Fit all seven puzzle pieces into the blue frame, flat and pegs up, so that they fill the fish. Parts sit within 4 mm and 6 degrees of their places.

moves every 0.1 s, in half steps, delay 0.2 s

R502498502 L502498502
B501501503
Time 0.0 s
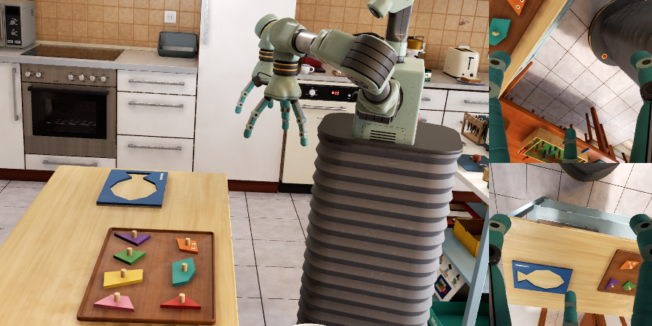C518 R523601701500600500474500403142t500418647i571541647m429541647e536553769 L529596620500600500526500597142t500582647i571459647m429459647e568539562

B504505510
B508510520
B512516531
B515521542
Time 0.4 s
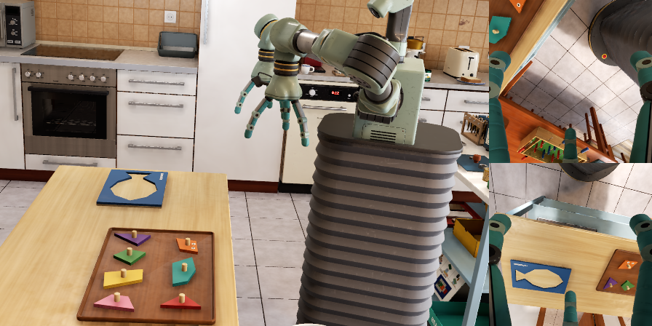C518 R522601699500600500476500403142t500418647i571541647m429541647e535553768 L530596618500600500524500597142t500582647i571459647m429459647e568539561

B518526552
L503498495 B521530560
B524534567
B526538574
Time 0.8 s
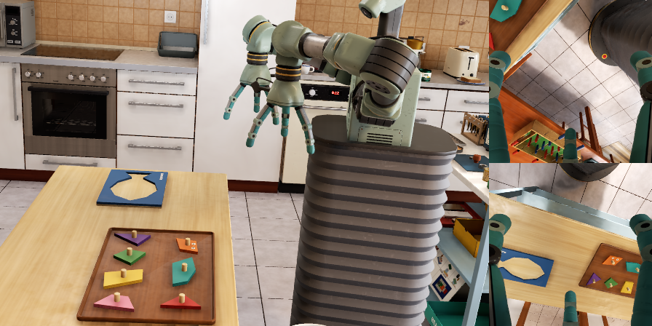C518 R514601683500600500486500401142t500418647i571541647m429541647e520553752 L530596604500600500514500599142t500582647i571459647m429459647e575539550

B527541579
B528543583
L504498499 B529544585
B529544587
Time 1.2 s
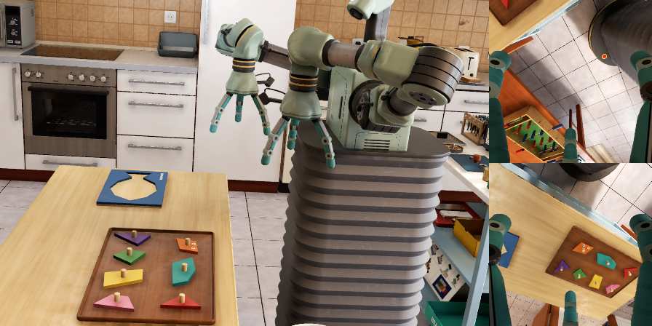C518 R503601645500600500509500400142t500418647i571541647m429541647e496553719 L537596572500600500491500600142t500582647i571459647m429459647e592539532

R505496503 B529544586
B529543585
B528541581
B526539577
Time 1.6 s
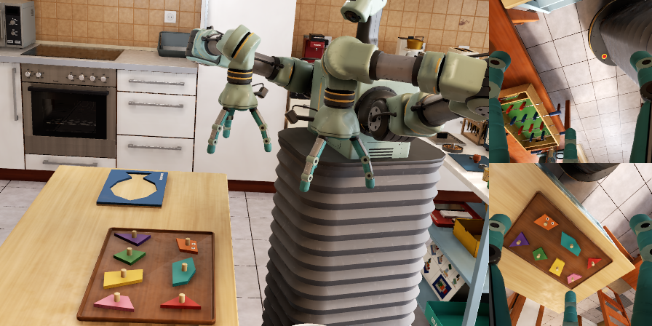C518 R502601609500600500530500405142t500418647i571541647m429541647e478553674 L551596544500600500470500595142t500582647i571459647m429459647e616539516

B524536570
B522532564
B520528556
B517523547
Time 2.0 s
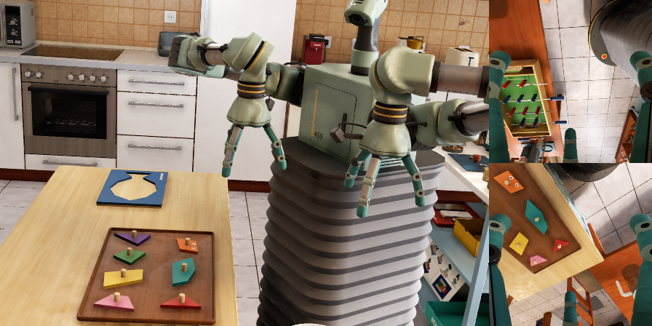C518 R510601569500600501552500415142t500418647i571541647m429541647e471553631 L573596518500600500448500585142t500582647i571459647m429459647e640539506

B513518536
B509513526
B506508515
hold
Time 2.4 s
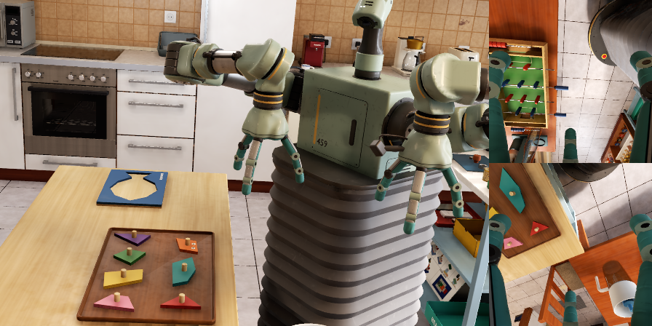C518 R517601551500600501561500421142t500418647i571541647m429541647e471553604 L585596507500600501439500579142t500582647i571459647m429459647e655539503

hold
hold
hold
hold
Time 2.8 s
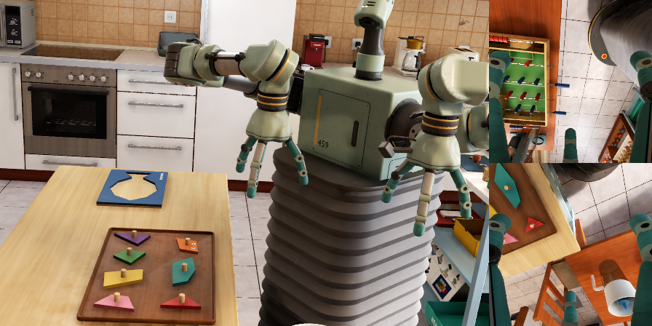C518 R519601547500600500564500423142t500418647i571541647m429541647e471553598 L588596505500600500436500577142t500582647i571459647m429459647e658539502

hold
hold
hold
hold
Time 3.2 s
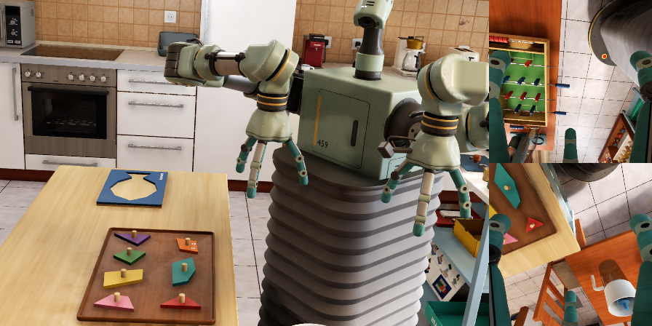C518 R519601547500600500564500423142t500418647i571541647m429541647e472553598 L588596505500600500436500577142t500582647i571459647m429459647e658539502

R497504505t500507500i494497500m506497500
R492512503500502500500t500512500i490494500m510494500
R478526501500506500500t500511500i490494500m510494500
R460538500500510500500t500509499i491495499m509495499
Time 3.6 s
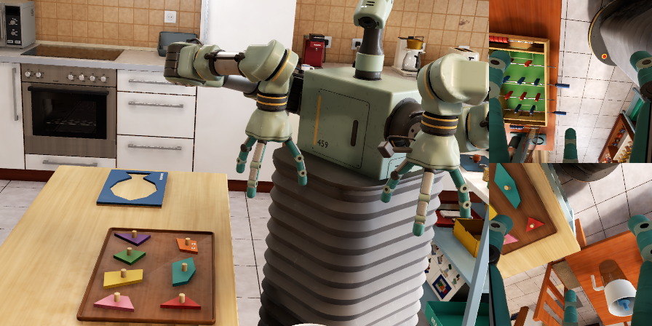C518 R518601547500600500564500423139t500423647i567539647m433539647e471553598 L588596505500600500436500577142t500582647i571459647m429459647e658539502

R433552499500518500500t500506500i491495500m509495500
R409564499500524500500t500505500i490495500m510494500
R389576497500528500500t500505500i490494500m510494500
R374584495498532500500t500507500i490494500m510494500
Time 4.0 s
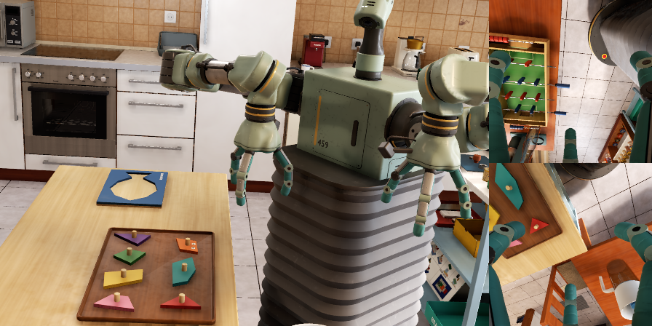C518 R512608546500600501558500419112t500435647i554531647m446531647e469557600 L588596505500600500436500577142t500582647i571459647m429459647e658539502

R368592496498532500500t500508500i490494500m510494500
R366598495498534502500t500508500i490494500m510494500
R366602495500534502500t500508500i490494500m510494500
R366604495500534502500t500509500i490494500m510494500
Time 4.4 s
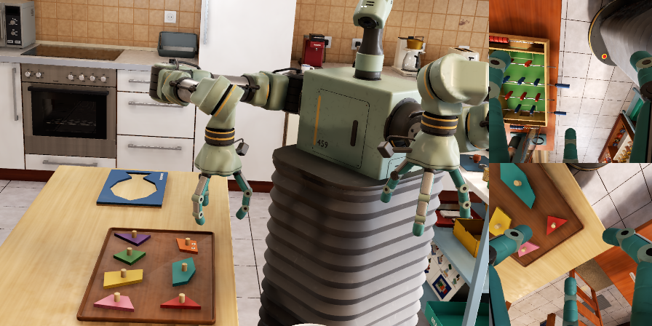C518 R492622545501600500544500410087t500443647i542524647m458524647e462566608 L588596505500600500436500577142t500582647i571459647m429459647e658539502

R366604496500534502500t500509500i489494500m511494500
R366602496498534502500t500511500i489494500m511494500
R370598496498532502500t500512500i489494500m511494500
R376594497498530500500t500512500i494496500m505497500
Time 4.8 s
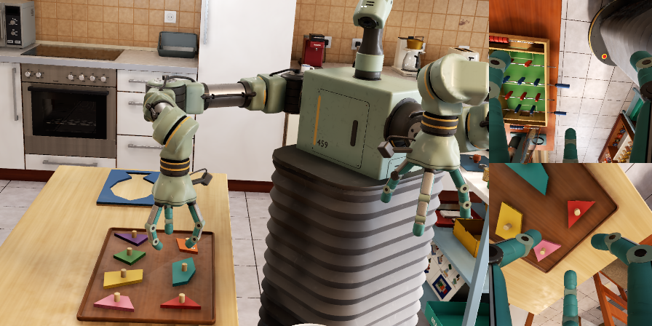C518 R470639544501600501526500403060t500454647i530517647m470517647e458577613 L588596505500600500436500577142t500582647i571459647m429459647e659539502

R395586497498526500500t500513500i495497500m505497500
R415578498498522502500t500513500i496498500m504498500
R441566498498516502500t500504499i494496498m506496498
R464556501t500513494i481489490m519489490
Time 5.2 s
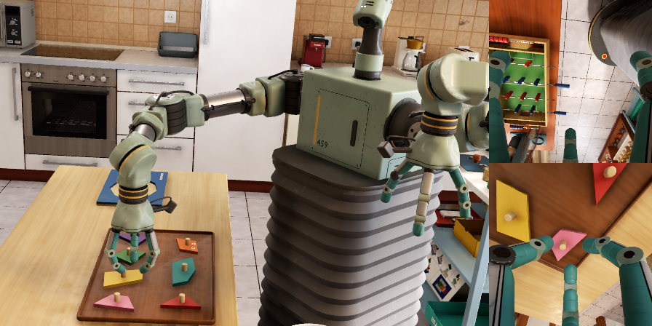C518 R450654542501600500509500400037t500471647i521512647m478512647e459587613 L588596505500600500436500577142t500582647i571459647m429459647e659539502

R484540502t500504499i496498498m504498498
R494526503t500511497i490494495m511494495
R498514502t500496503i510506505m490506505
Rt500496502
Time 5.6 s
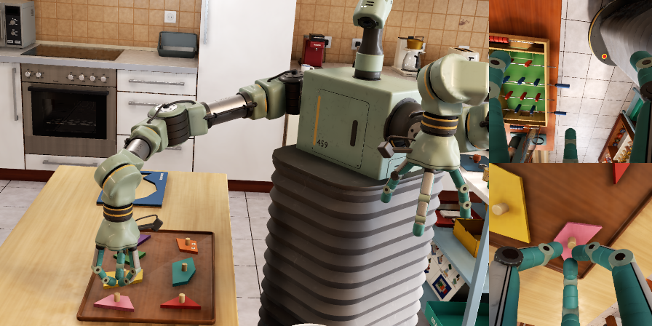C518 R444663542500600500504500400013t500481644i510506642m490506642e462593610 L588596505500600500436500577142t500582647i571459647m429459647e659539502

hold
hold
R503496504
hold
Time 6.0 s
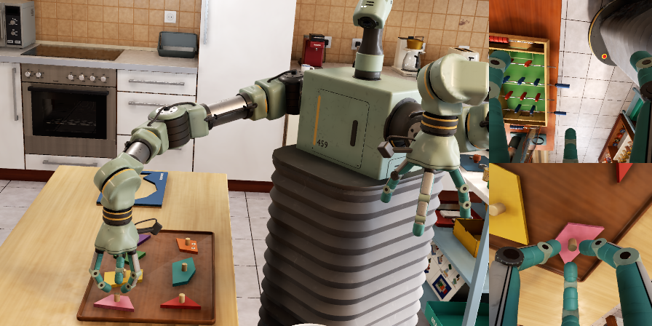C518 R444665542500600500504500400027t500478646i518511646m482511646e462594610 L588596505500600500436500577142t500582647i571459647m429459647e659539502

hold
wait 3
R501494506
hold
hold
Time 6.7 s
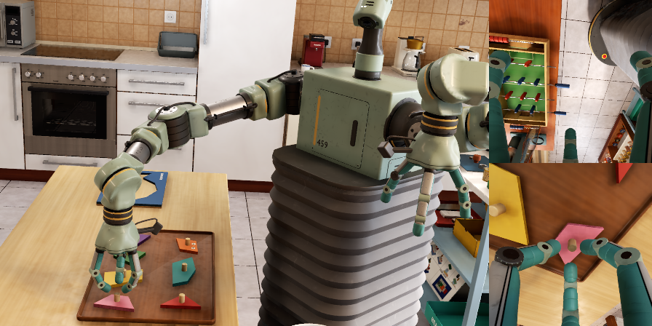C518 R444665542500600500504500400028t500478646i519511647m481511647e462594610 L588596505500600500436500577142t500582647i571459647m429459647e659539502

hold
hold
R502504502
R502512500
R502522500500502500500
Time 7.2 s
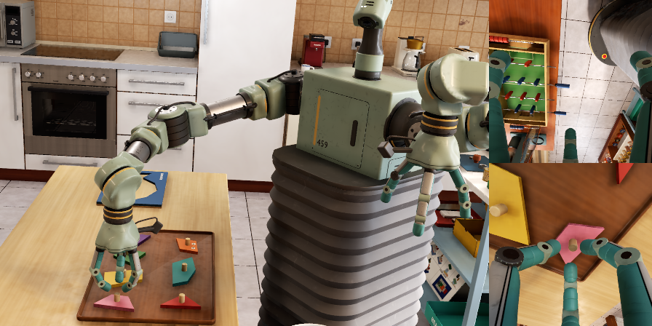C518 R444664542500600500504500400028t500478646i519511647m481511647e462594610 L588596505500600500436500577142t500582647i571459647m429459647e659539502

R502528500t500503500i497498500m504498500
R502526500t500504500i496497500m504497500
R502522502i496497500m504497500
Rt500504501i495497500m505497500
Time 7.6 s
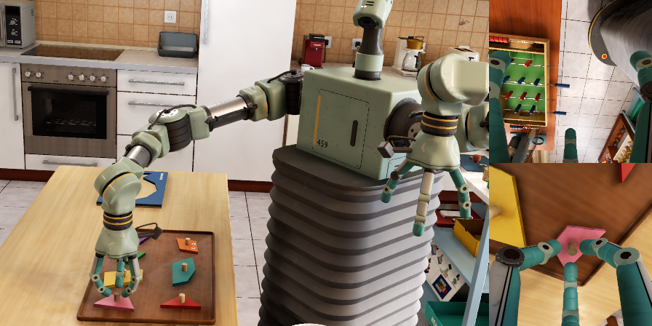C518 R444668542500600500503500400025t500480646i518510647m482510647e463595609 L588596505500600500436500577142t500582647i571459647m429459647e659539502

R501504504t500504501i495498500m505498500
R501500504500500500500t500505500i495498500m505497500
Rt500506500i495497500m505497500
Rt500506500i500500499m501500500
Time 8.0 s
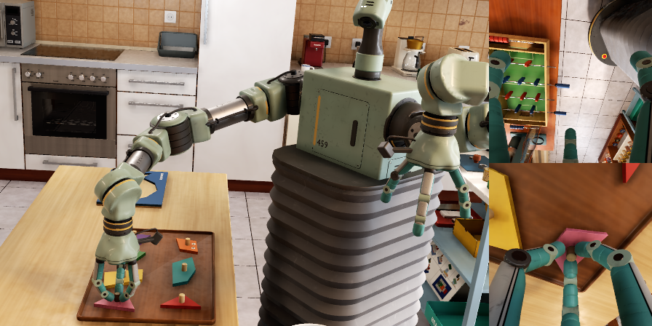C518 R444670542500600500503500400014t500485647i512507647m488507647e463597609 L588596505500600500436500577142t500582647i571459647m429459647e659539502

Rt500504498i494496497m506497497
R501492504t500511493i484491490m517490489
R501482504t500518488i475485482m525485481
R501466504t500520487i474485480m526484479
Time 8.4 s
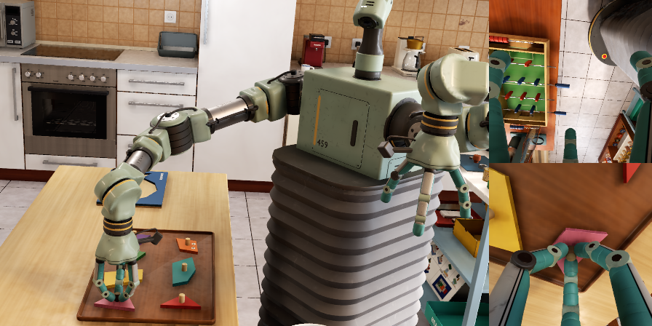C518 R444671542500600500503500400009t500488647i511507647m489507647e463597609 L588596505500600500436500577142t500582647i571459647m429459647e659539502

R501450506m525485480
R500440516500494500500
R498436533500486500500t500519489
R494444559500472500500
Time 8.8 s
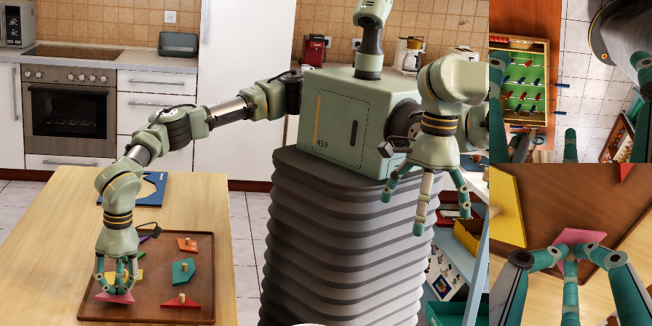C518 R444666542500600500503500400007t500489646i510506646m491506646e462595609 L588596505500600500436500577142t500582647i571459647m429459647e659539502

R490460590500458500500
R487476621498444500500
R484488646498432502500
R483494664498424502500
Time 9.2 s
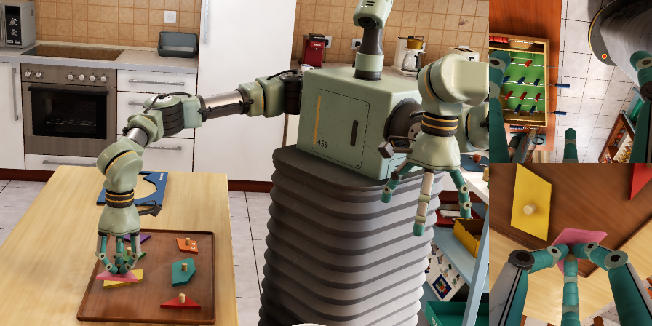C518 R443658551500600500519500402007t500489646i510506646m491506646e457589618 L588596505500600500436500577142t500582647i571459647m429459647e659539502

R482496672500418502500
R482496676500416502500
R482498676502416502500
R482498676502416502500
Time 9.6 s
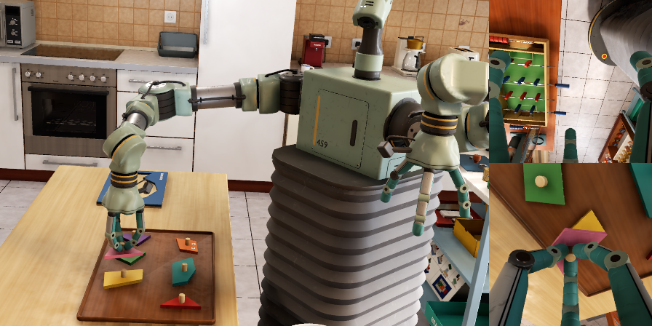C518 R440657577498600498557500418007t500489646i510506646m491506646e450586644 L588596505500600500436500577142t500582647i571459647m429459647e659539502

R482498676502416502500
R482498676503416504500
R482498676501416504500
R482498674501416504500
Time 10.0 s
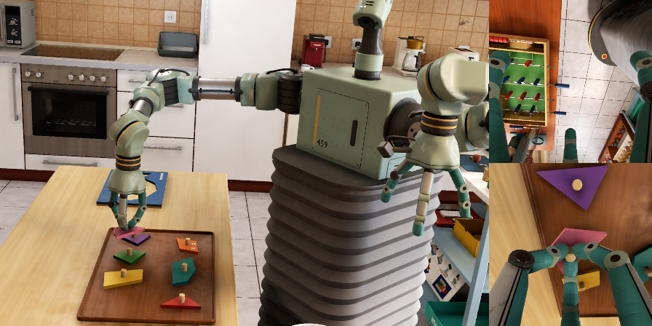C518 R437657605498600498588501453007t500489646i510506646m491506646e451582670 L588596505500600500436500577142t500582647i571459647m429459647e659539502

R482496674503416504500
R484498674503416504500
R482498674505416503500
R484498674503416504500
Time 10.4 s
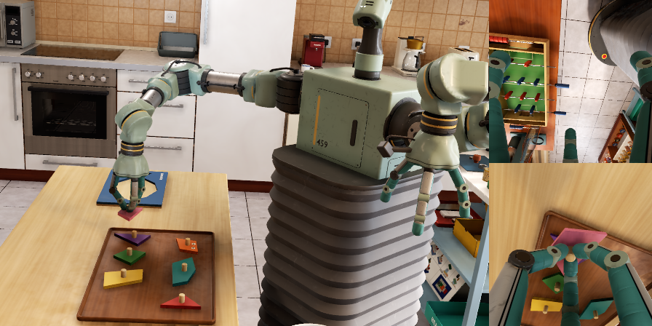C518 R433657633496600497600504498007t500489646i510506646m491506646e459580696 L588596505500600500436500577142t500582647i571459647m429459647e659539502

R482496674505416503500
R482498676503416506500
R482498676505414505500
R484498676505414505500
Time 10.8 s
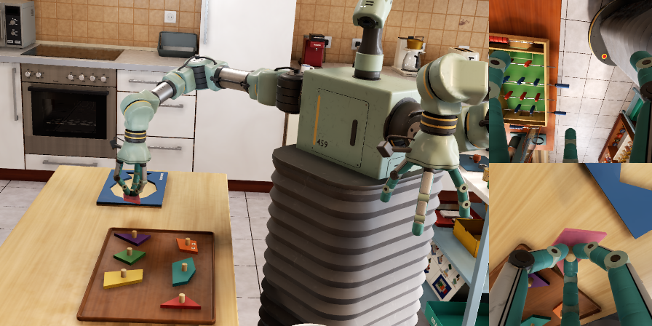C518 R430657661496600497590505543007t500489646i510506646m491506646e472578715 L588596505500600500436500577142t500582647i571459647m429459647e658539502

R484496674505414505500e573500557
R482496674505416505500e567502545
R482496674505416505500
R482496674505416505500
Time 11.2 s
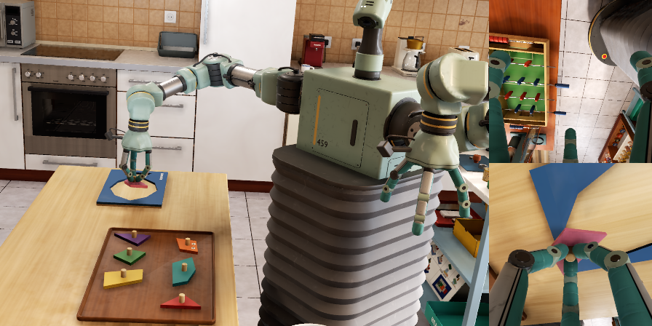C518 R427657689494600496561506579007t500489646i510506646m491506646e486578727 L588596505500600500436500577142t500582647i571459647m429459647e658539502

R484496672505416505500
R485498664505420507500
R487496649505426507500e504502501
R489498625505438505500e495506495
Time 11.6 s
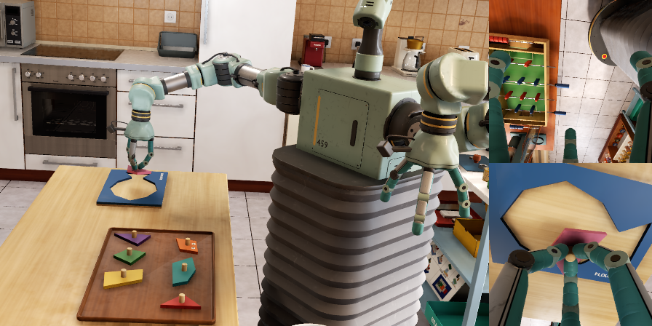C518 R424657717494600496520506598007t500489646i510506646m491506646e493577732 L588596506500600500436500577142t500582647i571459647m429459647e658539502

R493502594505452503500
R494508561503468504500
R497514533502480502500
R500516514
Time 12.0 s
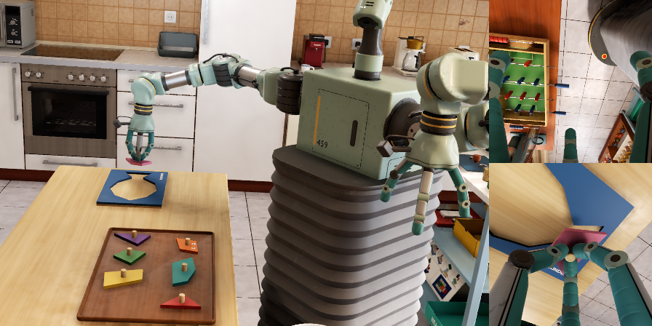C518 R422657737492600495486504599007t500489646i510506646m491506646e493578732 L588596506500600500436500577142t500582647i571459647m429459647e658539502

R503514504
R504508501
hold
R502500500
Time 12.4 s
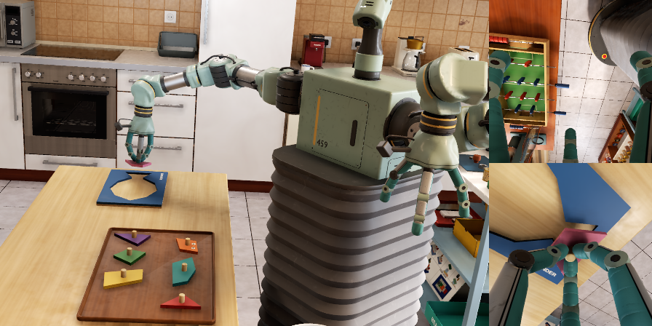C518 R421660740492600495480503598007t500489646i510506646m491506646e491579731 L588596505500600500436500577142t500582647i571459647m429459647e658539502

R502498500
hold
hold
hold
hold
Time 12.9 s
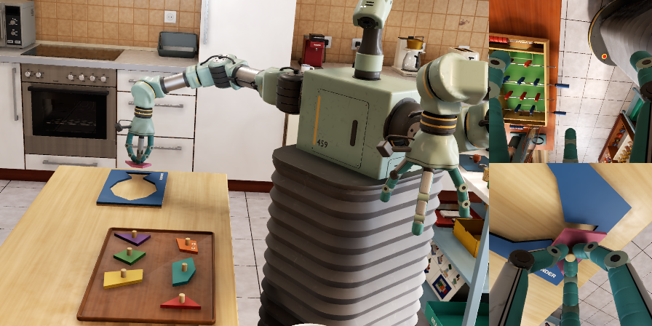C518 R421661740492600495480503598007t500489646i510506646m491506646e491579731 L588596506500600500436500577142t500582647i571459647m429459647e658539502

R504496497
R503496495
Rt500519488i475486481m525485481
R504496497
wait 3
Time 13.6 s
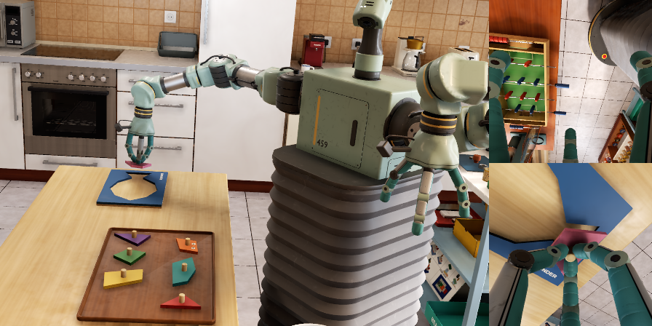C518 R421661739492600495480503598007t500489646i510506646m491506646e491579731 L588596506500600500436500577142t500582647i571459647m429459647e658539502

R502506502500500502500
R502514502
R502524502501498504500
R502528500
R502528500
R502524500
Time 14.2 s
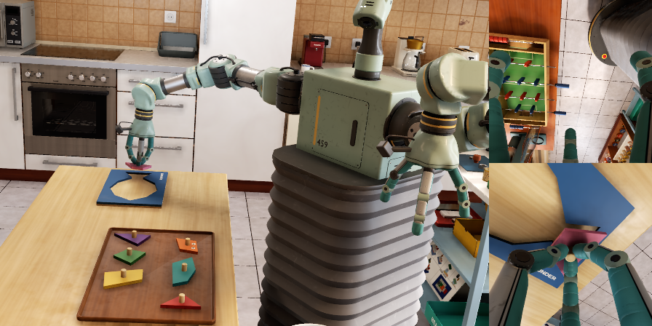C518 R421663740492600495480503598007t500489646i510506646m491506646e491579731 L588596506500600500436500577142t500582647i571459647m429459647e658539502

R504516501
R506508503
R506502503
R505500503502500498500
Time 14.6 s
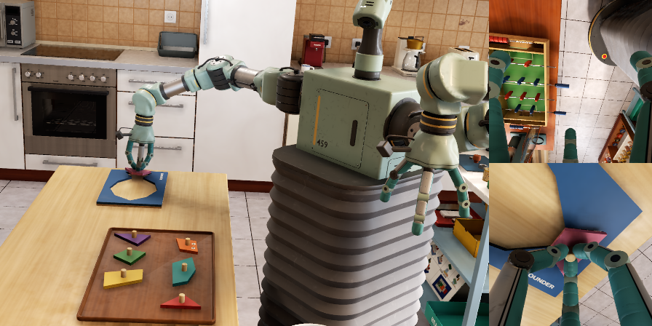C518 R421668740491599495479503598007t500489646i510506646m491506646e490580730 L588596506500600500436500577142t500582647i571459647m429459647e658539502

R504500501503500495500
R502500498505500493500
R500500498507500491500
R497502496507500491500
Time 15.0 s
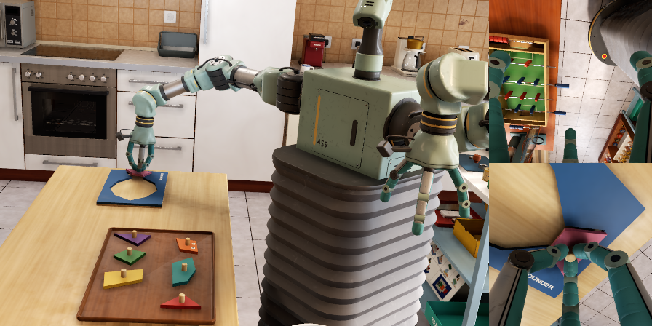C518 R422669740492600496479502598007t500489646i510506646m491506646e489580729 L588596506500600500436500577142t500582647i571459647m429459647e658539502

R500504498505500491500
R500504498505500493500
R500504498503500495500
R502502498503500495500
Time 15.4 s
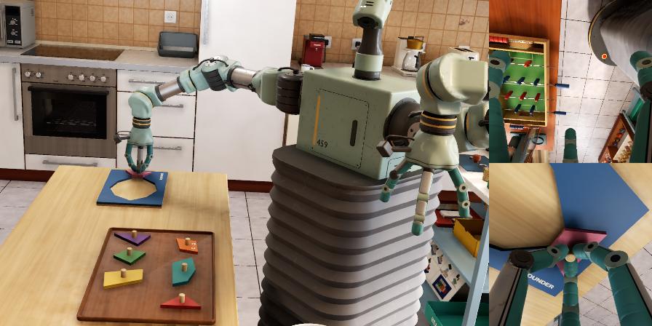C518 R421669740497600499479500598007t500489646i510506646m491506646e486580727 L588596506500600500436500577142t500582647i571459647m429459647e658539502

R502500498
hold
hold
Rt500514492i480490487m519488486
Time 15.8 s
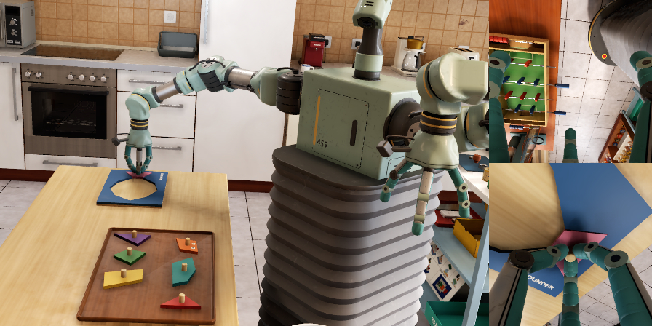C518 R421671740499600501479499598007t500489646i510506646m491506646e483580725 L588596506500600500436500577142t500582647i571459647m429459647e658539502

R502496500t500505497i493496496m507496496
Rt500499500i501500500m499500500
Rt500498500i502501500m499501500
R502496500t500497500i502502500m498502500
Rt500497500i503502500m497502500
Rt500495500i505503500m494503500
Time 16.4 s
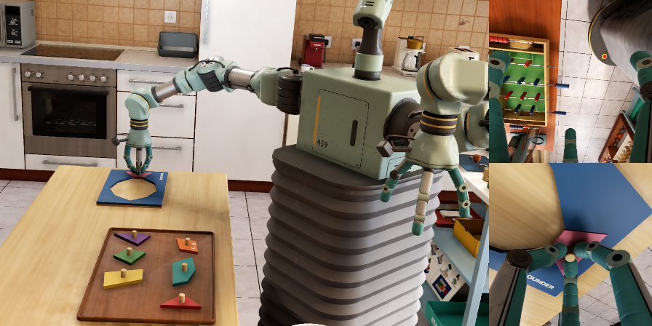C518 R421670740500600501479499598012t500486646i512507646m488507647e483580725 L588596506500600500436500577142t500582647i571459647m429459647e658539502

hold
hold
R504488499
R504476499
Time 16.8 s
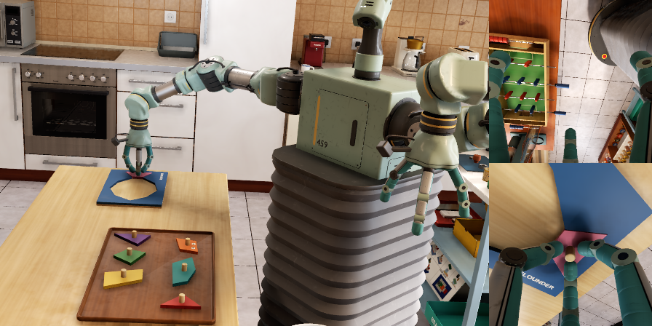C518 R421670740500600501479499598022t500481646i516510646m483510647e483580725 L588596506500600500436500577142t500582647i571459647m429459647e658539502

R504462499
R504450497
R506448487500498500500t500499501
R512452472500494500500t500497501i502501500m499501500
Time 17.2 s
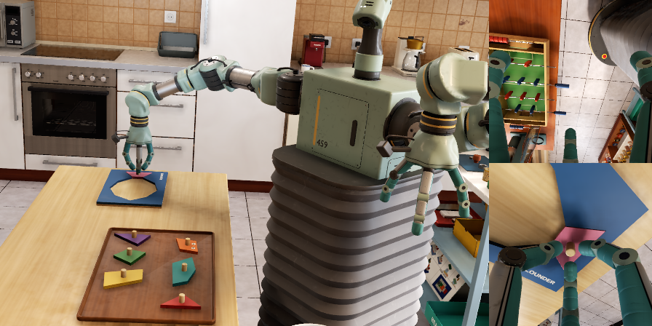C518 R421667740500600501479499598024t500481646i517510646m482510647e484580726 L588596506500600500436500577142t500582647i571459647m429459647e658539502

R523464446500488500500e538498523
R535478418500482500500m499501500
R549488386500476500500
R560496362500472500500
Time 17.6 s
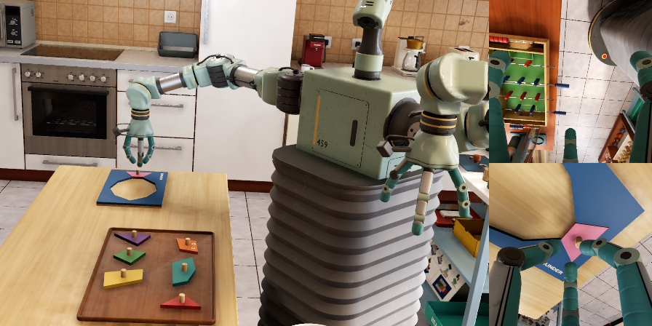C518 R423660735500600501476499597027t500478647i518511646m482511647e489578730 L588596506500600500436500577142t500582647i571459647m429459647e658539502

R567496345500468500500e522496513
R570496337498466498500e509500505
R573496332498466498500e491502495
R573496332498466498500e476502485
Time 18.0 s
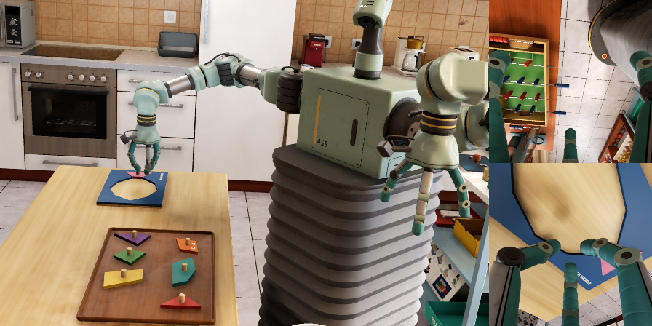C518 R432660713499600502461498592028t500478647i519511646m481511647e495578733 L588596506500600500436500577142t500582647i571459647m429459647e658539502

R575498332498466498500e460502475
R575498332498464498500e445502465
R576498334498464498500e431504453
R576498334498464500500
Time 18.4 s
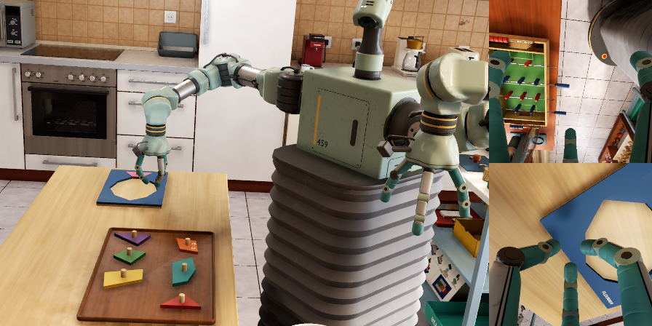C518 R443660686500600501444499583028t500478647i519511646m481511647e493578732 L588596505500600500436500577142t500582647i571459647m429459647e658539502

R576496336498466500500
R576498336498466500500
R576498336498466498500e389506382
R576498338500466498500e387508358
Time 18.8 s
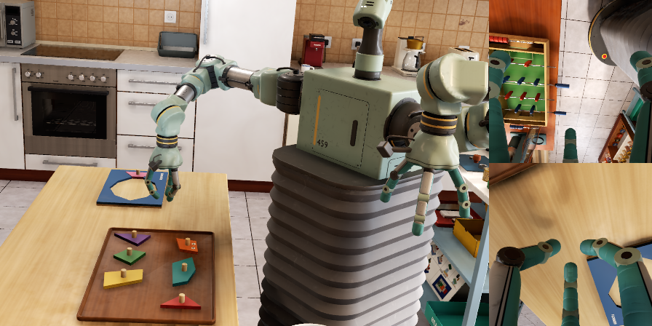C518 R455660659499600501429499570028t500478647i519511646m481511647e481579723 L588596505500600500436500577142t500582647i571459647m429459647e658539502

R575496342500466498500e396512345
R572498353500468500500e409514339
R563504372498472500500
R552510396498478500500
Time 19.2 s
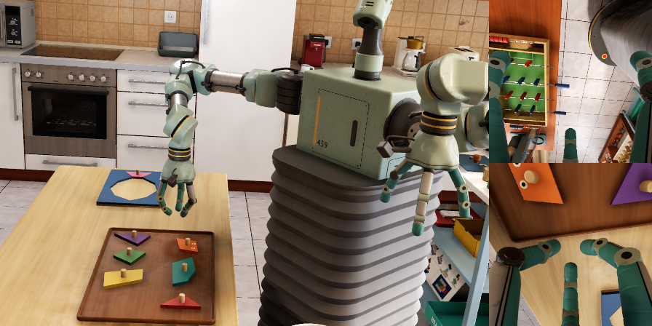C518 R467660633500600501417499555028t500478647i519511646m481511647e463580702 L588596505500600500436500577142t500582647i571459647m429459647e658539502

R536516428498484498500
R524520456498490498500
R513520480
R505518493
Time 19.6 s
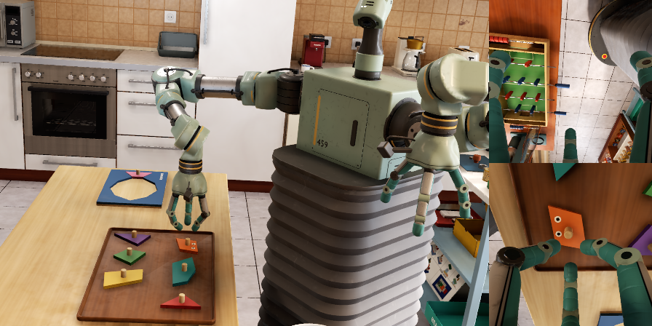C518 R475662616500600501411499545028t500478647i519511646m481511647e453583681 L588596505500600500436500577142t500582647i571459647m429459647e658539502

hold
hold
hold
hold
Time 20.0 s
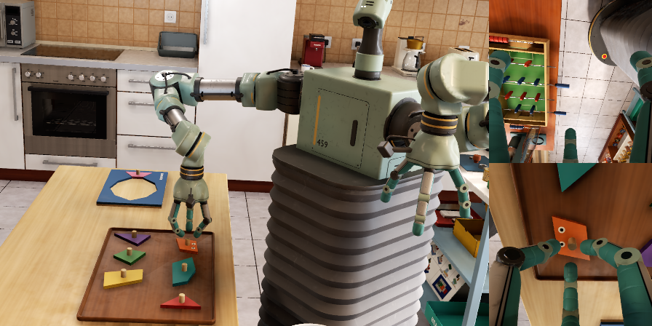C518 R476664614500600500410500543028t500478647i519511646m481511647e452585677 L588596505500600500436500577142t500582647i571459647m429459647e659539502

hold
hold
R501498504
R499500504
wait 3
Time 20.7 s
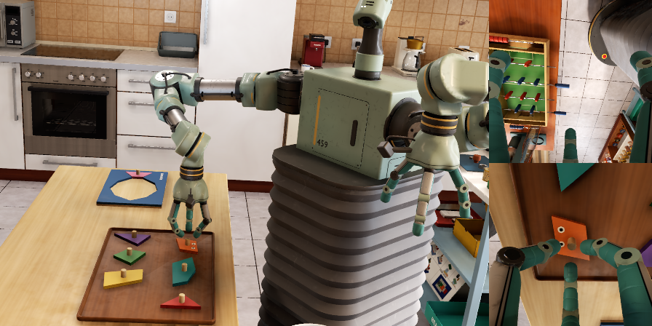C518 R476665614500600500410500543028t500478647i519511646m481511647e452585678 L588596505500600500436500577142t500582647i571459647m429459647e658539502

R502504502
R502512502
R500522502
R500528502t500505500i497498500m504498500
R500526502t500506500i496497500m504497500
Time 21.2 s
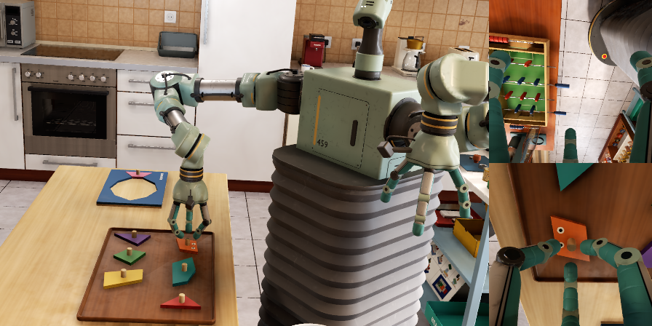C518 R476666614500600500410500543028t500478647i519511646m481511647e453586678 L588596505500600500436500577142t500582647i571459647m429459647e658539502

R502520502t500506500m505497500
R500510500t500506500i496497500m505497500
Rt500506500i496498500m505497500 L502498502
Rt500506500i496498500m505497500
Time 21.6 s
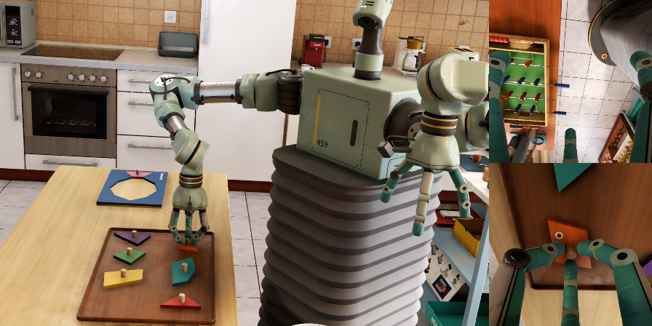C518 R476670615500600500410500543018t500484647i515509647m486508647e453588677 L588596505500600500436500577142t500582647i571459647m429459647e658539502

R502500502t500506500i495497500m505497500
Rt500505497i495497497m505497497
Rt500512492i485491490m515491489
R500494502t500519487i476486482m524486481
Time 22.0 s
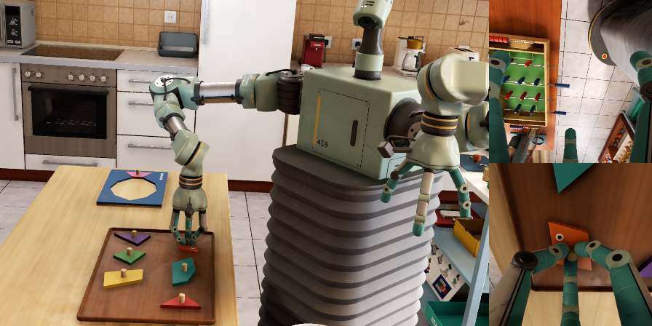C518 R476671614500600500410500543010t500489648i512507648m489506648e453589677 L588596505500600500436500577142t500582647i571459647m429459647e658539502

R500482502t500521487i475485481m526485480
R500468502m525486481
R501452504500502500500t500520488
R495444511500508500500
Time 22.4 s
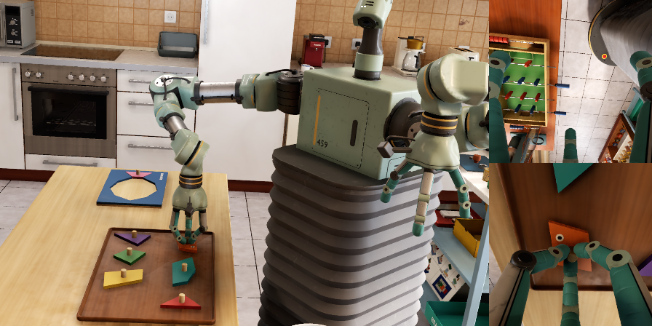C518 R476670614500600500410500543007t500491646i511507646m491505646e453588677 L588596505500600500436500577142t500582647i571459647m429459647e658539502

R489442522500516500500
R475450540500532500500
R462466560500548500500
R447480580500568500500
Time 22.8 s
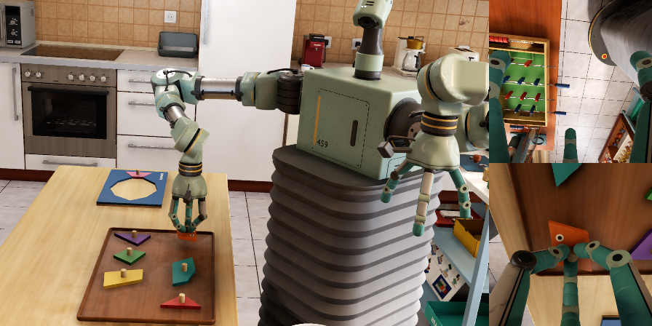C518 R475661616500600500412500548007t500491646i511507646m491506646e453584680 L588596505500600500436500577142t500582647i571459647m429459647e659539502

R433490598500582500500
R427496611500592500500
R422498618500598502500
R422498620502600502500
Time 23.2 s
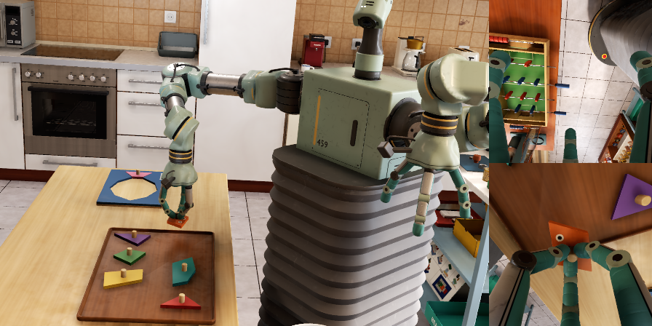C518 R466658629500600500436501576007t500491646i511507646m491506646e458582694 L588596505500600500436500577142t500582647i571459647m429459647e659539502

R420498618502600502500
R422496618500600500500
R420496618500600500500
R422496620500600500500
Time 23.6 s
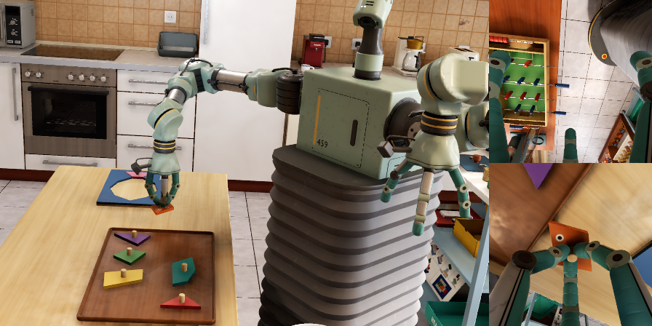C518 R455658645500600500479500598007t500491646i511507646m491506646e469580711 L588596505500600500436500577142t500582647i571459647m429459647e658539502

R422498620500600502500
R422496618500598502500
R422496618500598502500
R427496611500594500500
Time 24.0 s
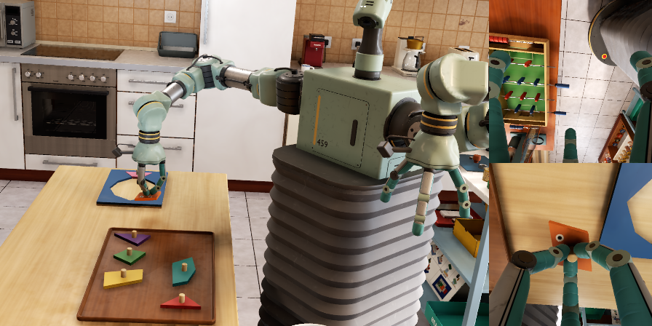C518 R440658667500600500541500591007t500491646i511507646m491506646e478578721 L588596505500600500436500577142t500582647i571459647m429459647e658539502

R434498602502586500500
R445500584502570502500
R459504564502554502500
R474508542500536502500
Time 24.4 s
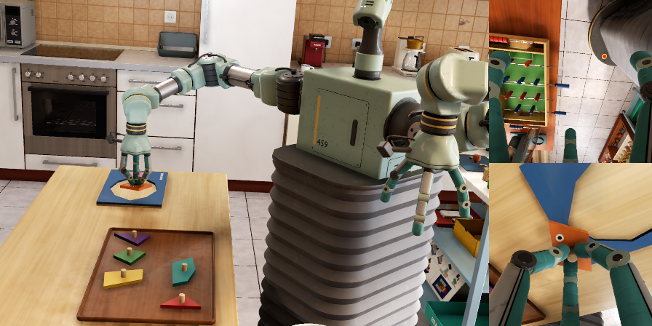C518 R428658684501600500581500559007t500491646i511507646m491506646e482577724 L588596505500600500436500577142t500582647i571459647m429459647e658539502

R485514524500520500500
R495516511
R498514502
R500510500500502502500
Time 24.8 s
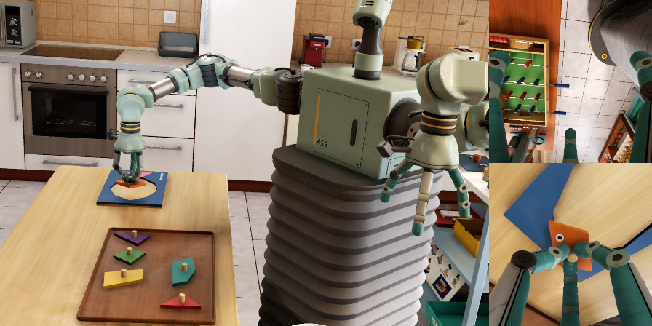C518 R423660691500600500591500541007t500491646i511507646m491506646e481577724 L588596505500600500436500577142t500582647i571459647m429459647e658539502

R502504500
hold
hold
hold
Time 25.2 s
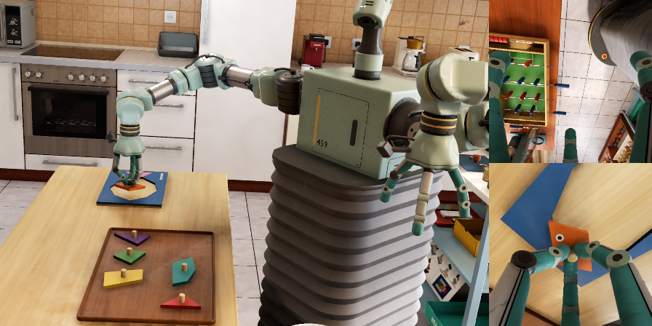C518 R422662691500600500592500540007t500491646i511507646m491506646e480578723 L588596505500600500436500577142t500582647i571459647m429459647e658539502

Rt500519489i475485481m525487482
hold
hold
R504496497
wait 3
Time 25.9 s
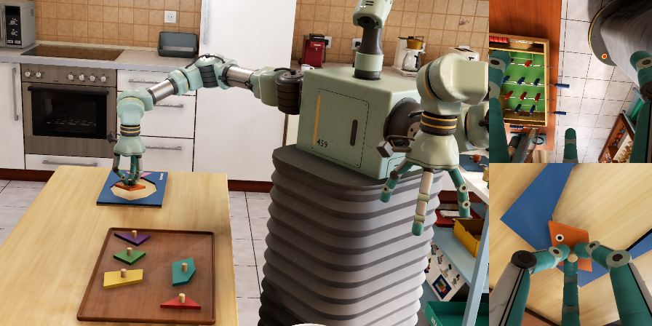C518 R423662691500600500592500540007t500491646i511507646m491506646e481578723 L588596505500600500436500577142t500582647i571459647m429459647e658539502

R502506500
R504516499
R504526499502500500500
R504530499
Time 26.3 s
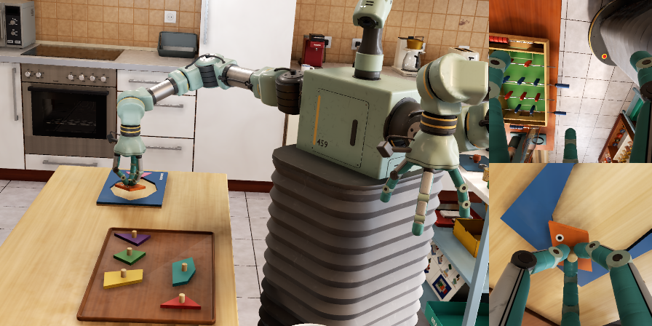C518 R423663691500600500592500540007t500491646i511507646m491506646e481578723 L588596505500600500436500577142t500582647i571459647m429459647e658539502

R504528499
R504524499
R504518499
R502510500500498500500
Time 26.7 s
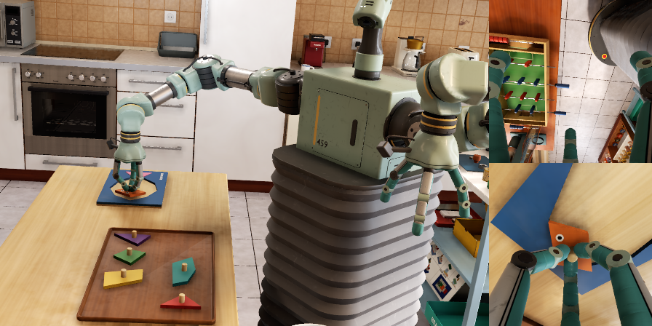C518 R423668691500600501592500540007t500491646i511507646m491506646e479579722 L588596505500600500436500577142t500582647i571459647m429459647e658539502

R502506498
R501502496
R501502496
hold
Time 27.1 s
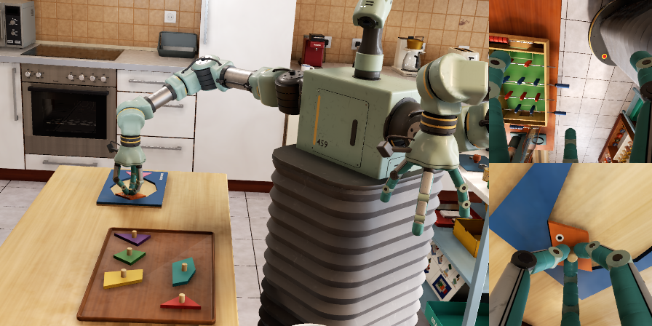C518 R423670691500600501591499541007t500491646i511507646m491506646e478579721 L588596505500600500436500577142t500582647i571459647m429459647e658539502

hold
R502498500
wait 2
R502496500t500510495i486492492m514493492
Rt500499500i499500500m501500500
Rt500499500i501501500m499501500
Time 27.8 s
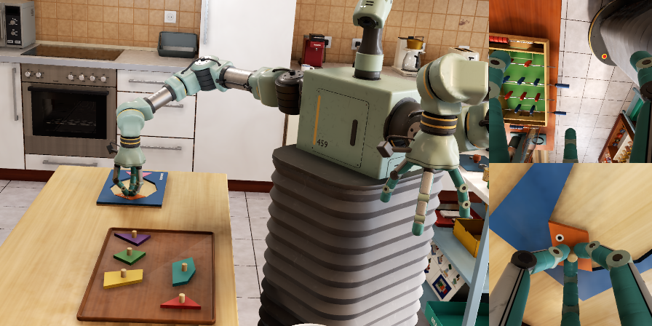C518 R423671690500600501591500541007t500490646i512507646m490506646e478579721 L588596505500600500436500577142t500582647i571459647m429459647e658539502

Rt500498500i502501500m498501500
Rt500497499i503501499m497502499
Rt500492500i505503500m494503500
Ri505503500
Ri502501500
R502492500
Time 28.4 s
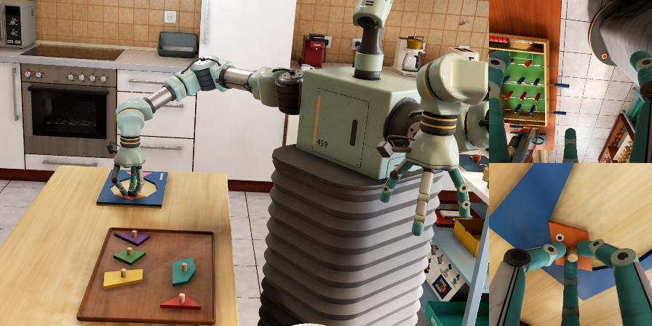C518 R423671690500600501591500541020t500483646i516510646m485509646e478579721 L588596505500600500436500577142t500582647i571459647m429459647e658539502

R502482500
R502470500
R502456500
R505450493
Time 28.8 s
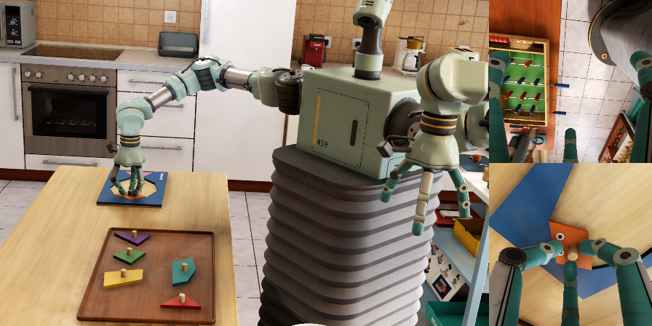C518 R423669690500600501591500541024t500480647i518510646m483510647e478579721 L588596505500600500436500577142t500582647i571459647m429459647e658539502

R509448481500498500500
R520458459500494500500t500498500i501501500m498501500
R528470429500490500500
R542484397500486500500
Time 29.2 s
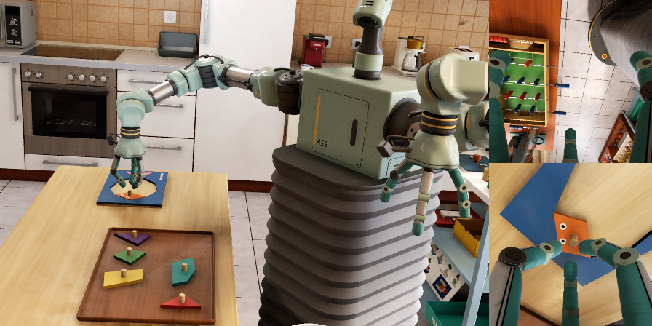C518 R424662689500600501591500541024t500480647i518510646m483510647e480578722 L588596505500600500436500577142t500582647i571459647m429459647e658539502

R552492368500484500500
R561498346500480500500
R566498333500478500500
R569498327500478500500e430520421
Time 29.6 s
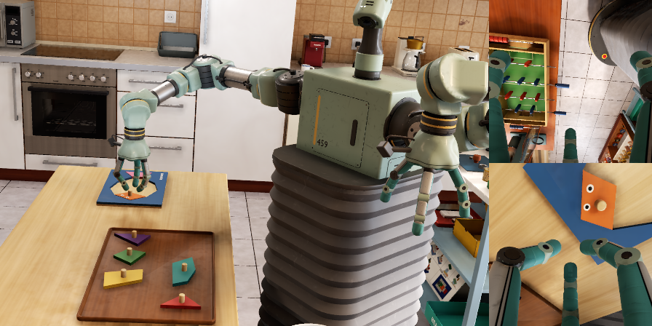C518 R429660675500600501588500547028t500478647i519511646m481511647e478578720 L588596505500600500436500577142t500582647i571459647m429459647e658539502

R571498327500478498500
R569496327498478498500
R569496327498478498500
R569496327498478500500
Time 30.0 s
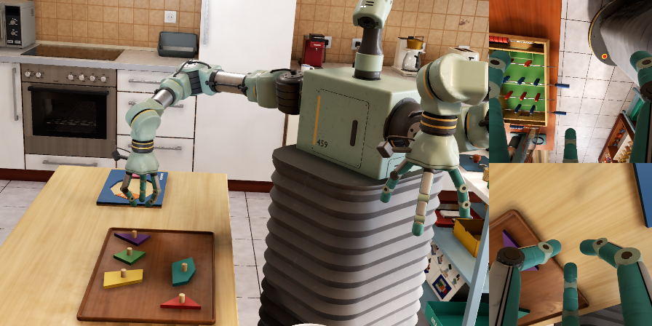C518 R441660645500600501581499558028t500478647i519511646m481511647e468582709 L588596505500600500436500577142t500582647i571459647m429459647e658539502

R571498327498478500500
R571498327500478500500
R571498327500478500500e455520325
R569498327500478500500e468516317
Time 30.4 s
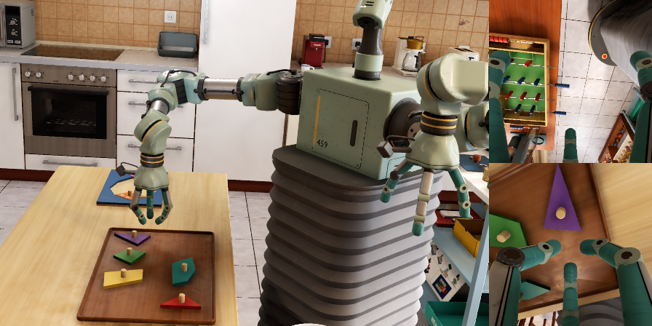C518 R451660616500600501573500568028t500478647i519511646m481511647e456586688 L588596505500600500436500577142t500582647i571459647m429459647e658539502

R569498327498476500500e482510317
R569498329498476500500e498512314
R569496329498478500500
R567496331498478500500
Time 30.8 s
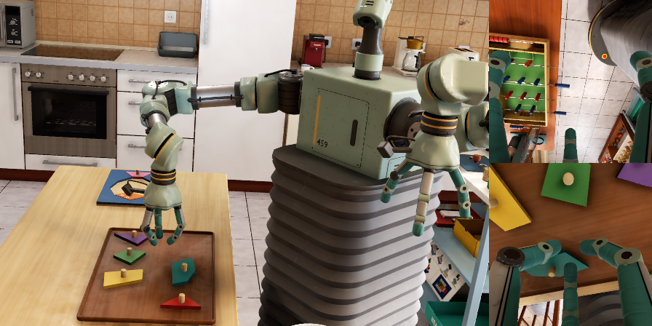C518 R462660588500600501564499577028t500478647i519511646m481511647e450589660 L588596505500600500436500577142t500582647i571459647m429459647e658539502

R566496337498478500500
R558500355498480500500
R550506378498484500500
R538514410498488500500
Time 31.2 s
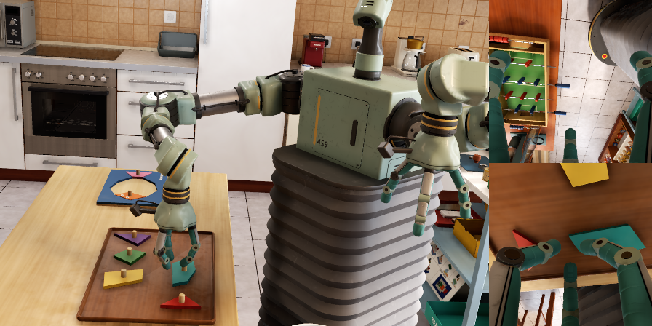C518 R473660561500600501554499584028t500478647i519511646m481511647e453590631 L588596505500600500436500577142t500582647i571459647m429459647e659539502

R524520442
R514522468
R506518487
R502512498
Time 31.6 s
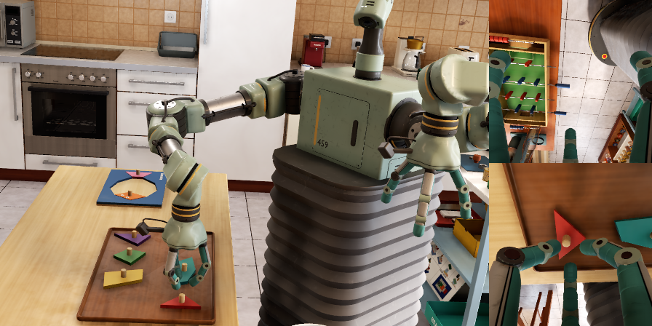C518 R479662545500600501548500588028t500478647i519511646m481511647e460591613 L588596505500600500436500577142t500582647i571459647m429459647e659539502

R500506502
hold
hold
hold
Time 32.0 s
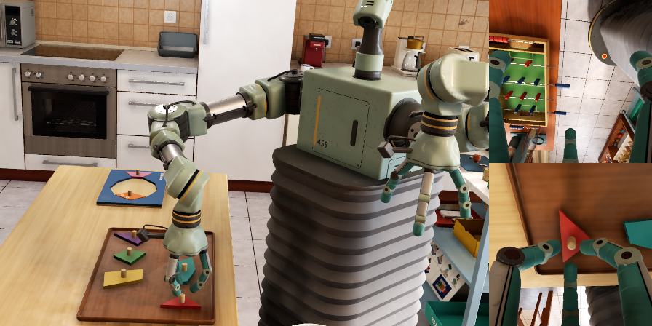C518 R479665544500600500548500588028t500478647i519511646m481511647e461593611 L588596505500600500436500577142t500582647i571459647m429459647e659539502

hold
hold
R501498504
R499498506
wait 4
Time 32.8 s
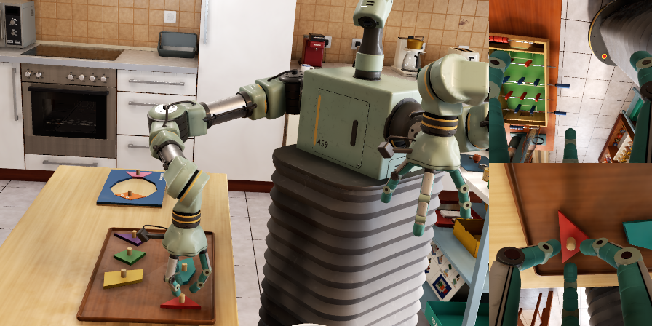C518 R479665544500600500548500588028t500478647i519511646m481511647e461593612 L588596505500600500436500577142t500582647i571459647m429459647e659539502

R500504502
R500512502
R500522502500498500500
R501526504t500504500i497498500m504498500
R500524502t500505500
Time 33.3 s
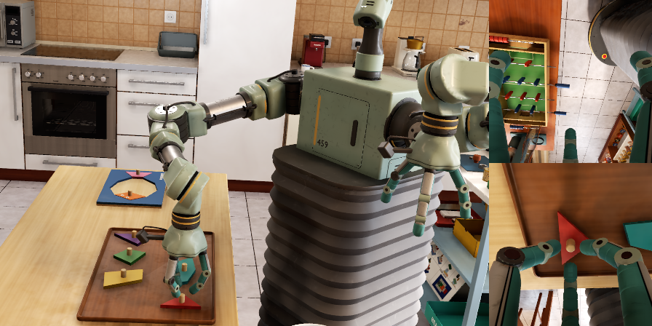C518 R479666545500600500548500588028t500478647i519511646m481511647e461594612 L588596505500600500436500577142t500582647i571459647m429459647e659539502

R500518502t500505500i497498500m505497500
R500512502t500505500i496498500m505497500
Rt500505500i496498500m505497500
Rt500505500i496498500m505497500
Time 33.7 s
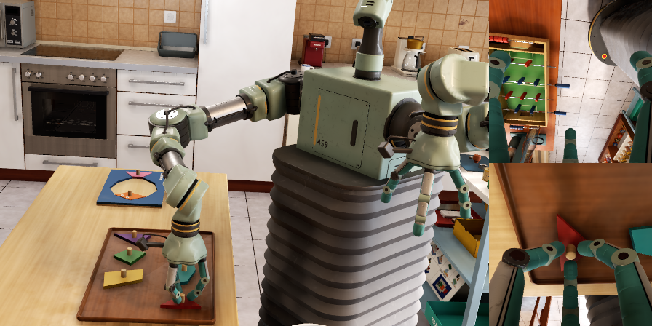C518 R479670545500600500547500588019t500484647i516509646m485509647e462596611 L588596505500600500436500577142t500582647i571459647m429459647e659539502

Rt500505500i496498500m505497500
Rt500500499i498499500m501499499
Rt500508496i491494495m511494494
R501492504t500516491i481489487m520488486
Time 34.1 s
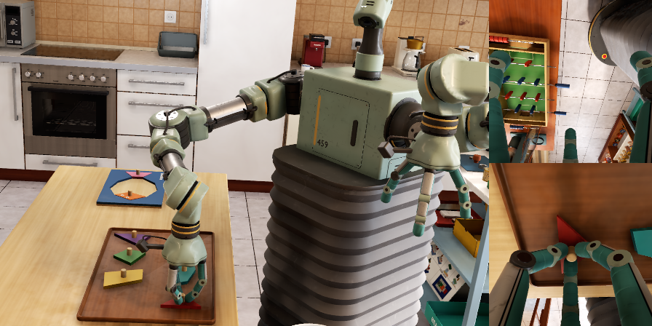C518 R479671545500600500547500588010t500488647i512508647m489506648e462597611 L588596505500600500436500577142t500582647i571459647m429459647e659539502

R500482502t500521488i475485481m526485480
R501468504t500518489i478487484m523487483
R499452504500502500500t500513493i483490489m518490488
R496444515500506500500
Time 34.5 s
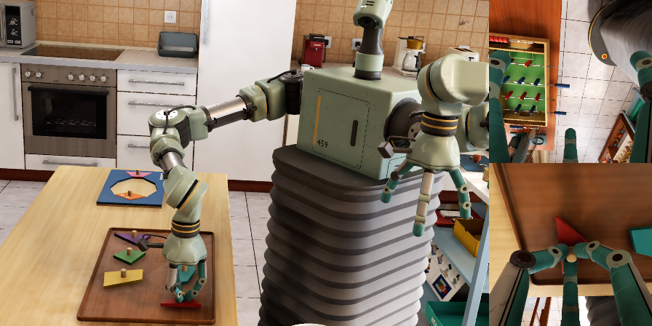C518 R479670545500600500548500588007t500490646i511506646m491505646e462597612 L588596505500600500436500577142t500582647i571459647m429459647e659539502

R490440530500514500500
R482450557500528500500
R470464587500544500500
R460480619500560500500
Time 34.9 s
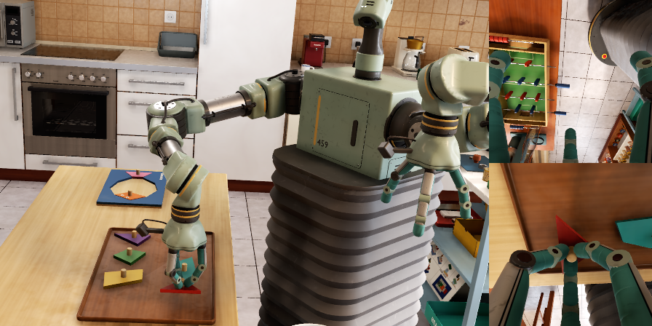C518 R478662547500600500551500586007t500490646i511507646m491506646e460592613 L588596505500600500436500577142t500582647i571459647m429459647e659539502

R451492644500574498500
R446496663500582498500
R443498670500588500500
R443498673500590500500
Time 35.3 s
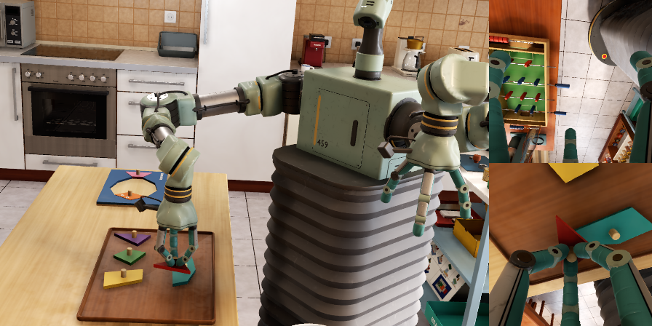C518 R472658565500600500577500564007t500490646i511507646m491506646e453590629 L588596505500600500436500577142t500582647i571459647m429459647e659539502

R445498673502590500500
R446498675502590500500
R448498675502588500500
R448498675500590500500
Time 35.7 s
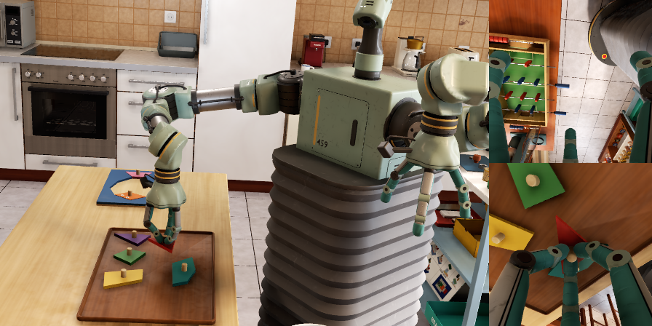C518 R462658593500600500598500520007t500490646i511507646m491505646e450592659 L588596505500600500436500577142t500582647i571459647m429459647e659539502

R450498675500590500500
R450498675500590500500
R452498676502588500500
R452498676502588500500
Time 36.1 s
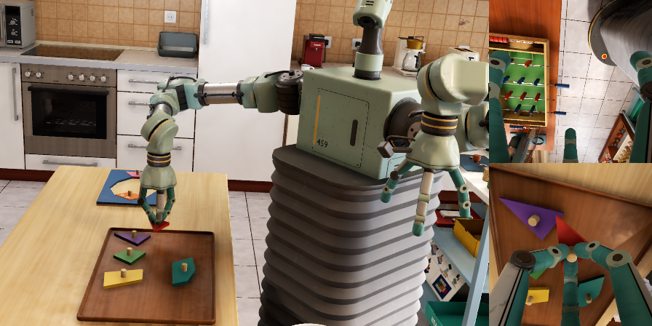C518 R454658621500600500595500470007t500490646i511507646m491505646e457591687 L588596505500600500436500577142t500582647i571459647m429459647e659539502

R452496676502588500500
R454496676502590500500
R456496676502590500500
R456496676500590502500
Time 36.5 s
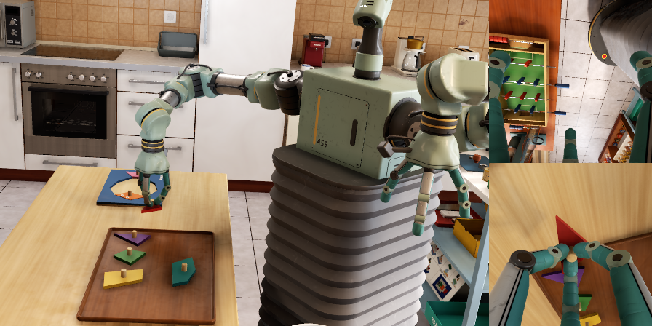C518 R446658649501600500569500428007t500490646i511507646m491505646e469584710 L588596505500600500436500577142t500582647i571459647m429459647e659539502

R458496674500588502500
R460496665500584502500
R465498652500576500500e547472536
R471500627502564500500e534484524
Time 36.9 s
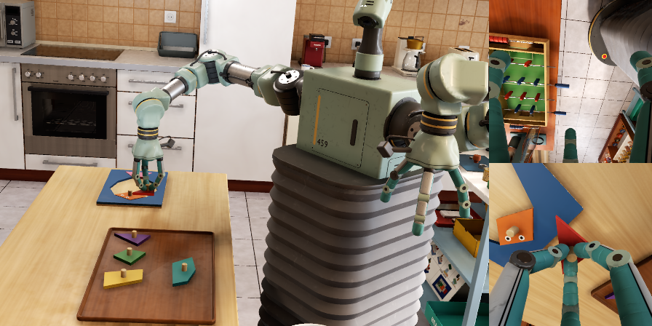C518 R438658677501600500526500403007t500490646i511507646m491505646e482575724 L588596505500600500436500577142t500582647i571459647m429459647e658539502

R479504596502548500500e522492515
R487508562502532502500e509500507
R493514535500518502500
R498516516
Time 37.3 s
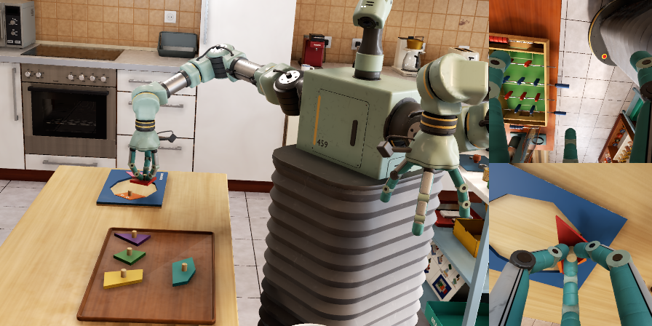C518 R433659697501600500491500400007t500490646i511507646m491505646e488571729 L588596505500600500436500577142t500582647i571459647m429459647e658539502

R503516506
R504510499i482490488
hold
R502500500500500500500
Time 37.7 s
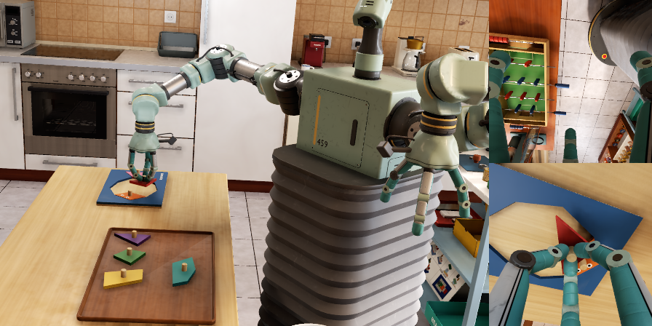C518 R432662700500600500485500401007t500490646i511507646m491505646e489571729 L588596505500600500436500577142t500582647i571459647m429459647e658539502

hold
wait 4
R504496497
hold
hold
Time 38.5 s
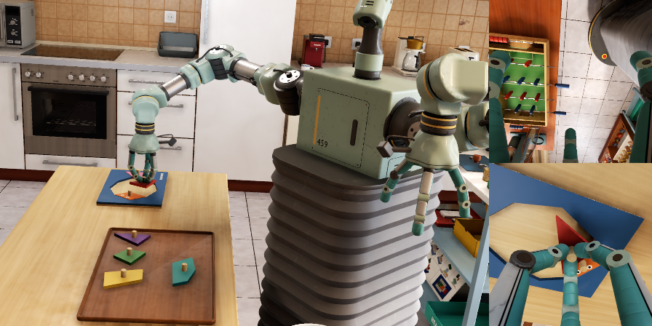C518 R432662700500600500485500401007t500490646i511507646m491505646e488571729 L588596505500600500436500577142t500582647i571459647m429459647e658539502

hold
R504506499500502500500
R504516497500504500500
R504526497
R502530498500504502500
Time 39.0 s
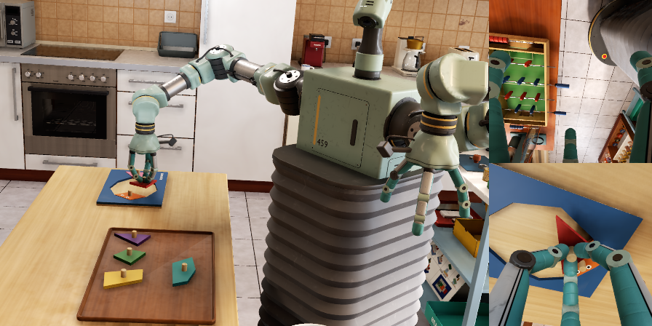C518 R433662700500600500485500401007t500490646i511507646m491505646e488571729 L588596505500600500436500577142t500582647i571459647m429459647e658539502

R502528500
R502524500
R502518500
R504512499
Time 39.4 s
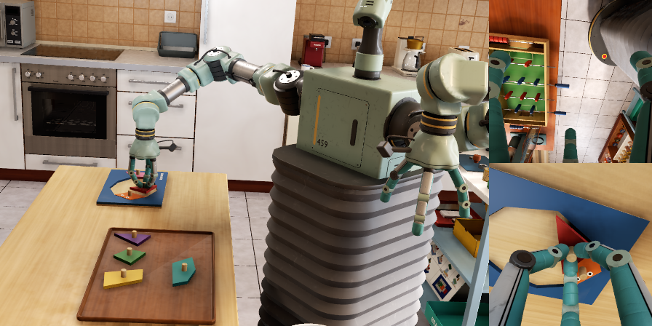C518 R433667700500600500483500401007t500490646i511507646m491505646e487573728 L588596505500600500436500577142t500582647i571459647m429459647e658539502

R504506497
R504502497
R504500497
R504500497
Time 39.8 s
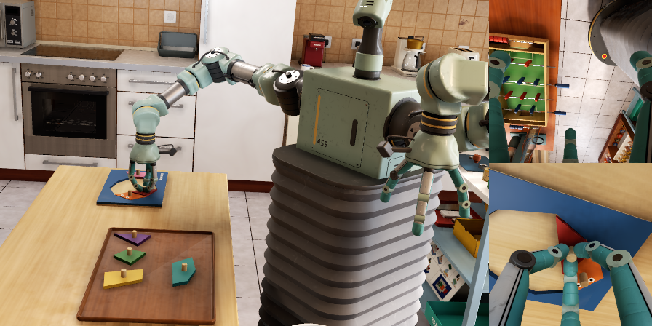C518 R433670699500600500483500401007t500490646i511507646m491505646e486573727 L588596505500600500436500577142t500582647i571459647m429459647e658539502

hold
hold
hold
Rt500507497i490495495m509495495
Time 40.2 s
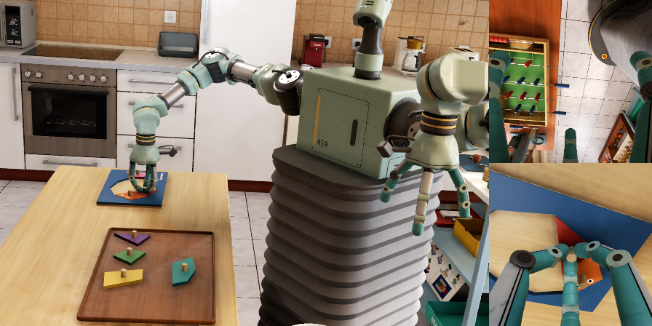C518 R433671699500600500483500401007t500489646i511507646m491505646e486574727 L588596505500600500436500577142t500582647i571459647m429459647e658539502

R502496500t500501500i500500501m501500500
Rt500499500i501501500m499501500
Rt500498499i502501499m498501499
Rt500497499i503502499m497502499
Rt500493500i506503500m494504500
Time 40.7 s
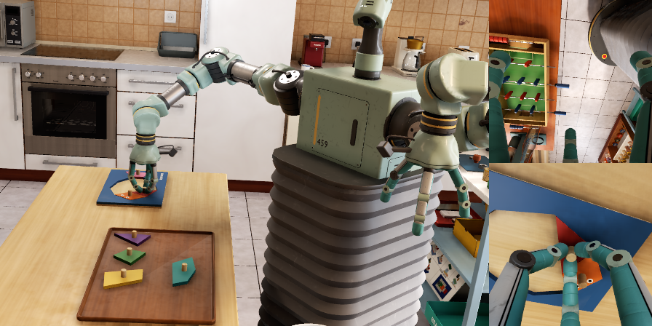C518 R433671699500600500483500401010t500488647i512507647m489506647e486574727 L588596505500600500436500577142t500582647i571459647m429459647e658539502

Ri504502500
Ri502501500
R502492500i500500501
R502484500
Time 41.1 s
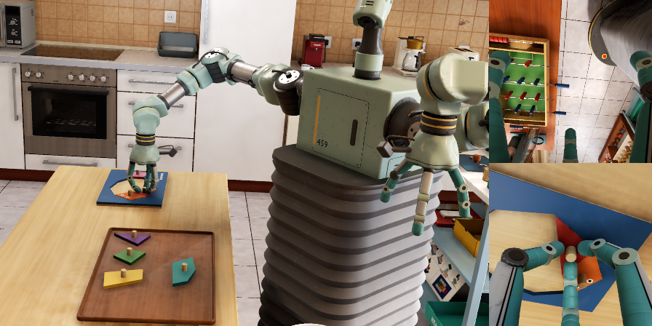C518 R433671699500600500483500401022t500481646i517510646m484509646e486574727 L588596505500600500436500577142t500582647i571459647m429459647e658539502

R502470500
R502456500
R503448494500496500500
R504448483500490500500
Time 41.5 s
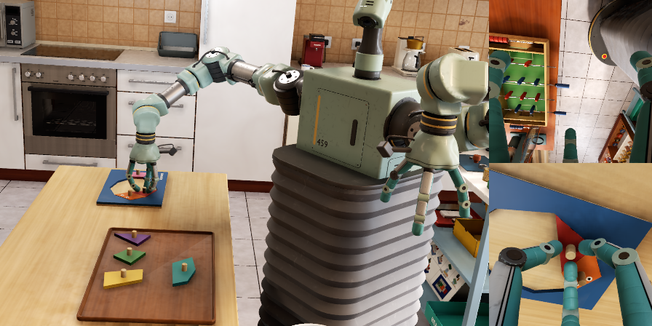C518 R433669699500600500483500401024t500480647i517510647m483510647e486573727 L588596505500600500436500577142t500582647i571459647m429459647e658539502

R505456463500478500500t500498500i502501500m498501500
R506470439500462500500
R507484408500444500500
R510494382500428500500
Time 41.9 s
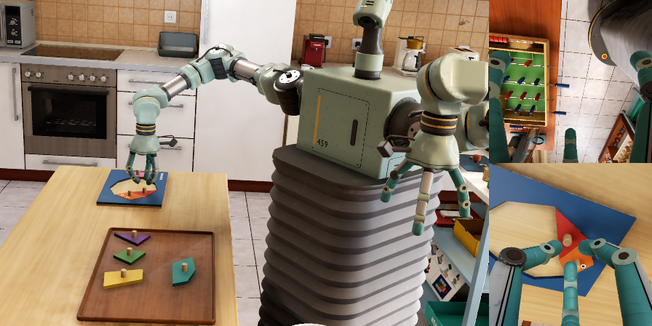C518 R433661697500600500488500401025t500480647i517510647m482510647e488571729 L588596505500600500436500577142t500582647i571459647m429459647e658539502

R511498363500416498500
R514498353500410500500
R513498349500406500500
R513496347500406500500
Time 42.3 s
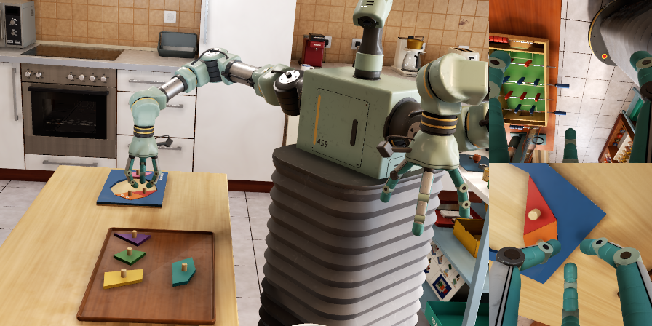C518 R434660683500600500517500401028t500478647i519511647m481511647e482574724 L588596505500600500436500577142t500582647i571459647m429459647e658539502

R513496347500406500500
R513496345500406500500e426546403
R513498345498406500500
R513496345500404500500
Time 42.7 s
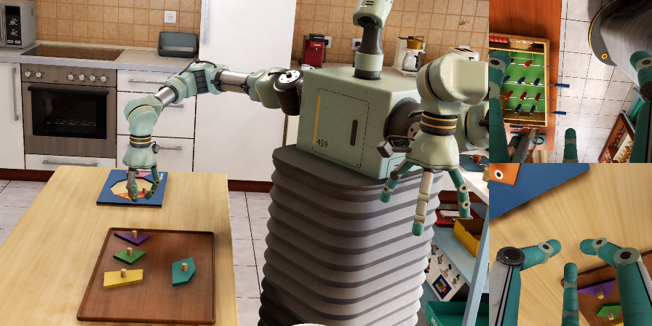C518 R436660655500600500569500427028t500478647i519511647m481511647e471583714 L588596505500600500436500577142t500582647i571459647m429459647e658539502

R513496347500404500500
R513496347500404500500
R513498351498408500500
R514498355498410500500
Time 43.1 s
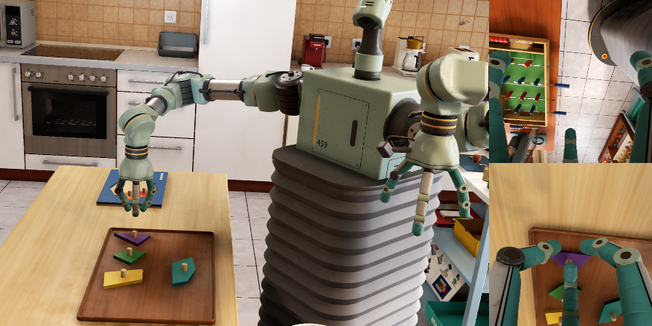C518 R438660630500600500596500472028t500478647i519511647m481511647e460589696 L588596505500600500436500577142t500582647i571459647m429459647e658539502

R512500369498420500500
R511506389500432500500
R507512418500448500500
R507520447500466500500
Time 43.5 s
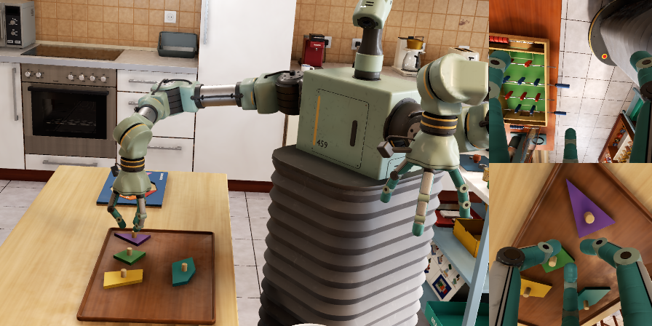C518 R440660606500600500597500523028t500478647i519511647m481511647e453591675 L588596505500600500436500577142t500582647i571459647m429459647e659539502

R504520471498480500500
R503520490
R502512498
R500506502
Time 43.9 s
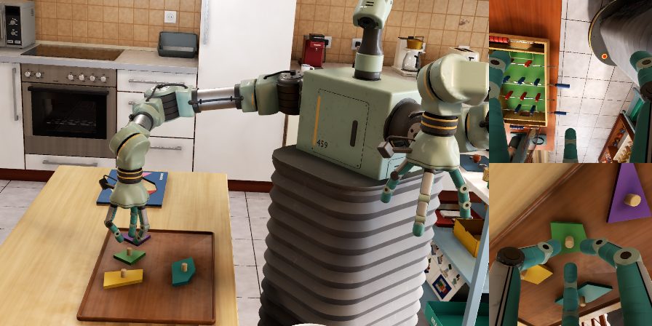C518 R441663595501600501589499545028t500478647i519511647m481511647e451593664 L588596505500600500436500577142t500582647i571459647m429459647e659539502

hold
hold
hold
hold
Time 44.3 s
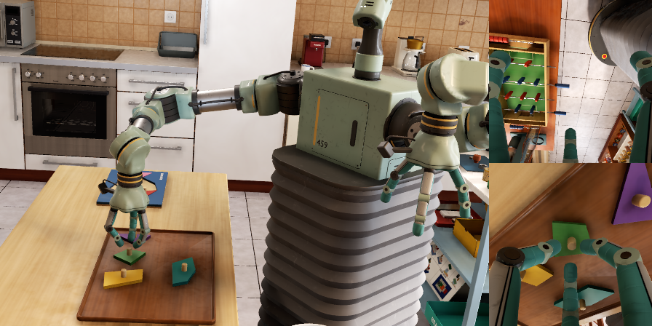C518 R441665594500600500588500547028t500478647i519511647m481511647e451594664 L588596505500600500436500577142t500582647i571459647m429459647e659539502

hold
R501498504
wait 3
R501506504
R501514504
R501522504
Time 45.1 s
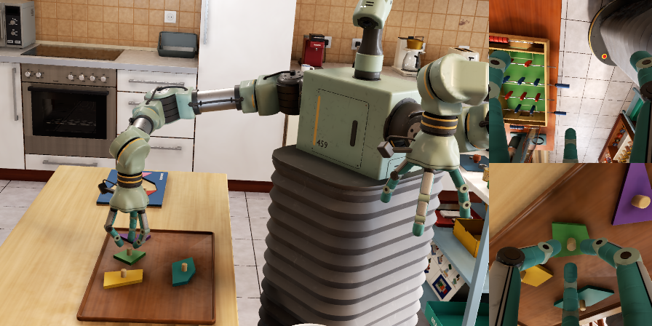C518 R441665595500600500588500547028t500478647i519511647m481511647e451594664 L588596505500600500436500577142t500582647i571459647m429459647e659539502

R502526502t500504500i496498500m504498500
R502526502t500505500i495497500m505497500
R502522502t500505500i495497500
Rt500505500i495497500m505497500
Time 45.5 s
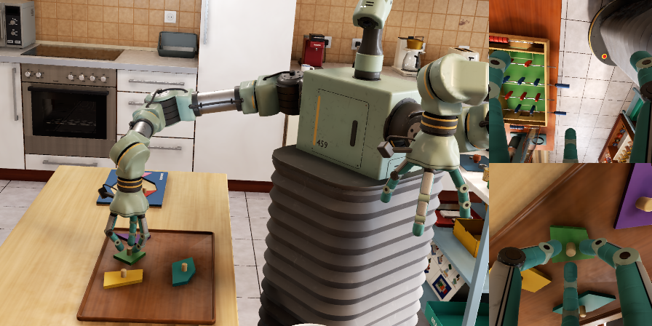C518 R441668595500600500589500547024t500480647i517510647m482510647e451596664 L588596505500600500436500577142t500582647i571459647m429459647e659539502

Rt500505500i495497500m505497500
Rt500505500i495497500m505497500
Rt500505500i494497500m505497500
Rt500504498i494496497m506496497
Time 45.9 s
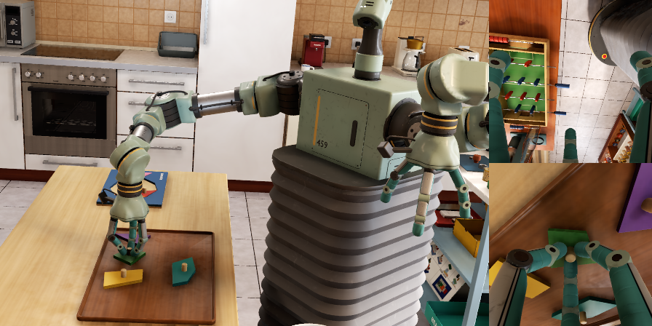C518 R441671595500600500589500546012t500487647i512507647m488507647e452597663 L588596505500600500436500577142t500582647i571459647m429459647e659539502

Rt500512493i484491489m516491489
R500494502t500519488i475486480m525486481
R500484502t500521487i474485479m526485480
R501468504t500520488i474486480
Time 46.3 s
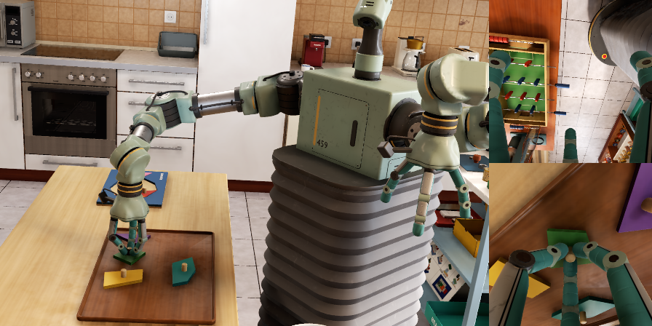C518 R441671595500600500589500547008t500488646i510505647m490506647e452597663 L588596505500600500436500577142t500582647i571459647m429459647e659539502

R501452504500502500500t500519488
R498444514500508500500
R494442529500518500500
R489450554500532500500
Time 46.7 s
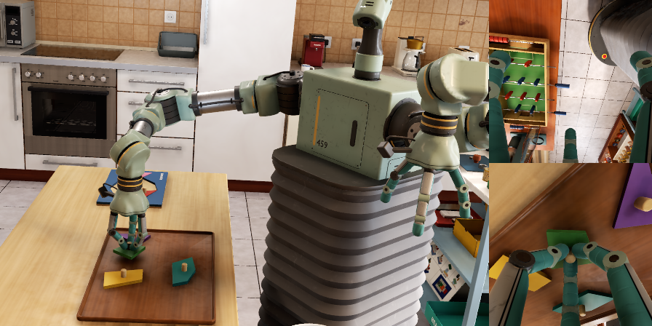C518 R441666595500600500589500546007t500489646i509505646m490506647e451595664 L588596505500600500436500577142t500582647i571459647m429459647e659539502

R483464583500548500500
R475480612500566500500
R469490638500582500500
R465496654500592500500
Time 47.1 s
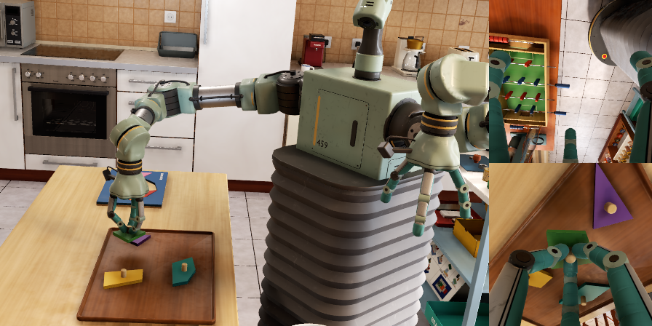C518 R439659604500600500596500529007t500489646i509505646m490506647e452591671 L588596505500600500436500577142t500582647i571459647m429459647e659539502

R462496663500596500500
R462498665502598500500
R460498665502600500500
R462498665502600500500
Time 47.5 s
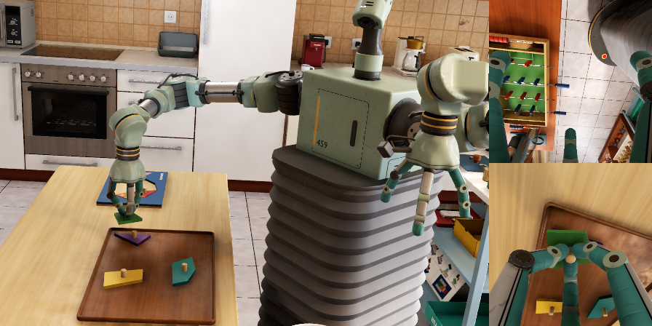C518 R433658628500600499598500479007t500489646i509505646m490506647e458590691 L588596505500600500436500577142t500582647i571459647m429459647e659539502

R460496665500600500500
R462496665500600502500
R463496667500600502500
R462496665500598502500
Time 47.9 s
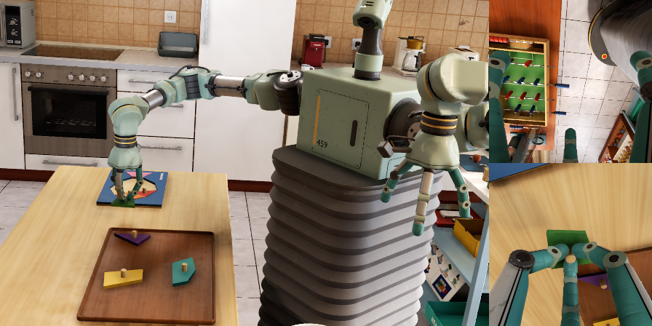C518 R426658654500600500572500430007t500489646i509505646m490506647e467585708 L588596505500600500436500577142t500582647i571459647m429459647e658539502

R464496665500598500500
R465496654500594500500
R469496642500586500500
R474498617500570502500
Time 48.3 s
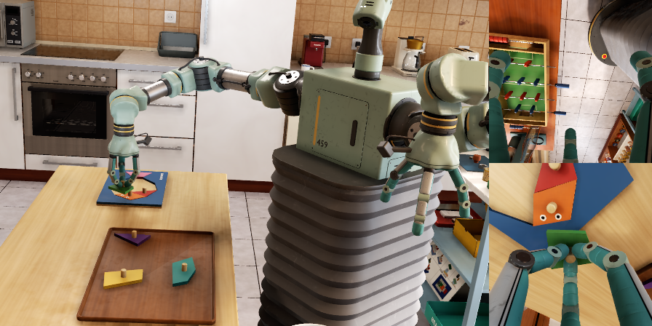C518 R420658681500600500524500403007t500489646i509505646m490506647e475580718 L588596505500600500436500577142t500582647i571459647m429459647e658539502

R482502589500554502500
R488508560502536502500
R495514533
R498516514500510500500
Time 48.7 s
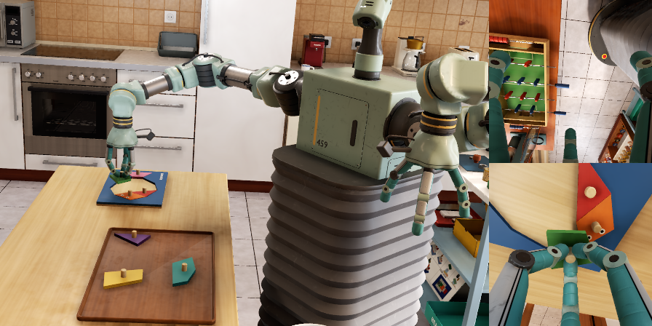C518 R415659700500600499485499401007t500489646i509505646m490506647e479577721 L588596505500600500436500577142t500582647i571459647m429459647e658539502

R501516504
R502510502
hold
hold
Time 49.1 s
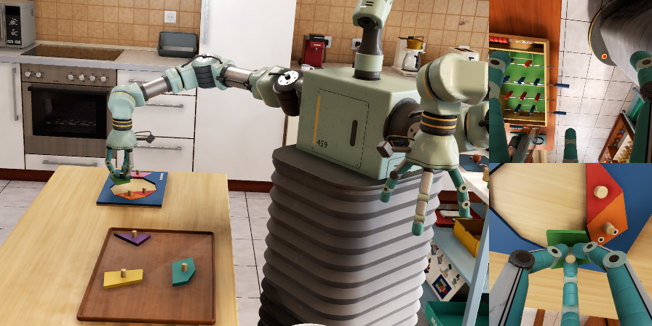C518 R414662703500600500478500402007t500489646i509505646m490506647e478578721 L588596505500600500436500577142t500582647i571459647m429459647e658539502

hold
hold
hold
R504496497
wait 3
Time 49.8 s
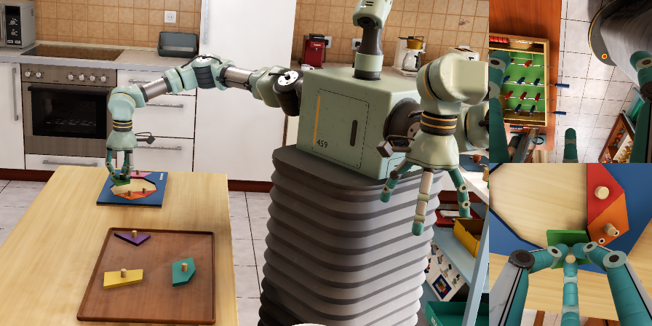C518 R415662703500600500478500402007t500489646i509505646m490506647e478578721 L588596505500600500436500577142t500582647i571459647m429459647e658539502

R504506499498502502500
R504516499497506505500
R504526499497508505500
R502530500497506505500
R502528500
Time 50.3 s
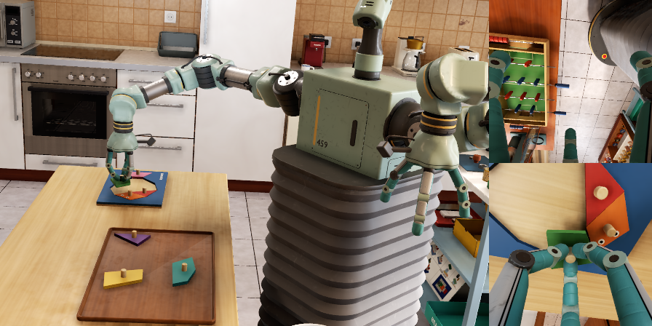C518 R415663702499600499477499403007t500489646i509505646m490506647e478578721 L588596505500600500436500577142t500582647i571459647m429459647e658539502

R502526500
R502516498
R502510498
R501504496
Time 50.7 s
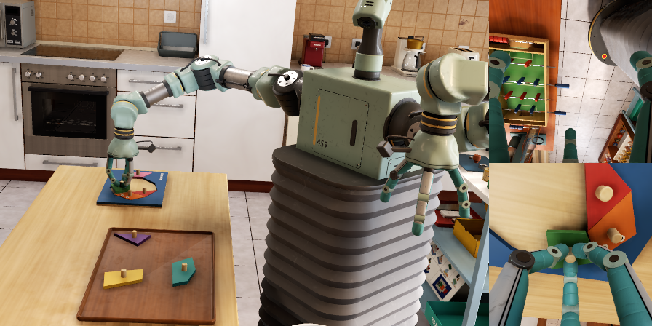C518 R415669702497600498475497403007t500489646i509505646m490506647e478579721 L588596505500600500436500577142t500582647i571459647m429459647e658539502

R499502496
R499502496t500518489i474487480m526485479
R499502496
hold
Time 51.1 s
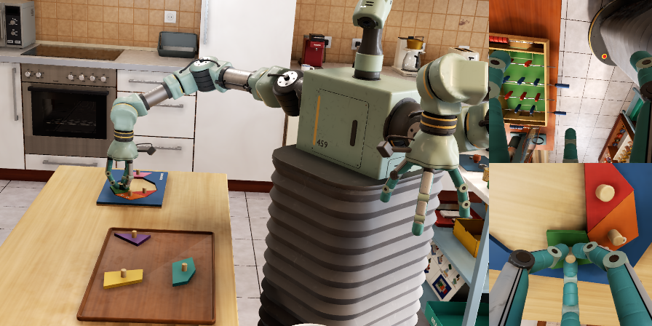C518 R415670702497600498475497403007t500489646i509505646m490506647e477580720 L588596505500600500436500577142t500582647i571459647m429459647e658539502

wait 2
R502496500t500510495i486493491m514492491
Rt500501500i499500500m501500500
Rt500499500i501501500m499501500
R502496500t500497500i502501500m498501500
Rt500496499i503501499m497501499
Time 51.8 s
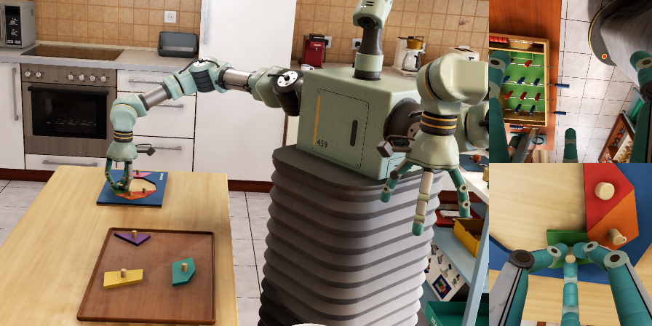C518 R414671701497600498475497403009t500488646i511506647m489507647e477580720 L588596505500600500436500577142t500582647i571459647m429459647e658539502

Rt500494499i506504499m495503499
Rt500495500
Rt500497501
R502492500i502501501m499501501
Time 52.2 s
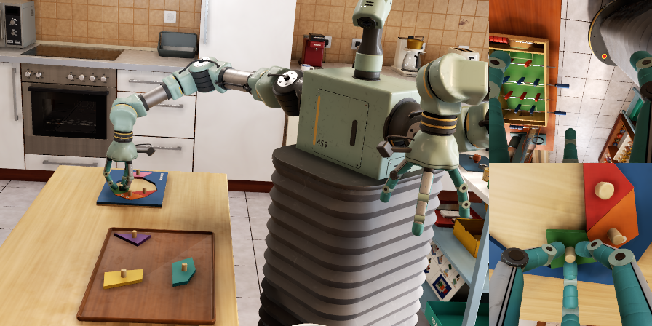C518 R414671701497600498475497403019t500482646i515508646m485509646e477580720 L588596505500600500436500577142t500582647i571459647m429459647e658539502

R502482500
R502470500
R504456499
R507448493500498500500
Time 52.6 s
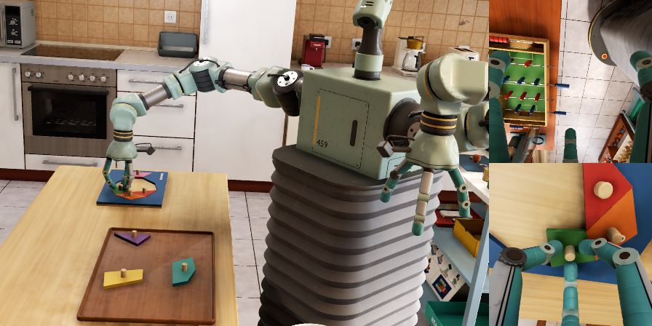C518 R414670701497600498475497403024t500480647i518510647m483510647e477580720 L588596505500600500436500577142t500582647i571459647m429459647e658539502

R512446482500496500500
R519456459500490500500t500498500i501501500m498501500
R531472433502484500500
R543484403502476500500t500498500
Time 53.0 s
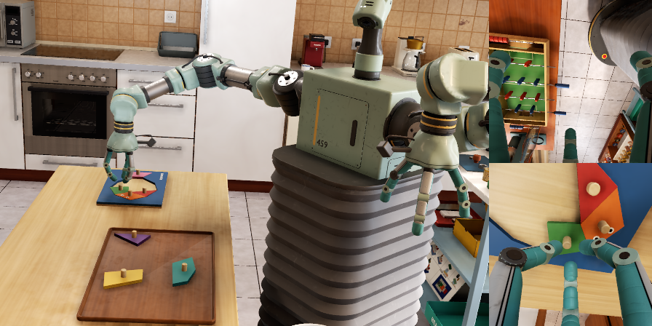C518 R415662700497600497476497403024t500480647i518510647m483510647e479578722 L588596505500600500436500577142t500582647i571459647m429459647e658539502

R557492375502470500500
R567496355502466500500
R575498342500462500500
R578498338500460500500
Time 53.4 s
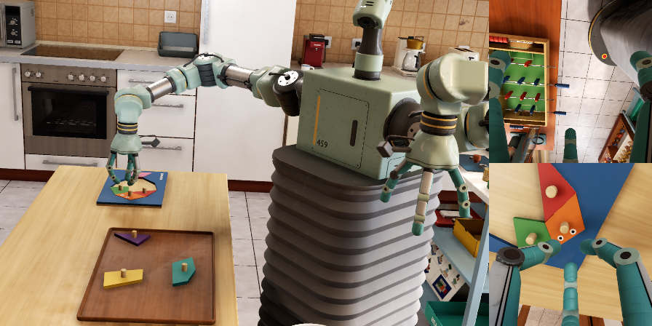C518 R422660684497600498489498401028t500478647i519511647m481511647e479577722 L588596505500600500436500577142t500582647i571459647m429459647e658539502

R580496337500460500500e452534448
R582496337502460498500e444540435
R583496339502460498500e436540416
R584498339502460500500
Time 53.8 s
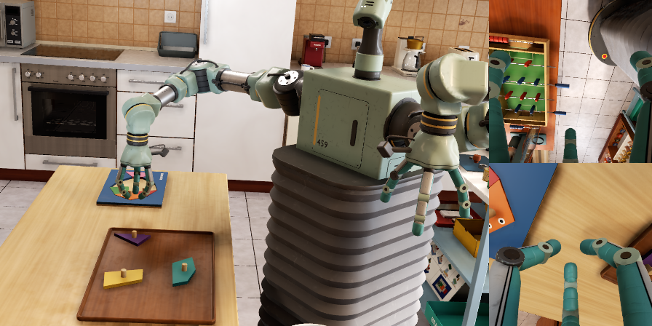C518 R434660658498600499511499401028t500478647i519511647m481511647e474581717 L588596505500600500436500577142t500582647i571459647m429459647e658539502

R585498341502460500500
R587496340500460500500
R587498340500460498500
R589498342500460498500
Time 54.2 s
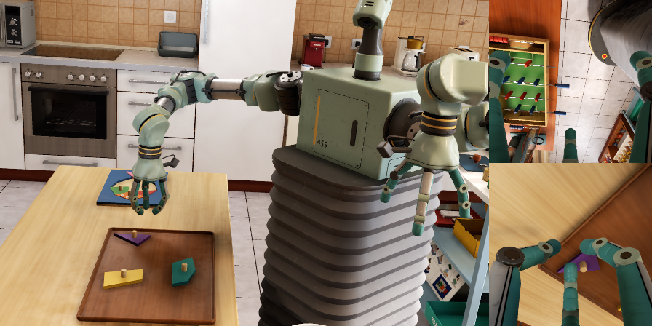C518 R447660632498600500533500406028t500478647i519511647m481511647e464588703 L588596505500600500436500577142t500582647i571459647m429459647e658539502

R589498342500460498500e453532335
R590498346500462500500
R586496353500464500500
R579502370502466500500
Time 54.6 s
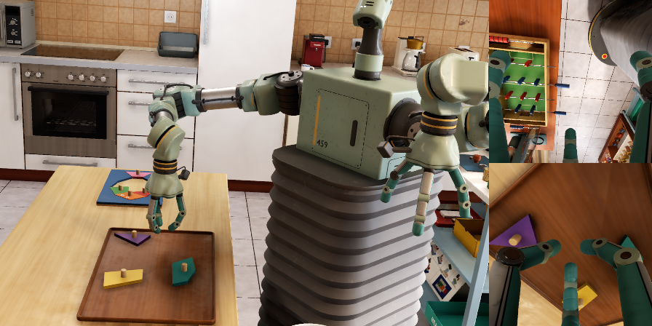C518 R461660606499600500553500415028t500478647i519511647m481511647e455595680 L588596505500600500436500577142t500582647i571459647m429459647e658539502

R567506390502472498500
R551514418500478498500
R535518447498486498500
R520522473498492500500
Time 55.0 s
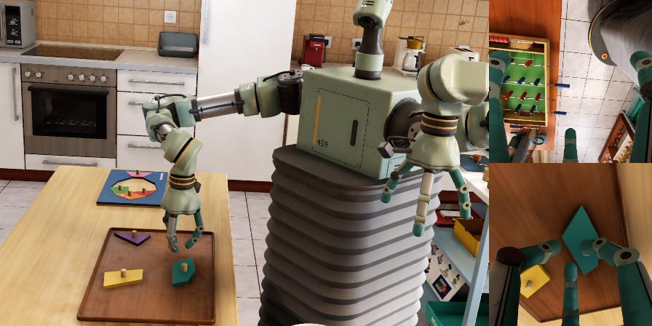C518 R473661585500600501568501426028t500478647i519511647m481511647e452598654 L588596505500600500436500577142t500582647i571459647m429459647e659539502

R509518489
R504514497
hold
hold
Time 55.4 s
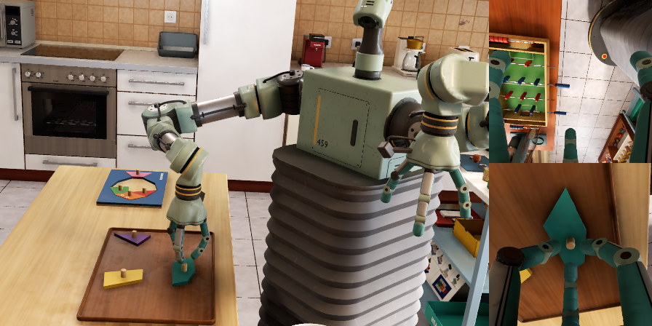C518 R477664580500600500571500430028t500478647i519511647m481511647e453601646 L588596505500600500436500577142t500582647i571459647m429459647e659539502

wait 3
R499498504
R499498506
hold
R499498504
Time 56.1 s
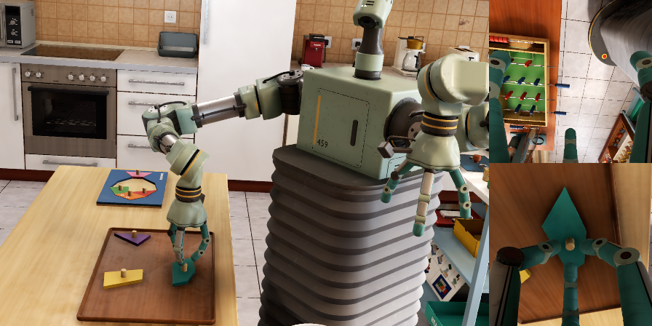C518 R477665579500600500571500430028t500478647i519511647m481511647e453602645 L588596505500600500436500577142t500582647i571459647m429459647e659539502

hold
hold
hold
R500504502
R500512502
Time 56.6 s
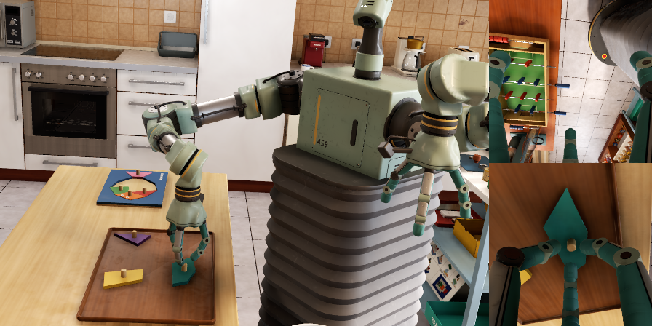C518 R477665580500600500571500430028t500478647i519511647m481511647e453602646 L588596505500600500436500577142t500582647i571459647m429459647e659539502

R501522504
R501528504t500504500i496497500m504497500
R501526504t500505500i495497500m505497500
R502520502t500505500i495497500m505497500
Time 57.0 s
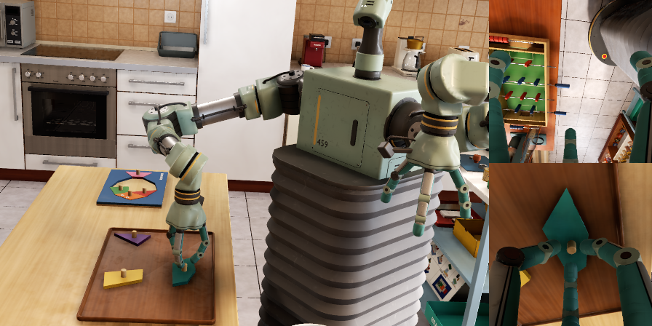C518 R476667580500600500571500430028t500478647i519511647m481511647e453603646 L588596505500600500436500577142t500582647i571459647m429459647e659539502

R502510502t500505500i495497500m505497500
Rt500505500i495497500m505497500
Rt500505500i495497499m505497499
Rt500505500
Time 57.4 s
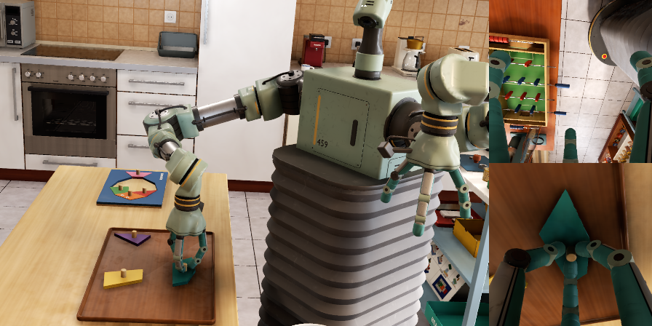C518 R477671580500600500571500430014t500485647i513507647m487507647e454605646 L588596505500600500436500577142t500582647i571459647m429459647e659539502

Rt500503498i494497497m506497497
Rt500511493i484491490m516491490
R500494502t500518489i475486482m525486482
R500484502t500520488i473485480m527485480
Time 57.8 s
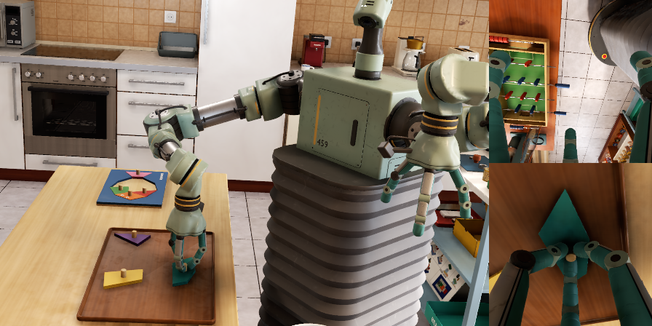C518 R477671580500600500571500430009t500488647i511506647m489506647e454605646 L588596505500600500436500577142t500582647i571459647m429459647e659539502

R501466504
R499450504500498500500
R494438513500492500500
R485436526500484500500
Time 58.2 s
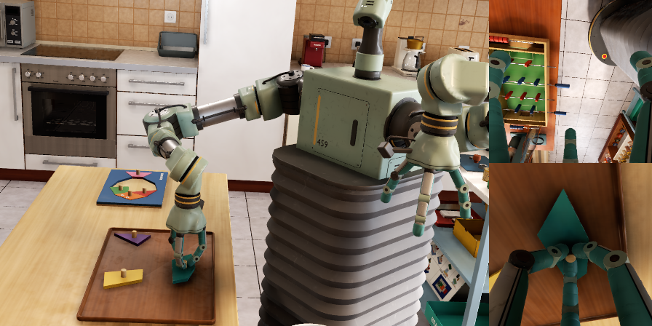C518 R477668580500600500571500430007t500489646i510505646m490506646e454604646 L588596505500600500436500577142t500582647i571459647m429459647e659539502

R470442549500472498500
R454458575502458498500
R437474602502442498500
R424486624502430498500
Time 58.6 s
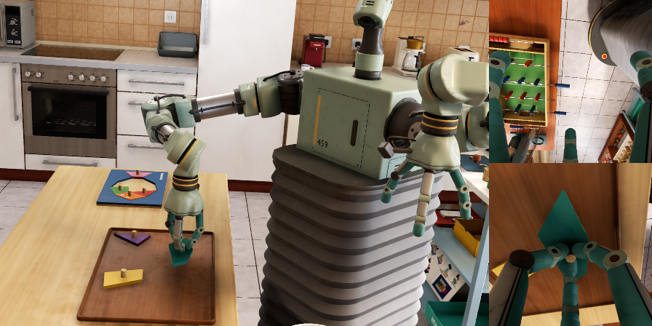C518 R474659584500600500578500437007t500489646i510505646m490506646e452598649 L588596505500600500436500577142t500582647i571459647m429459647e659539502

R418494639501420496500
R416496647501416496500
R418498651501414496500
R418498653501412496500
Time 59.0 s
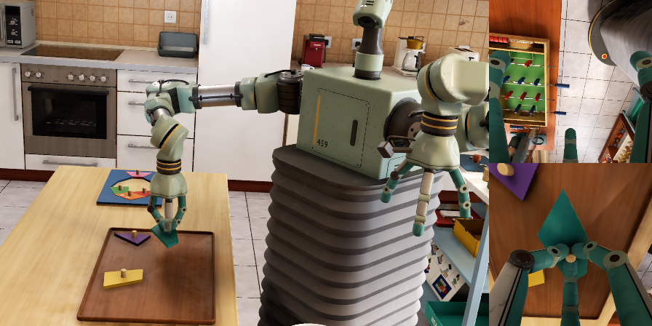C518 R463656600501600501594499465007t500489646i510505646m490506646e451590669 L588596505500600500436500577142t500582647i571459647m429459647e659539502

R423498654501412496500
R423498656501412496500
R427498656499412496500
R427496658499412496500
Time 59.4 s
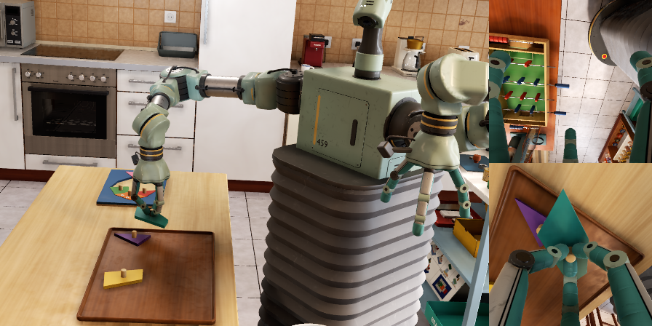C518 R448657628503600503598496518007t500489646i510505646m490506646e457584692 L588596505500600500436500577142t500582647i571459647m429459647e659539502

R431498659499412494500
R434496661499412494500
R436498660499410494500
R440496660499410494500
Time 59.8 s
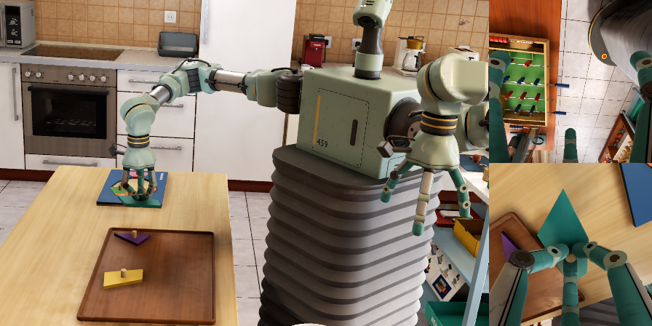C518 R437657653504600504578494562007t500489646i510505646m490506646e467580708 L588596505500600500436500577142t500582647i571459647m429459647e659539502

R442498662499410494500i474487481
R446496663499412494500
R448496665497412494500
R452496664497412492500
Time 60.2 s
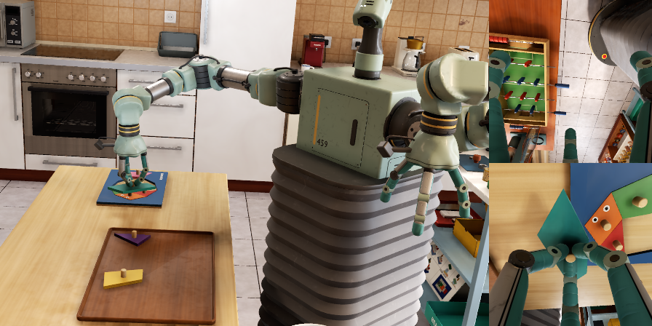C518 R428657676506600505545493589007t500489646i510505646m490506646e475578718 L588596505500600500436500577142t500582647i571459647m429459647e658539502

R457496655497416492500
R463496642499424492500
R472498617499436494500
R480502590499450496500
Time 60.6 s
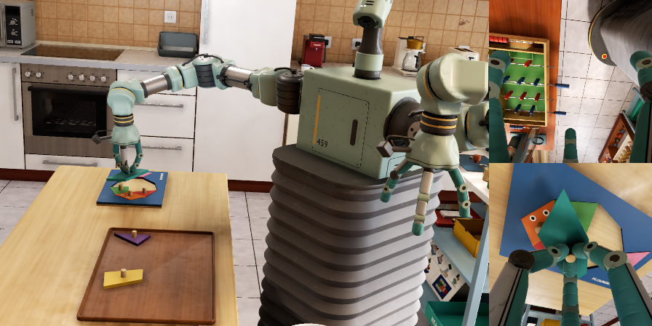C518 R418657705507600507494494600007t500489646i510505646m490506646e479578721 L588596505500600500436500577142t500582647i571459647m429459647e658539502

R488508560500466498500
R495514535500480500500
R498516516
R501514504
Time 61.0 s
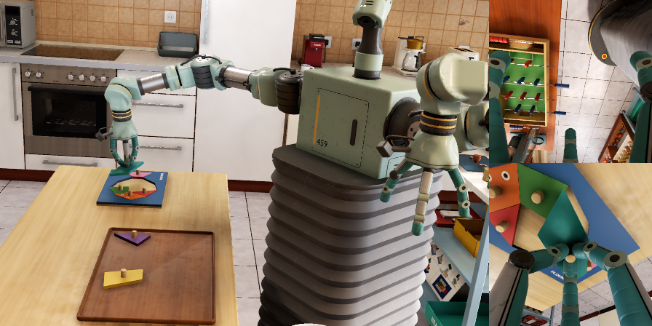C518 R415658720508599508467495594007t500489646i510505646m490506646e478578720 L588596505500600500436500577142t500582647i571459647m429459647e658539502

R502510500
hold
hold
hold
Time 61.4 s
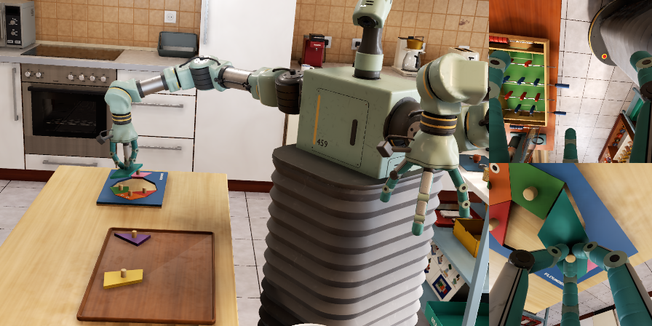C518 R414660721507599508465495593007t500489646i510505646m490506646e477579719 L588596505500600500436500577142t500582647i571459647m429459647e658539502

hold
R502496500
hold
R502504500
R504512499502502502500
R504522499
R504528499
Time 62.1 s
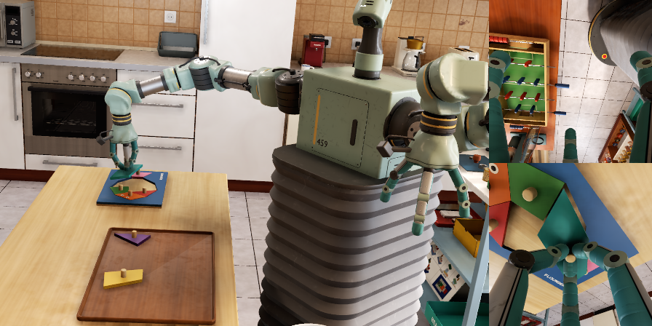C518 R414661721507599508465495593007t500489646i510505646m490506646e477579719 L588596505500600500436500577142t500582647i571459647m429459647e658539502

R504528499502500502500
R504524499
R502516500
R500508498
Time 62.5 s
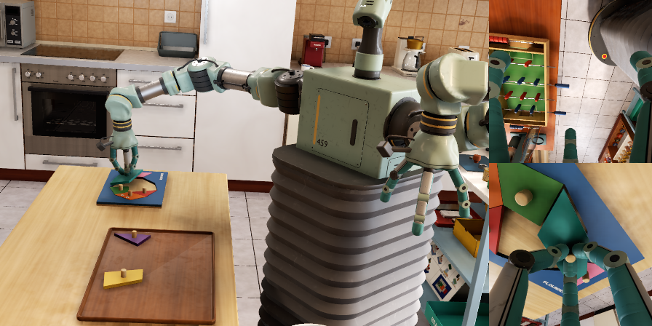C518 R414666721507599510466493594007t500489646i510505646m490506646e476580718 L588596505500600500436500577142t500582647i571459647m429459647e658539502

R500502498498500500500
R502498498498500502500
R504498499497500505500
R504500501495500507500
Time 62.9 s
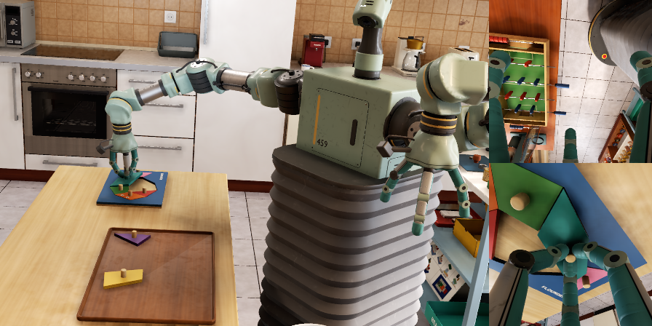C518 R414668721507599510465493594007t500489646i510505646m490506646e475581718 L588596505500600500436500577142t500582647i571459647m429459647e658539502

R505502503493500507500
R505504503491500507500
R505506503491500507500
R504506501493500507500
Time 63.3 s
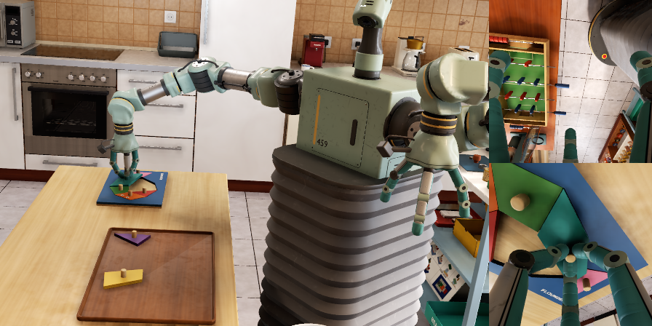C518 R414669721503600507466495594007t500489646i510505646m490506646e476580719 L588596505500600500436500577142t500582647i571459647m429459647e658539502

R504506501495500505500
R502504500
R502500500498500502500
Ri473488481
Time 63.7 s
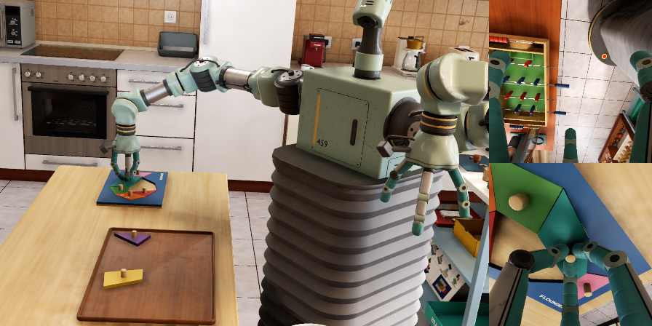C518 R415670721500600503466497594007t500489646i510505646m490506646e478580720 L588596505500600500436500577142t500582647i571459647m429459647e658539502

hold
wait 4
R504496497
hold
hold
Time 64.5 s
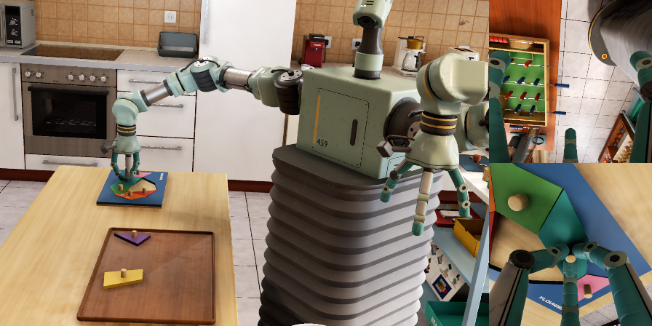C518 R414671721499600502466498594007t500489646i509506646m490506646e478580721 L588596505500600500436500577142t500582647i571459647m429459647e658539502

hold
Rt500514492i479490487m521489486
R502494498t500505497i493496496m508496496
Rt500499500i501500500m499500500
Rt500498500i502501500m498501500
Rt500497500i502502500m498501500
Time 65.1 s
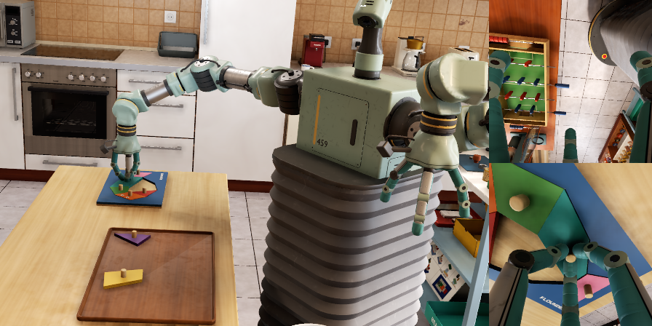C518 R415670721499600502466498594008t500489646i510506647m489506647e478580721 L588596505500600500436500577142t500582647i571459647m429459647e658539502

Rt500496500i503502500m497502500
Rt500495500i505503499m495503499
Rt500496501i505502500m496502500
Rt500497501
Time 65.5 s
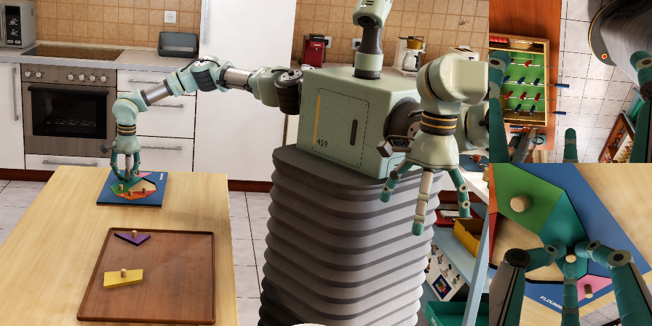C518 R415670720499600502466498594016t500484646i513508647m485508647e478580721 L588596505500600500436500577142t500582647i571459647m429459647e658539502

R504494499
R504486499
R504476499t500499500
R502462500
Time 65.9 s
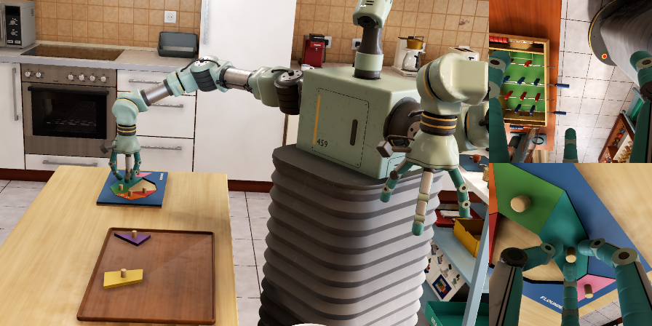C518 R415670720499600502466498594024t500481647i517510647m482510647e478580721 L588596505500600500436500577142t500582647i571459647m429459647e658539502

R503452495
R504448485500502500500
R507454467t500498500i502501500m499501500
R513466438500506500500
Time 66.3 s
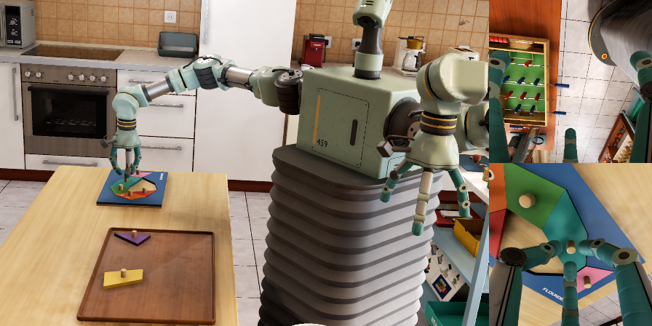C518 R415665720499600502466498594024t500480647i517510647m482510647e480578722 L588596505500600500436500577142t500582647i571459647m429459647e658539502

R519480406500508500500
R526490371500512500500
R529494347498516500500
R535498330498518500500
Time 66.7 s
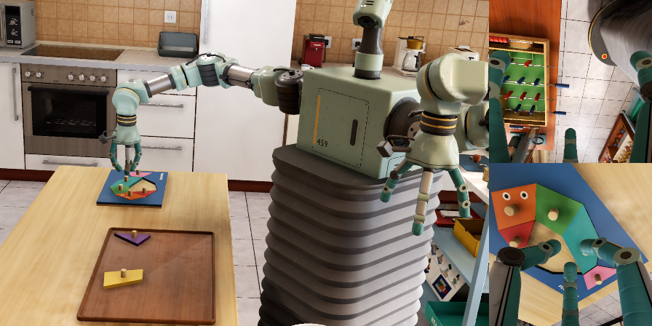C518 R416660712500600502468498595027t500478647i519510647m482510647e481577724 L588596506500600500436500577142t500582647i571459647m429459647e658539502

R536498321498518500500
R537498319498518500500
R537496317498518500500
R537496317498518500500e433524423
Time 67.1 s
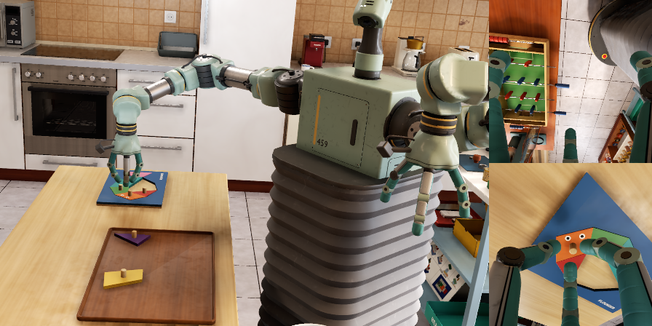C518 R421660683499600502478498598028t500478647i519511647m481511647e478578721 L588596505500600500436500577142t500582647i571459647m429459647e658539502

R535496317498518500500e429522409
R535496317498518500500
R535496317498518500500
R537496317498518500500
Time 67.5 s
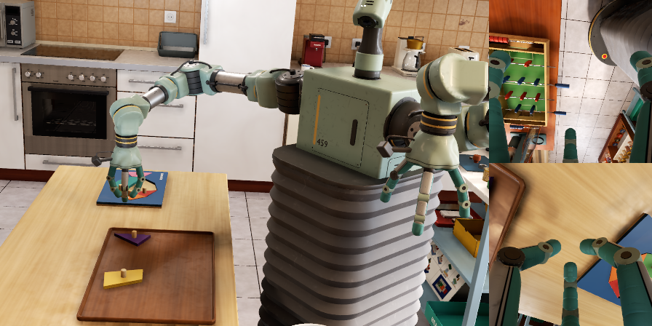C518 R427660653499600501488499599028t500478647i519511647m481511647e468582710 L588596505500600500436500577142t500582647i571459647m429459647e658539502

R537498317500520500500
R537498317500520498500
R535498317498518500500
R535496317498518500500
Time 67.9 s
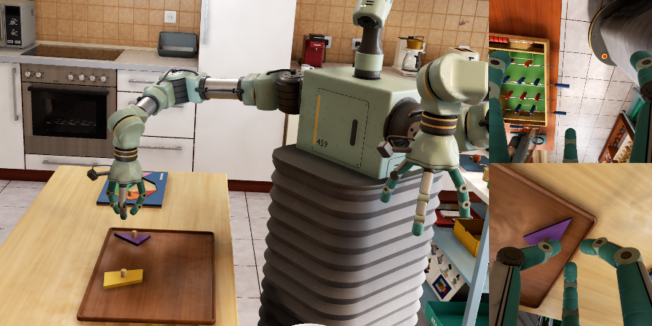C518 R432660624500600501498499600028t500478647i519511647m481511647e457586691 L588596505500600500436500577142t500582647i571459647m429459647e658539502

R535496319498518500500
R534496326498518500500
R532498338498516500500
R529504363498514500500
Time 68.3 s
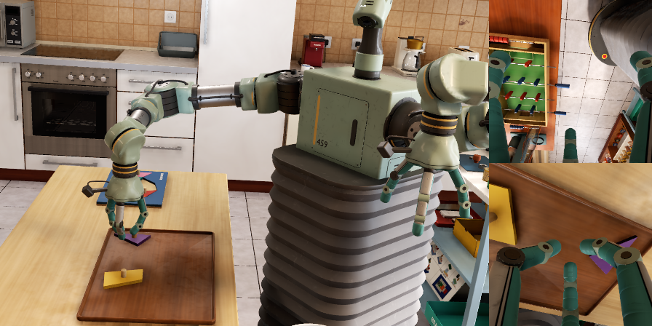C518 R438660594500600501508499600028t500478647i519511647m481511647e451590666 L588596505500600500436500577142t500582647i571459647m429459647e659539502

R523510390498510500500
R516518425498508500500
R510522454
R505520481
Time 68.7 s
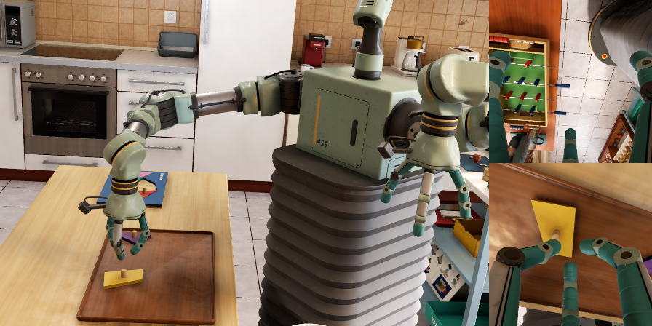C518 R442661571500600500516500599028t500478647i519511647m481511647e451592643 L588596505500600500436500577142t500582647i571459647m429459647e659539502

R501516494
hold
hold
hold
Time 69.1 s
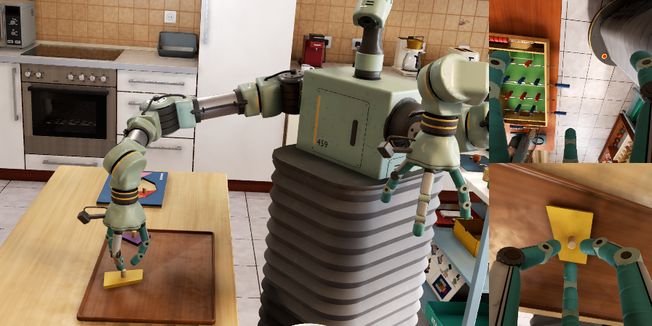C518 R443664567500600500518500598028t500478647i519511647m481511647e452595637 L588596505500600500436500577142t500582647i571459647m429459647e659539502

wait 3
R501498506
hold
hold
R501498504
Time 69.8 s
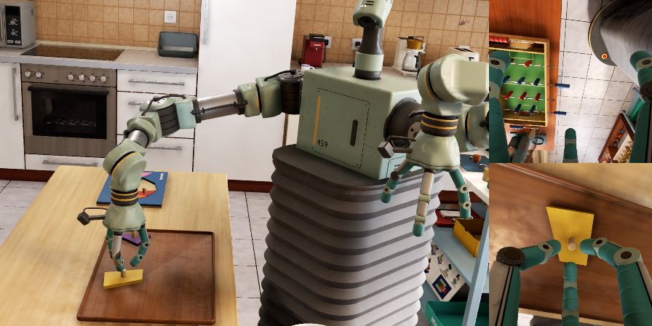C518 R443665567500600500517500598028t500478647i519511647m481511647e452595637 L588596505500600500436500577142t500582647i571459647m429459647e659539502

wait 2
R500506502
R501512504
R499522504
R499528504t500505500i496498500m505498500
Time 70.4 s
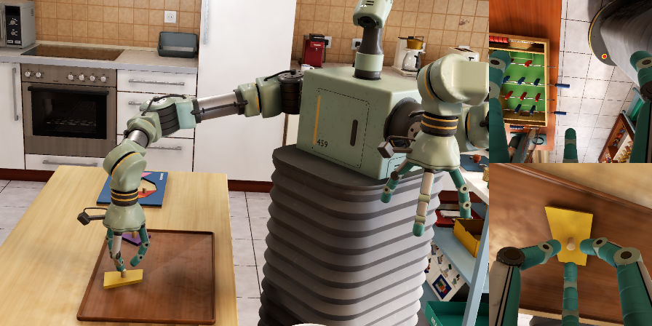C518 R443665567500600500517500598028t500478647i519511647m481511647e452595637 L588596505500600500436500577142t500582647i571459647m429459647e659539502

R498526502i495498500m505497500
R500520502t500505500i495498500m505497500
R500512502t500505500i495497500m505497500
Rt500505500i495497500m505497500
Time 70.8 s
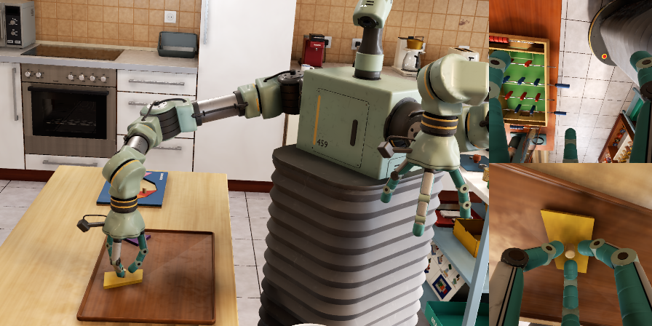C518 R442669567500600500517500598019t500483647i516509647m485509647e453598637 L588596505500600500436500577142t500582647i571459647m429459647e659539502

Rt500505500i495497500m506497500
Ri495497500m504498500
Rt500505497i493496496m507496495
Rt500513493i484490489m517490488
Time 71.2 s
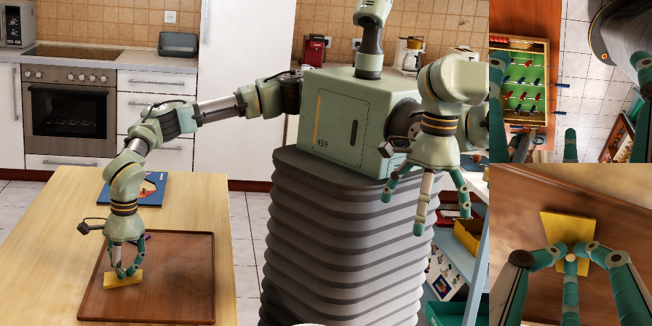C518 R442671567500600500517500598011t500487647i512507647m489506648e453599636 L588596505500600500436500577142t500582647i571459647m429459647e659539502

R500494502t500520488i476486481m525485480
R502482502t500521487i475485480m526485479
R503466504i475486481m526485480
R501450506500502500500
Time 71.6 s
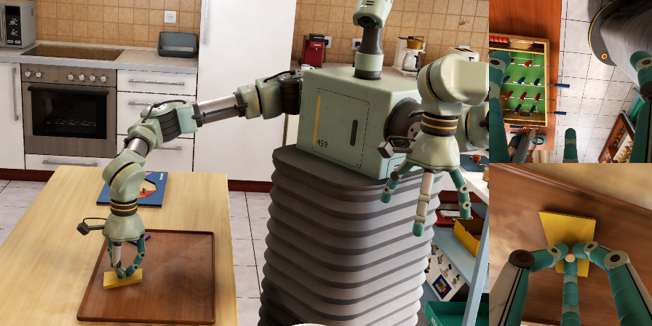C518 R442671567500600500517500598007t500488646i510506646m491506646e453599636 L588596505500600500436500577142t500582647i571459647m429459647e659539502

R500440514500508500500m525485481
R498436529500516500500
R497444553502530500500
R493458582502548500500
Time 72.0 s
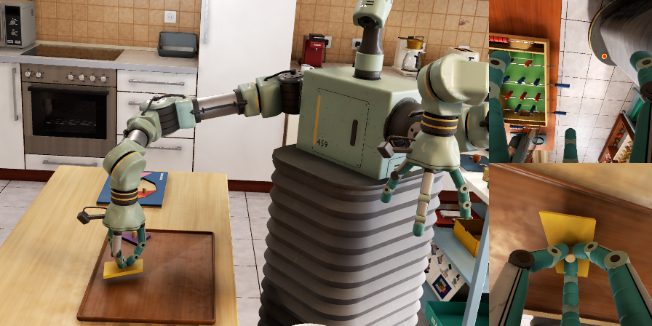C518 R442663568500600500519500598007t500489646i510506646m491506646e452595637 L588596505500600500436500577142t500582647i571459647m429459647e659539502

R491474610502566500500
R488486633502582500500
R489494649504590499500
R488498657504596499500
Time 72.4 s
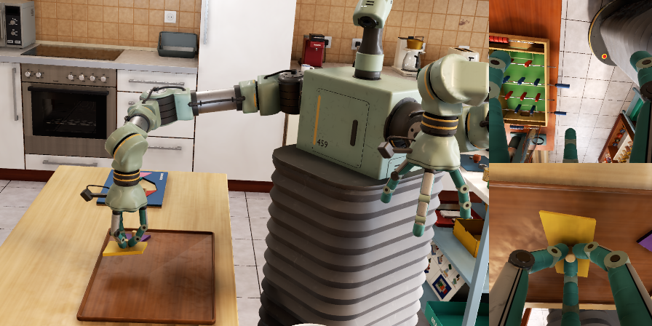C518 R441657581500600501545499589007t500489646i510506646m491506646e450591648 L588596505500600500436500577142t500582647i571459647m429459647e659539502

R488498659504598499500
R488498661504598499500
R488498659506598501500
R488498659506598501500
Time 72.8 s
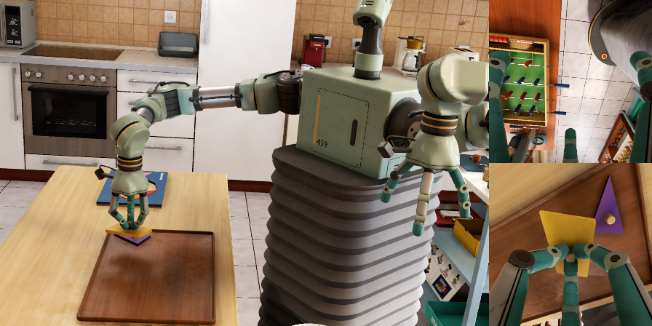C518 R439657606501600502584498554007t500489646i510506646m491506646e452592671 L588596505500600500436500577142t500582647i571459647m429459647e659539502

R488498659506598501500
R486496659506598503500
R488496659506598503500
R488496659506598503500
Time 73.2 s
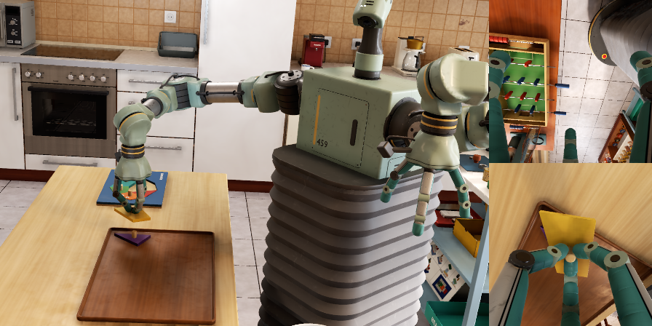C518 R437657631502600504600498502007t500489646i510506646m491506646e459591692 L588596505500600500436500577142t500582647i571459647m429459647e659539502

R488496659506598503500
R488498659507598505500
R488496659507598505500
R488496659507598507500
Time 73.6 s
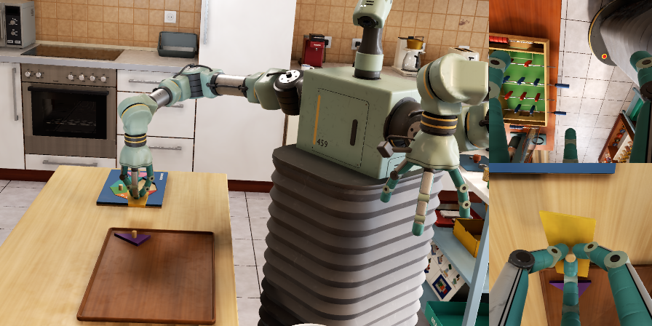C518 R435657657503600506586500450007t500489646i510506646m491506646e469585710 L588596505500600500436500577142t500582647i571459647m429459647e659539502

R488496659507598507500
R490496657507596507500
R491496649507592507500
R491496637507584507500i476485481m524484481
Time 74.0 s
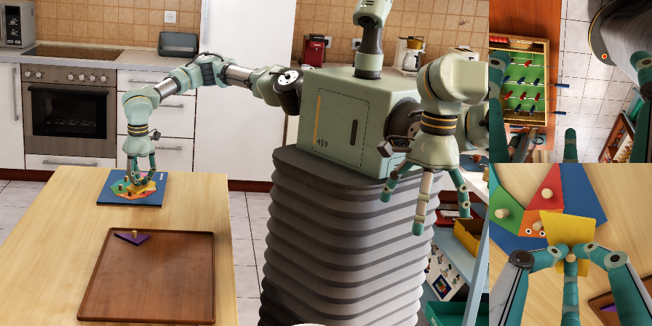C518 R432657683504600508547505412007t500489646i510506646m491506646e479576722 L588596505500600500436500577142t500582647i571459647m429459647e658539502

R493500612505570505500
R494504586505552503500
R498508557503534504500
R498514533502520502500
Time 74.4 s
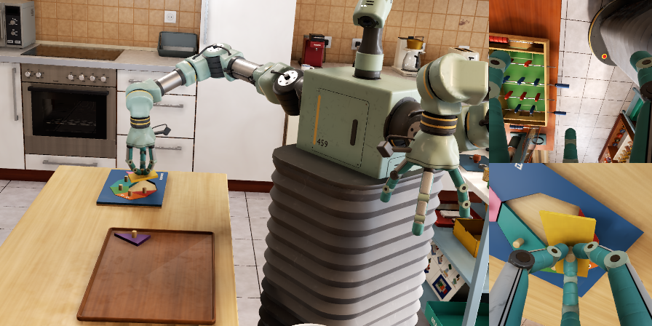C518 R431657704504599509503509400007t500489646i510506646m491505646e486570727 L588596505500600500436500577142t500582647i571459647m429459647e658539502

R502516516
R503514506
R502510502
R502504500
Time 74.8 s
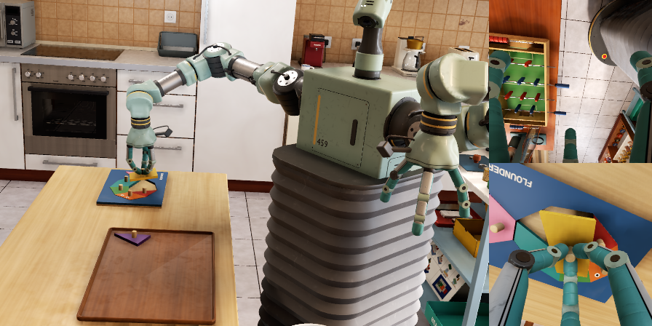C518 R430660710505599509491510401007t500489646i510506646m491505646e486570727 L588596505500600500436500577142t500582647i571459647m429459647e658539502

hold
hold
hold
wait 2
R503496495
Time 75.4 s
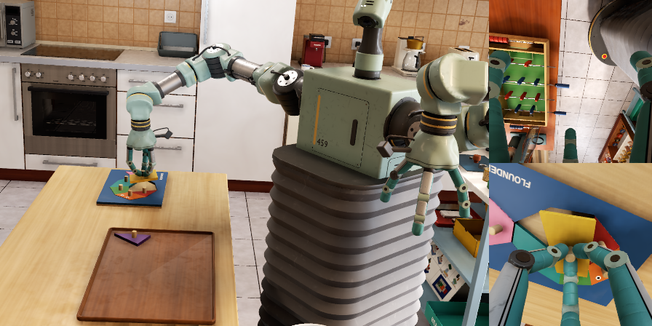C518 R430661710505599510491510401007t500489646i510506646m491505646e486570727 L588596505500600500436500577142t500582647i571459647m429459647e658539502

hold
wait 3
R502506500
R502516500
R504526497
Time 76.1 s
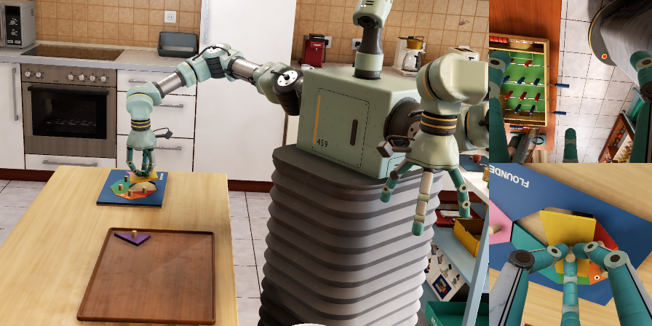C518 R430661709505599510491510401007t500489646i510506646m491505646e486570727 L588596505500600500436500577142t500582647i571459647m429459647e658539502

R504530497
R502530500
R502526502
R500516500
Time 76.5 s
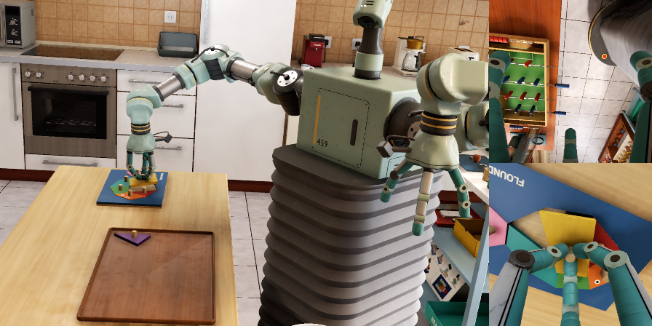C518 R430664709505599509491510401007t500489646i510506646m491505646e485572726 L588596505500600500436500577142t500582647i571459647m429459647e658539502

R502508498
R500502498
R502500498498500502500
R502498500496500503500
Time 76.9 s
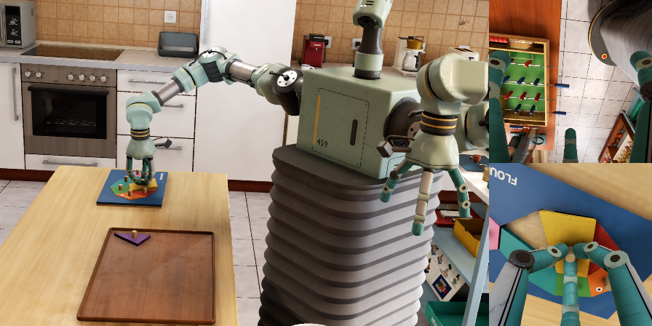C518 R430668709505599510491510401007t500489646i510506646m491505646e484573725 L588596505500600500436500577142t500582647i571459647m429459647e658539502

R502500502495500505500
R503500504493500505500
R503502504491500505500
R505504503491500505500
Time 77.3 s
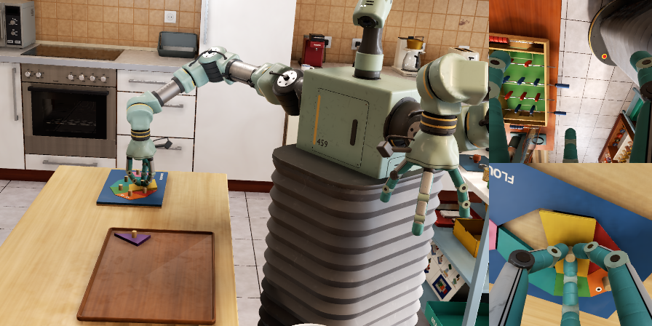C518 R430669709504600508491509401007t500489646i510506646m491505646e484573726 L588596505500600500436500577142t500582647i571459647m429459647e658539502

R504506501491500505500
R504504501
R504504501494500503500
hold
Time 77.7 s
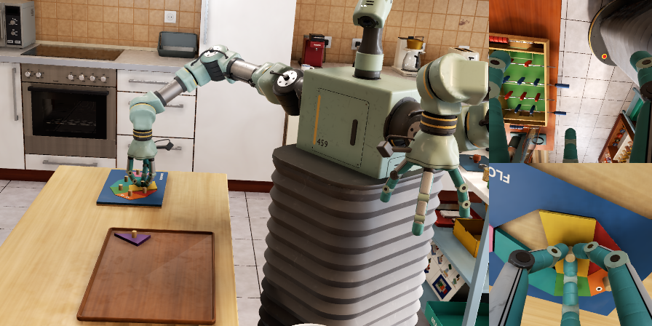C518 R430670709501600503491503400007t500489646i510506646m491505646e485572727 L588596505500600500436500577142t500582647i571459647m429459647e658539502

hold
hold
hold
R504496499t500511494i487491491m513491492
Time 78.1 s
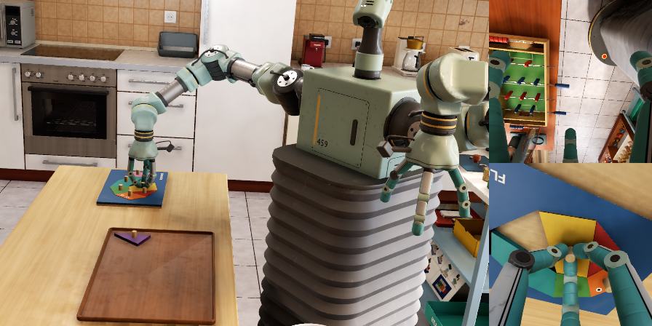C518 R430671709500600501491501400007t500489646i510506646m491505646e486572727 L588596505500600500436500577142t500582647i571459647m429459647e658539502

Rt500501500i499500500m501500500
Rt500499500i501501500m499501500
R502496500t500498500i502501500m498501500
Rt500497499i503501499m498501499
Rt500494499i506503499m494503499
Rt500494500i505503500
Rt500497500
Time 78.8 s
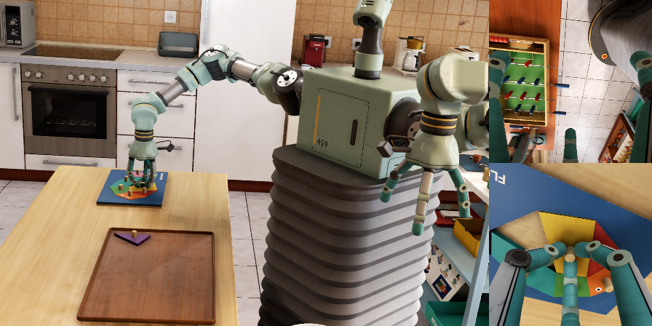C518 R430671709500600501491501400014t500485646i513507646m487507647e486571727 L588596505500600500436500577142t500582647i571459647m429459647e658539502

R502492500
R502484500
R502470500
R504456499e514492510
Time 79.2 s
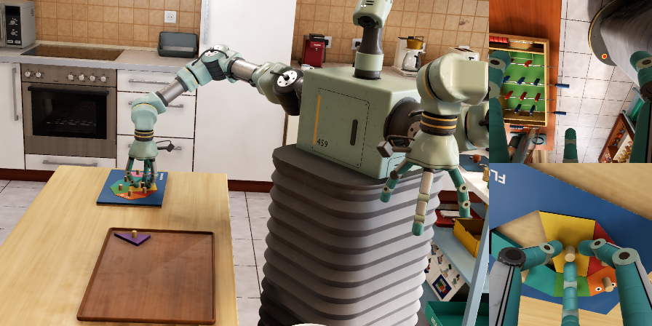C518 R430670709500600501491501400024t500480646i517510646m482510646e486571727 L588596505500600500436500577142t500582647i571459647m429459647e658539502

R505448493500498500500
R505446481500494500500
R506456459500488500500t500498500i502501500m499501500
R508472430500480500500
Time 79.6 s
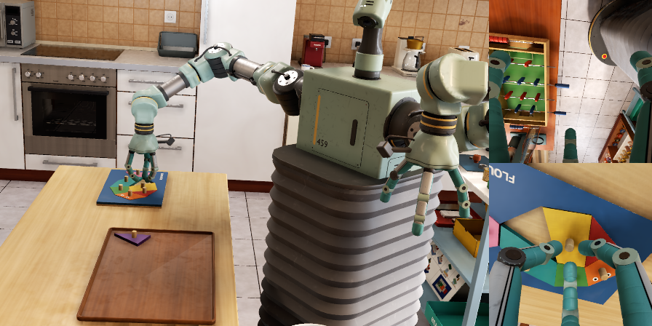C518 R431664709500600501491501400024t500480646i517510646m482510646e488570728 L588596505500600500436500577142t500582647i571459647m429459647e658539502

R510486398500470500500
R514494367500462500500
R517496344500454500500
R519498332500452500500
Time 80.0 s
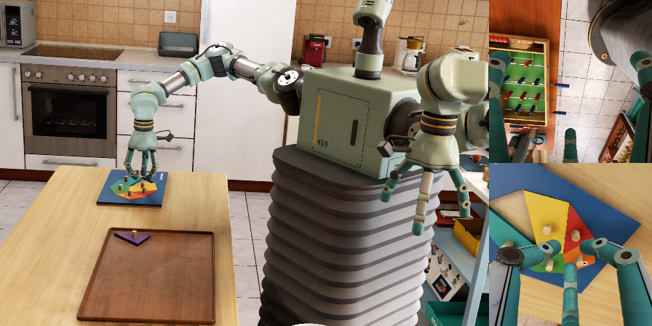C518 R431660697500600501503501400027t500478646i518511646m481511646e488569728 L588596505500600500436500577142t500582647i571459647m429459647e658539502

R520498328500450500500
R520498326498450498500
R518496326498448498500
R518496326498448500500e421564400
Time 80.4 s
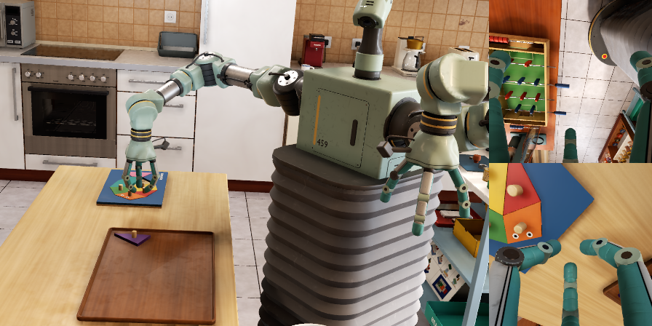C518 R434660671500600501529501404027t500478646i519511646m481511646e479576722 L588596505500600500436500577142t500582647i571459647m429459647e658539502

R518496328500450500500
R519498334500452500500
R515500350500456500500
R515506375498462500500
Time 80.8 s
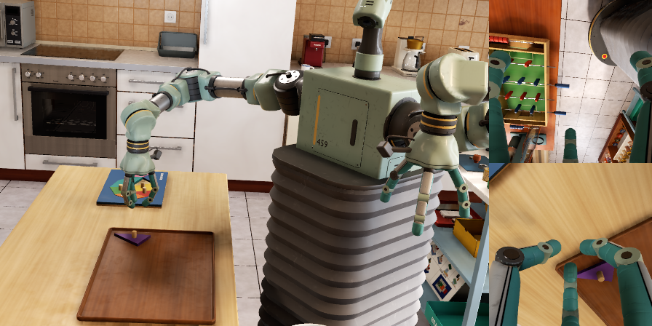C518 R437660642500600500555500417027t500478646i519511646m481511646e467587708 L588596505500600500436500577142t500582647i571459647m429459647e658539502

R511512408498472500500
R510520440498482500500
R505522467500490500500
R502520486
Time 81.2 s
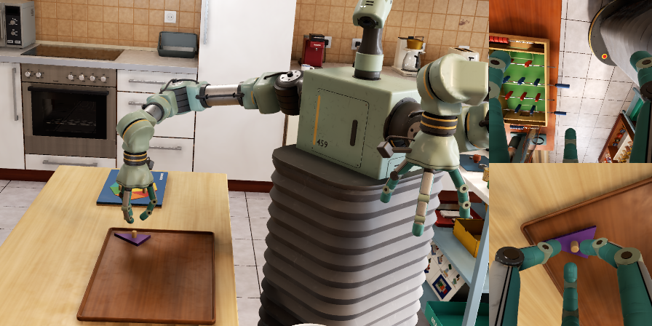C518 R439661622500600500571500430027t500478646i519511646m481511646e459593691 L588596505500600500436500577142t500582647i571459647m429459647e658539502

R501514496
hold
hold
hold
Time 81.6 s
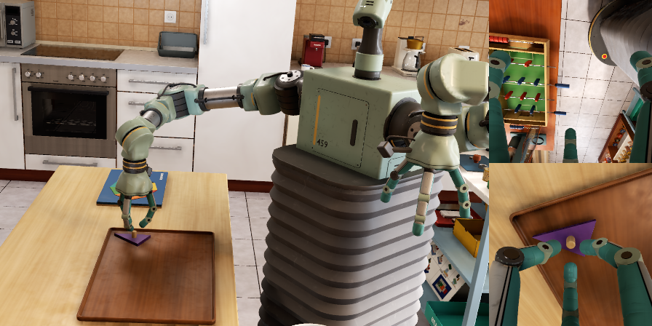C518 R439665619500600500573500432027t500478646i519511646m481511646e457596687 L588596505500600500436500577142t500582647i571459647m429459647e659539502

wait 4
R501498504
hold
hold
hold
R502504500
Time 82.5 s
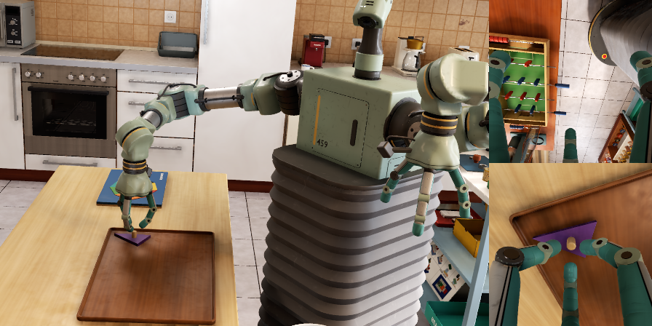C518 R439665620500600500573500432027t500478646i519511646m481511646e457596687 L588596505500600500436500577142t500582647i571459647m429459647e659539502

R502512500
R502522500
R502526502t500503500i497498500m503498500
R502524502t500504500m504498500
R502520502i496498500
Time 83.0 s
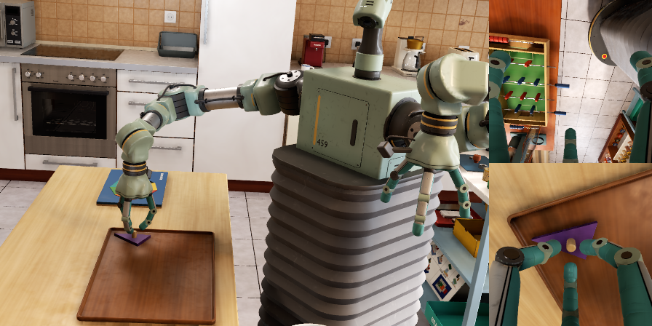C518 R439667619500600500573500432027t500478646i519511646m481511646e458597687 L588596505500600500436500577142t500582647i571459647m429459647e659539502

Rt500504500i496498500m504498500
Rt500504500i496498500m504498500
Ri496498500m504498500
Rt500504500i496498500m504498500
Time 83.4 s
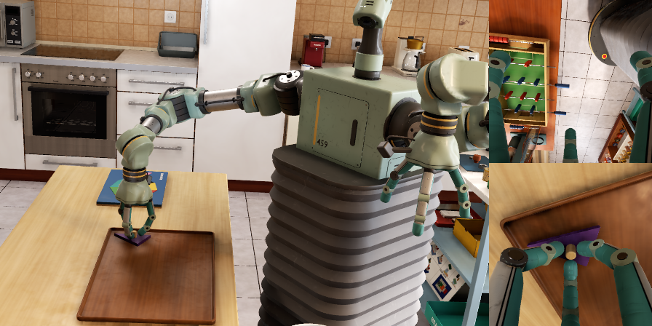C518 R439670619500600500573500432018t500483646i515509646m485509646e458599686 L588596505500600500436500577142t500582647i571459647m429459647e659539502

Ri496498500m504498500
Rt500499500i501500500m504497500
R502492502t500504498i494496497m506497497
R502484502t500512494i484490490m515491490
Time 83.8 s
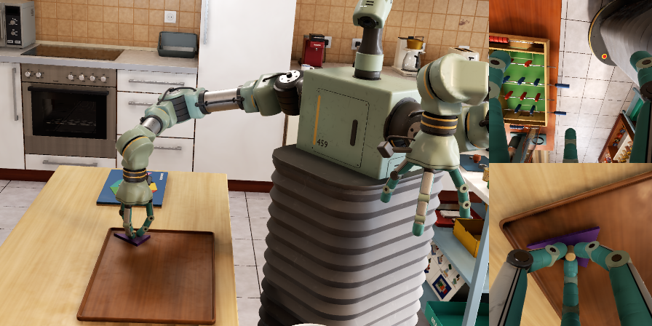C518 R439671619500600500573500432011t500486647i511507647m489506647e458599686 L588596505500600500436500577142t500582647i571459647m429459647e659539502

R500468502t500516492i480489487m517490487
R501450504
R500440514500496500500t500514492i482490488m516491489
R498436531500490500500
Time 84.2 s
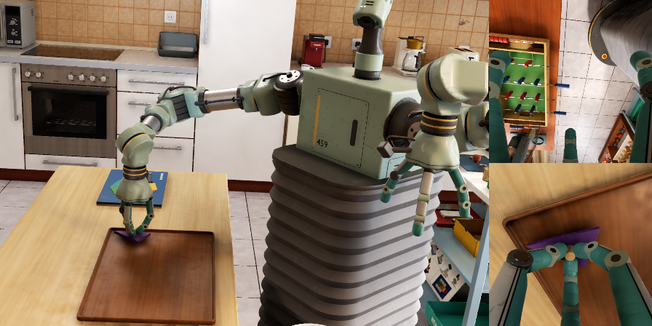C518 R439668620500600500573500432007t500487646i510506646m491505646e458598686 L588596505500600500436500577142t500582647i571459647m429459647e659539502

R496444557502480500500
R492458588502470498500
R487476621504458497500
R485488650503450495500
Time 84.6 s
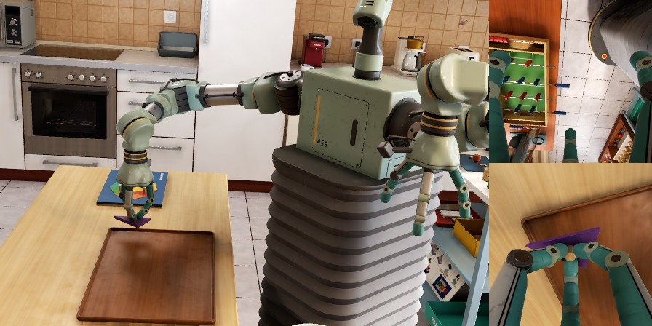C518 R438659625500600501577500437007t500488646i510506646m491505646e458593691 L588596505500600500436500577142t500582647i571459647m429459647e659539502

R483494666503444495500
R482496676503442494500
R482498678503440494500t500515492i480487486m518489487
R482498678503438494500t500517490i478486484m520487485
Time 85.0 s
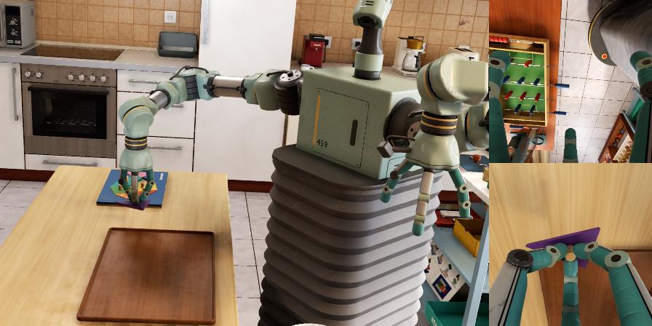C518 R436657648502600503592499460007t500488646i510506646m491505646e466586706 L588596505500600500436500577142t500582647i571459647m429459647e659539502

R482498678503438495500t500519488i476485481m523486482
R482496678501438496500t500519489
R482496678501440494500
R482496678501440494500
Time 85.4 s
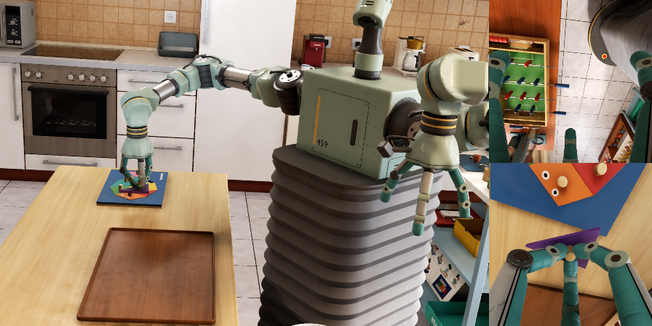C518 R433657677504600505600496493007t500488645i510506646m491505646e477578720 L588596505500600500436500577142t500582647i571459647m429459647e658539502

R483496668503442494500e534480528
R485496654501446494500
R487498627501454496500
R492502598501466496500
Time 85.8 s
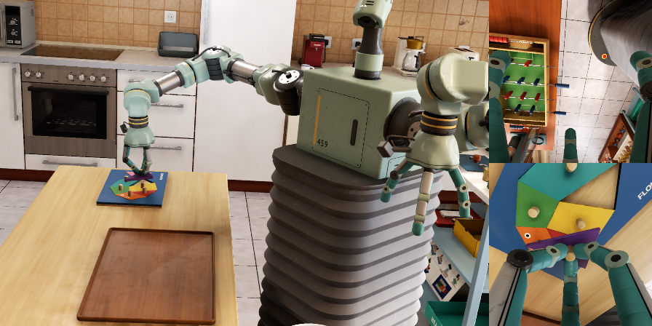C518 R430657702506600507598493521007t500488645i510506646m491505645e485572727 L588596505500600500436500577142t500582647i571459647m429459647e658539502

R495510565502476498500
R499514536
R500516516
R503514506
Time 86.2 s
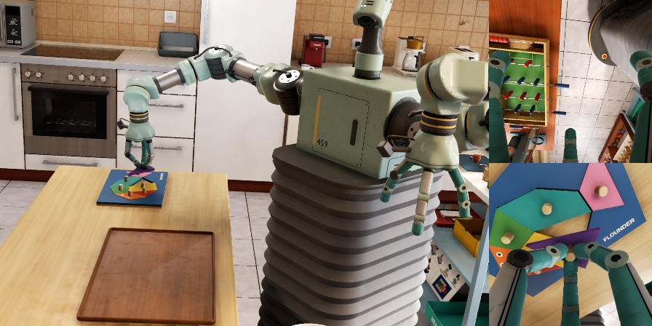C518 R428658721507599509590490543007t500488645i510506646m491505645e487571728 L588596505500600500436500577142t500582647i571459647m429459647e658539502

R502510500
hold
hold
hold
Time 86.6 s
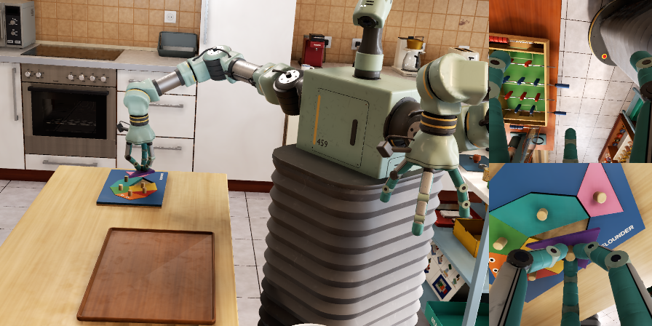C518 R428661722507599509589490544007t500488645i510506646m491505645e487572728 L588596505500600500436500577142t500582647i571459647m429459647e658539502

hold
hold
Ri477484482m522486483
R504496499
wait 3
R504504499500496500500
R504512501500494502500
R504524501500494502500
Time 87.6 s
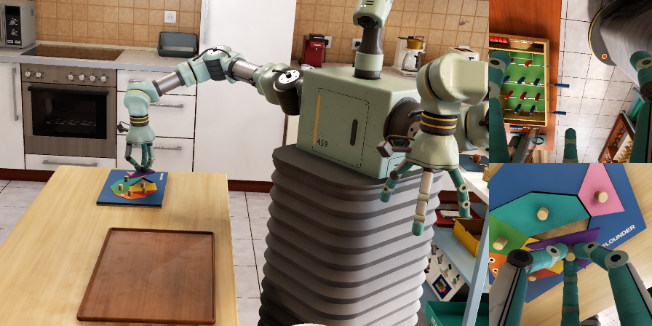C518 R428661722507599509589490544007t500488645i510506646m491505645e487572728 L588596505500600500436500577142t500582647i571459647m429459647e658539502

R504528501500496502500
R504530501
R502524500
R502516500
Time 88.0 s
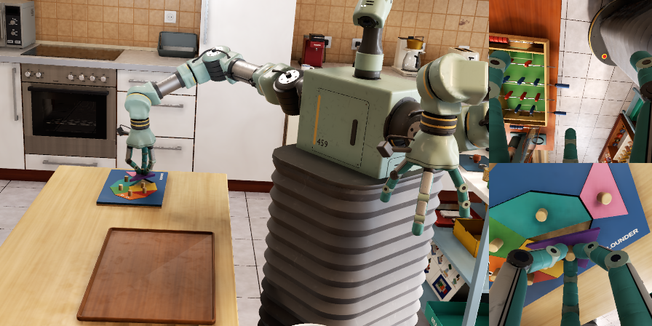C518 R428664722506599509588490546007t500488645i510506646m491505645e486573727 L588596505500600500436500577142t500582647i571459647m429459647e658539502

R499508496
hold
R499500496498498502500
R502500500495500505500
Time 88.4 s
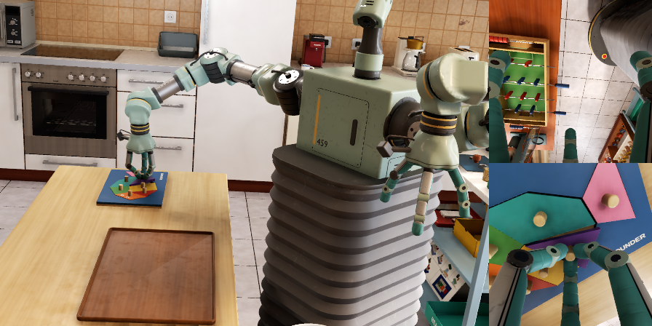C518 R428668722506599509588491547007t500488645i510506646m491505645e485574726 L588596505500600500436500577142t500582647i571459647m429459647e658539502

R504500501493500505500
R505502503491500507500
R505502503491500507500
R505504503493500507500
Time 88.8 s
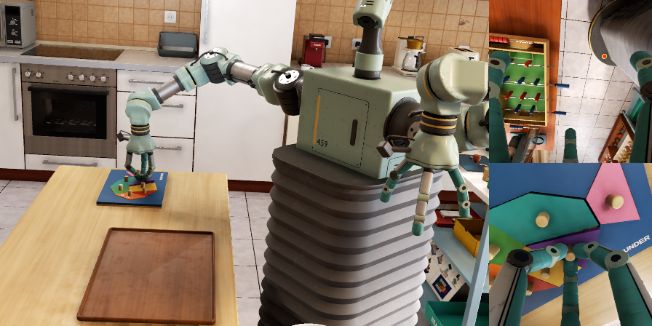C518 R428669722504600507588493547007t500488645i510506646m491505645e485574727 L588596505500600500436500577142t500582647i571459647m429459647e658539502

R505504503493500505500
R505504503495500505500
R503504504
hold
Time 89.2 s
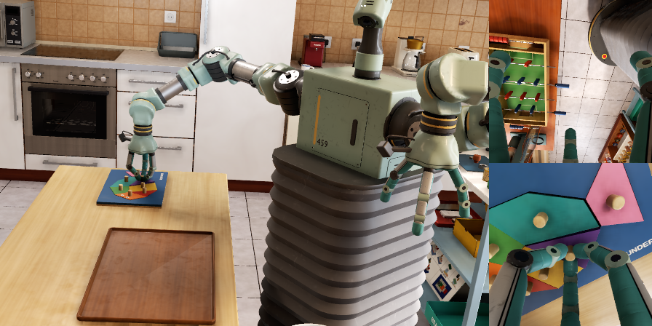C518 R428670722501600503588498547007t500488645i510506646m491505645e487573728 L588596505500600500436500577142t500582647i571459647m429459647e658539502

hold
hold
R502496500t500515492i482487487m517489488
Rt500505498i494495497m506496497
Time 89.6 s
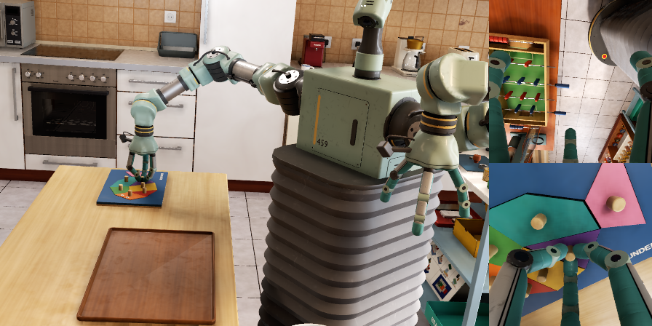C518 R428670722499600501588500547007t500488646i510506646m491505646e487573728 L588596505500600500436500577142t500582647i571459647m429459647e658539502

Rt500499500i501500500m499500500
R502496500t500498500i502501500m498501500
Rt500497499i502501499m498501499
Rt500496499i503502499m497502499
Rt500495500i505503500m495503500
Rt500497501m495503501
R502492500m496502501
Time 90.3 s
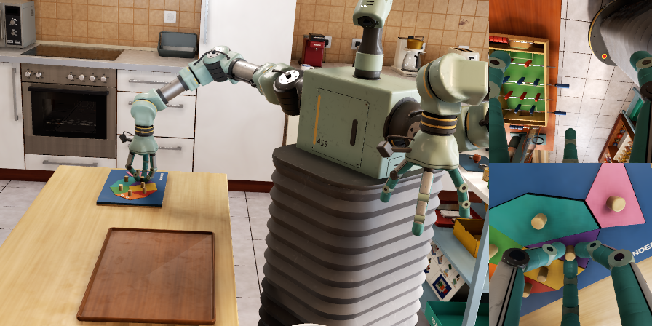C518 R428670722499600501588500547014t500484645i513507646m488507645e487573728 L588596505500600500436500577142t500582647i571459647m429459647e658539502

R502484500
R504470499
R506454499
R513436494t500491500i508504500m492505500
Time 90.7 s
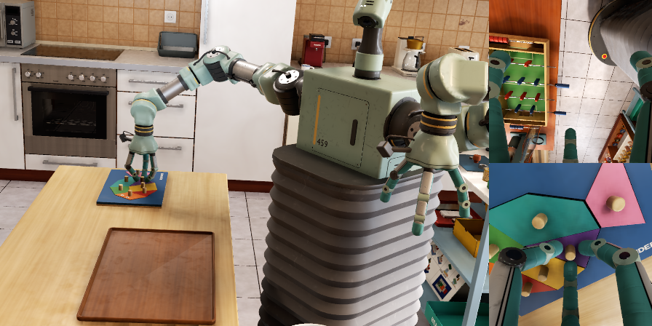C518 R428670722499600501588500547023t500481646i517510646m483509646e487572728 L588596505500600500436500577142t500582647i571459647m429459647e658539502

R526422486t500482500i515509500m485509500e542472524
R541410476t500476500i521512500m479512500
R554404470t500480500i518510500m482510500
R564402465
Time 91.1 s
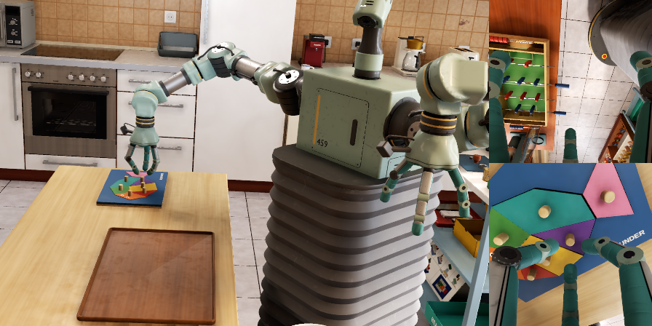C518 R429662721499600502588500547039t500472646i524514646m477514646e491569731 L588596505500600500436500577142t500582647i571459647m429459647e658539502

R569404460
R569408460t500499500
R567418460i501501500m499501500
R558432468
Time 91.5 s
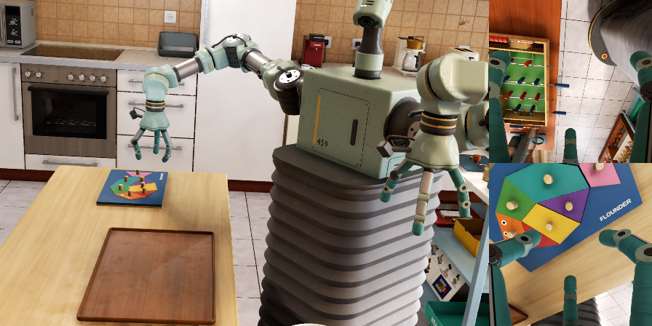C518 R438646716499600502588500547078t500452646i541523646m460523646e501561735 L588596505500600500436500577142t500582647i571459647m429459647e658539502

R545450476
R528466486e521490505
R515482492
hold
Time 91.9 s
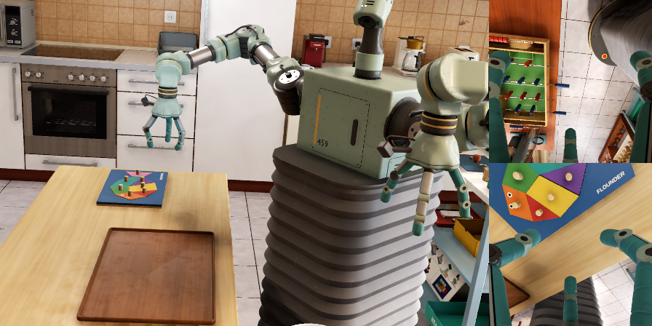C518 R448635711499600502588500547080t500452646i541524646m459524646e510555737 L588596505500600500436500577142t500582647i571459647m429459647e658539502

hold
hold
hold
hold
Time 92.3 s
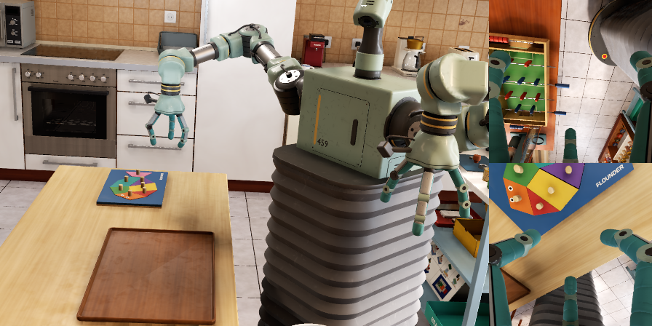C518 R450633709499600502588500547080t500452646i541524646m459524646e511554738 L588596505500600500436500577142t500582647i571459647m429459647e658539502

hold
hold
hold
hold
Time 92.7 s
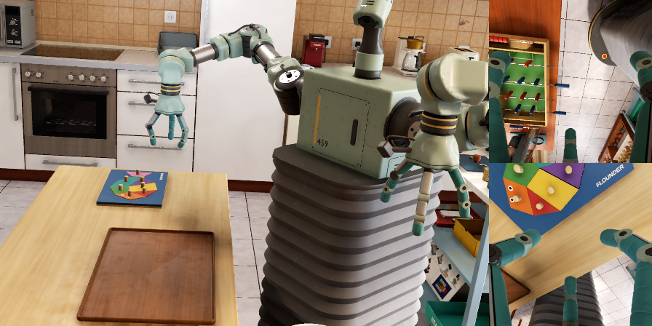C518 R450633709499600502588500547080t500452646i541524646m459524646e511554738 L588596505500600500436500577142t500582647i571459647m429459647e658539502

hold
hold
hold
hold
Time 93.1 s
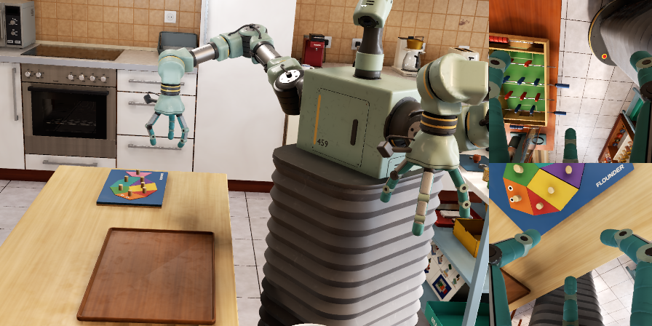C518 R449633709499600502588500547080t500452646i541524646m459524646e511554738 L588596505500600500436500577142t500582647i571459647m429459647e658539502

done
